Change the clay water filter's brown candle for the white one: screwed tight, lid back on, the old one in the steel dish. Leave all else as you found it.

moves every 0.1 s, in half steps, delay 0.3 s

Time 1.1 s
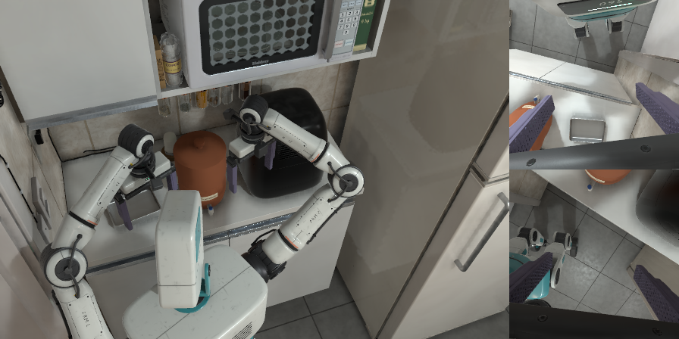C549 R507779482500600500573500569128e569747458 L443766439500600500427500431128e410733381

hold
R497500482 L500500500500484500500
R489500454 L500500500500462500500
R484500425 L499500498500440500500
R480498406 L499500498500422500500
R482500415 L500500500500426500500e516486484
R487500436 L500500500500446500500
R491500463 L501500502500470500500
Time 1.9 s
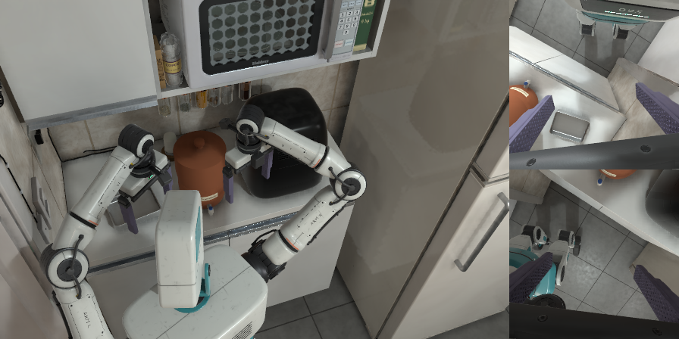C549 R504779467500600501573500569128e570745453 L443766438500600500463500407128e411732379

R497500485 L501500502500488500500
hold
hold
hold
B500500498
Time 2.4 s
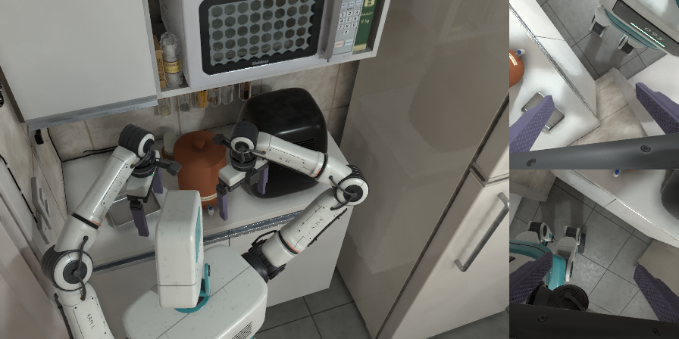C549 R502779458500600500573500569128e570743449 L443766439500600500489500401128e413730377

B499500492
B498500484
B497500476
B496500469
B495500462
B495500455
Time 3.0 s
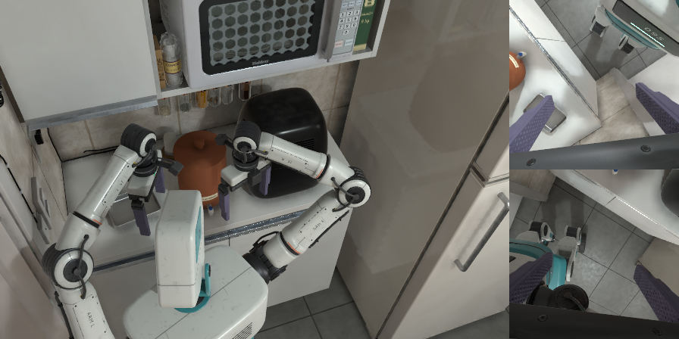C549 R505779457500600500575500566128e573743445 L445766439500600500486500401128e414730380

R502500499 B494500448
B493501442
L503500500 B492501437
B492501432
B491500428
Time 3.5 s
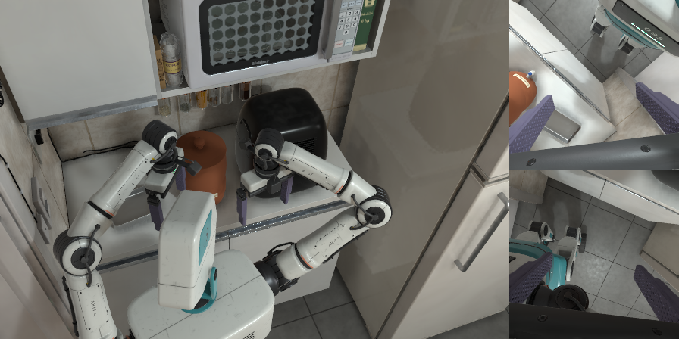C549 R520779450500600500585500553128e587743425 L459766443500600500469500405128e418730390

B491500424
R502500499 B490501422
B490501420
B490501418
B490501417
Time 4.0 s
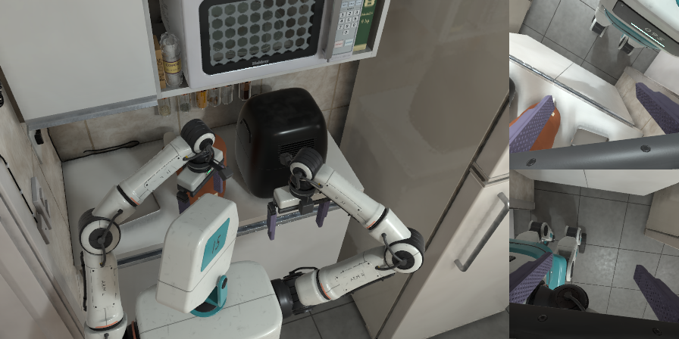C549 R540779436500600500595500531128e598743398 L479766444500600500447500415128e426730401

B490501418
B490500419
B491500420
B491501423
B491501426
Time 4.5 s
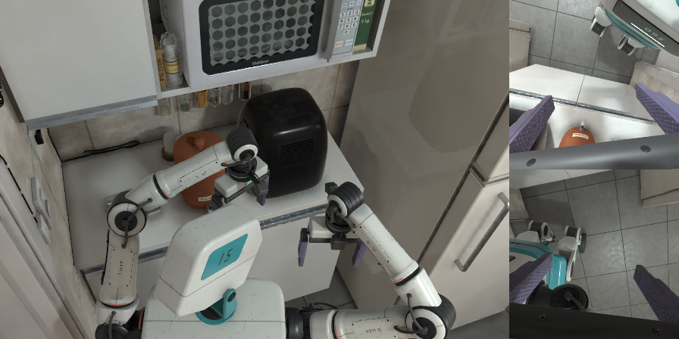C549 R560780411500600500600500500128e603743358 L503766437500600500424500436128e440730413

B491501430
B492500435
B493500440
B494500445
L498500501 B494501451
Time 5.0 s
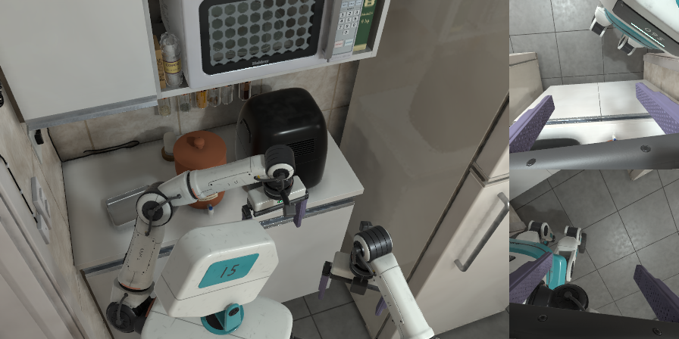C549 R570779383500600500596500471128e596743320 L523766425500600500408500460128e456730420

B495501458
B496500466
R500500503 B497500473
B497500480
B498500488
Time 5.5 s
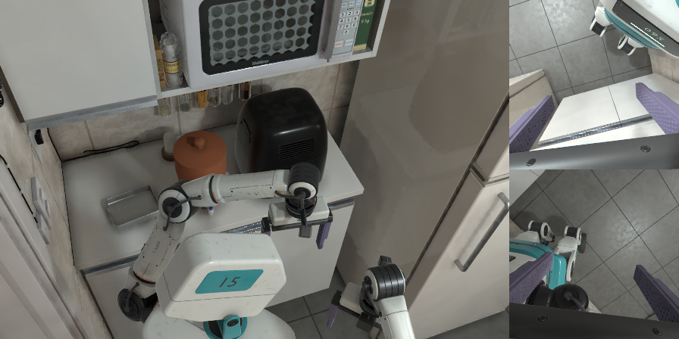C549 R572779363500600500588500453128e585743296 L535766413500600500402500479128e467730422

L498500501 B500500495
R501500502 B505500493
B512500482
B520499469
B528499457
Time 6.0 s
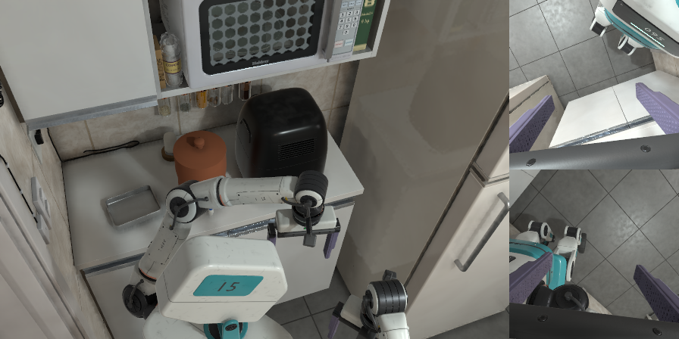C549 R572779357500600500585500447128e580743289 L538766409500600500401500486128e472730423

B534498447
R500500500 B539498439
L502500499 B543497432
B546497427
B548497425
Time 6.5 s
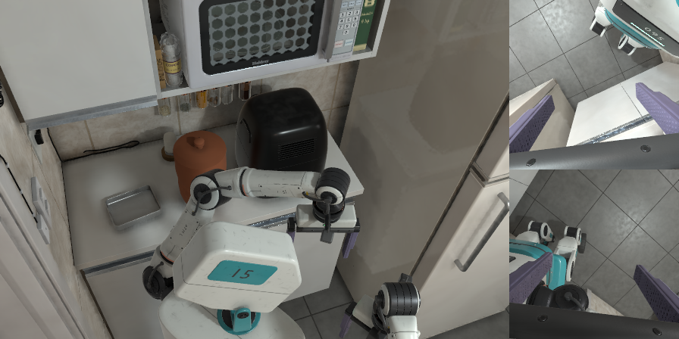C549 R580779355500600500576500435128e577743286 L554766412500600500400500501128e494730437

R502502499 B549497424
B548496426
B545497429
B541497435
B536498443
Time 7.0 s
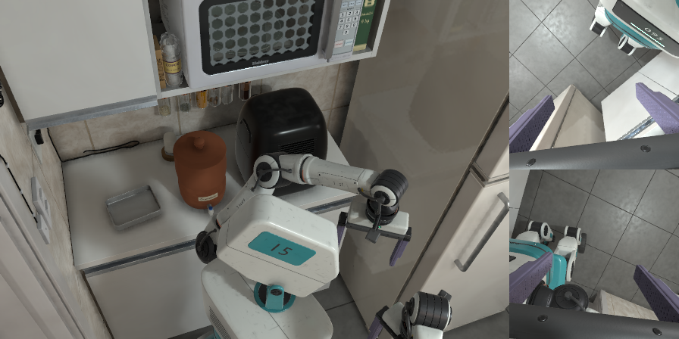C549 R593780349500600500555500416128e572743283 L585766411500600500404500529128e534730451

B531498452
B524499462
R500498500 B516500474
B508500486
R497498502 L497498502 B503500498
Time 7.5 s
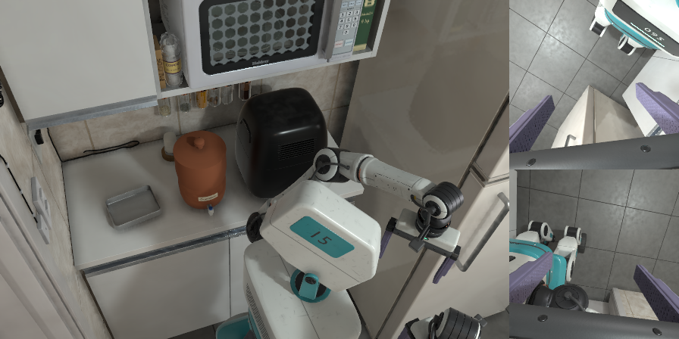C549 R603780341500600500535500406128e567743282 L608766403500600500413500549128e565730454

R498500501 B501500507
B502500514
B504500521
B506500528
B507501535
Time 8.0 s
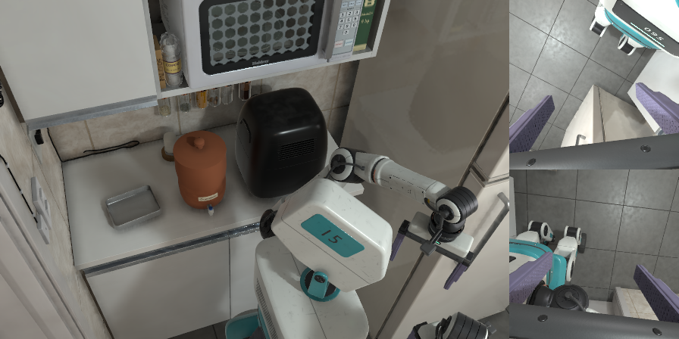C549 R604779340500600500532500405128e568743283 L611766402500600500414500552128e568730455

R501500502 B508501542
L500500503 B509500548
B510500554
B511501559
B512501564
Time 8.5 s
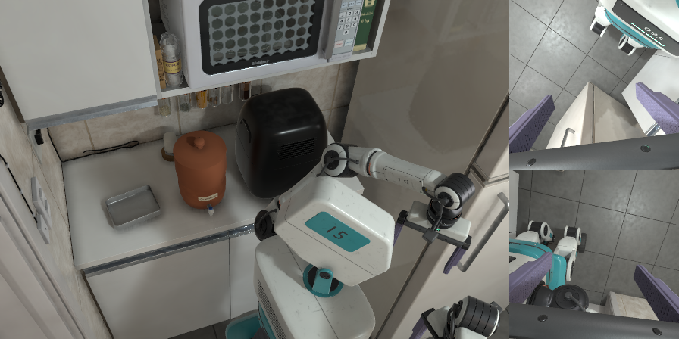C549 R614779352500600500545500411128e588743291 L612766414500600500408500540128e562730461

B513501568
B513501572
B514501576
B514501579
R500500503 L498500501 B515501581
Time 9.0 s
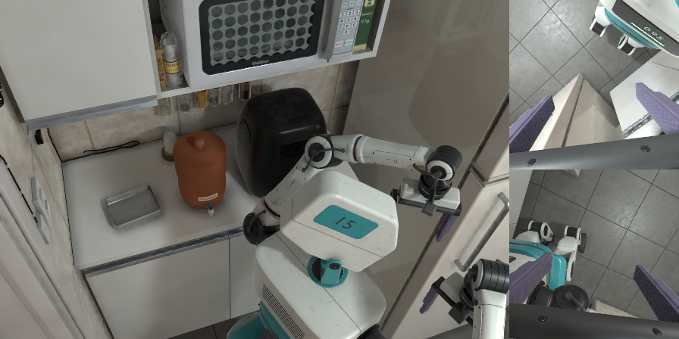C549 R627779375500600500565500424128e618743310 L611766435500600500401500517128e550730468

B515501582
B515501582
B515501583
B515501583
B515501582
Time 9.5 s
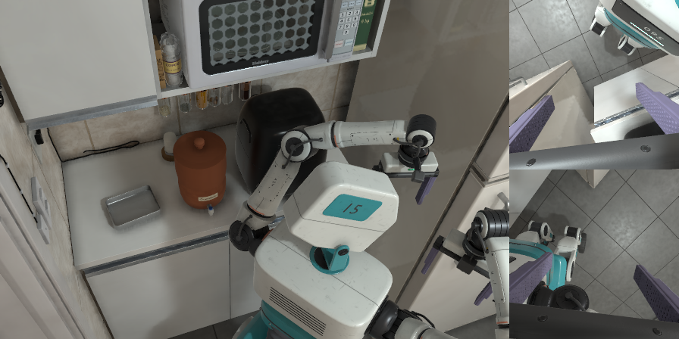C549 R635779404500600500583500444128e641743335 L602766457500600500401500489128e536730472

B515501580
B514501577
B513501574
B513501571
B512501567
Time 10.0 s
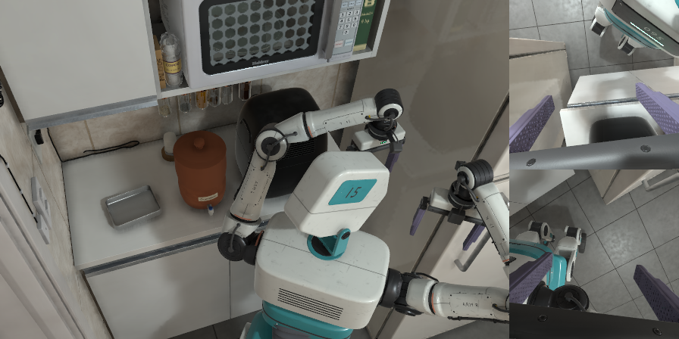C549 R634779438500600500596500473128e661743375 L586766478500600500409500459128e519730472

B512501562
B511500557
R502500499 B509500551
R502500499 B508500545
L502500499 B507501539
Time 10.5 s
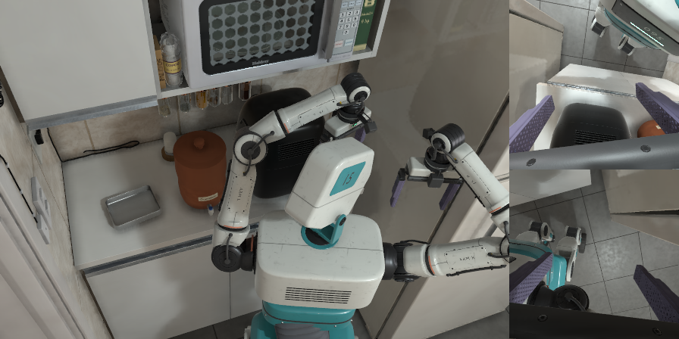C549 R623779467500600500600500501128e667743417 L566766492500600500424500435128e502730467

B506500532
B505500525
R503500498 L502500499 B503500518
B502500511
hold
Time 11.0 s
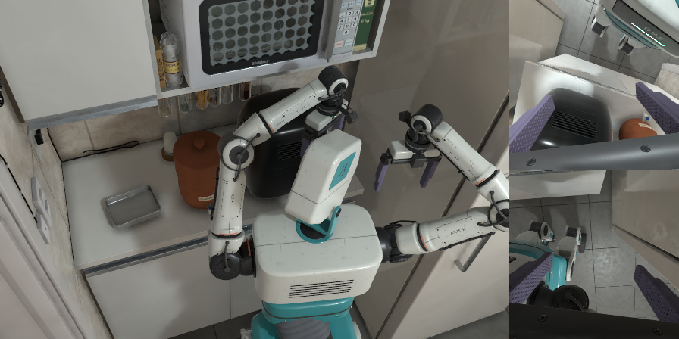C549 R614779481500600500599500516128e666743437 L555766498500600500435500424128e496730463

hold
L497500502500498500460
L477504506507482500460
L452510512517464500460
L425516519528444498500
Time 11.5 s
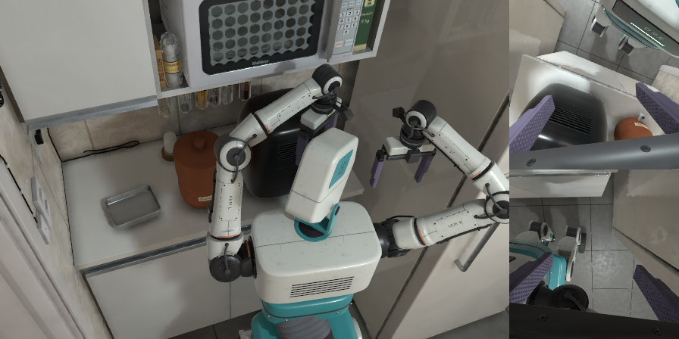C549 R613779483500600500598500519128e666743439 L553766498500600500437500422128e495730462

L406520522533428494460e404480430
L397520524535422487475e397494433
L395520525537422484500e390516458
L395520528537424479500e385538479
L396518526538426474500e388552486
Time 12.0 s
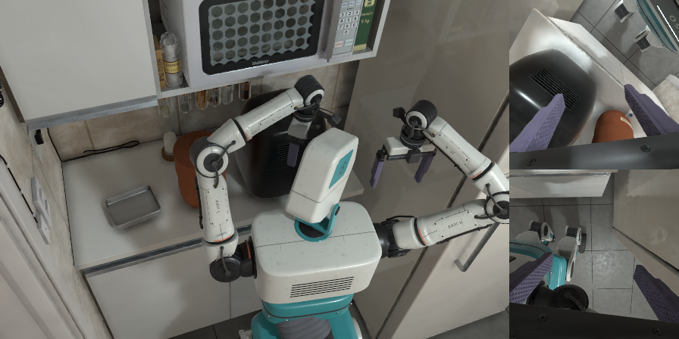C549 R613779483500600500598500519128e666743439 L537769502498598518473517405087e478726452

L396518526539428468500e391560481
L395518525540430462500e399564468
L397518524539432458500e404576465
L397516524538436454500e414582458
L397516524539440451500
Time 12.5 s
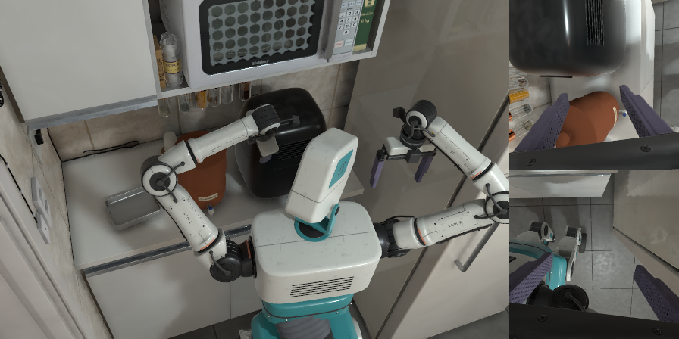C549 R613779483499600500598500519128e666743439 L506775510495584553553547430080e441741442

L397516521539444448500
L403514519538452449500
L416512520534460451500
L437510515525470463500
L460506509516482474500
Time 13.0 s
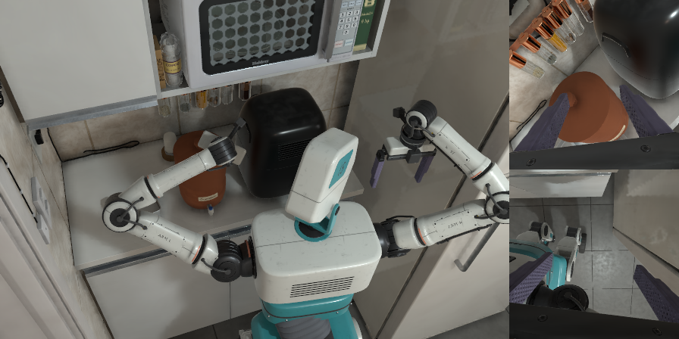C549 R613779483500600500598500519128e666743439 L480779516493565576594530484080e423761431

L481502504508492487500
L493500500503496498500
hold
hold
L497518517
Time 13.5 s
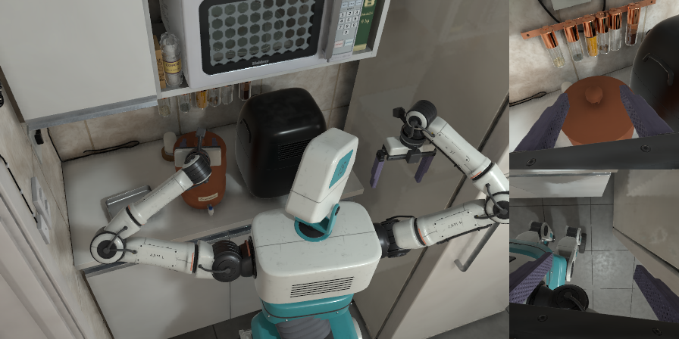C549 R613779483500600500598500519128e666743439 L465781519491550586599500510080e416779421

L495536535500500500474
L496546547
L495546548
R500500500 L494542541
L496532530
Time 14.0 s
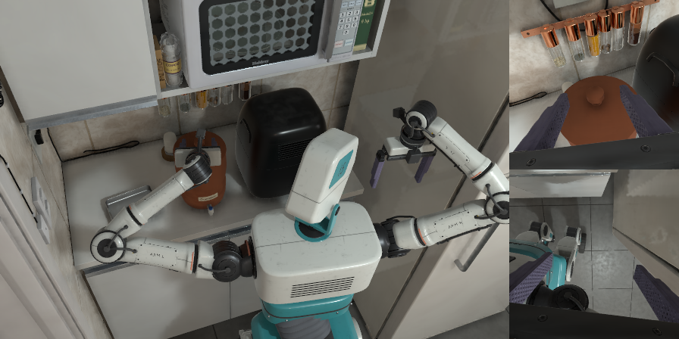C549 R613779483500600500598500519128e666743439 L464786524490550586599500511080e416779423

L499516516
L499504506
L500500500
L500500500500500500460
L500500500500500500460
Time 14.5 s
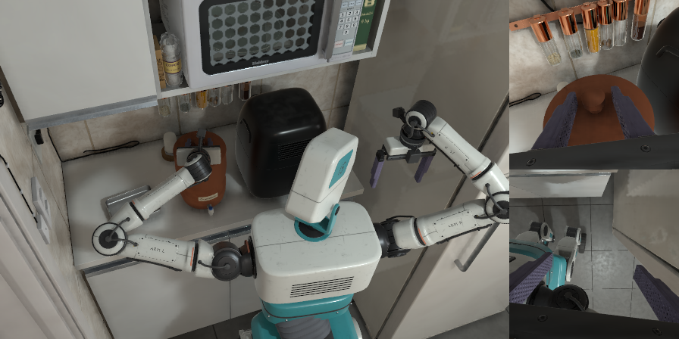C549 R613779483500600500598500519128e666743439 L463794532490550586599500511054e416780426

L500500500500500500460
hold
hold
L499500498500500500463
Le501494494
hold
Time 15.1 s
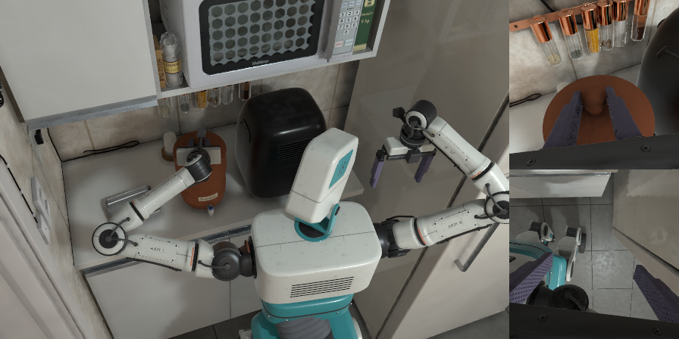C549 R613779483500600500598500519128e665743439 L463794533490550586599500511033e416780426

hold
hold
L498476501
L490456502
L452454512500496500500
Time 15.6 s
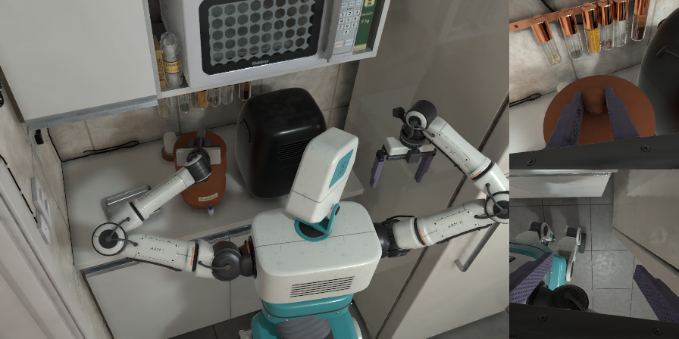C549 R613779483500600500598500519128e666743439 L463794532490550586599500511033e416779425

L415472521500492500500
L392488527502490499500
L383494528502490499500
L383502528500488500500
L390508528501488502500
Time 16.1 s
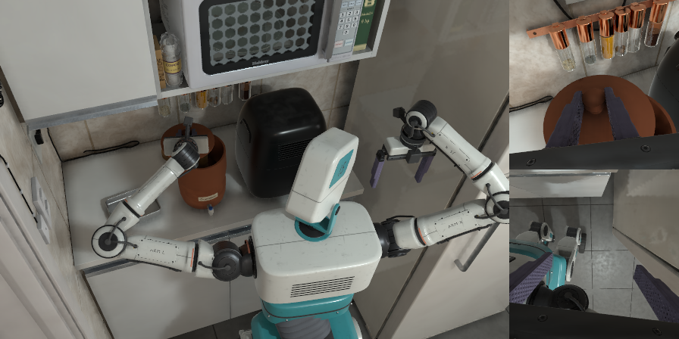C549 R613779483500600500598500519128e666743439 L447787537487551585599500515033e415782423

L399522527501490502500
L404538524500490500500
L413556519500488500500
L424572517501488502500
L433586516501488502500
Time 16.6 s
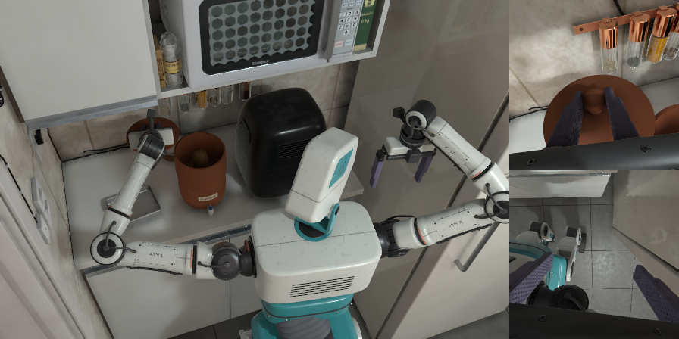C549 R613779483500600500598500519128e666743439 L418793544479552583597500525033e414787421

L438596517501488502500
L441598517503490500500e501508502
L443600516502490499500e500502507
L444598515500490500500
L444598515501490502500
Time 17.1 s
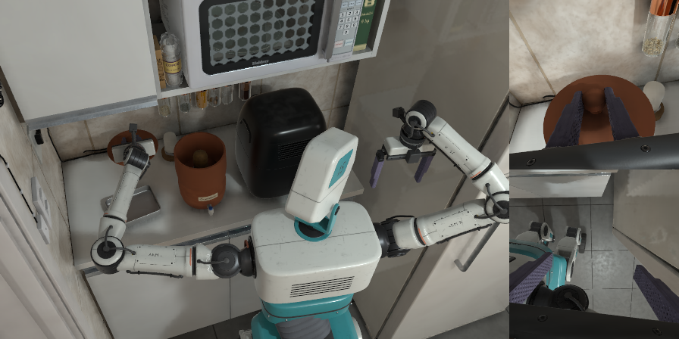C549 R613779483500600500598500519128e666743439 L398818549469551580594500535033e414791420

L449592514503490500500
L460584513503492500500
L480566507
L497546502
L506528501
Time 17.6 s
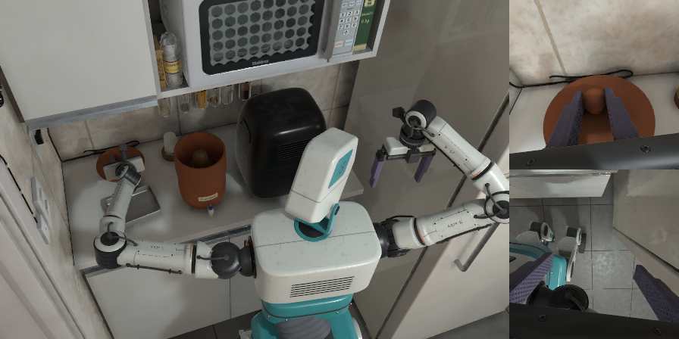C549 R613779483500600500598500519128e666743439 L382844553462550578590500544033e414793428

L507518503500500500523
L504508502
hold
hold
hold
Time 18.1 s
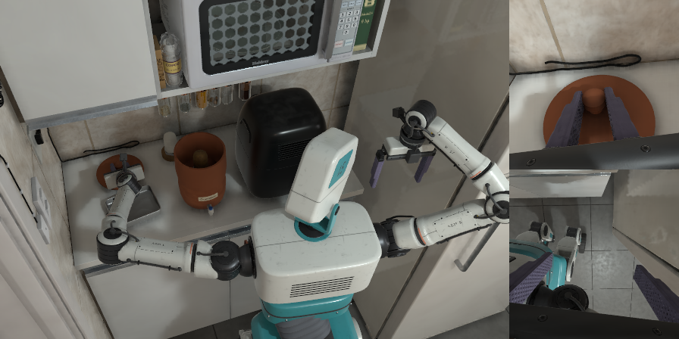C549 R613779483500600500598500519128e666743439 L382852554462550578590500544033e414795430

hold
L499502498
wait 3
L507480483500500500524
L517454468497502502500
L535434466488514518500
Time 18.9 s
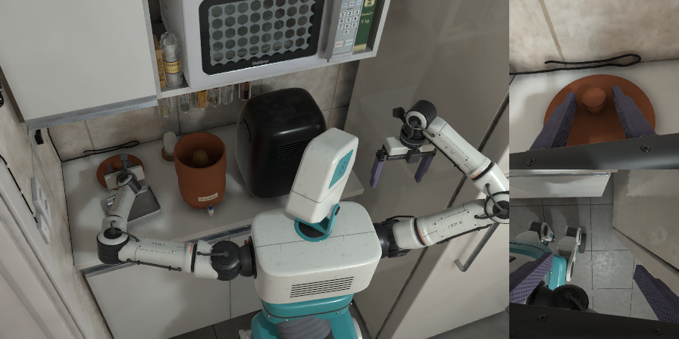C549 R613779483500600500598500519128e666743439 L382852554462550578590500544056e414795430

L552424473475528537500
L565420484463542555500
L570422492456554565500
L571424494453558569500
L571424494455560571500
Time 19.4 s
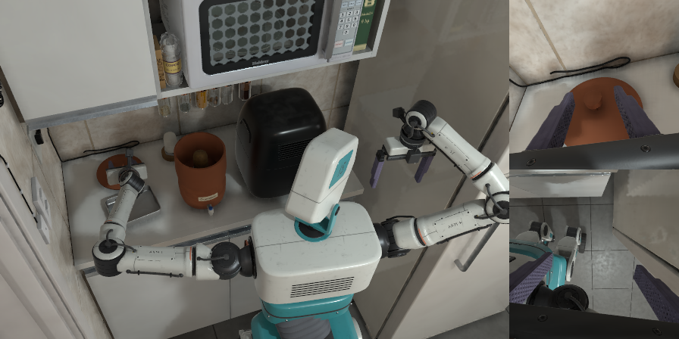C549 R613779483500600500598500519128e665743439 L389839547462552577592517534073e414794421

L571422494455562568500
L573422495455564568500e505454528
L574422494457566567500
L571422494458566566500
L573428493460566565500
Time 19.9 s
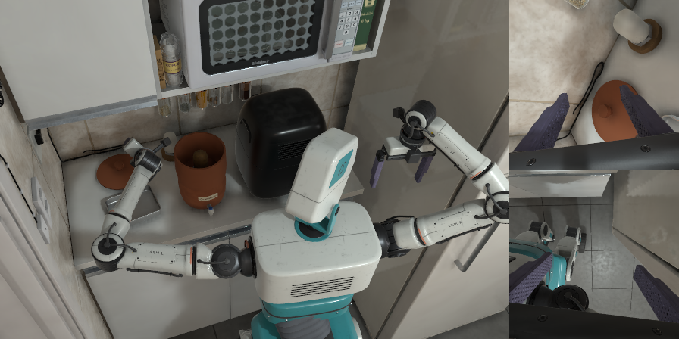C549 R613779483500600500598500519128e665743439 L408818544467560573563572470080e414789423

L575434491460568565500
L581448487461572562500
L587466481461572559500e520450525
L591486473464574560500e521454519
L596500469465574559500
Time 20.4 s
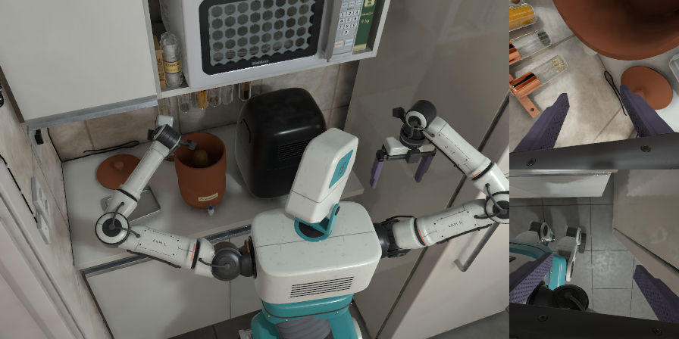C549 R613779483500600500598500519128e665743439 L430797542471569567472561426080e419773434

L591510470468570552500
L583510471471564545500
L563508478479548532500
L541506486486532522500
L520504493492516510500
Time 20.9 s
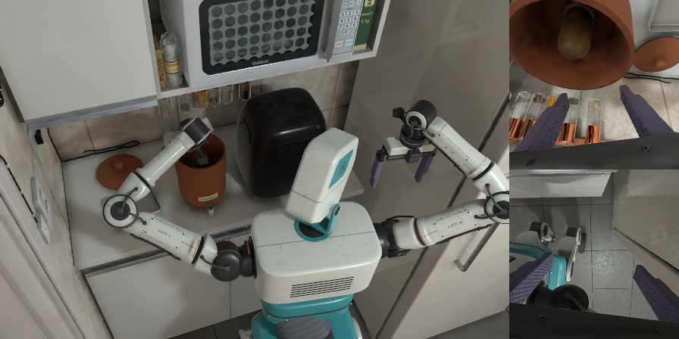C549 R613779483500600500598500519128e665743439 L453794535476575562413511452080e423764438

L506500498497506502500
L500500500
hold
hold
hold
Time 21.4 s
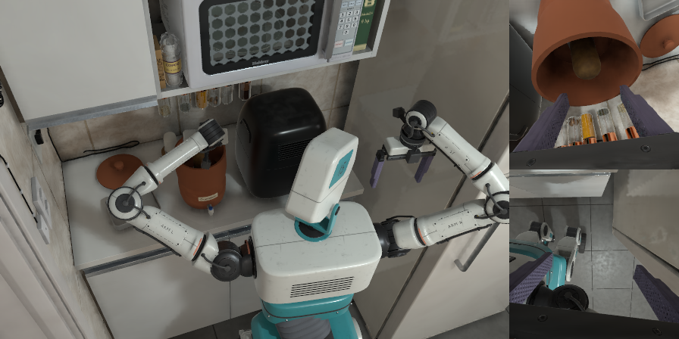C549 R613779483500600500598500519128e665743439 L463796531478578559403489477080e425761441

L500516503492500496500
L498534501480500492500
L500552503466500487500e514494530
L500564503458500486500
L502570499454500483500
L503568493453500482488
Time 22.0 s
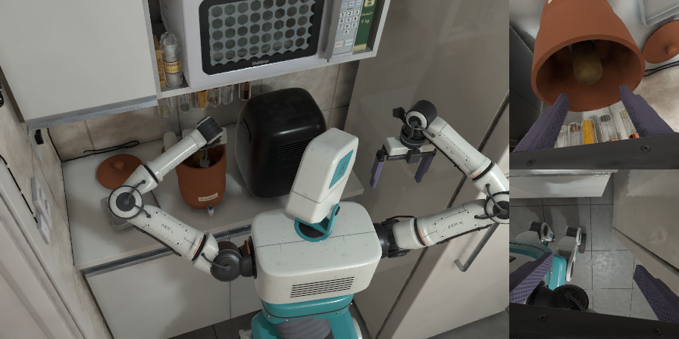C549 R613779483500600500598500519128e666743439 L463799532480582553403491478080e426761443

L503556490459500483500
L505546489465500488500
L503532490474500491500
L504522495483500493460
L500510497492500496460
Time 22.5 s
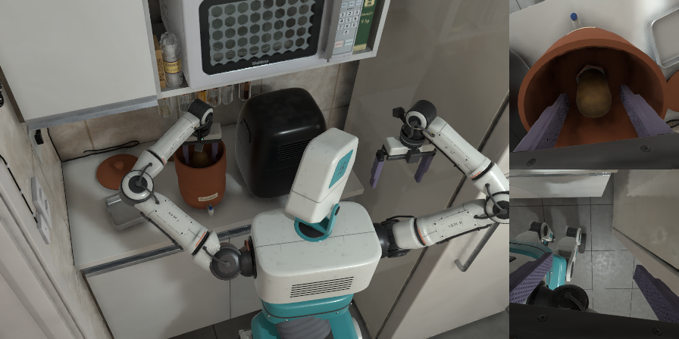C549 R613779483500600500598500519128e665743439 L463817531495599515402498481070e431762456

L503504500497500500460
L503504500500500500490
L503504500500500500490
L503504500498500501490
hold
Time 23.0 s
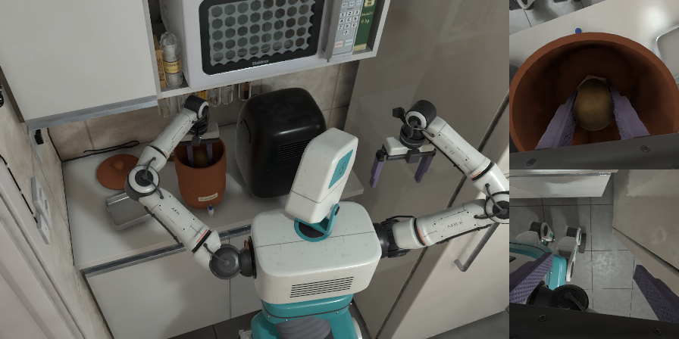C549 R613779483500600500598500519128e665743439 L464821529500600500402500481047e433764461

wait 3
L503506500
L503508500498498501500
L503510500498490501500
L503510500498474501500e503492498
L503510500498440501500
L503508500498406501500
L503506500498390501500
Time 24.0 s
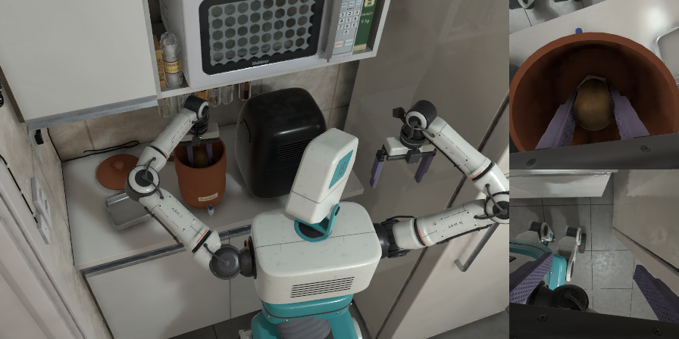C549 R613779483500600500598500519128e665743439 L464821529500600500403500476047e433764461

L503504500498388501500e509482496
L503504500500388500500
L504504502500388500500
L504504502500390500500e512480499
L504504502500390500500
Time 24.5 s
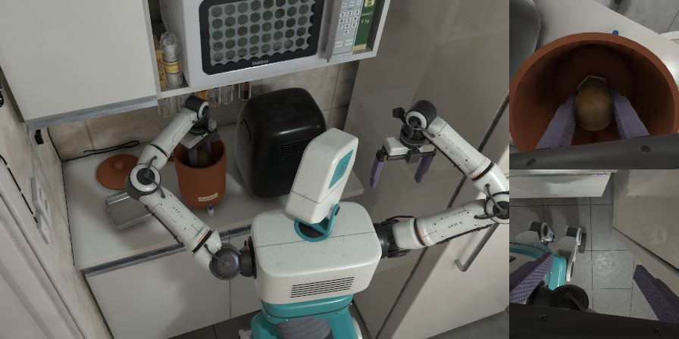C549 R613779483500600500598500519128e665743439 L463821529500600501458501409047e434760460

L504504502500388500500
L504504502500388500500e504496502
L502504503500388500500
L502504503500388500500e500502503
L502504503500388500500
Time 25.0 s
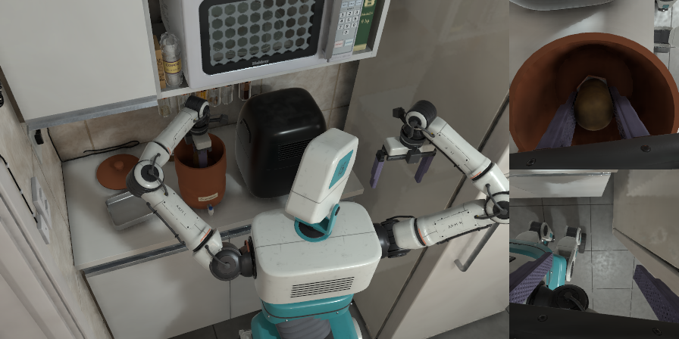C549 R613779483500600500598500519128e666743439 L464821529500600500557501418047e436756459

L502504503500388500500e501502502
L502504503500388500500
L500502503502388499500e500500500
L500504503502388499500e496506501
L500504503500390500500
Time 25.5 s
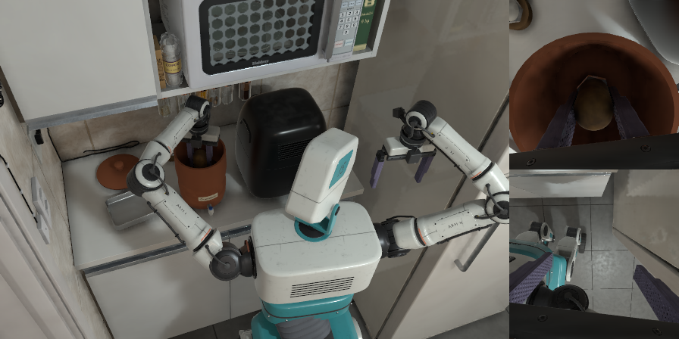C549 R613779483500600500598500519128e666743439 L464821529500600500600500508047e437756459

L500504503500390500500e500500500
L500504503500388500500
L498502501501388502500e499498498
L498504501501394502500e494506499
L498504501501424502500
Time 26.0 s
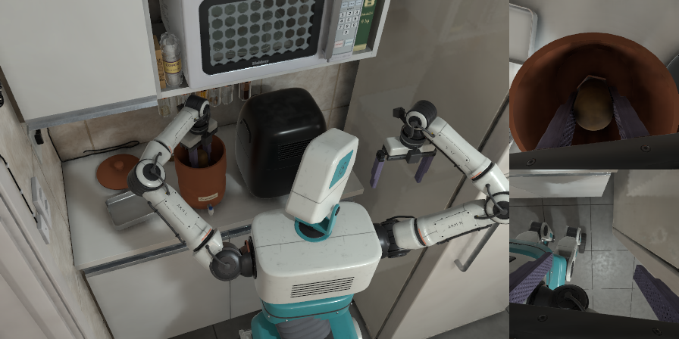C549 R613779483500600500598500519128e665743439 L464821529500600500553500585047e437756460

L500504500501460502514
L500504500501484502510
hold
hold
hold
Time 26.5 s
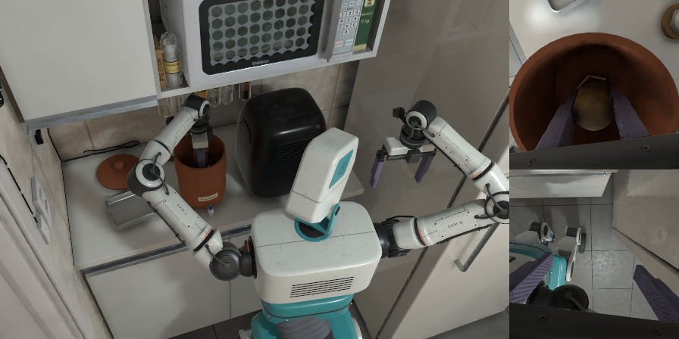C549 R613779483500600500598500519128e666743439 L464821529500600500478500598047e437756459

hold
L498498501500504500500
L498498501500524500500
L500500500500548500500
L500502500500576500500
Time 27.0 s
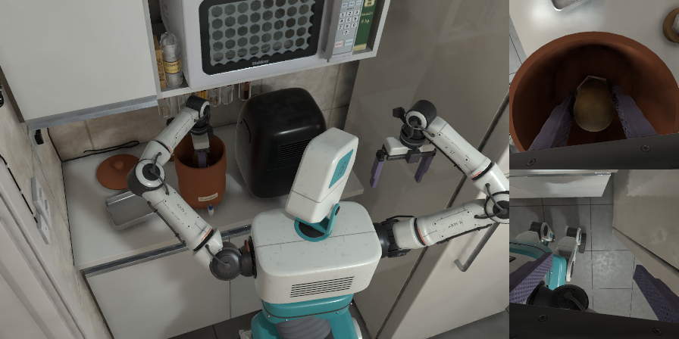C549 R613779483500600500598500519128e666743439 L464821529500600500476500597057e437756459

L500500500500598500500
L500500500500608500500
L500500500500610500500
L500500500500610500500e494512502
L500500500500610500500
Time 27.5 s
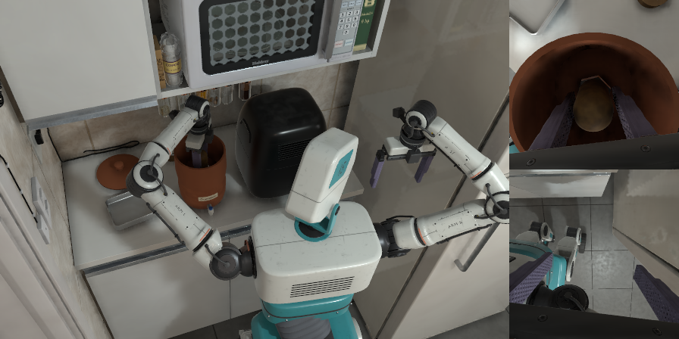C549 R613779483500600500598500519128e666743439 L464821529500600500540500592057e435760461

L500500500500610500500
L500500500500610500500
L500502500500610500500e497510502
L500500500500610500500
L500500500499610498500
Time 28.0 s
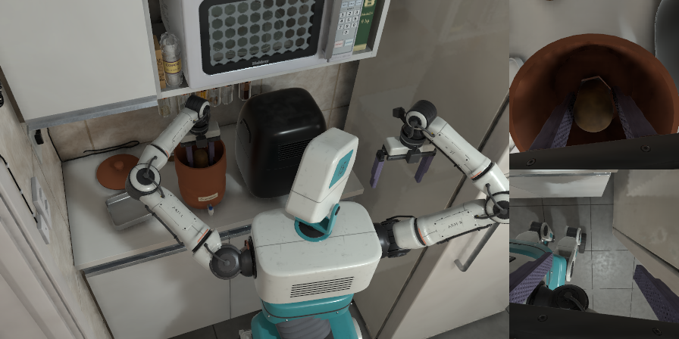C549 R613779483500600500598500519128e666743439 L464821529500600500598500522057e433763461

L501500502499610498500
L498500501500610500500e498510504
L499500498500610500500
L502500499500610500500
L500502500500610500500
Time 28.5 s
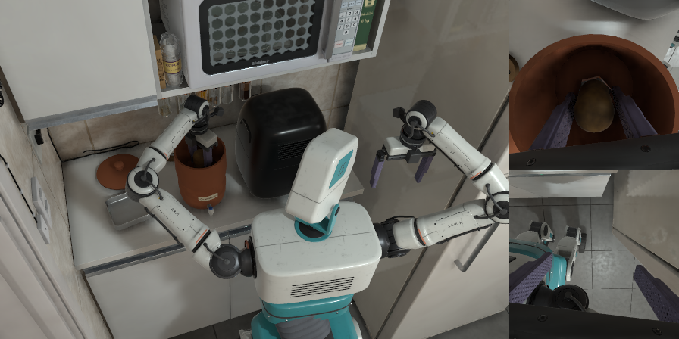C549 R613779483500600500598500519128e665743439 L464821530500600500560500420057e432767463

L501500502500610500500e500504503
L500500500500610500500
L500500500500610500500
L500502500500606500500
L500500500500588500500
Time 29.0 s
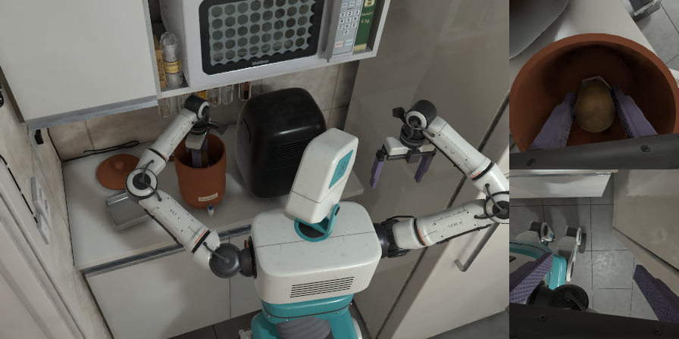C549 R613779483500600500598500519128e665743439 L464821530500600500471500404057e431770464

L499500498501564502460
L500500500501534502460
L500500500498510501460
L501500502500502500460
L501500502500500500490
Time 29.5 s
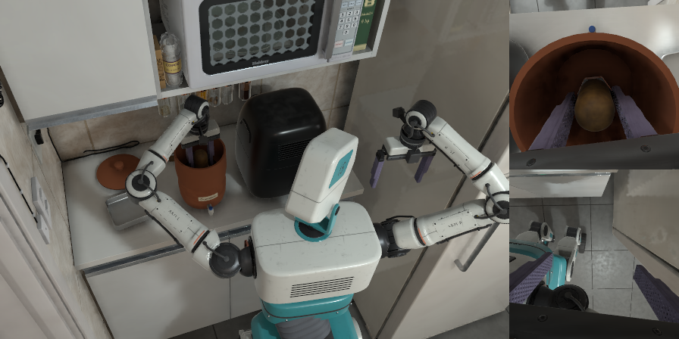C549 R613779483500600500598500519128e665743439 L464821529500600501407500464056e431773464

L501500502500500500490
L501500502500500500490
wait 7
L501500502500476500500e503492500
L501500502500448500500
L501500502500420500500
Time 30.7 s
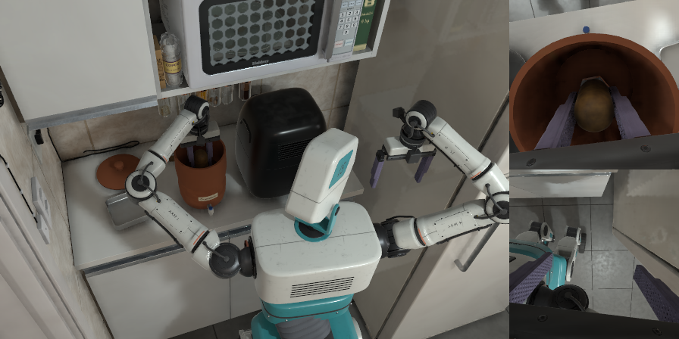C549 R613779483500600500598500519128e665743439 L464821529500600500406500466048e431773464

L501500502500400500500e503488498
L501500502500390500500
L501500502500388500500
L501500502500390500500e505486497
L501500502500390500500
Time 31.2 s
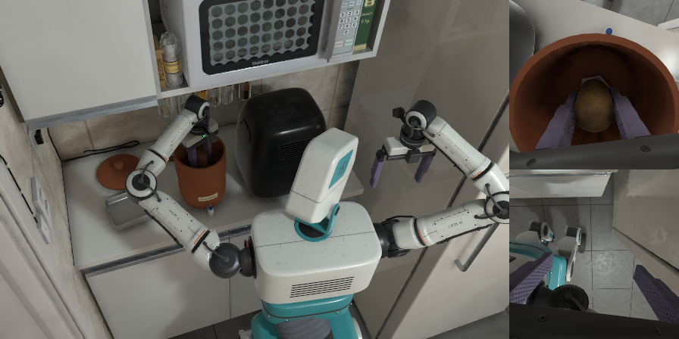C549 R613779483500600500598500519128e666743439 L464821529500600500438500422048e431771464

L501500502500390500500
L501500502500390500500
L501500502500390500500e504484495
L501500502502390499500
L501500502500390500500
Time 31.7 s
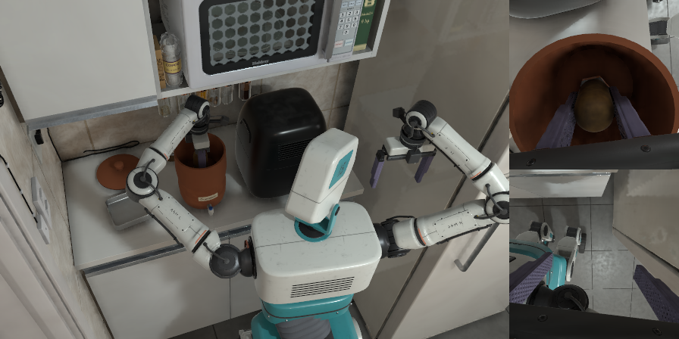C549 R613779483500600500598500519128e665743439 L464821529500600500547500411048e432768463

L501500502500390500500
L501500502500390500500e505484494
L501500502501390502500
L501500502501390502500
L501500502501390502500
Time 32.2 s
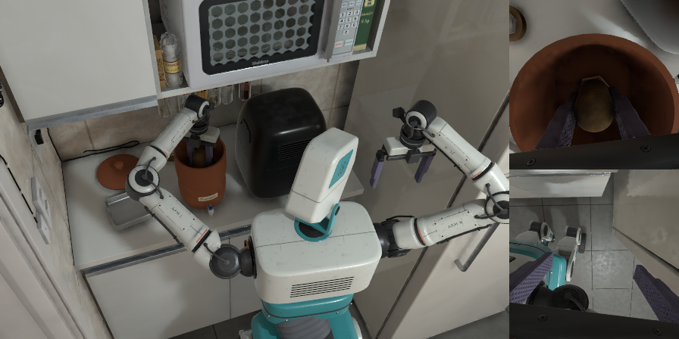C549 R613779483500600500598500519128e666743439 L464821529500600500600500496048e433764462

L501500502501390502500e508480494
L501500502501390502500
L501500502501390502500
L501500502501394502500
L501500502501412502500e512482496
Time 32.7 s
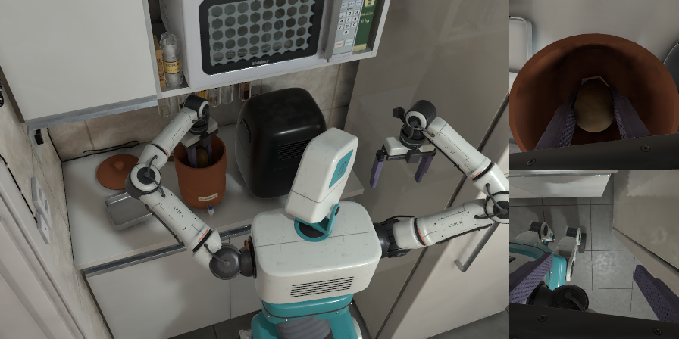C549 R613779483500600500598500519128e666743439 L464821529500600500563500578048e434760461

L501500502500436500514
L501500502500466500509
L501500502498488501500
hold
hold
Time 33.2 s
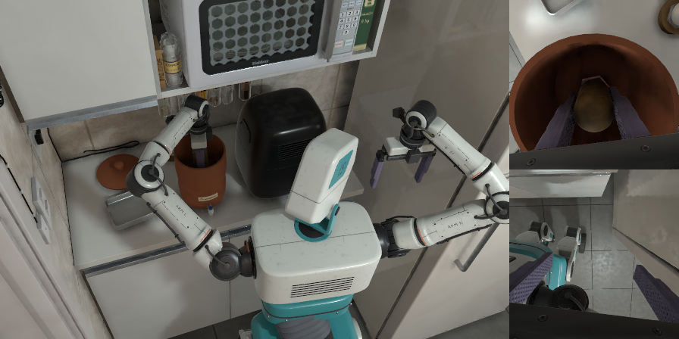C549 R613779483500600500598500519128e665743439 L464821529501600500481500598048e436757459

hold
L499500498500506500500
L499500498500524500500
L499500498500548500500
L500500500500578500500
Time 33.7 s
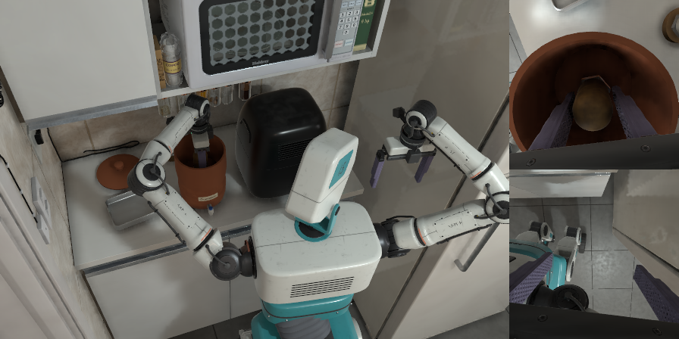C549 R613779483500600500598500519128e665743439 L464821530500600500476500597057e437756460

L500500500500600500500
L500500500500608500500e492512503
L500500500502610499500
L500500500500610500500
L500502500500610500500
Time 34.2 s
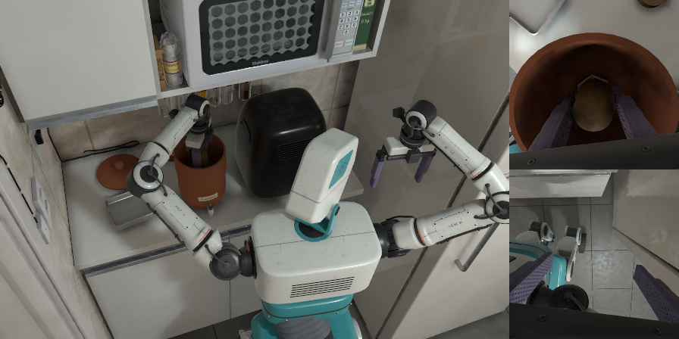C549 R613779483500600500598500519128e665743439 L464821529500600500531500595057e435759460

L501500502500610500500e495512503
L500500500500610500500
L500500500500610500500
L500500500500610500500
L500500500500610500500e498510504
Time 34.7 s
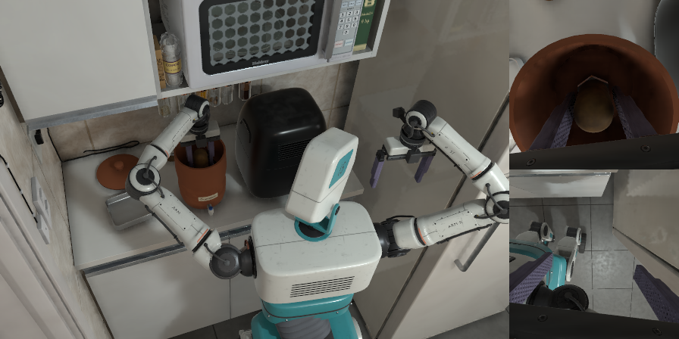C549 R613779483500600500598500519128e666743439 L464821529500600500599500511057e433764462

L498500501500610500500
L500500500500610500500
L500500500499610498500e498508504
L500500500500610500500
L500500500500610500500
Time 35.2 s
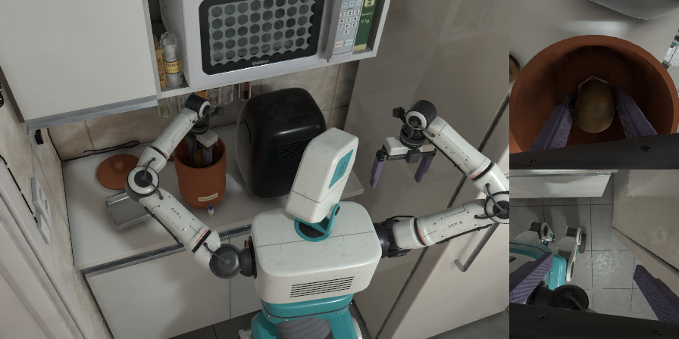C549 R613779483500600500598500519128e666743439 L464821530500600500560500420057e432768463

L500502500500610500500
L500500500500610500500
L500500500500610500500e501506504
L500500500498606501500
L500500500500586500500
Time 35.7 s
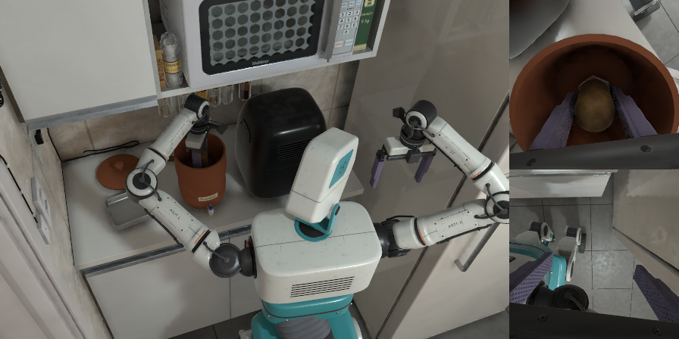C549 R613779483500600500598500519128e666743439 L464821529500600500470500405057e431770464

L500500500500564500500
L500500500501534502500
hold
L500500500500502500500
L500500500500500500460
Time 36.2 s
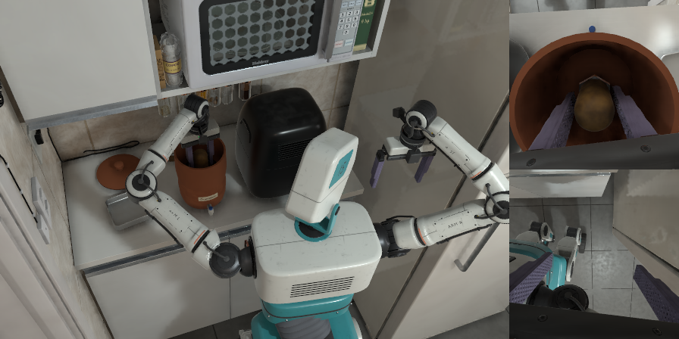C549 R613779483500600500598500519128e666743439 L464821530500600500407500464057e431773465

L500500500500500500460
L500500500500500500460
hold
hold
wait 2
L503500500500500500490
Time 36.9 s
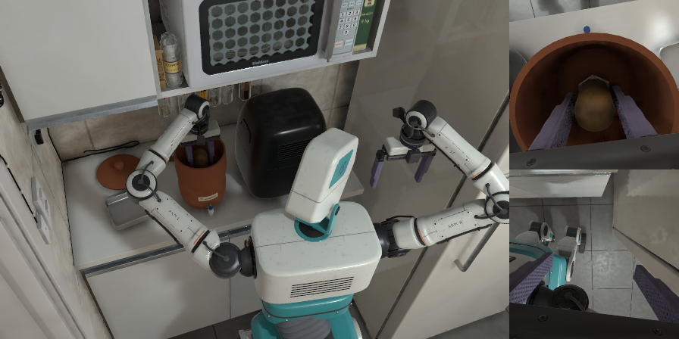C549 R613779483500600500598500519128e666743439 L464821530500600500406500466057e431773465

L503500500500500500490
L501500502500500500490
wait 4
L503500500500476500500
L503500500500448500500e502490496
L503500500500422500500
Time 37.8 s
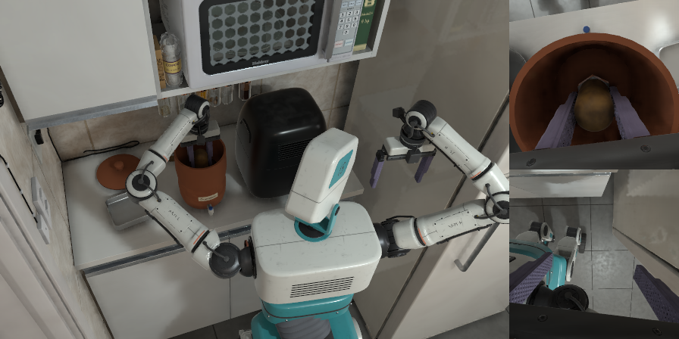C549 R613779483500600500598500519128e666743439 L464821529500600500406500465048e431773465

L503500500500400500500
L503500500500390500500
L503500500500390500500e503488498
L503500500500390500500
L503500500500388500500
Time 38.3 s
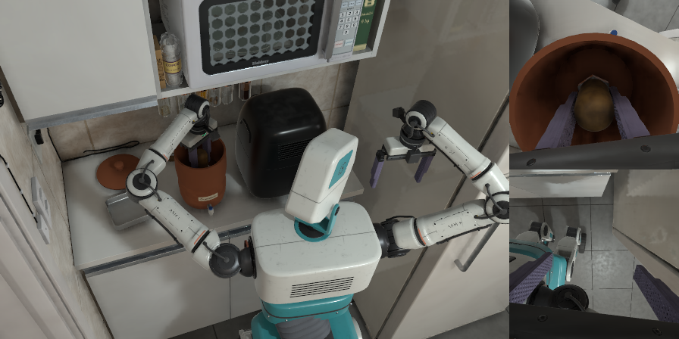C549 R613779483500600500598500519128e665743439 L464821529500600500456500410048e431771464

L503500500500388500500e504484495
L503500500500390500500
L503500500500390500500
L502500503500388500500
L502500503500388500500e505484494
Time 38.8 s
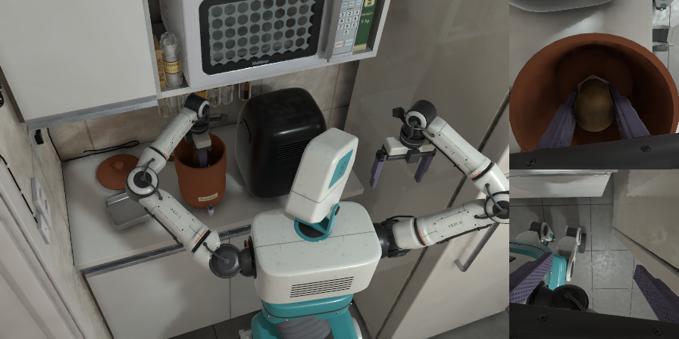C549 R613779483500600500598500519128e666743439 L464820529500600500555500417048e432767463

L502500503501388502500
L501500502501388502500
L501500502501390502500
L501500502501390502500e508482494
L501500502501390502500
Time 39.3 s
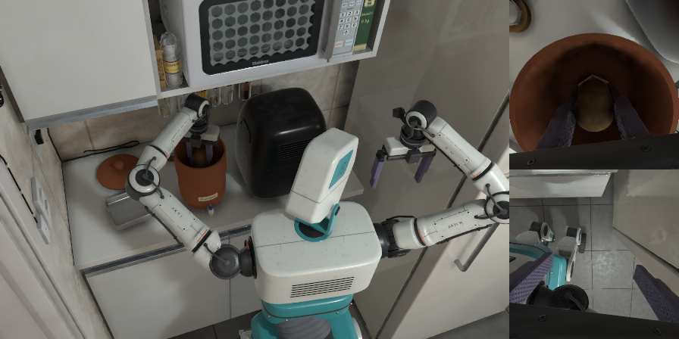C549 R613779483500600500598500519128e666743439 L464820529500600500600500496048e433764462

L501500502501388502500
L500500503500390500500
L498500501498390501500e509480496
L498500501498394501500
L500500500498412501500
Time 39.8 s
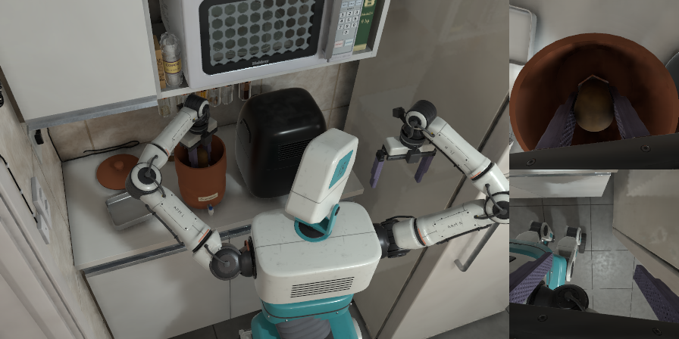C549 R613779483500600500598500519128e665743439 L464820529500600500545500589048e435760460

L500500500498436501514
L500500500498464501509
hold
hold
hold
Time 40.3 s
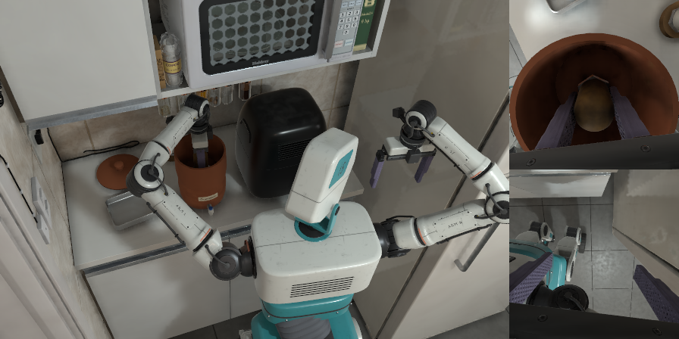C549 R613779483500600500598500519128e666743439 L464820529500600500476500597049e436756459

hold
L500500500500504500500
L500500500500524500500
L500500500500550500500
L500500500500578500500e496508501
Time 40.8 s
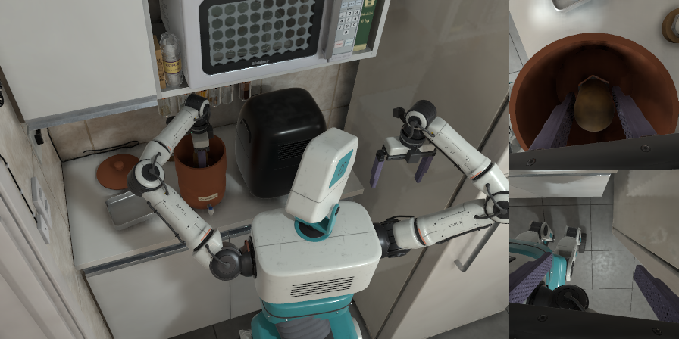C549 R613779483500600500598500519128e666743439 L464820529500600500476500597057e437756460

L500500500500598500500
L500500500500608500500
L498500501500610500500
L500500500500610500500
L500500500500610500500e494510502
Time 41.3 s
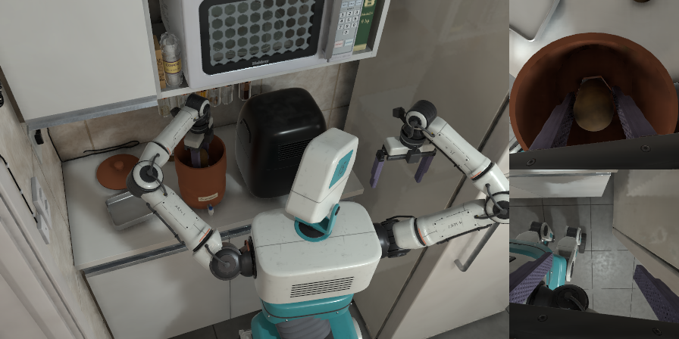C549 R613779483500600500598500519128e666743439 L464820529500600500550500587057e435760461

L499500498500610500500
L500500500500610500500
L500502500500610500500
L501500502500610500500e498510504
L500500500499610498500
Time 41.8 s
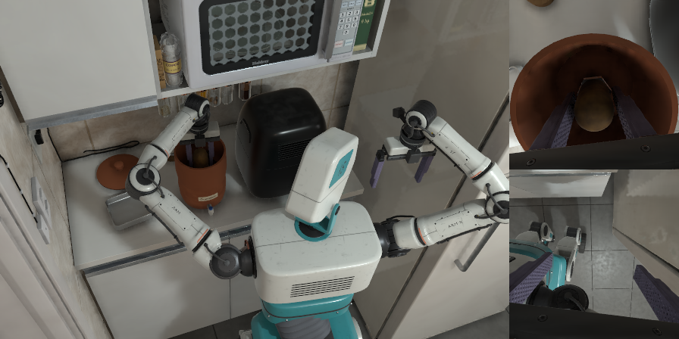C549 R613779483500600500598500519128e666743439 L464820529500600500600500501057e433764462

L500500500500610500500
L500500500500610500500
L500500500500610500500e498508504
L500500500500610500500
L500500500500610500500
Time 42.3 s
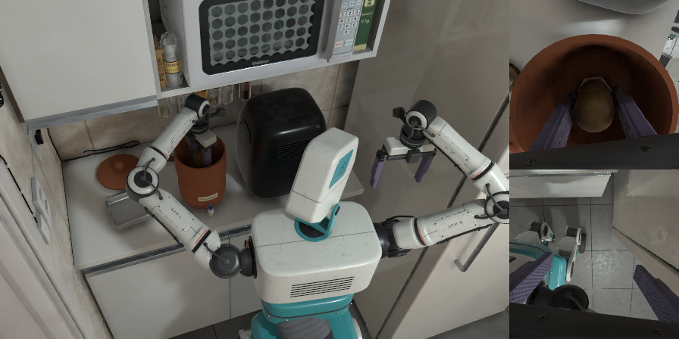C549 R613779483500600500598500519128e666743439 L464820529500600500560500420057e432767463

L500500500498610501500
L500500500498610501500e501506504
L500500500500610500500
L500500500500606500500
L500502500500588500500
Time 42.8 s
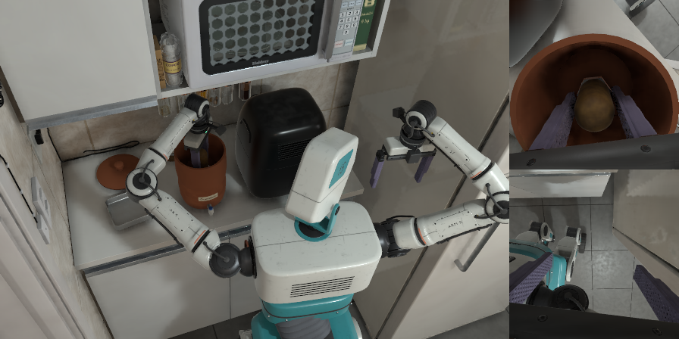C549 R613779483500600500598500519128e666743439 L464820530500600500461500408057e431770464

L500500500500564500500
L500500500500534500500
hold
hold
L500500500500500500460
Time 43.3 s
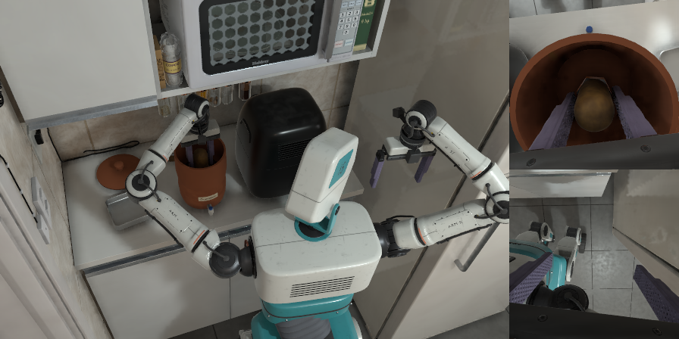C549 R613779483500600500598500519128e666743439 L464820529500600500406500465057e431773465

L500500500500500500460
L500500500500500500460
hold
L500500500500500500460
L501500502500500500490
L501500502500500500490
L501500502500500500490
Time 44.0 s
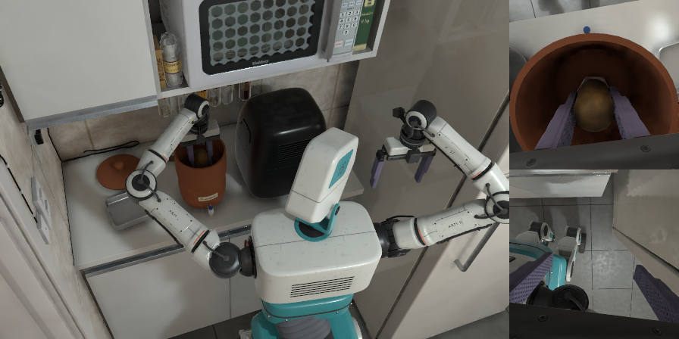C549 R613779483500600500598500519128e666743439 L464820529500600500406500465048e431773465

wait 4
L500500500500468500500e503490498
L501500502500436500500
L501500502500412500500
L500500500500398500500
L503500500500392500500e502486496
L503500500500390500500
L500500500500390500500
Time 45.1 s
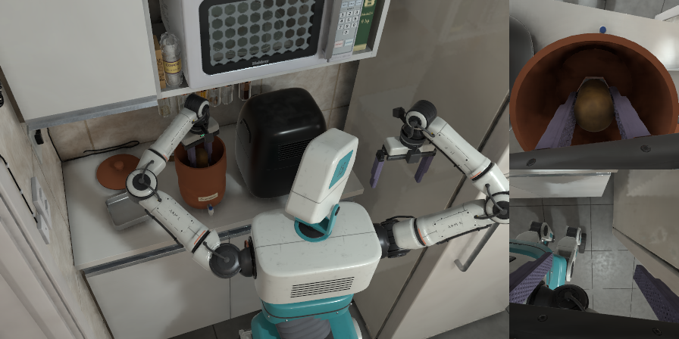C549 R613779483500600500598500519128e665743439 L464820529500600500436500423048e431771464

L501500502500390500500
L501500502500390500500e505486497
L501500502500390500500
L501500502500390500500
L501500502500390500500
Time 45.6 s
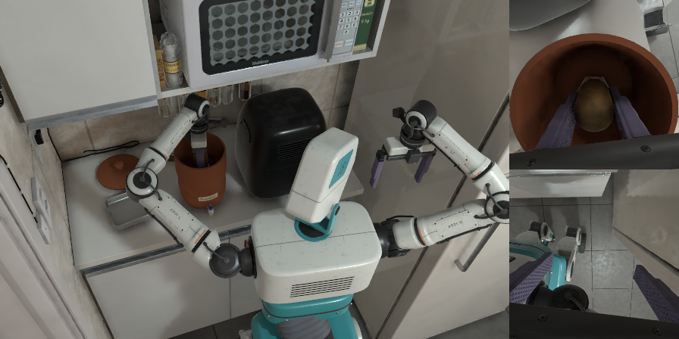C549 R613779483500600500598500519128e666743439 L464820529500600500523500403048e432768463

L501500502500390500500e507482495
L501500502500390500500
L501500502500390500500
L501500502500390500500
L501500502500390500500e507484495
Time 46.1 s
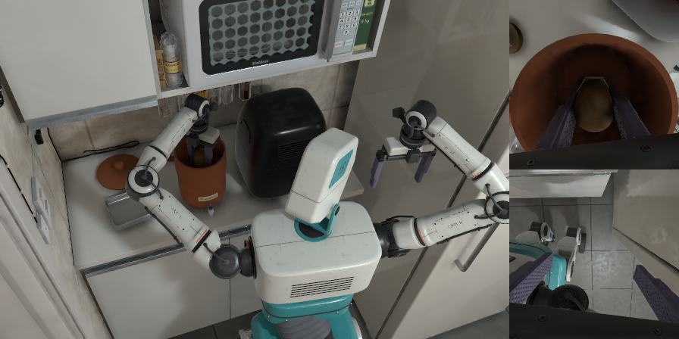C549 R613779483500600500598500519128e666743439 L464820529500600500598500481048e433764462

L501500502500388500500
L500500500500388500500
L500500500500390500500
L500498500500390500500e511480495
L500498500500390500500
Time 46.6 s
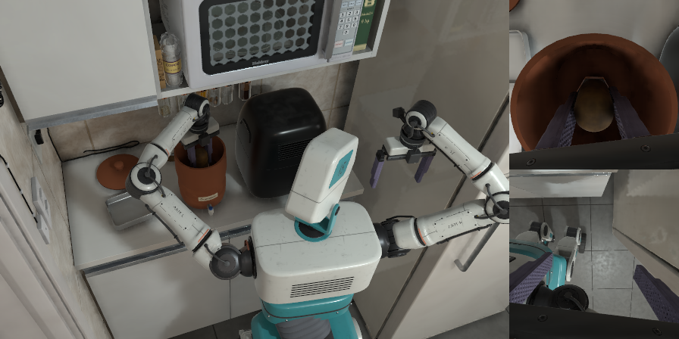C549 R613779483500600500598500519128e666743439 L464820529500600500565500576048e435760461

L500498500500390500500
L500498500500392500500
L500498500500406500500
L500496500500424500500e512480496
L500490500500456500500
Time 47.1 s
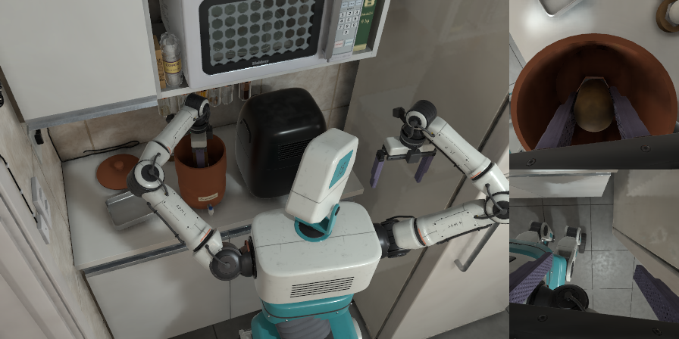C549 R613779483500600500598500519128e665743439 L464820529500600500478500597048e436756459

L500486500
hold
L500496500
hold
hold
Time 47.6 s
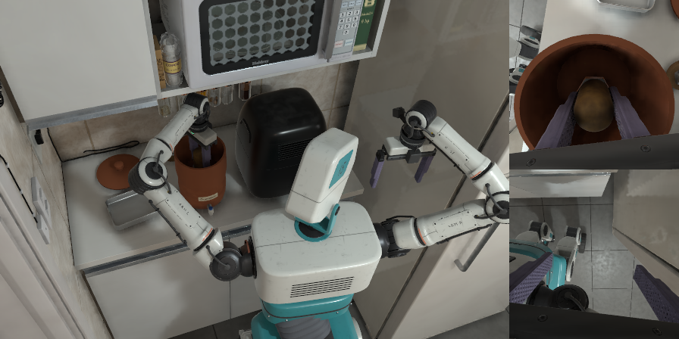C549 R613779483500600500598500519128e665743439 L464818529500600500429500570048e439753458

L501490502500522500500
L500482500502544503500
L501474494517548510500
L505464489532544517500
L503448483541542523500
L499434481541542527500e464504425
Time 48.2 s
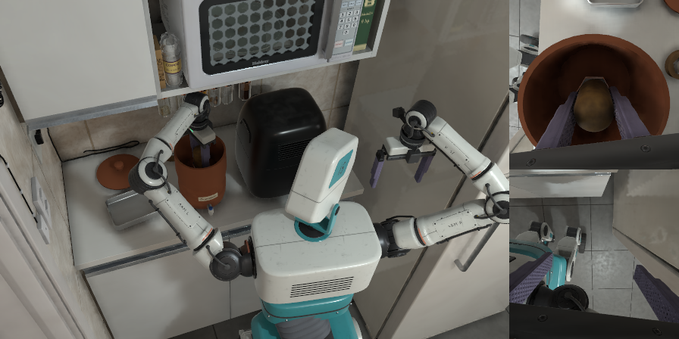C549 R613779483500600500598500519128e665743439 L464815530499600502445497584048e437752456

L492416481536550531500e466516434
L479408481531558534500e464530442
L452426470525558532500e448560434
L424452461521556527500e437596424
L404472457521556522500e441622417
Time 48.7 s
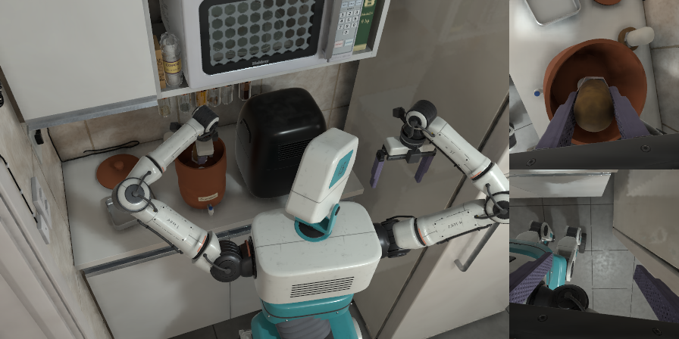C549 R613779483500600500598500519128e666743439 L464800526485591539486459590048e430753440

L398486457521556522500
L406504464523554526500
L416524474525552529500
L428556485526548530500
L439580497527544532500
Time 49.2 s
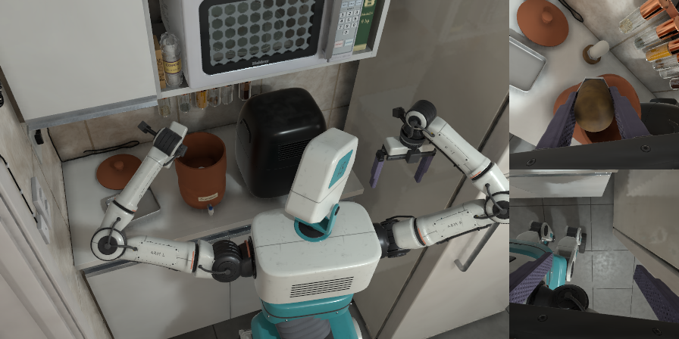C549 R613779483500600500598500519128e666743439 L440787514495574567548443567048e415787415

L447596501530542535500
L450600501531540537500
L451602503534538537500
L449600504535534539500e555590464
L449598504536530541500e554590486
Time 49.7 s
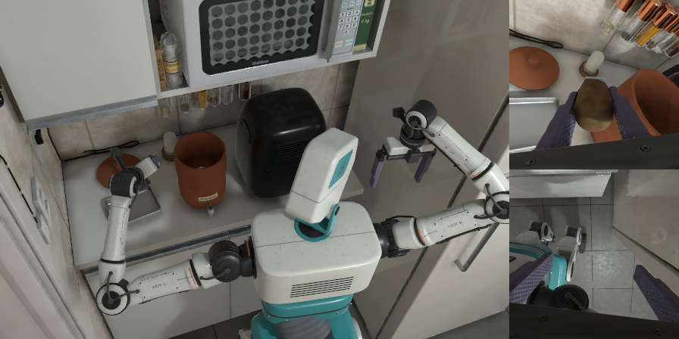C549 R613779483500600500598500519128e666743439 L424804512507556582582450527048e420814399

L452596505536528541500e549582507
L457596506534524537500e537558511
L463594504529518534500e523536508
L476578500518508522500e513516501
L492560499507502510500e505502494
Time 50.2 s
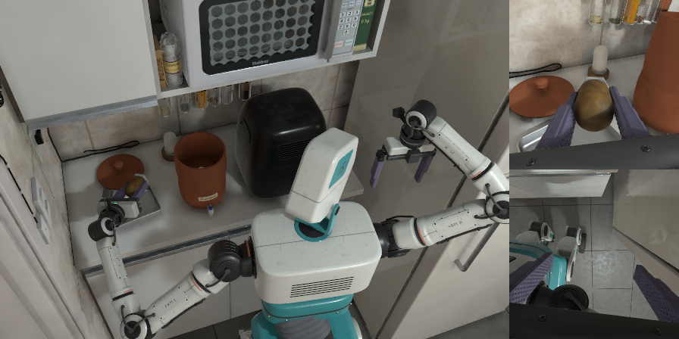C549 R613779483500600500598500519128e666743439 L410832513519531593597481487048e434839391

L499542498e500494490
L499526498500500503516e498494494
L500510500e498496497
L500502500
hold
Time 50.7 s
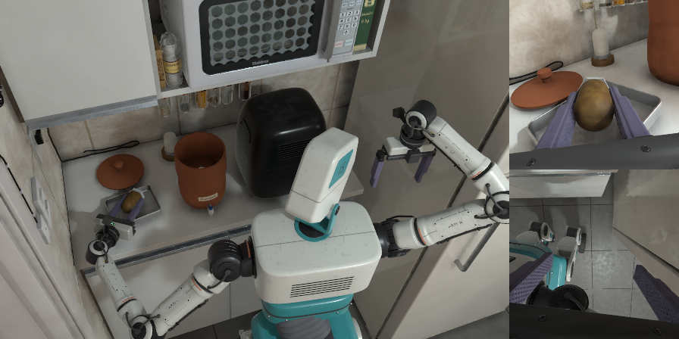C549 R613779483500600500598500519128e666743439 L405851513522521595597499477048e438843392

hold
hold
hold
hold
hold
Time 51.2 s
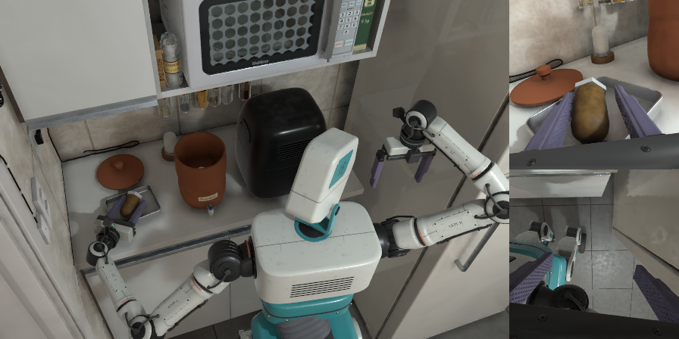C549 R613779483500600500598500519128e665743439 L405852513522521595597500477064e437843391

L498474494
L498444490
L502422499493500500500
L511416519484498502516e456430497
L522424553473496504500e438404519
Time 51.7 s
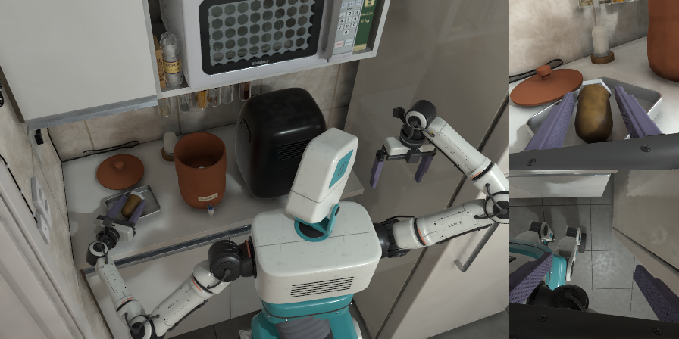C549 R613779483500600500598500519128e665743439 L404850513522521595597500477064e437842391

L532438580466496504500e424380549
L538456596462494505500e426366576
L539472600461492503500e440360599
L541486603462492505500
L543500607460492506500
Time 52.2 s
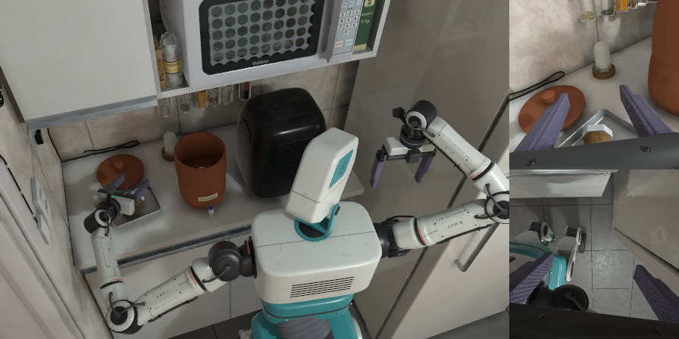C549 R613780483500600500598500519128e666743439 L410829525519542589598498480080e419812398

L540504609461490508500
L539508607461490508500
L535508598466490507500
L531504586470490506500
L522502563477492506500
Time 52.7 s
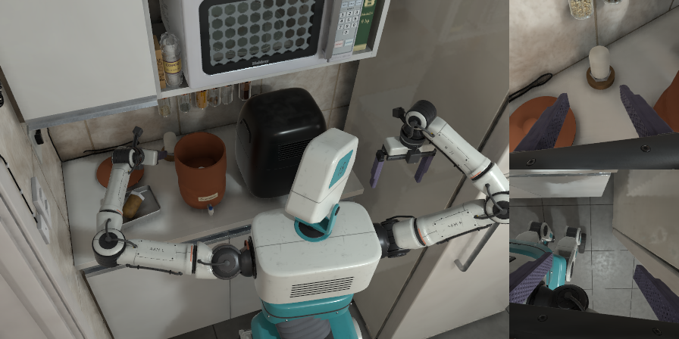C549 R613779483500600500598500519128e665743439 L420827551512570570599497487080e415785429

L516500543485496506500
L505500521492498503500
hold
hold
hold
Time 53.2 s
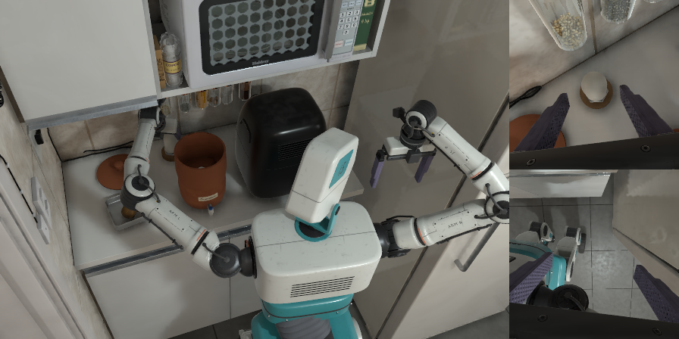C549 R613779483500600500598500519128e665743439 L429829572503587550600500494080e430773464

L501498502
hold
L500510503
L498528511
L499544520
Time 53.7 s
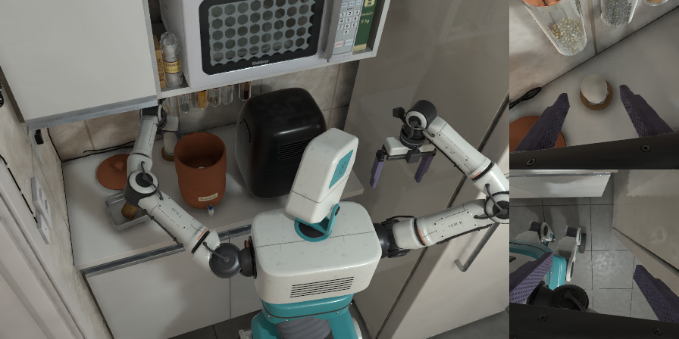C549 R613779483500600500598500519128e665743439 L428829573503587550600500494080e430773464

L503552525
L504556527500500500488
L501558526
L500552524
L501540519
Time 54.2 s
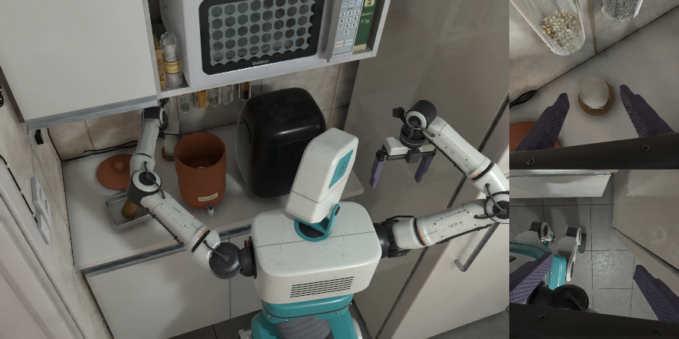C549 R613779483500600500598500519128e665743439 L429839577503587550600500494080e432778470

L501524512
L501510504
hold
L501500502
L501500502500500500460
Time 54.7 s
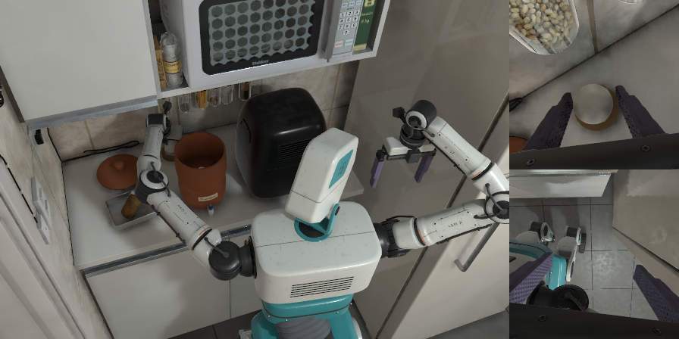C549 R613779483500600500598500519128e665743439 L429850582503587550600500494068e435784474

L500500500500500500460
L499498498500500500460
hold
L500500500500500500460
L500500500500500500490
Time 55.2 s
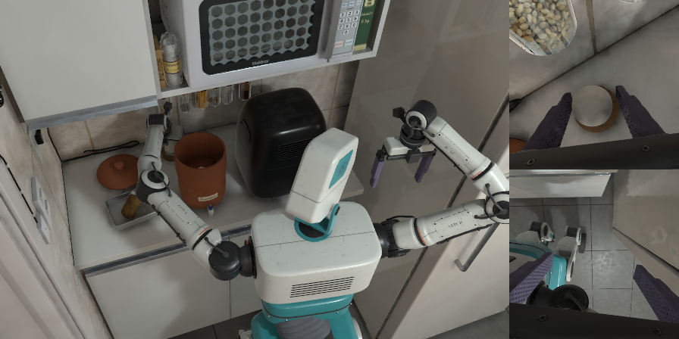C549 R613779483500600500598500519128e665743439 L429850582503587550600500494068e435784474

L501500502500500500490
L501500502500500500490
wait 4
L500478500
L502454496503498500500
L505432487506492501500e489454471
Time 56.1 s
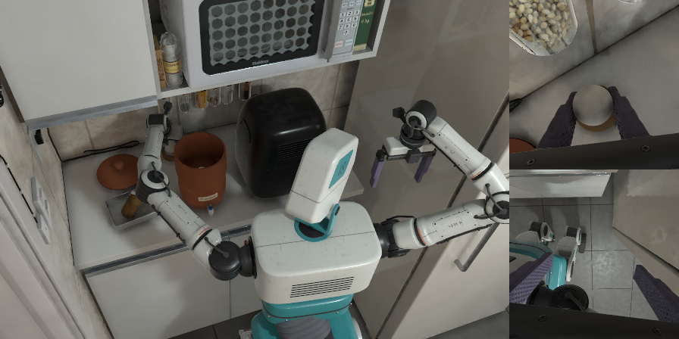C549 R613779483500600500598500519128e665743439 L429850582503587550600500494047e435784474

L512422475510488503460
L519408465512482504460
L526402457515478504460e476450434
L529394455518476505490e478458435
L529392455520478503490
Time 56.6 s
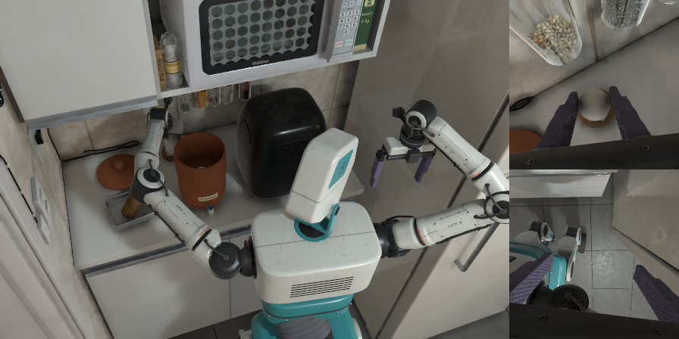C549 R613779483500600500598500519128e665743439 L430836579499585553600502499049e433775468

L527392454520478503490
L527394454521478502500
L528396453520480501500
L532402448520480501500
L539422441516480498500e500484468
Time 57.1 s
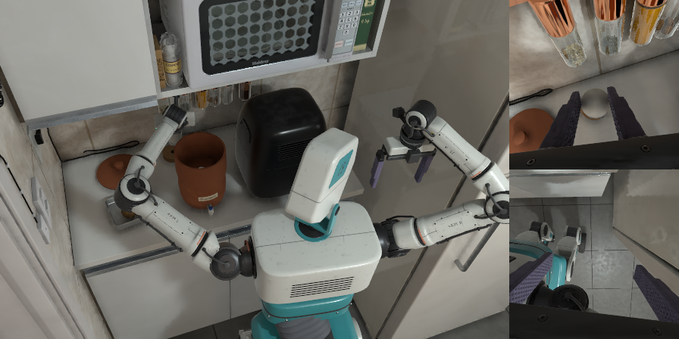C549 R613779483500600500598500519128e665743439 L438805566482572566597504523042e428761448

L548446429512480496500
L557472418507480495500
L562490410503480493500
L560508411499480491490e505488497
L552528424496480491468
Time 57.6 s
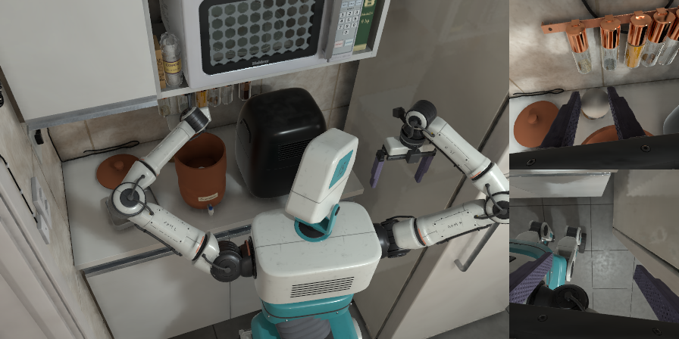C549 R613779483500600500598500519128e665743439 L449785549469562572591497541042e428756439

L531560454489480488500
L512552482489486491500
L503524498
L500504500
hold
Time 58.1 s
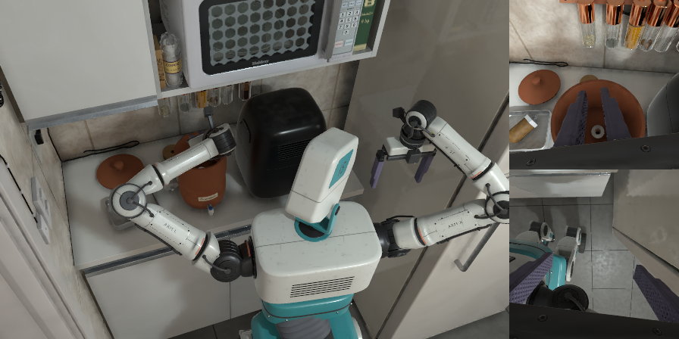C549 R613779483500600500598500519128e666743439 L462792531462566565582491557000e429754441

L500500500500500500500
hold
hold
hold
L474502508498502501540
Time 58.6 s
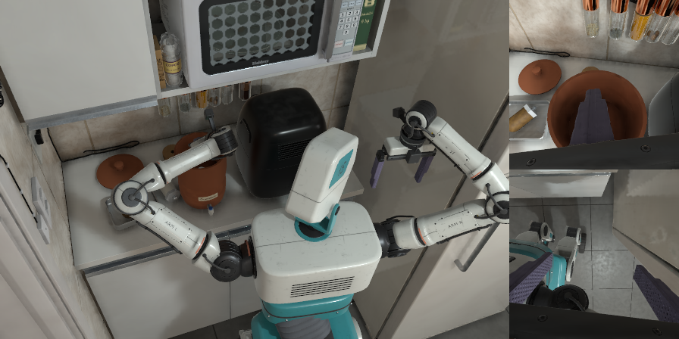C549 R613779483500600500598500519128e666743439 L462793531462567563581491558000e429754441

L447506518497502502540
L416510527496504501540
L396510536495506503540
L386510539493506505540e474540477
L389514537492506503536e483530483
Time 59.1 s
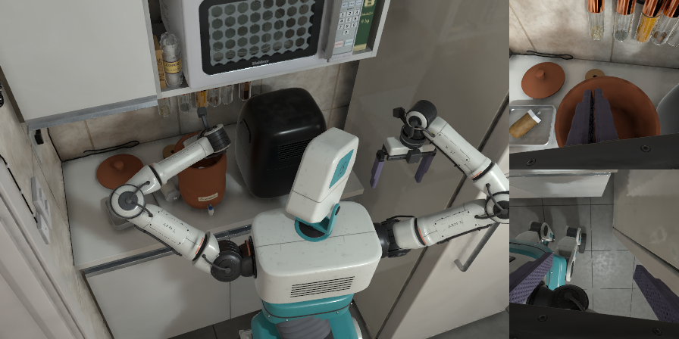C549 R613779483500600500598500519128e666743439 L452794534462568563582493557025e425759439

L401522530489506498500
L418536523482506495500
L443552513475504488500
L466568504466502483500
L488584496459502477500
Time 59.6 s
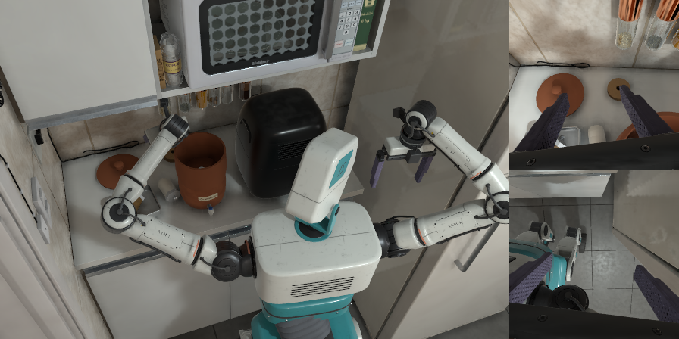C549 R613779483500600500598500519128e666743439 L424800543466575557585499552080e421767437

L504594488454500473500
L510598483450500471500e528502578
L512594482449500470500
L510586483453500472500
L510576486458500476500
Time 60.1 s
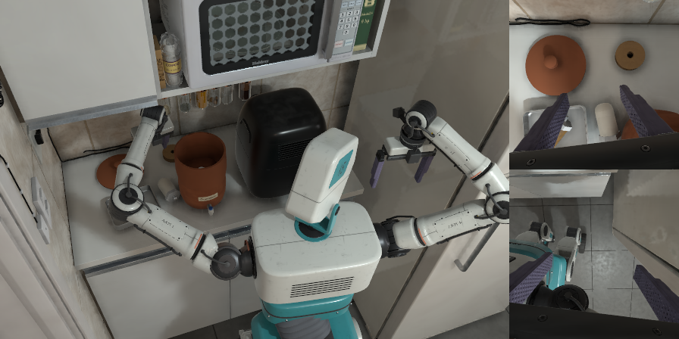C549 R613779483500600500598500519128e666743439 L420821542484595527586500551080e424768448

L509556489468498483500
L505536494480498489500
L500516497492500496500
L499504498497500500500
hold
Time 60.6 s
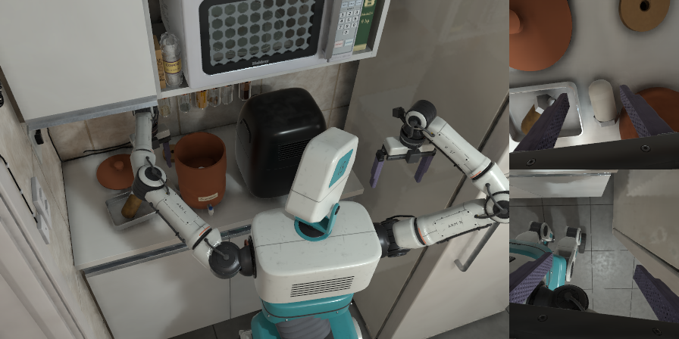C549 R613779483500600500598500519128e666743439 L423841538508599487586500551080e436777473

hold
L513514491491496494483
L526530482484490487500
L529542479482490488500
L525544480484492492500
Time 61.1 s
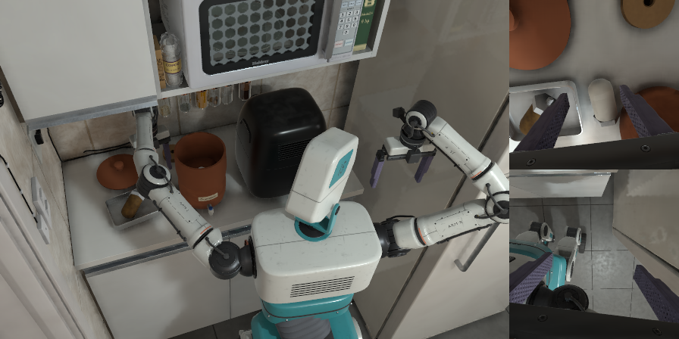C549 R613779483500600500598500519128e666743439 L423842537509599485586500552080e437778475

L519544482491494494500
L514544485496496498500
L509540489
L506532491
L503518493
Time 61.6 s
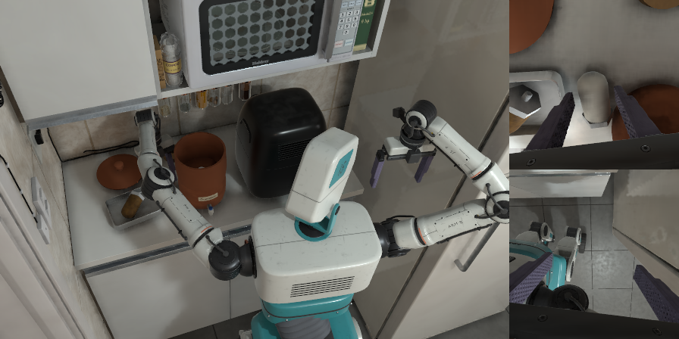C549 R613779483500600500598500519128e666743439 L430854532519595474582500558063e439785478

hold
L500500500
L500500500500502500460
L500500500500500500460
L500500500500500500460
hold
L500500500500500500460
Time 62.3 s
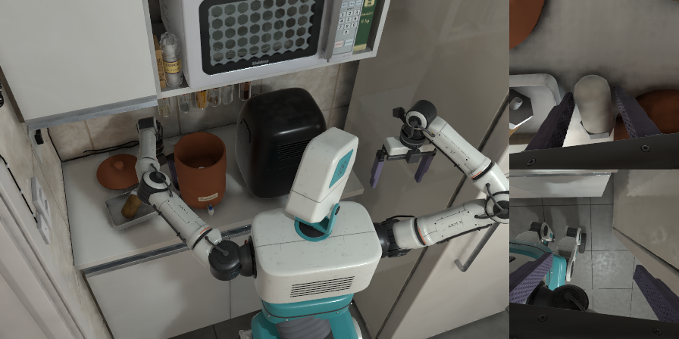C549 R613779483500600500598500519128e666743439 L431859531518595473582500558063e436787476

L500500500499500498490
L500500500500500500490
L500500500500500500490
hold
hold
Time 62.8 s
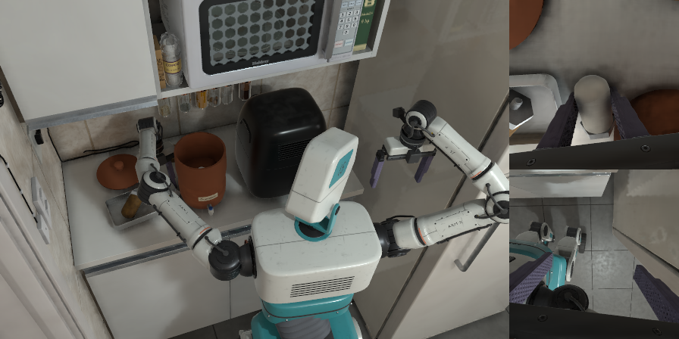C549 R613779483500600500598500519128e666743439 L431859531519594473582500558047e436787476

hold
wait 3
L489482515510498508500
L474466533520490518500
L461458549523462526500
L457462560521434527500
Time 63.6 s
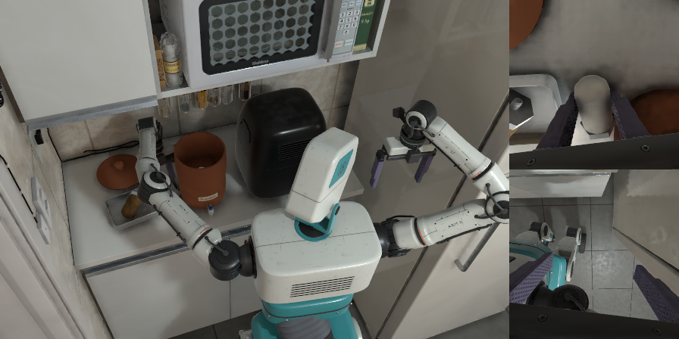C549 R613779483500600500598500519128e666743439 L430858532517596476581500558047e435786475

L463472558521418519500e502478496
L476486546519412509500e498484490
L491500529515408494500e486494480
L503514515513406484500
L510520508510406476500
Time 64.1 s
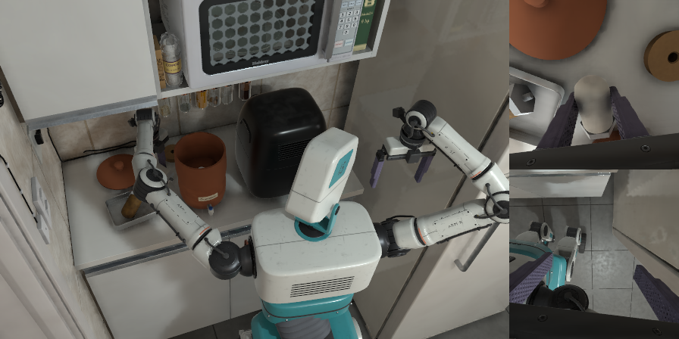C549 R613779483500600500598500519128e666743439 L421850546504600501533498594047e434779472

L513518505506408471500
L511516505504418470500
L511514505500430473500
L507512503501452480500
L504512502499472488500
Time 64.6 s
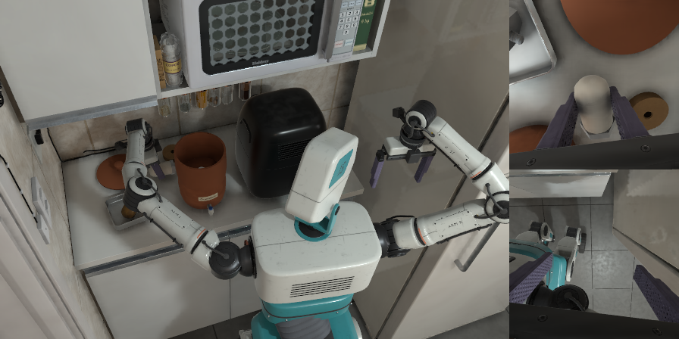C549 R613779483500600500598500519128e666743439 L423855548518597518450493586047e427781463

L503516500498488494500
L500518500500496497514
L500510500502500499511
L500502500500500500500
hold
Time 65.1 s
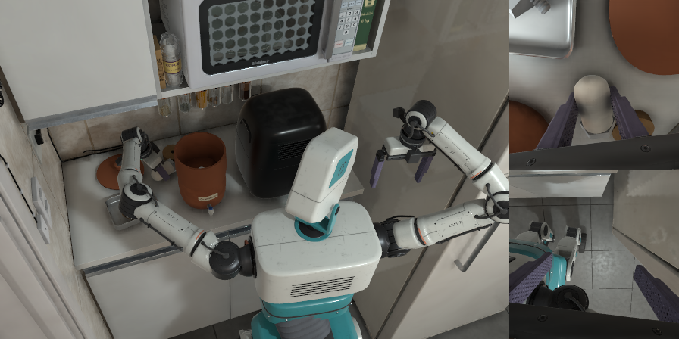C549 R613779483500600500598500519128e666743439 L424859549523595523429500570047e426783461

L500500500502500499500
L500498500512500489500
L504498502524500478500
L505498504531500468500
L505496504535500466500
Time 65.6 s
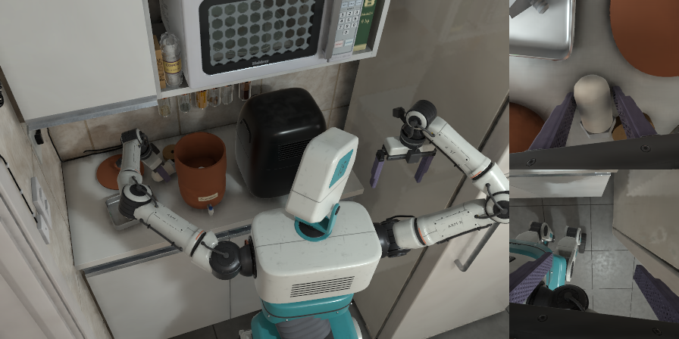C549 R613779483500600500598500519128e666743439 L424859549525594525429500570058e425784461

L502496503531500471500
L502496503523500477460
L501498502511500488460
L500500500505500497460
hold
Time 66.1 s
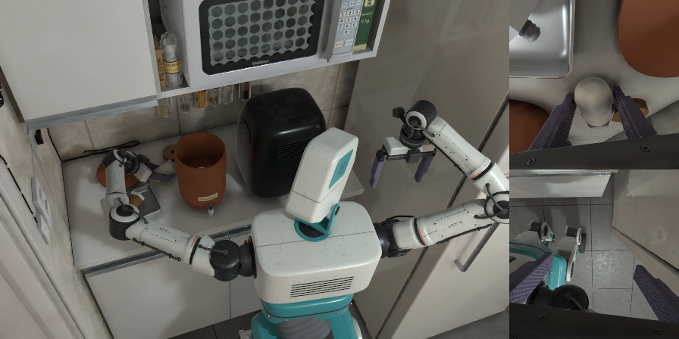C549 R613779483500600500598500519128e666743439 L425858550547574548429500570058e419793449

L500500500500500500460
L500500500498500501490
L500500500500500500490
L500500500500500500490
hold
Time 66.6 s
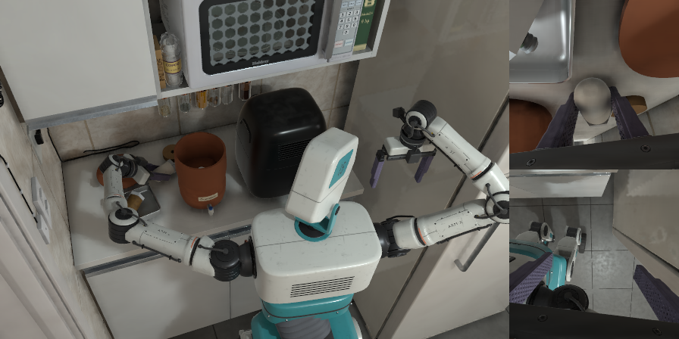C549 R613779483500600500598500519128e666743439 L425858550550571550429500570047e418795447

hold
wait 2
L500474500501502502500
L498446501503504508500
L496428505515512531500
L493422507526524555500
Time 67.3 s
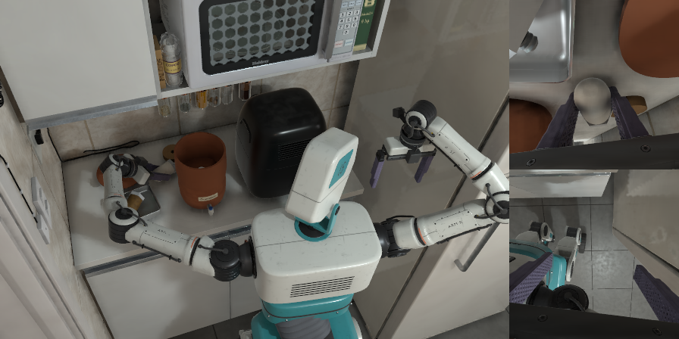C549 R613779483500600500598500519128e666743439 L425857550550571550429500571046e418795447

L491420511531530569500e494458460
L489420512529534575500
L489420512524534579500
L488420511519534579500
L492418510516534582500
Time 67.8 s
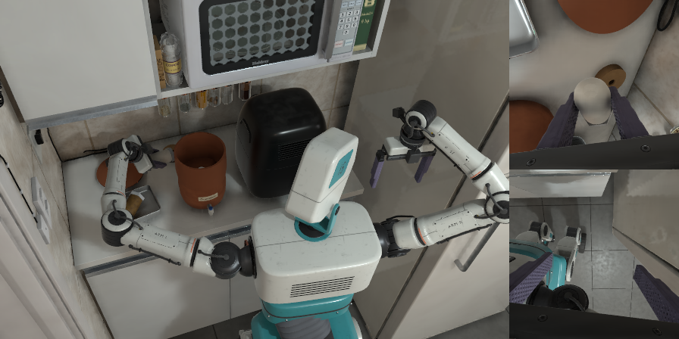C549 R613779483500600500598500519128e666743439 L423836553522578559459453578046e416785438

L499414506512534582500
L512406499506532581500
L524402493502530582500e513456505
L537396486498526584500e520446511
L546392482494524582500e526440516
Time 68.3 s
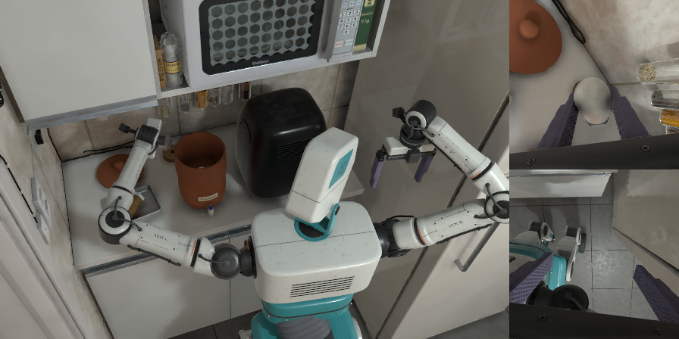C549 R613779483500600500598500519128e666743439 L422815554487573567523437574046e417779436

L554398476490520576500e531436520
L561410469488516567500e534436517
L574436455489510547500
L585464443491506526500
L594486436493502507500
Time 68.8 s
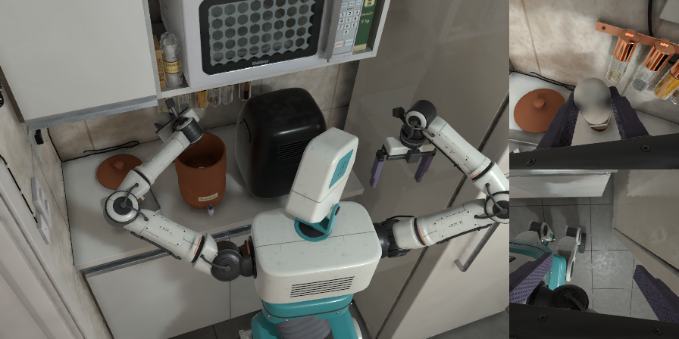C549 R613779483500600500598500519128e665743439 L434787549454553571574479564046e423764439

L596502435492500499500e536454509
L580528446487498492500
L557556462484498487500
L525590487478498483500
L502612503474498484500e495524531
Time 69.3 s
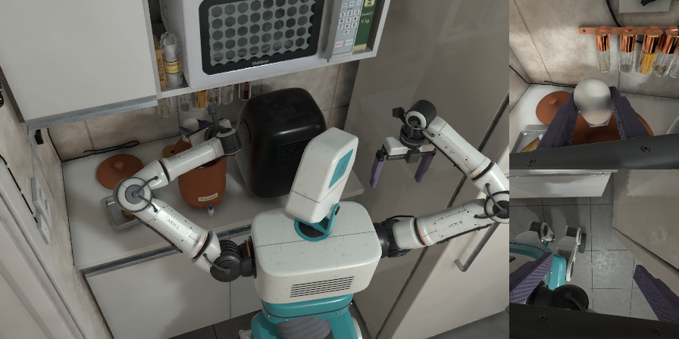C549 R613779483500600500598500519128e666743439 L458781533448550569579497561046e432751442

L494602509477498484500e494524526
L497578507485498489500
L500556503491500494500
L498538501
L500518500499500498500
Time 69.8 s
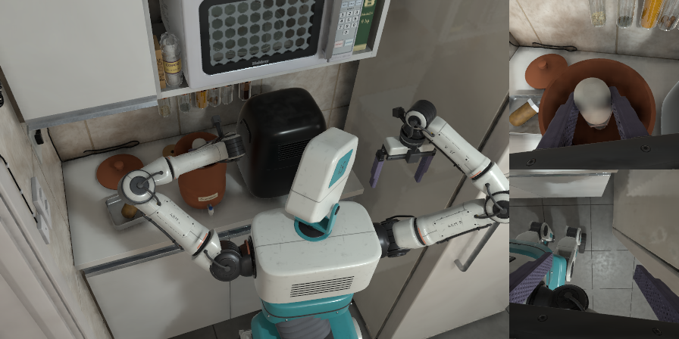C549 R613779483500600500598500519128e666743439 L462806532454569556577500563046e433754449

hold
hold
hold
L500504500
L500508500
L500512500
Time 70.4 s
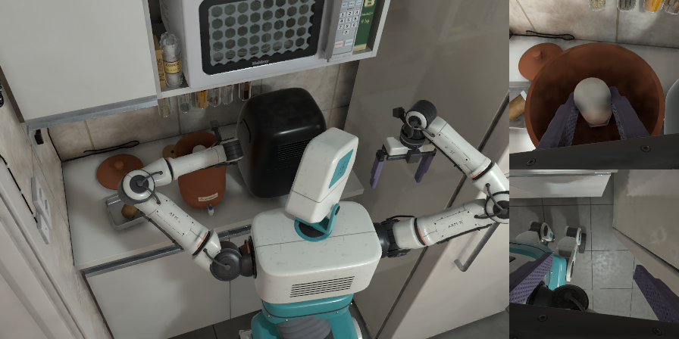C549 R613779483500600500598500519128e666743439 L462812532455571555577500563046e432756451

L500510500
L500508500
L500508500
L500506500
hold
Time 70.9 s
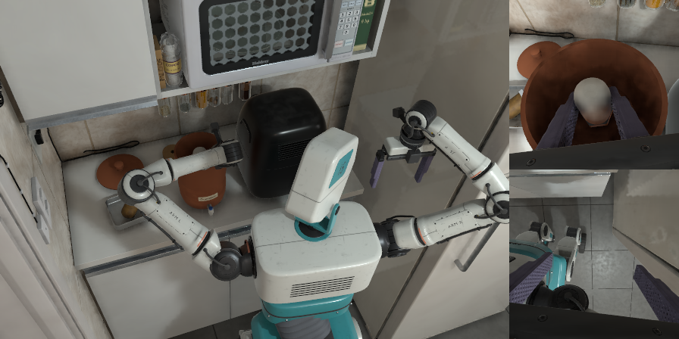C549 R613779483500600500598500519128e666743439 L462814532455571555577500563046e432756451

L500504500500508500500
L503504500500520500500
L504504502500536500500
L507504503500548500500e451546434
L507504503500554500500
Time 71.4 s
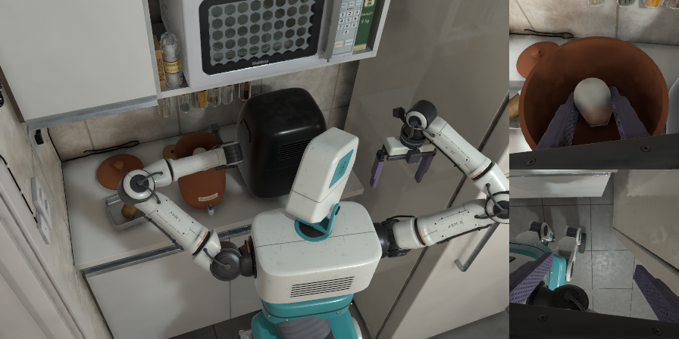C549 R613779483500600500598500519128e666743439 L462815532457571557580500560046e429758449

L508506501499556498500
L508506501499558498500
L508506501499554498500
L507504500499540498500
L506502501499526498500
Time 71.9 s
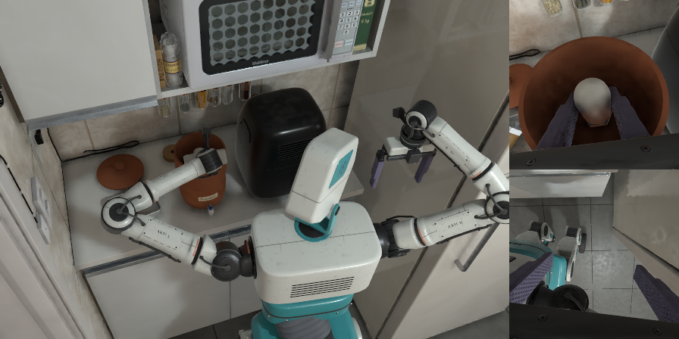C549 R613779483500600500598500519128e666743439 L463815533483571569597500523046e419770435

L506502501499514498500
hold
hold
L500500500500500500500
hold
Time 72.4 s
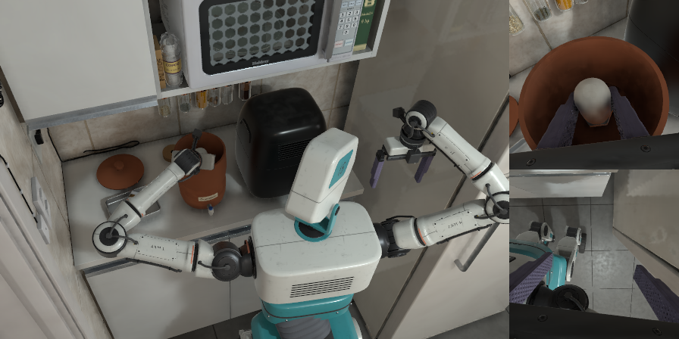C549 R613779483500600500598500519128e666743439 L464815533506571571600500491046e416781426

hold
hold
L501500502500500500520
hold
hold
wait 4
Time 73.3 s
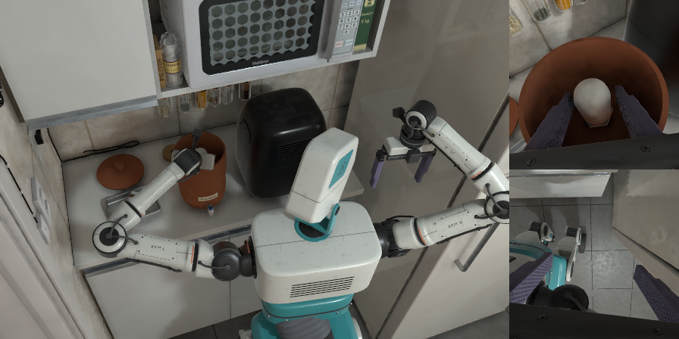C549 R613779483500600500598500519128e666743439 L464815533506570571600500491066e416781426

L499504498487488495500
L498510497471472491500
L498512497463458492500
L495512493458448493500
L494510492459444490500e547432574
L497510492461444486500e548444569
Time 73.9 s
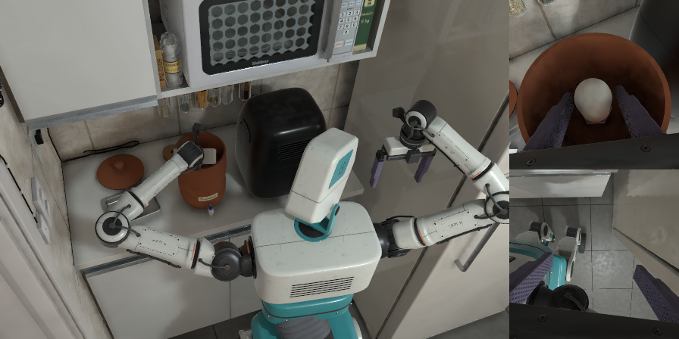C549 R613779483500600500598500519128e666743439 L464817532498582558599495510066e419772435

L500508493462442480500
L501508492461438476500
L503506493466432475500
L504506495472426478500
L502504496482418485500
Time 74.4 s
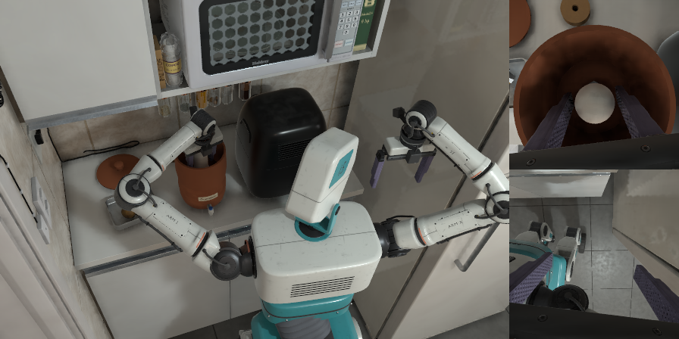C549 R613779483500600500598500519128e666743439 L463819530492598518578495563066e431759453

L500502497490408492500e518484512
L502500499496414498500
L500498500500428500460
L500500500500454500460
L500500500500482500460
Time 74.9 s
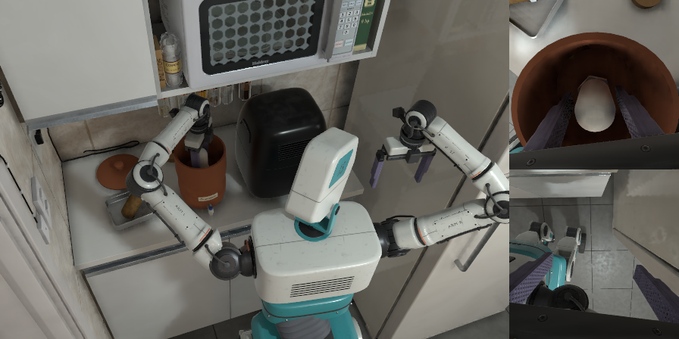C549 R613779483500600500598500519128e666743439 L464820529500600500517500599066e436757460

hold
L499500498500502500460
L500500500500502500490
L500500500500502500490
L500500500500510500490
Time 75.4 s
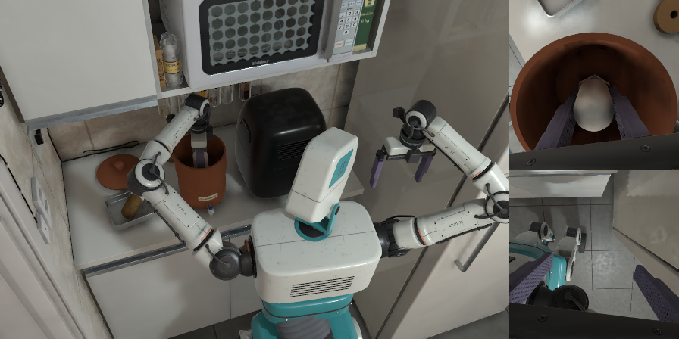C549 R613779483500600500598500519128e666743439 L464820529500600500490500599048e437756459

L500500500500524500500
L499500498500556500500
L500500500500590500500
L500500500500606500500e492514503
L500500500500610500500
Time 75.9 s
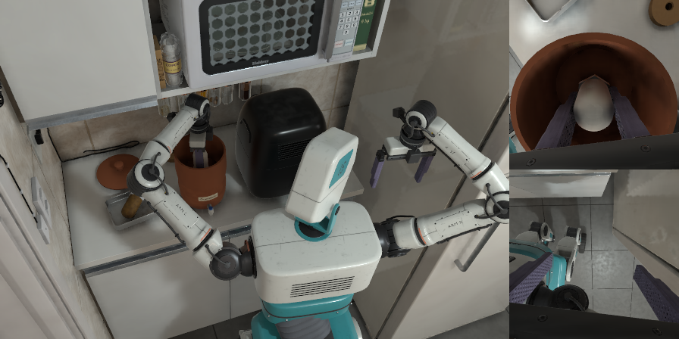C549 R613779483500600500598500519128e666743439 L464820529500600500504500600048e436756460

L500500500500610500500
L500500500500610500500
L500500500500610500500e496512505
L501500502500610500500
L501500502500610500500
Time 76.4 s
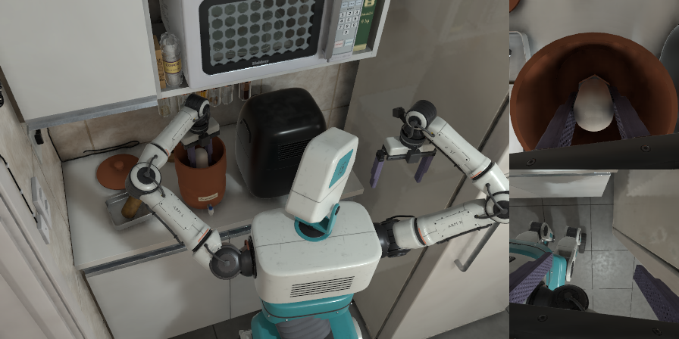C549 R613779483500600500598500519128e666743439 L464820529500600500591500541048e434762461

L501500502500610500500
L501500502500610500500e498508504
L503500500500610500500
L503500500500610500500
L503500500500610500500
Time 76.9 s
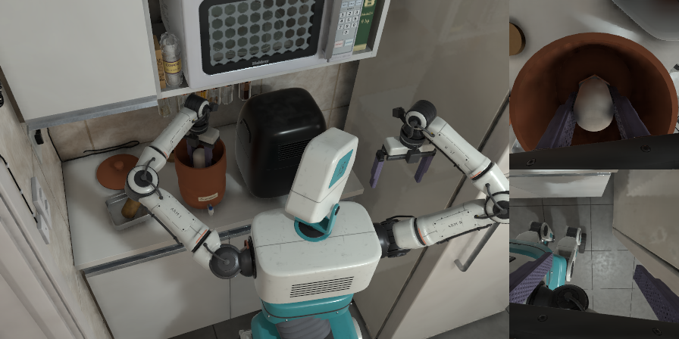C549 R613779483500600500598500519128e666743439 L464820529500600500582500442048e432765462

L503500500500610500500e499508506
L503500500500610500500
L503500500500610500500
L504500499498612501500
L504500499500612500500e501506504
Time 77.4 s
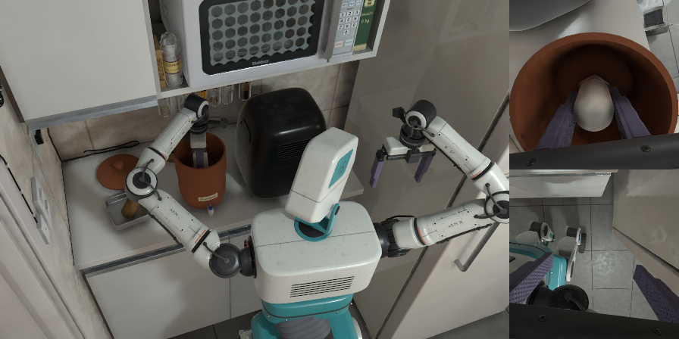C549 R613779483500600500598500519128e666743439 L463820529500600500492500400048e431769463

L503500498500608500500
L503500498500582500500
L503500498500550500514
L503500498500524500509
hold
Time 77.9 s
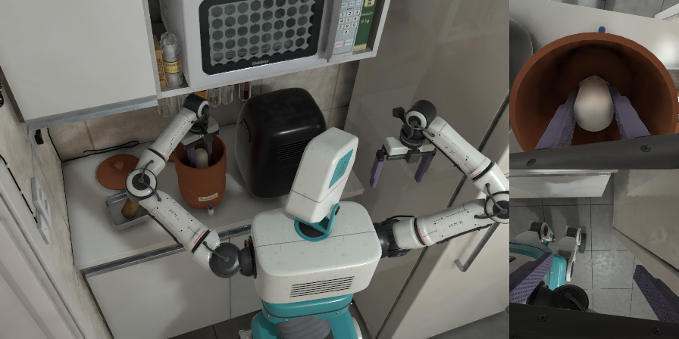C549 R613779483500600500598500519128e666743439 L464820529500600500413500450048e431771464

L503500498500502500500
L502500499
hold
L498500501500498500500
L500500500500484500500
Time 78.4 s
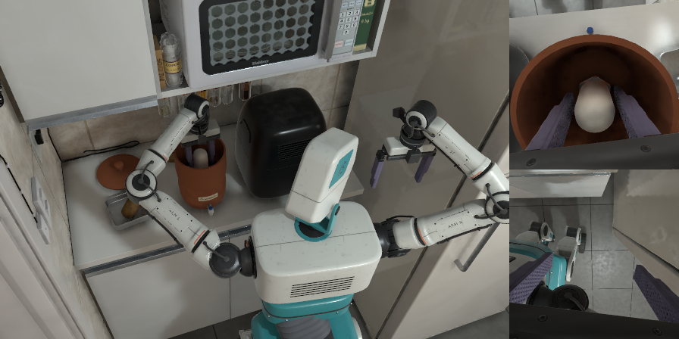C549 R613779483500600500598500519128e666743439 L464820529500600500408500460057e431772464

L500500500500462500500
L500500500500432500500
L500500500500406500500e503488498
L500500500500394500500
L500500500500390500500
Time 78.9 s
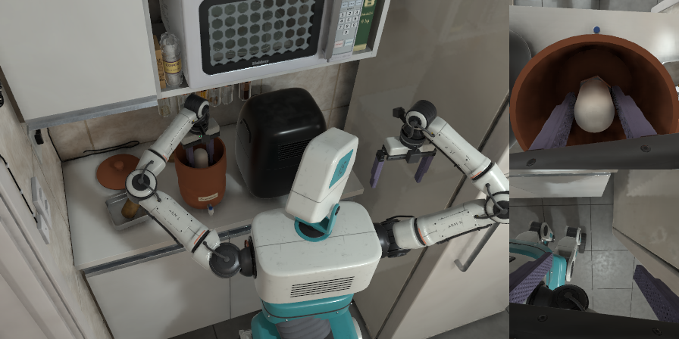C549 R613779483500600500598500519128e666743439 L464820529500600500424500435057e431771464

L500500500500390500500e504484495
L500500500500390500500
L502500499500390500500
L500500500500390500500
L500500500500390500500e504486495
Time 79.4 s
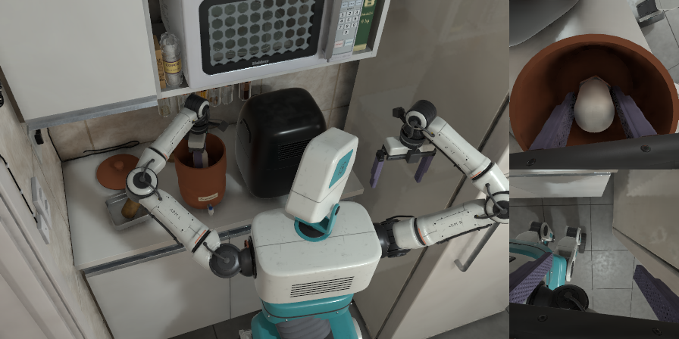C549 R613779483500600500598500519128e666743439 L464820529500600500505500400057e432768463

L500500500500390500500
L500500500500390500500
L500500500500390500500
L500500500500390500500e505482494
L500500500500390500500
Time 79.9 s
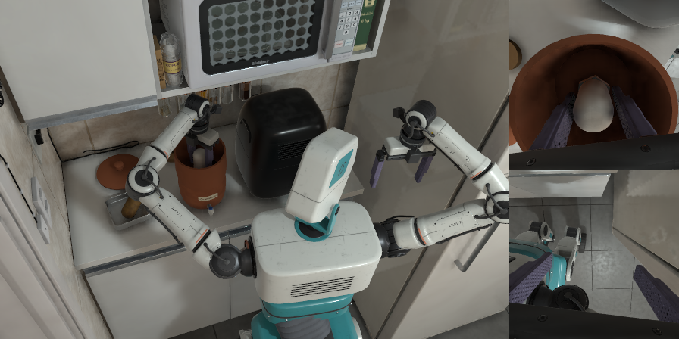C549 R613779483500600500598500519128e666743439 L464820529500600500589500454057e433765462

L500498500501390502500
L500500500501390502500
L500500500500392500500e508482494
L500500500500390500500
L500498500500390500500
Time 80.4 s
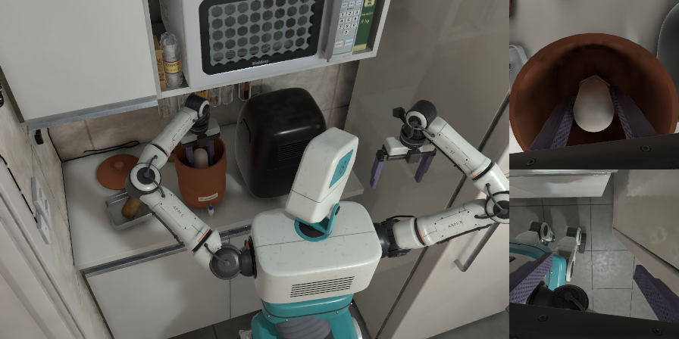C549 R613779483500600500598500519128e666743439 L464820529500600500584500554057e434761461

L500500500500392500500
L500500500500412500500
L500500500500438500460
L500500500500466500460e507488495
L500500500500488500460
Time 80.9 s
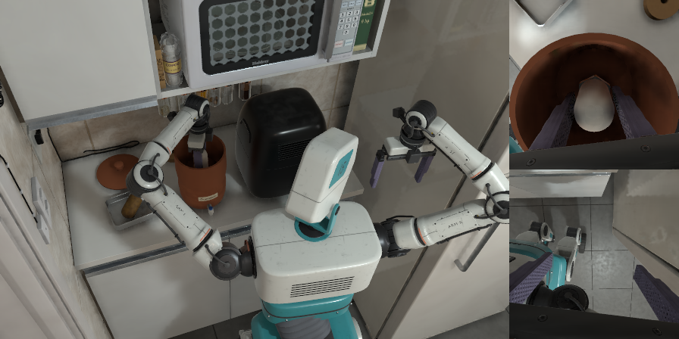C549 R613779483500600500598500519128e666743439 L464820529500600500492500600057e436757459

L500500500500498500490
L500500500500500500490
L500500500500500500490
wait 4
L500500500500520500500
L500500500500544500500
L500500500500574500500
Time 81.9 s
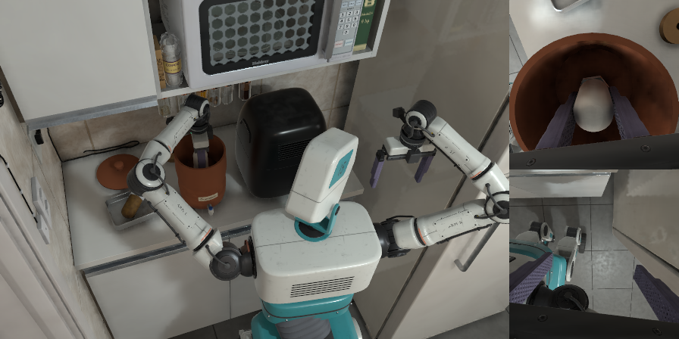C549 R613779483500600500598500519128e666743439 L464820529500600500477500597047e437755459

L500500500500598500500
L500500500500608500500
L500500500500610500500
L500500500500610500500e494512502
L500500500500610500500
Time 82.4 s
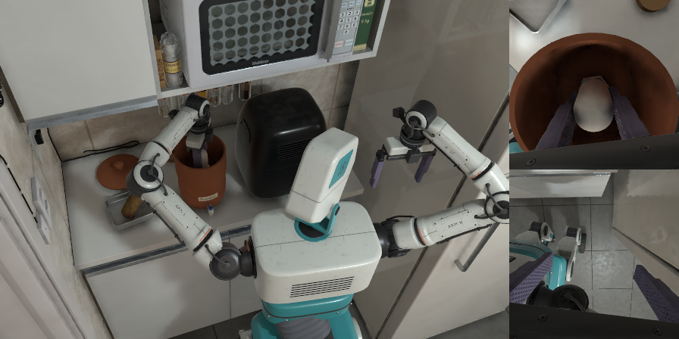C549 R613779483500600500598500519128e666743439 L464820529500600500538500592047e435759460

L500500500500610500500
L500500500500610500500
L501500502499610498500e497510502
L501500502499610498500
L501500502499610498500
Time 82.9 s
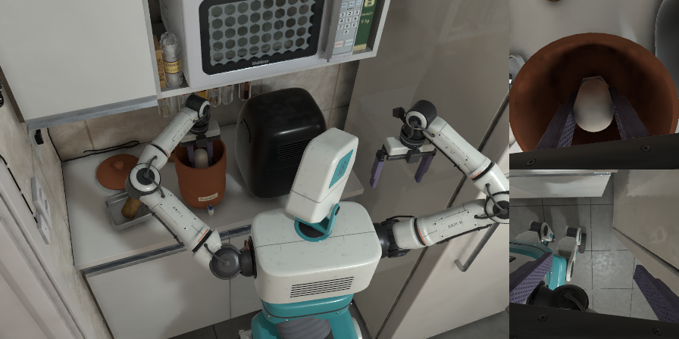C549 R613779483500600500598500519128e666743439 L464821529500600500599500514047e433764461

L501500502499610498500
L501500502499610498500e498510504
L501500502499610498500
L503500500499610498500
L503500500500610500500
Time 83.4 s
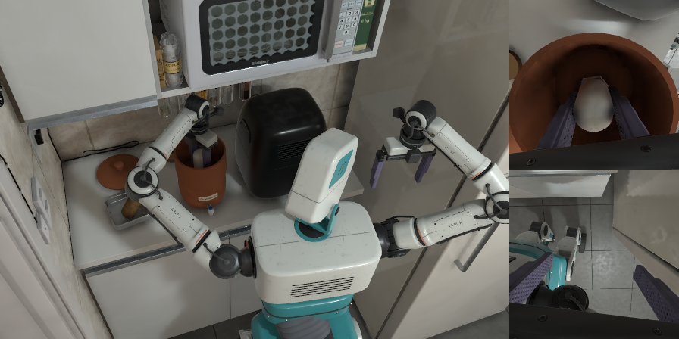C549 R613779483500600500598500519128e666743439 L464821529500600500562500421047e432767462

L503500500498610501500e501504504
L503500500498610501500
L503500500498610501500
L503500500498606501500
L503500500498584501500
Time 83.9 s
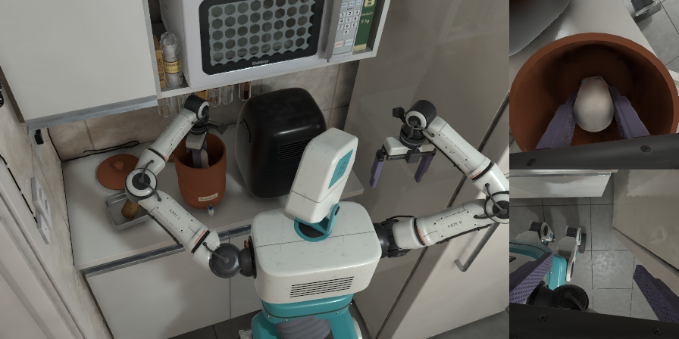C549 R613779483500600500598500519128e665743439 L464821529500600500473500404047e431769463

L502500499498558501514
L502500499498530501510
hold
hold
L502500499498500501500
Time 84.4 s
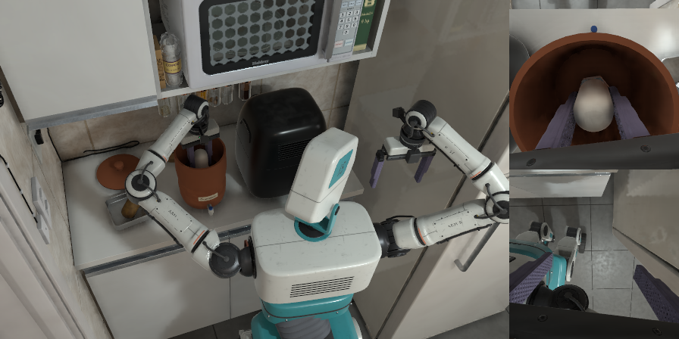C549 R613779483500600500598500519128e666743439 L464821529500600500410500456047e431772464

hold
L500500500500496500500
L500500500500480500500
L500500500500458500500e502490496
L500500500500428500500
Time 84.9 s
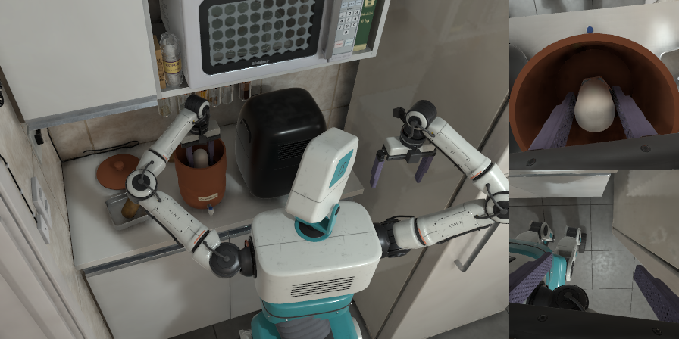C549 R613779483500600500598500519128e666743439 L464821529500600500409500459057e431772465

L500500500500402500500
L500500500500392500500
L500500500500390500500e502486496
L500500500500390500500
L500500500500390500500
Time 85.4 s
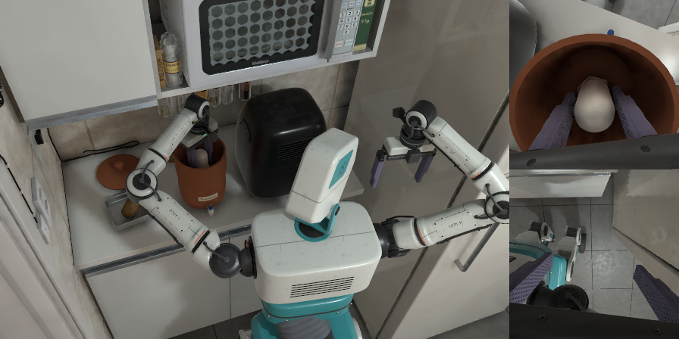C549 R613779483500600500598500519128e665743439 L464821529500600500449500414057e431770464

L500500500500390500500
L500498500500390500500e505484494
L500500500501390502500
L500500500501390502500
L500500500500390500500
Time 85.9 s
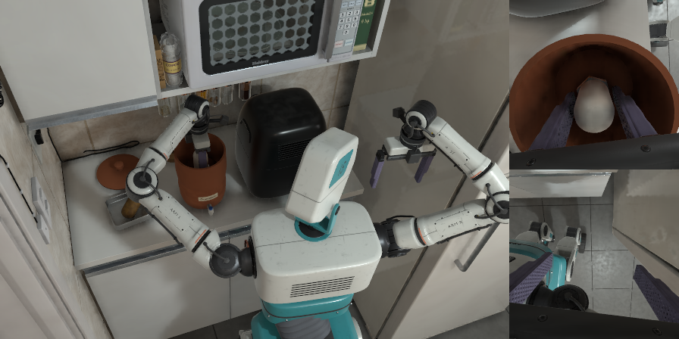C549 R613779483500600500598500519128e666743439 L464821529500600500540500408057e432768463

L500500500500390500500e504484495
L500500500500390500500
L500500500500390500500
L500500500500390500500
L500500500500390500500e507482493
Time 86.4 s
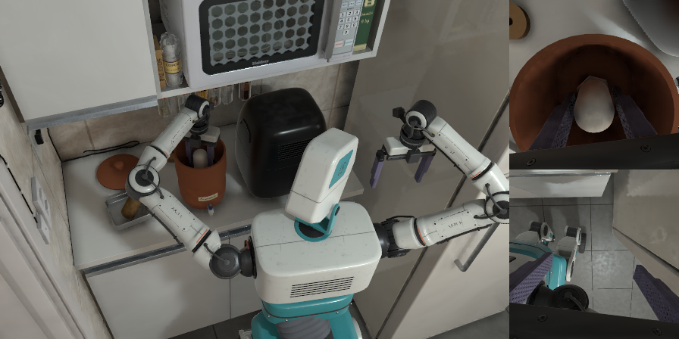C549 R613779483500600500598500519128e666743439 L464821529500600500600500499057e433763462

L500500500501390502500
L502498499501390502500
L500500500500390500500
L500500500500396500500e509482496
L500500500500418500500
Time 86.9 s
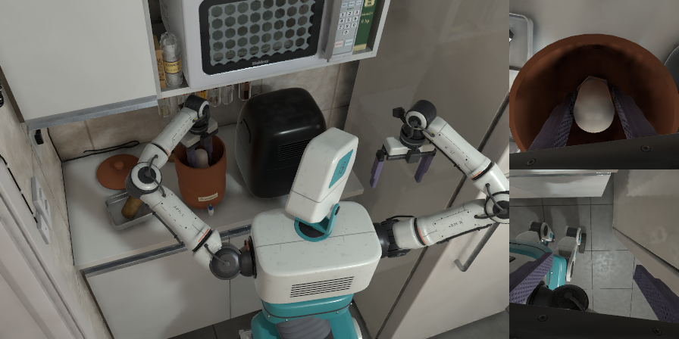C549 R613779483500600500598500519128e666743439 L464821529500600500552500586057e435759460

L500500500500444500500
L500500500500470500500
hold
hold
L500500500500500500460
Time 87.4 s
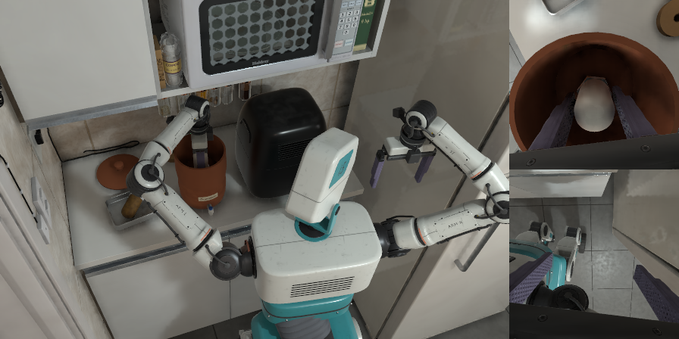C549 R613779483500600500598500519128e666743439 L464821529500600500481500598057e436756459

L500500500500500500460
L500500500500500500460
hold
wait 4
L500500500500500500490
L500500500500500500490
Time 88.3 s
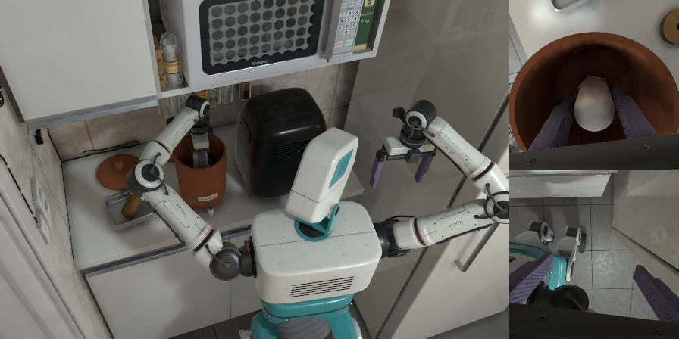C549 R613779483500600500598500519128e666743439 L464821529500600500477500597057e436756459

L500500500500500500490
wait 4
L500500500500520500500
L500500500500546500500
L500500500500574500500
L500500500500596500500e495512503
L500500500500608500500
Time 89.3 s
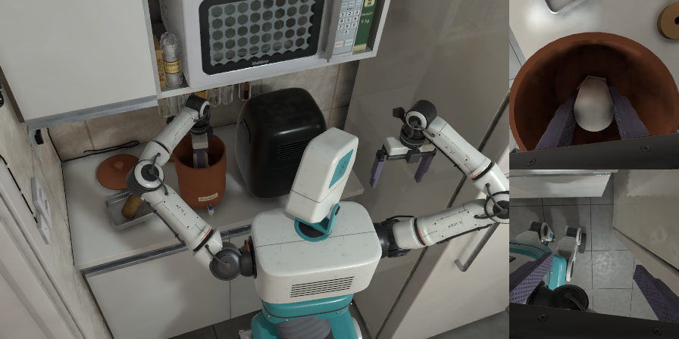C549 R613779483500600500598500519128e666743439 L464821529500600500493500600047e436757459

L500500500500610500500
L500500500500610500500
L500500500500610500500e496512508
L501500502500610500500
L501500502500610500500
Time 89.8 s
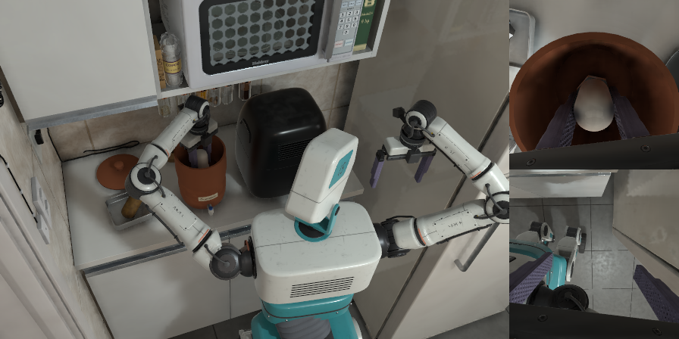C549 R613779483500600500598500519128e665743439 L464821529500600500572500569047e434761460

L501500502500610500500e497512507
L501500502500610500500
L501500502500610500500
L501500502500610500500e499510506
L501500502500610500500
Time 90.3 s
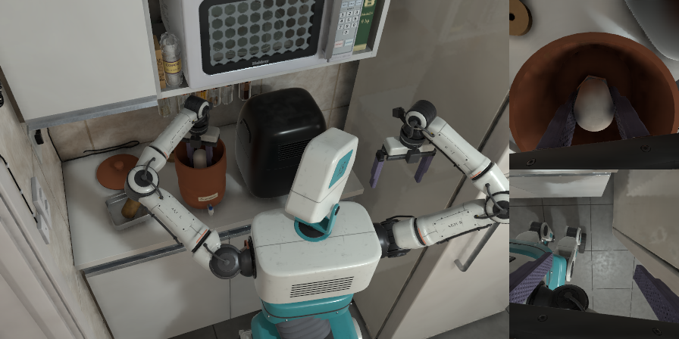C549 R613779483500600500598500519128e666743439 L464821529500600500593500463047e432765462

L503500500500610500500
L503500500500610500500
L503500500500610500500e499508506
L503500500500610500500
L503500500500612500500
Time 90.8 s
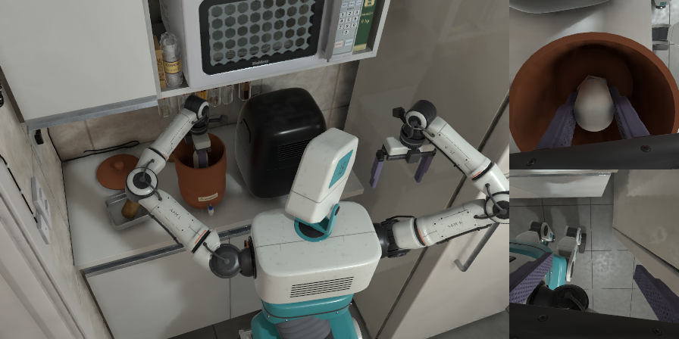C549 R613779483500600500598500519128e665743439 L464821529500600500525500403047e432768463

L503500500500612500500e500508503
L503500500500606500500
L502500499500584500500
L502500499500556500515
L502500499500530500509
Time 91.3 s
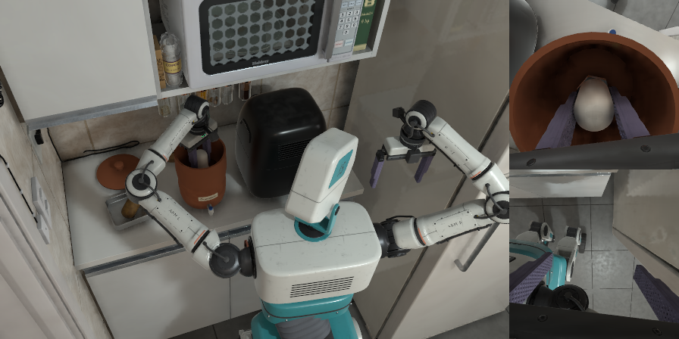C549 R613779483500600500598500519128e665743439 L464821529500600500423500437047e431771464

hold
hold
hold
hold
L500500500500496500500
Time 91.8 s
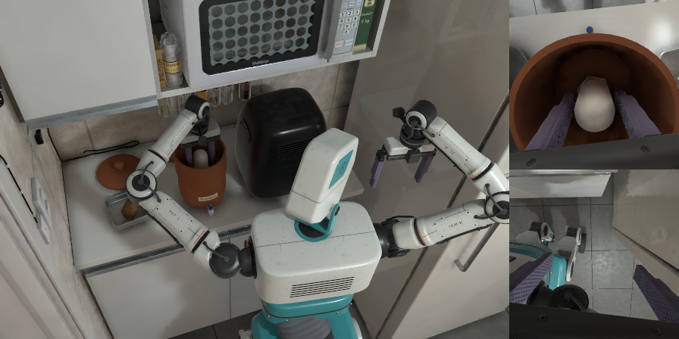C549 R613779483500600500598500519128e665743439 L464821529500600500408500460059e431772464

L500500500500480500500
L500500500500458500500
L500500500500428500500e502488496
L500500500500402500500
L500500500500392500500
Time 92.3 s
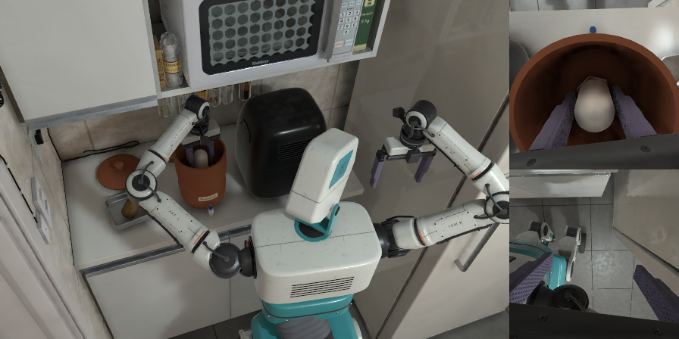C549 R613779483500600500598500519128e665743439 L464821529500600500413500450056e431772464

L500500500500390500500
L500500500500390500500e502488496
L500500500500390500500
L500500500500390500500
L500500500500390500500e503486493
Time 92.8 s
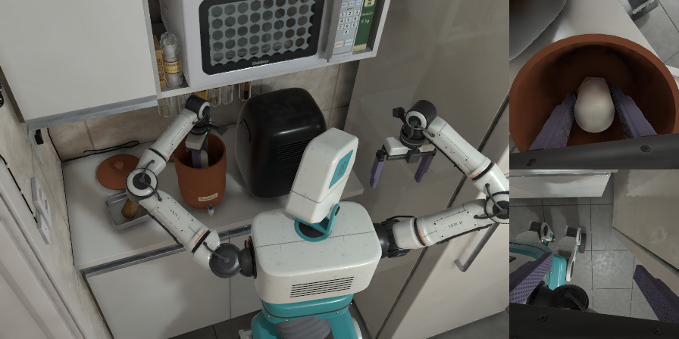C549 R613779483500600500598500519128e665743439 L464821529500600500489500401056e431770464

L500500500500390500500
L500500500500390500500
L500500500501390502500e503486493
L500500500501390502500
L500500500500390500500
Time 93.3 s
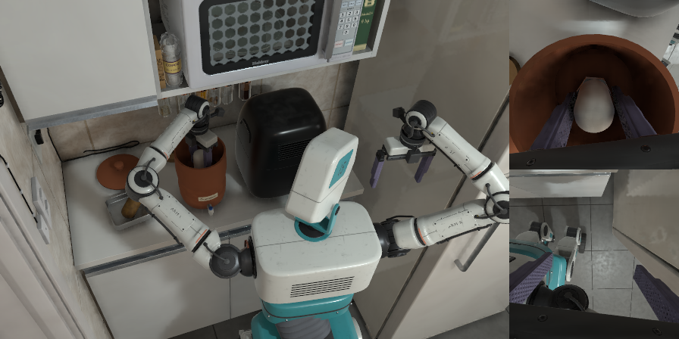C549 R613779483500600500598500519128e666743439 L464821529500600499580500440056e432766463

L500500500500390500500e505484494
L500500500500390500500
L502498499500390500500
L500500500501390502500
L500500500501390502500e508482494
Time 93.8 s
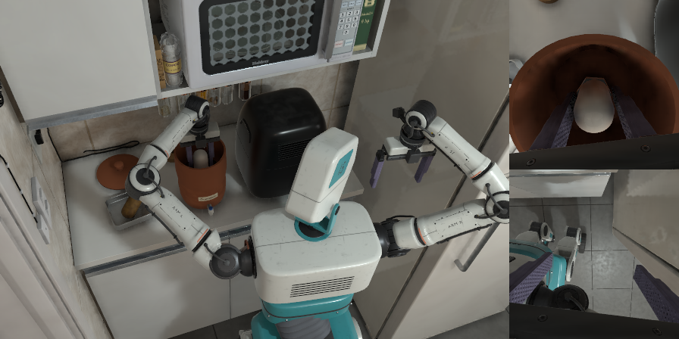C549 R613779483500600500598500519128e666743439 L464821529500600500588500548056e434762461

L500500500500390500500
L500500500500394500500
L500500500500416500500
L500500500500444500500e508486497
L500500500500472500500
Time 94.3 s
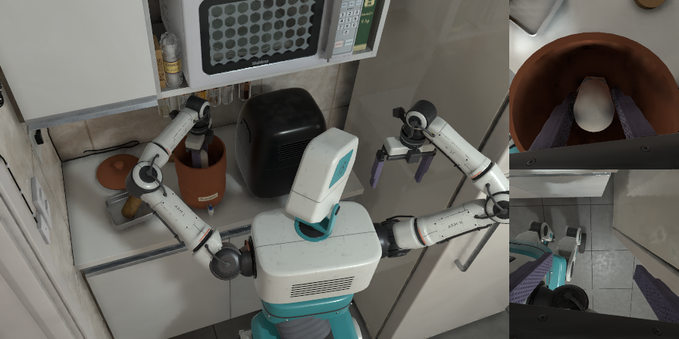C549 R613779483500600500598500519128e666743439 L464821529500600500513500599056e435759460

hold
hold
L500500500500500500460
L500500500500500500460
L500500500500500500460
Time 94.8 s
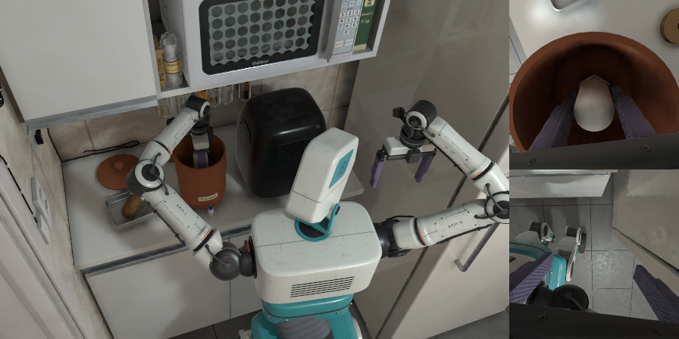C549 R613779483500600500598500519128e666743439 L464821529500600500477500597056e436756459

L500500500500500500460
L500500500500500500490
L500500500500500500490
L500500500500500500490
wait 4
L500500500500530500500
L500500500500562500500
L500500500500586500500
L500500500500602500500
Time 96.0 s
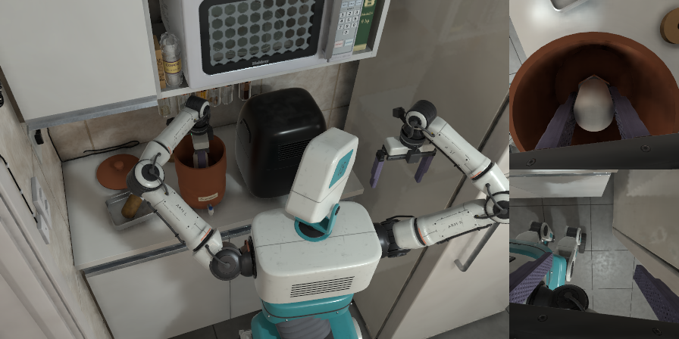C549 R613779483500600500598500519128e666743439 L464821529500600500479500598048e436757459

L500500500500610500500
L500500500500610500500e495512503
L500500500500610500500
L501500502500610500500
L501500502500610500500
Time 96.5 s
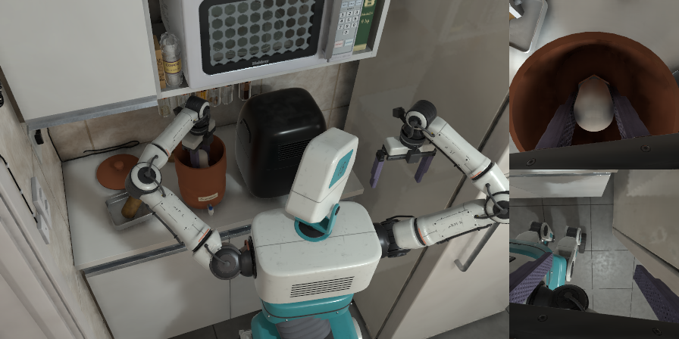C549 R613779483500600500598500519128e666743439 L464821529500600500564500577048e434761461

L501500502500610500500e499510508
L501500502500610500500
L501500502500610500500
L501500502500610500500
L501500502500610500500e499508506
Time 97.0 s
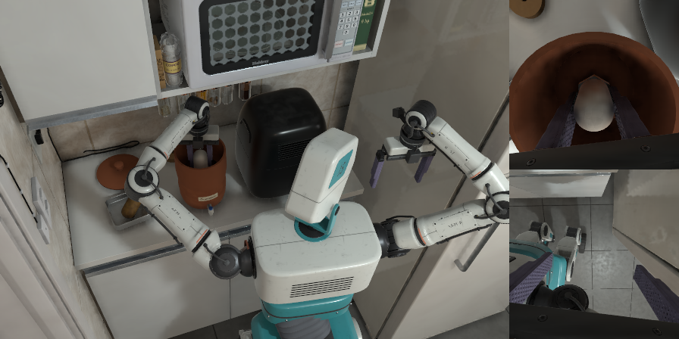C549 R613779483500600500598500519128e666743439 L464822529500600500599500484048e432765462

L501502502500610500500
L503504500500610500500
L503506500500610500500
L503506500500612500500e500506503
L503508500500612500500
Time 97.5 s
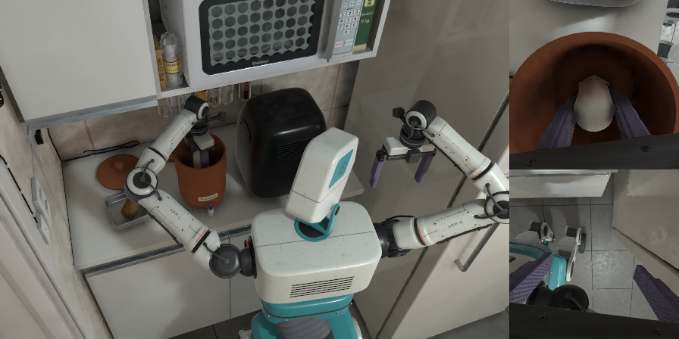C549 R613779483500600500598500519128e666743439 L464822529500600500546500411048e431768462

L503508500500608500500
L503508500500594500500
L502508499500578500500
L502508499500566500500
L502508499500558500500
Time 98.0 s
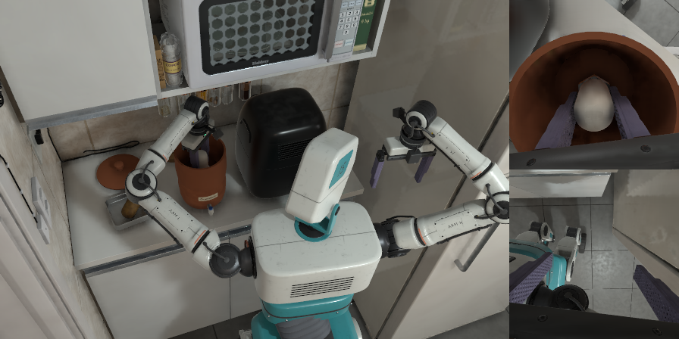C549 R613779483500600500598500519128e666743439 L464822529500600500447500415048e431771464

L502508499500550500500
L502508499500544500500e499500498
L502508499500538500500
L502508499500530500500
L500508500500518500500
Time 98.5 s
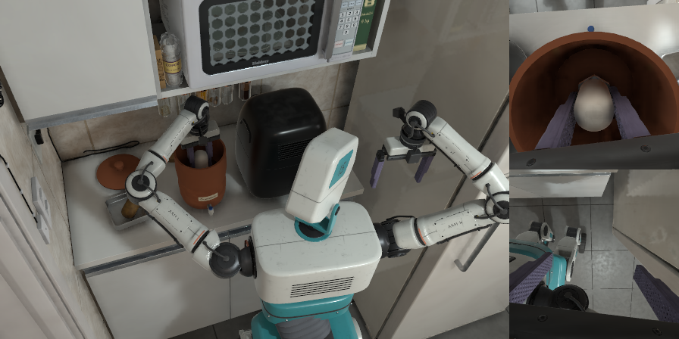C549 R613779483500600500598500519128e666743439 L464822529500600500407500464048e431773464

L500508500
hold
hold
L500504500
L500502500500504500518
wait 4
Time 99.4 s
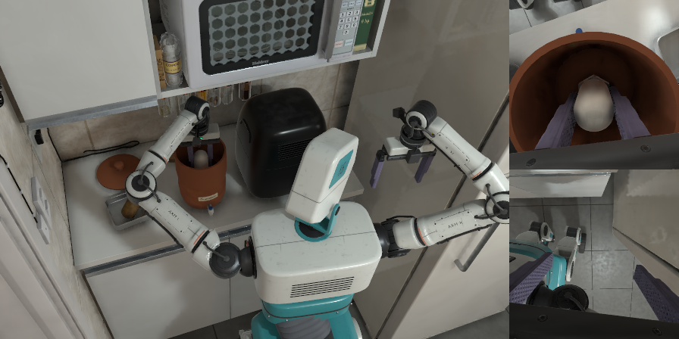C549 R613779483500600500598500519128e666743439 L464822529500600500402500480048e431773464

hold
hold
hold
L500484503511500505514
L497468507524500510500
L496450508536498514500
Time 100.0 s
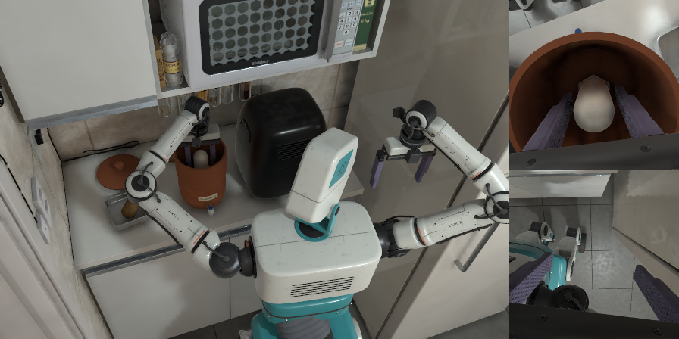C549 R613779483500600500598500519128e666743439 L464822529500600500402500482066e430773464

L495438511546494514500
L497428510550478509500
L500424503550460502500
L498422501550450492500e490482458
L488426501549446483500
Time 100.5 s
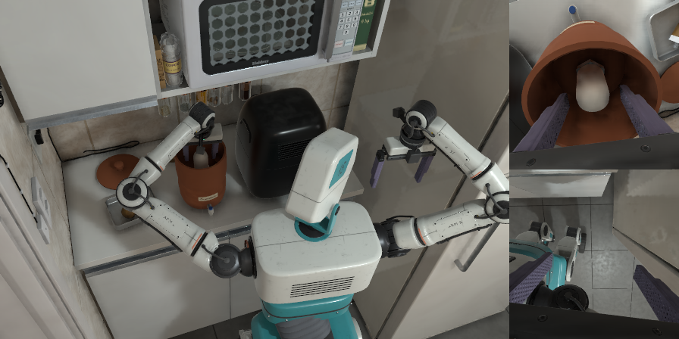C549 R613779483500600500598500519128e666743439 L463810531489595530403496477080e427771456

L456448507544438472500
L420472515537432459500
L395488520534430451500
L385494520534428447500
L386500519535430446500
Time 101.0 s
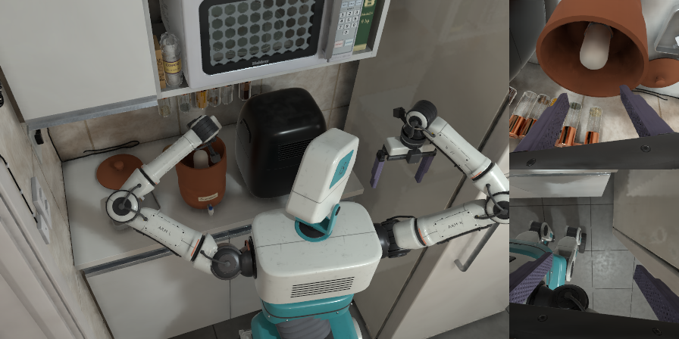C549 R613779483500600500598500519128e665743439 L454792533477576561435535432080e421771443

L393510519537432445500
L402534517536432443500
L412556513537434442500
L422574511540436442500
L430586508541438440500
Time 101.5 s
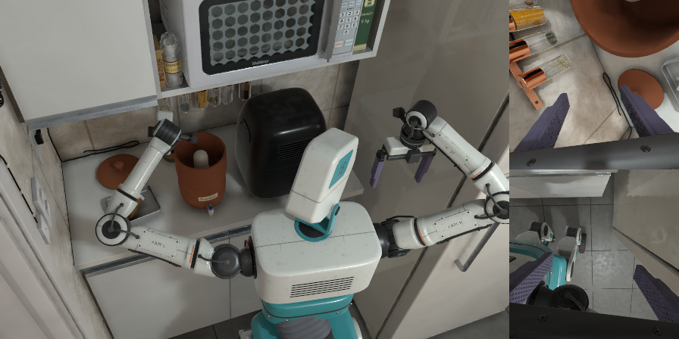C549 R613779483500600500598500519128e666743439 L424795538472568567514572433080e416783432

L434592507541440440500
L434592507541440437500
L434594507543442436500
L434592507543446436500
L440586505541452440500
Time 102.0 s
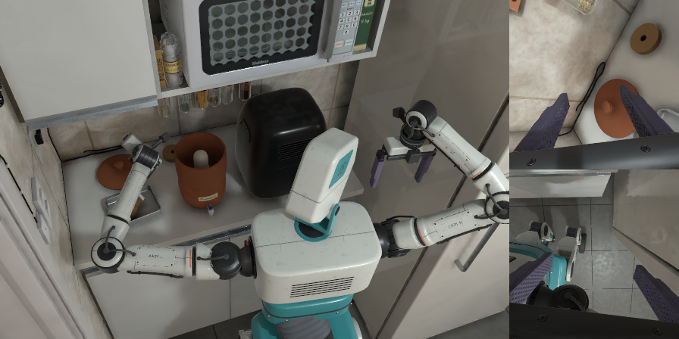C549 R613779483500600500598500519128e666743439 L404818541467559573580559489080e414794419

L447574505536458447500
L462554505528470460500
L476536504518480473500
L487520502508490487500
L496506501502496496500
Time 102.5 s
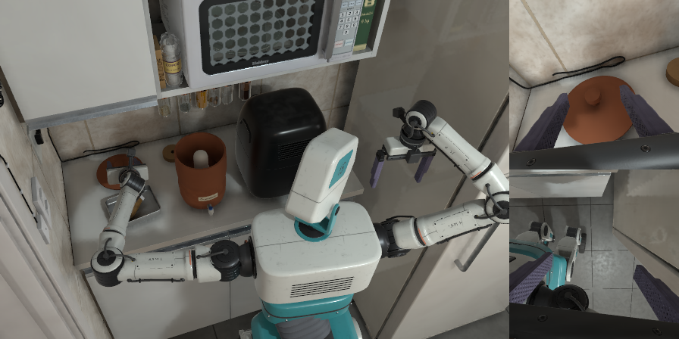C549 R613779483500600500598500519128e666743439 L390838542463552578593511536080e414797415

hold
hold
L494512516
L487528531500500500474
L483538539500500500500
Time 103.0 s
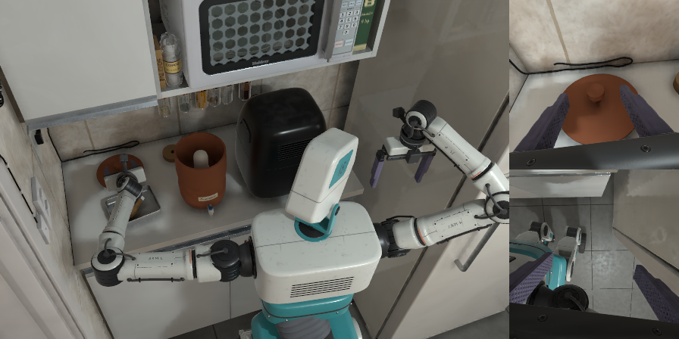C549 R613779483500600500598500519128e666743439 L387841543463550578590500543080e414797416

L482538540
L484534533
L488524525
L492512513
L498504504
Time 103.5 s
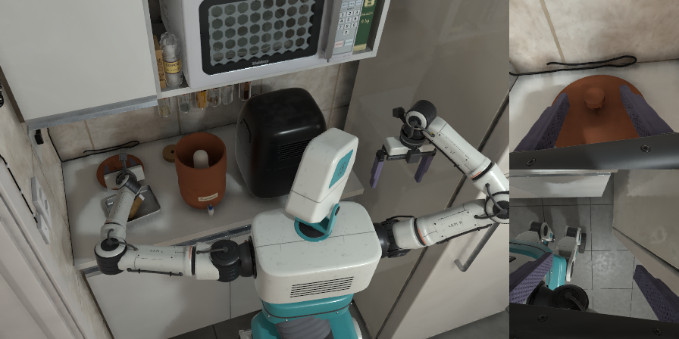C549 R613779483500600500598500519128e666743439 L383850552463550578590500543059e414799427

hold
L502500499500500500460
L500500500500500500460
L500500500500500500467
hold
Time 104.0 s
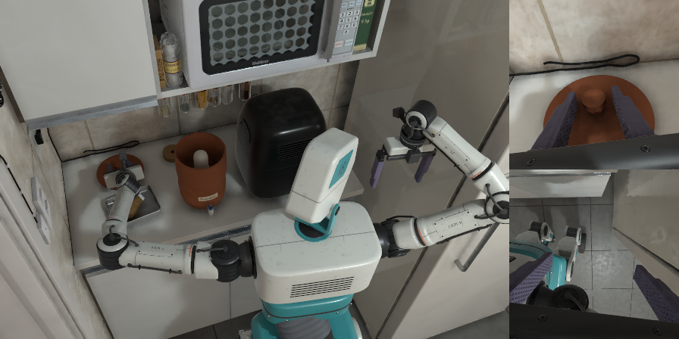C549 R613779483500600500598500519128e666743439 L382852554463550578590500543033e414799429

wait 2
L500476500
L504448499
L524414496
L545398488
L557390487503502500500
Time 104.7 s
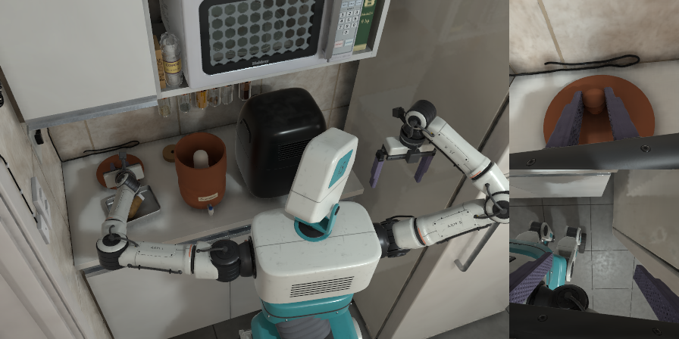C549 R613779483500600500598500519128e666743439 L382849554463551578590500543033e414799428

L560392487
L561394486
L560396485503502500500
L560394485
L561396486501502502500e502478513
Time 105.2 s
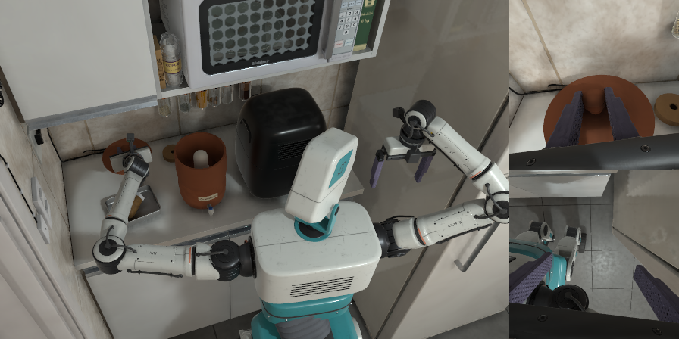C549 R613779483500600500598500519128e665743439 L395823550463551578590500543033e414795423

L566404486e503470518
L572414484
L580430478
L589444477503502500500
L598462475
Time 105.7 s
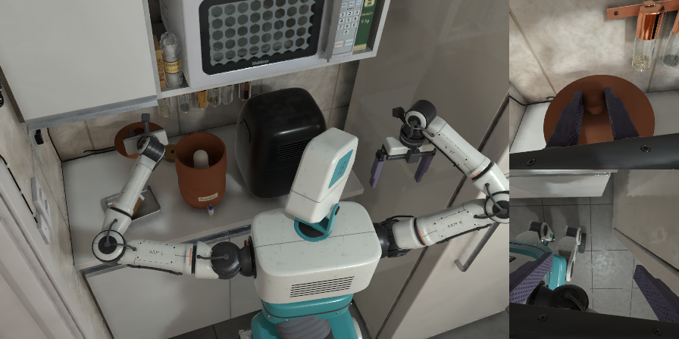C549 R613779483500600500598500519128e665743439 L412797546464551578591500542033e414790426

L605476475
L611488473
L612494472502502499500e514464541
L607498471
L596500474
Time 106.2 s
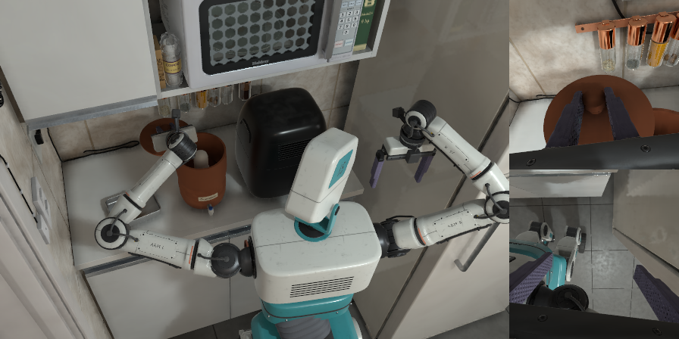C549 R613779483500600500598500519128e665743439 L441787538464551579591501541033e416782436

L571510482
L540520491
L518524497
L504520499
L502518499
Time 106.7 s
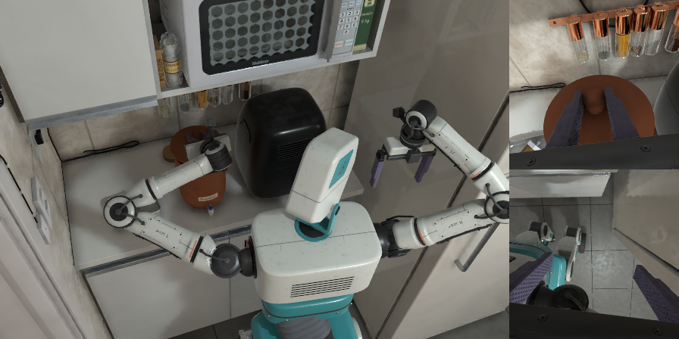C549 R613779483500600500598500519128e665743439 L462789532465551579592500540033e420775445

L502514499
hold
hold
L500502500500502500523
hold
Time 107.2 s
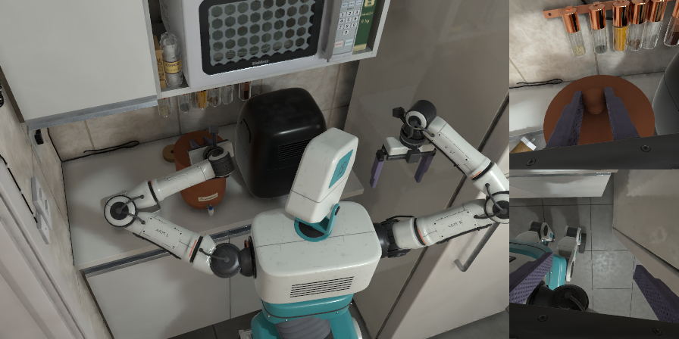C549 R613779483500600500598500519128e665743439 L463794532465550579592500540033e420777446

L500502500500500500500
hold
hold
hold
L502498496
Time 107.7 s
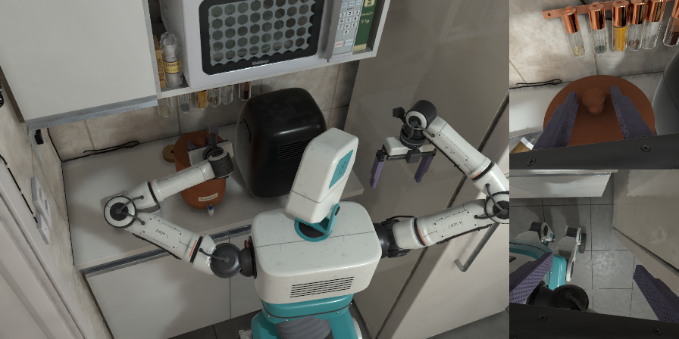C549 R613779483500600500598500519128e666743439 L463794532466550579592500540056e420777446

L509488481
L515474462
L520454442
L524440429e510458486
L520436432e513454484
L515440441e512458479
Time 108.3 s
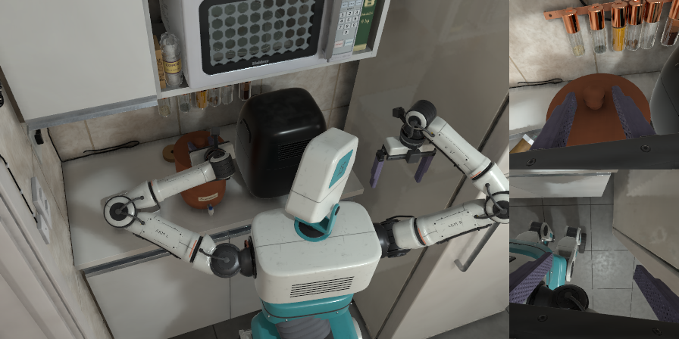C549 R613779483500600500598500519128e665743439 L465790526466550580592500540056e421774445

L511456456e512462475
L506470471e508470477
L502484486e507482485
hold
hold
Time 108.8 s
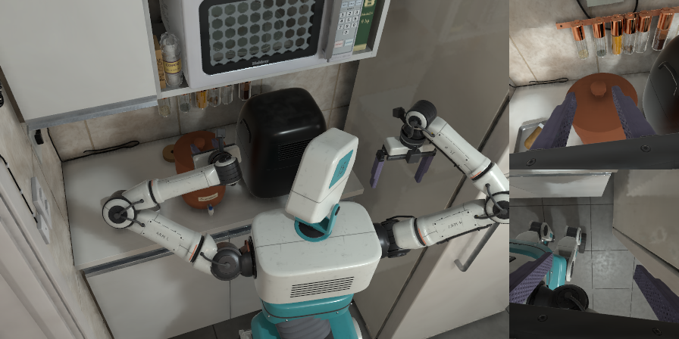C549 R613779483500600500598500519128e665743439 L470776511466550580592500540056e423764439

hold
L500500500
hold
hold
hold
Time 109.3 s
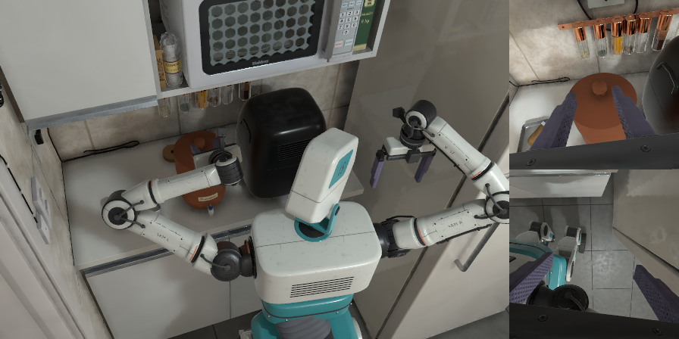C549 R613779483500600500598500519128e665743439 L470774510466550579592500540056e423763438

hold
hold
hold
hold
hold
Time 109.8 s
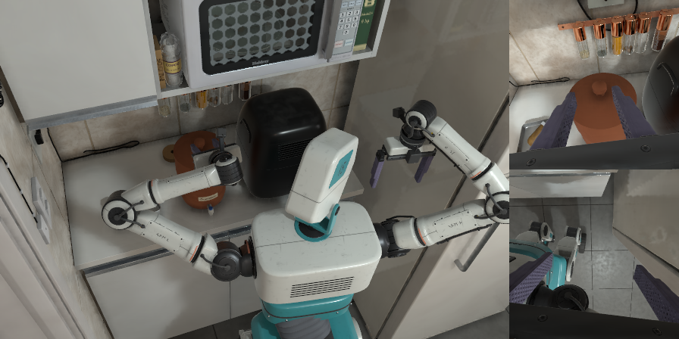C549 R613779483500600500598500519128e665743439 L470774510466550580592500540056e423763438

done
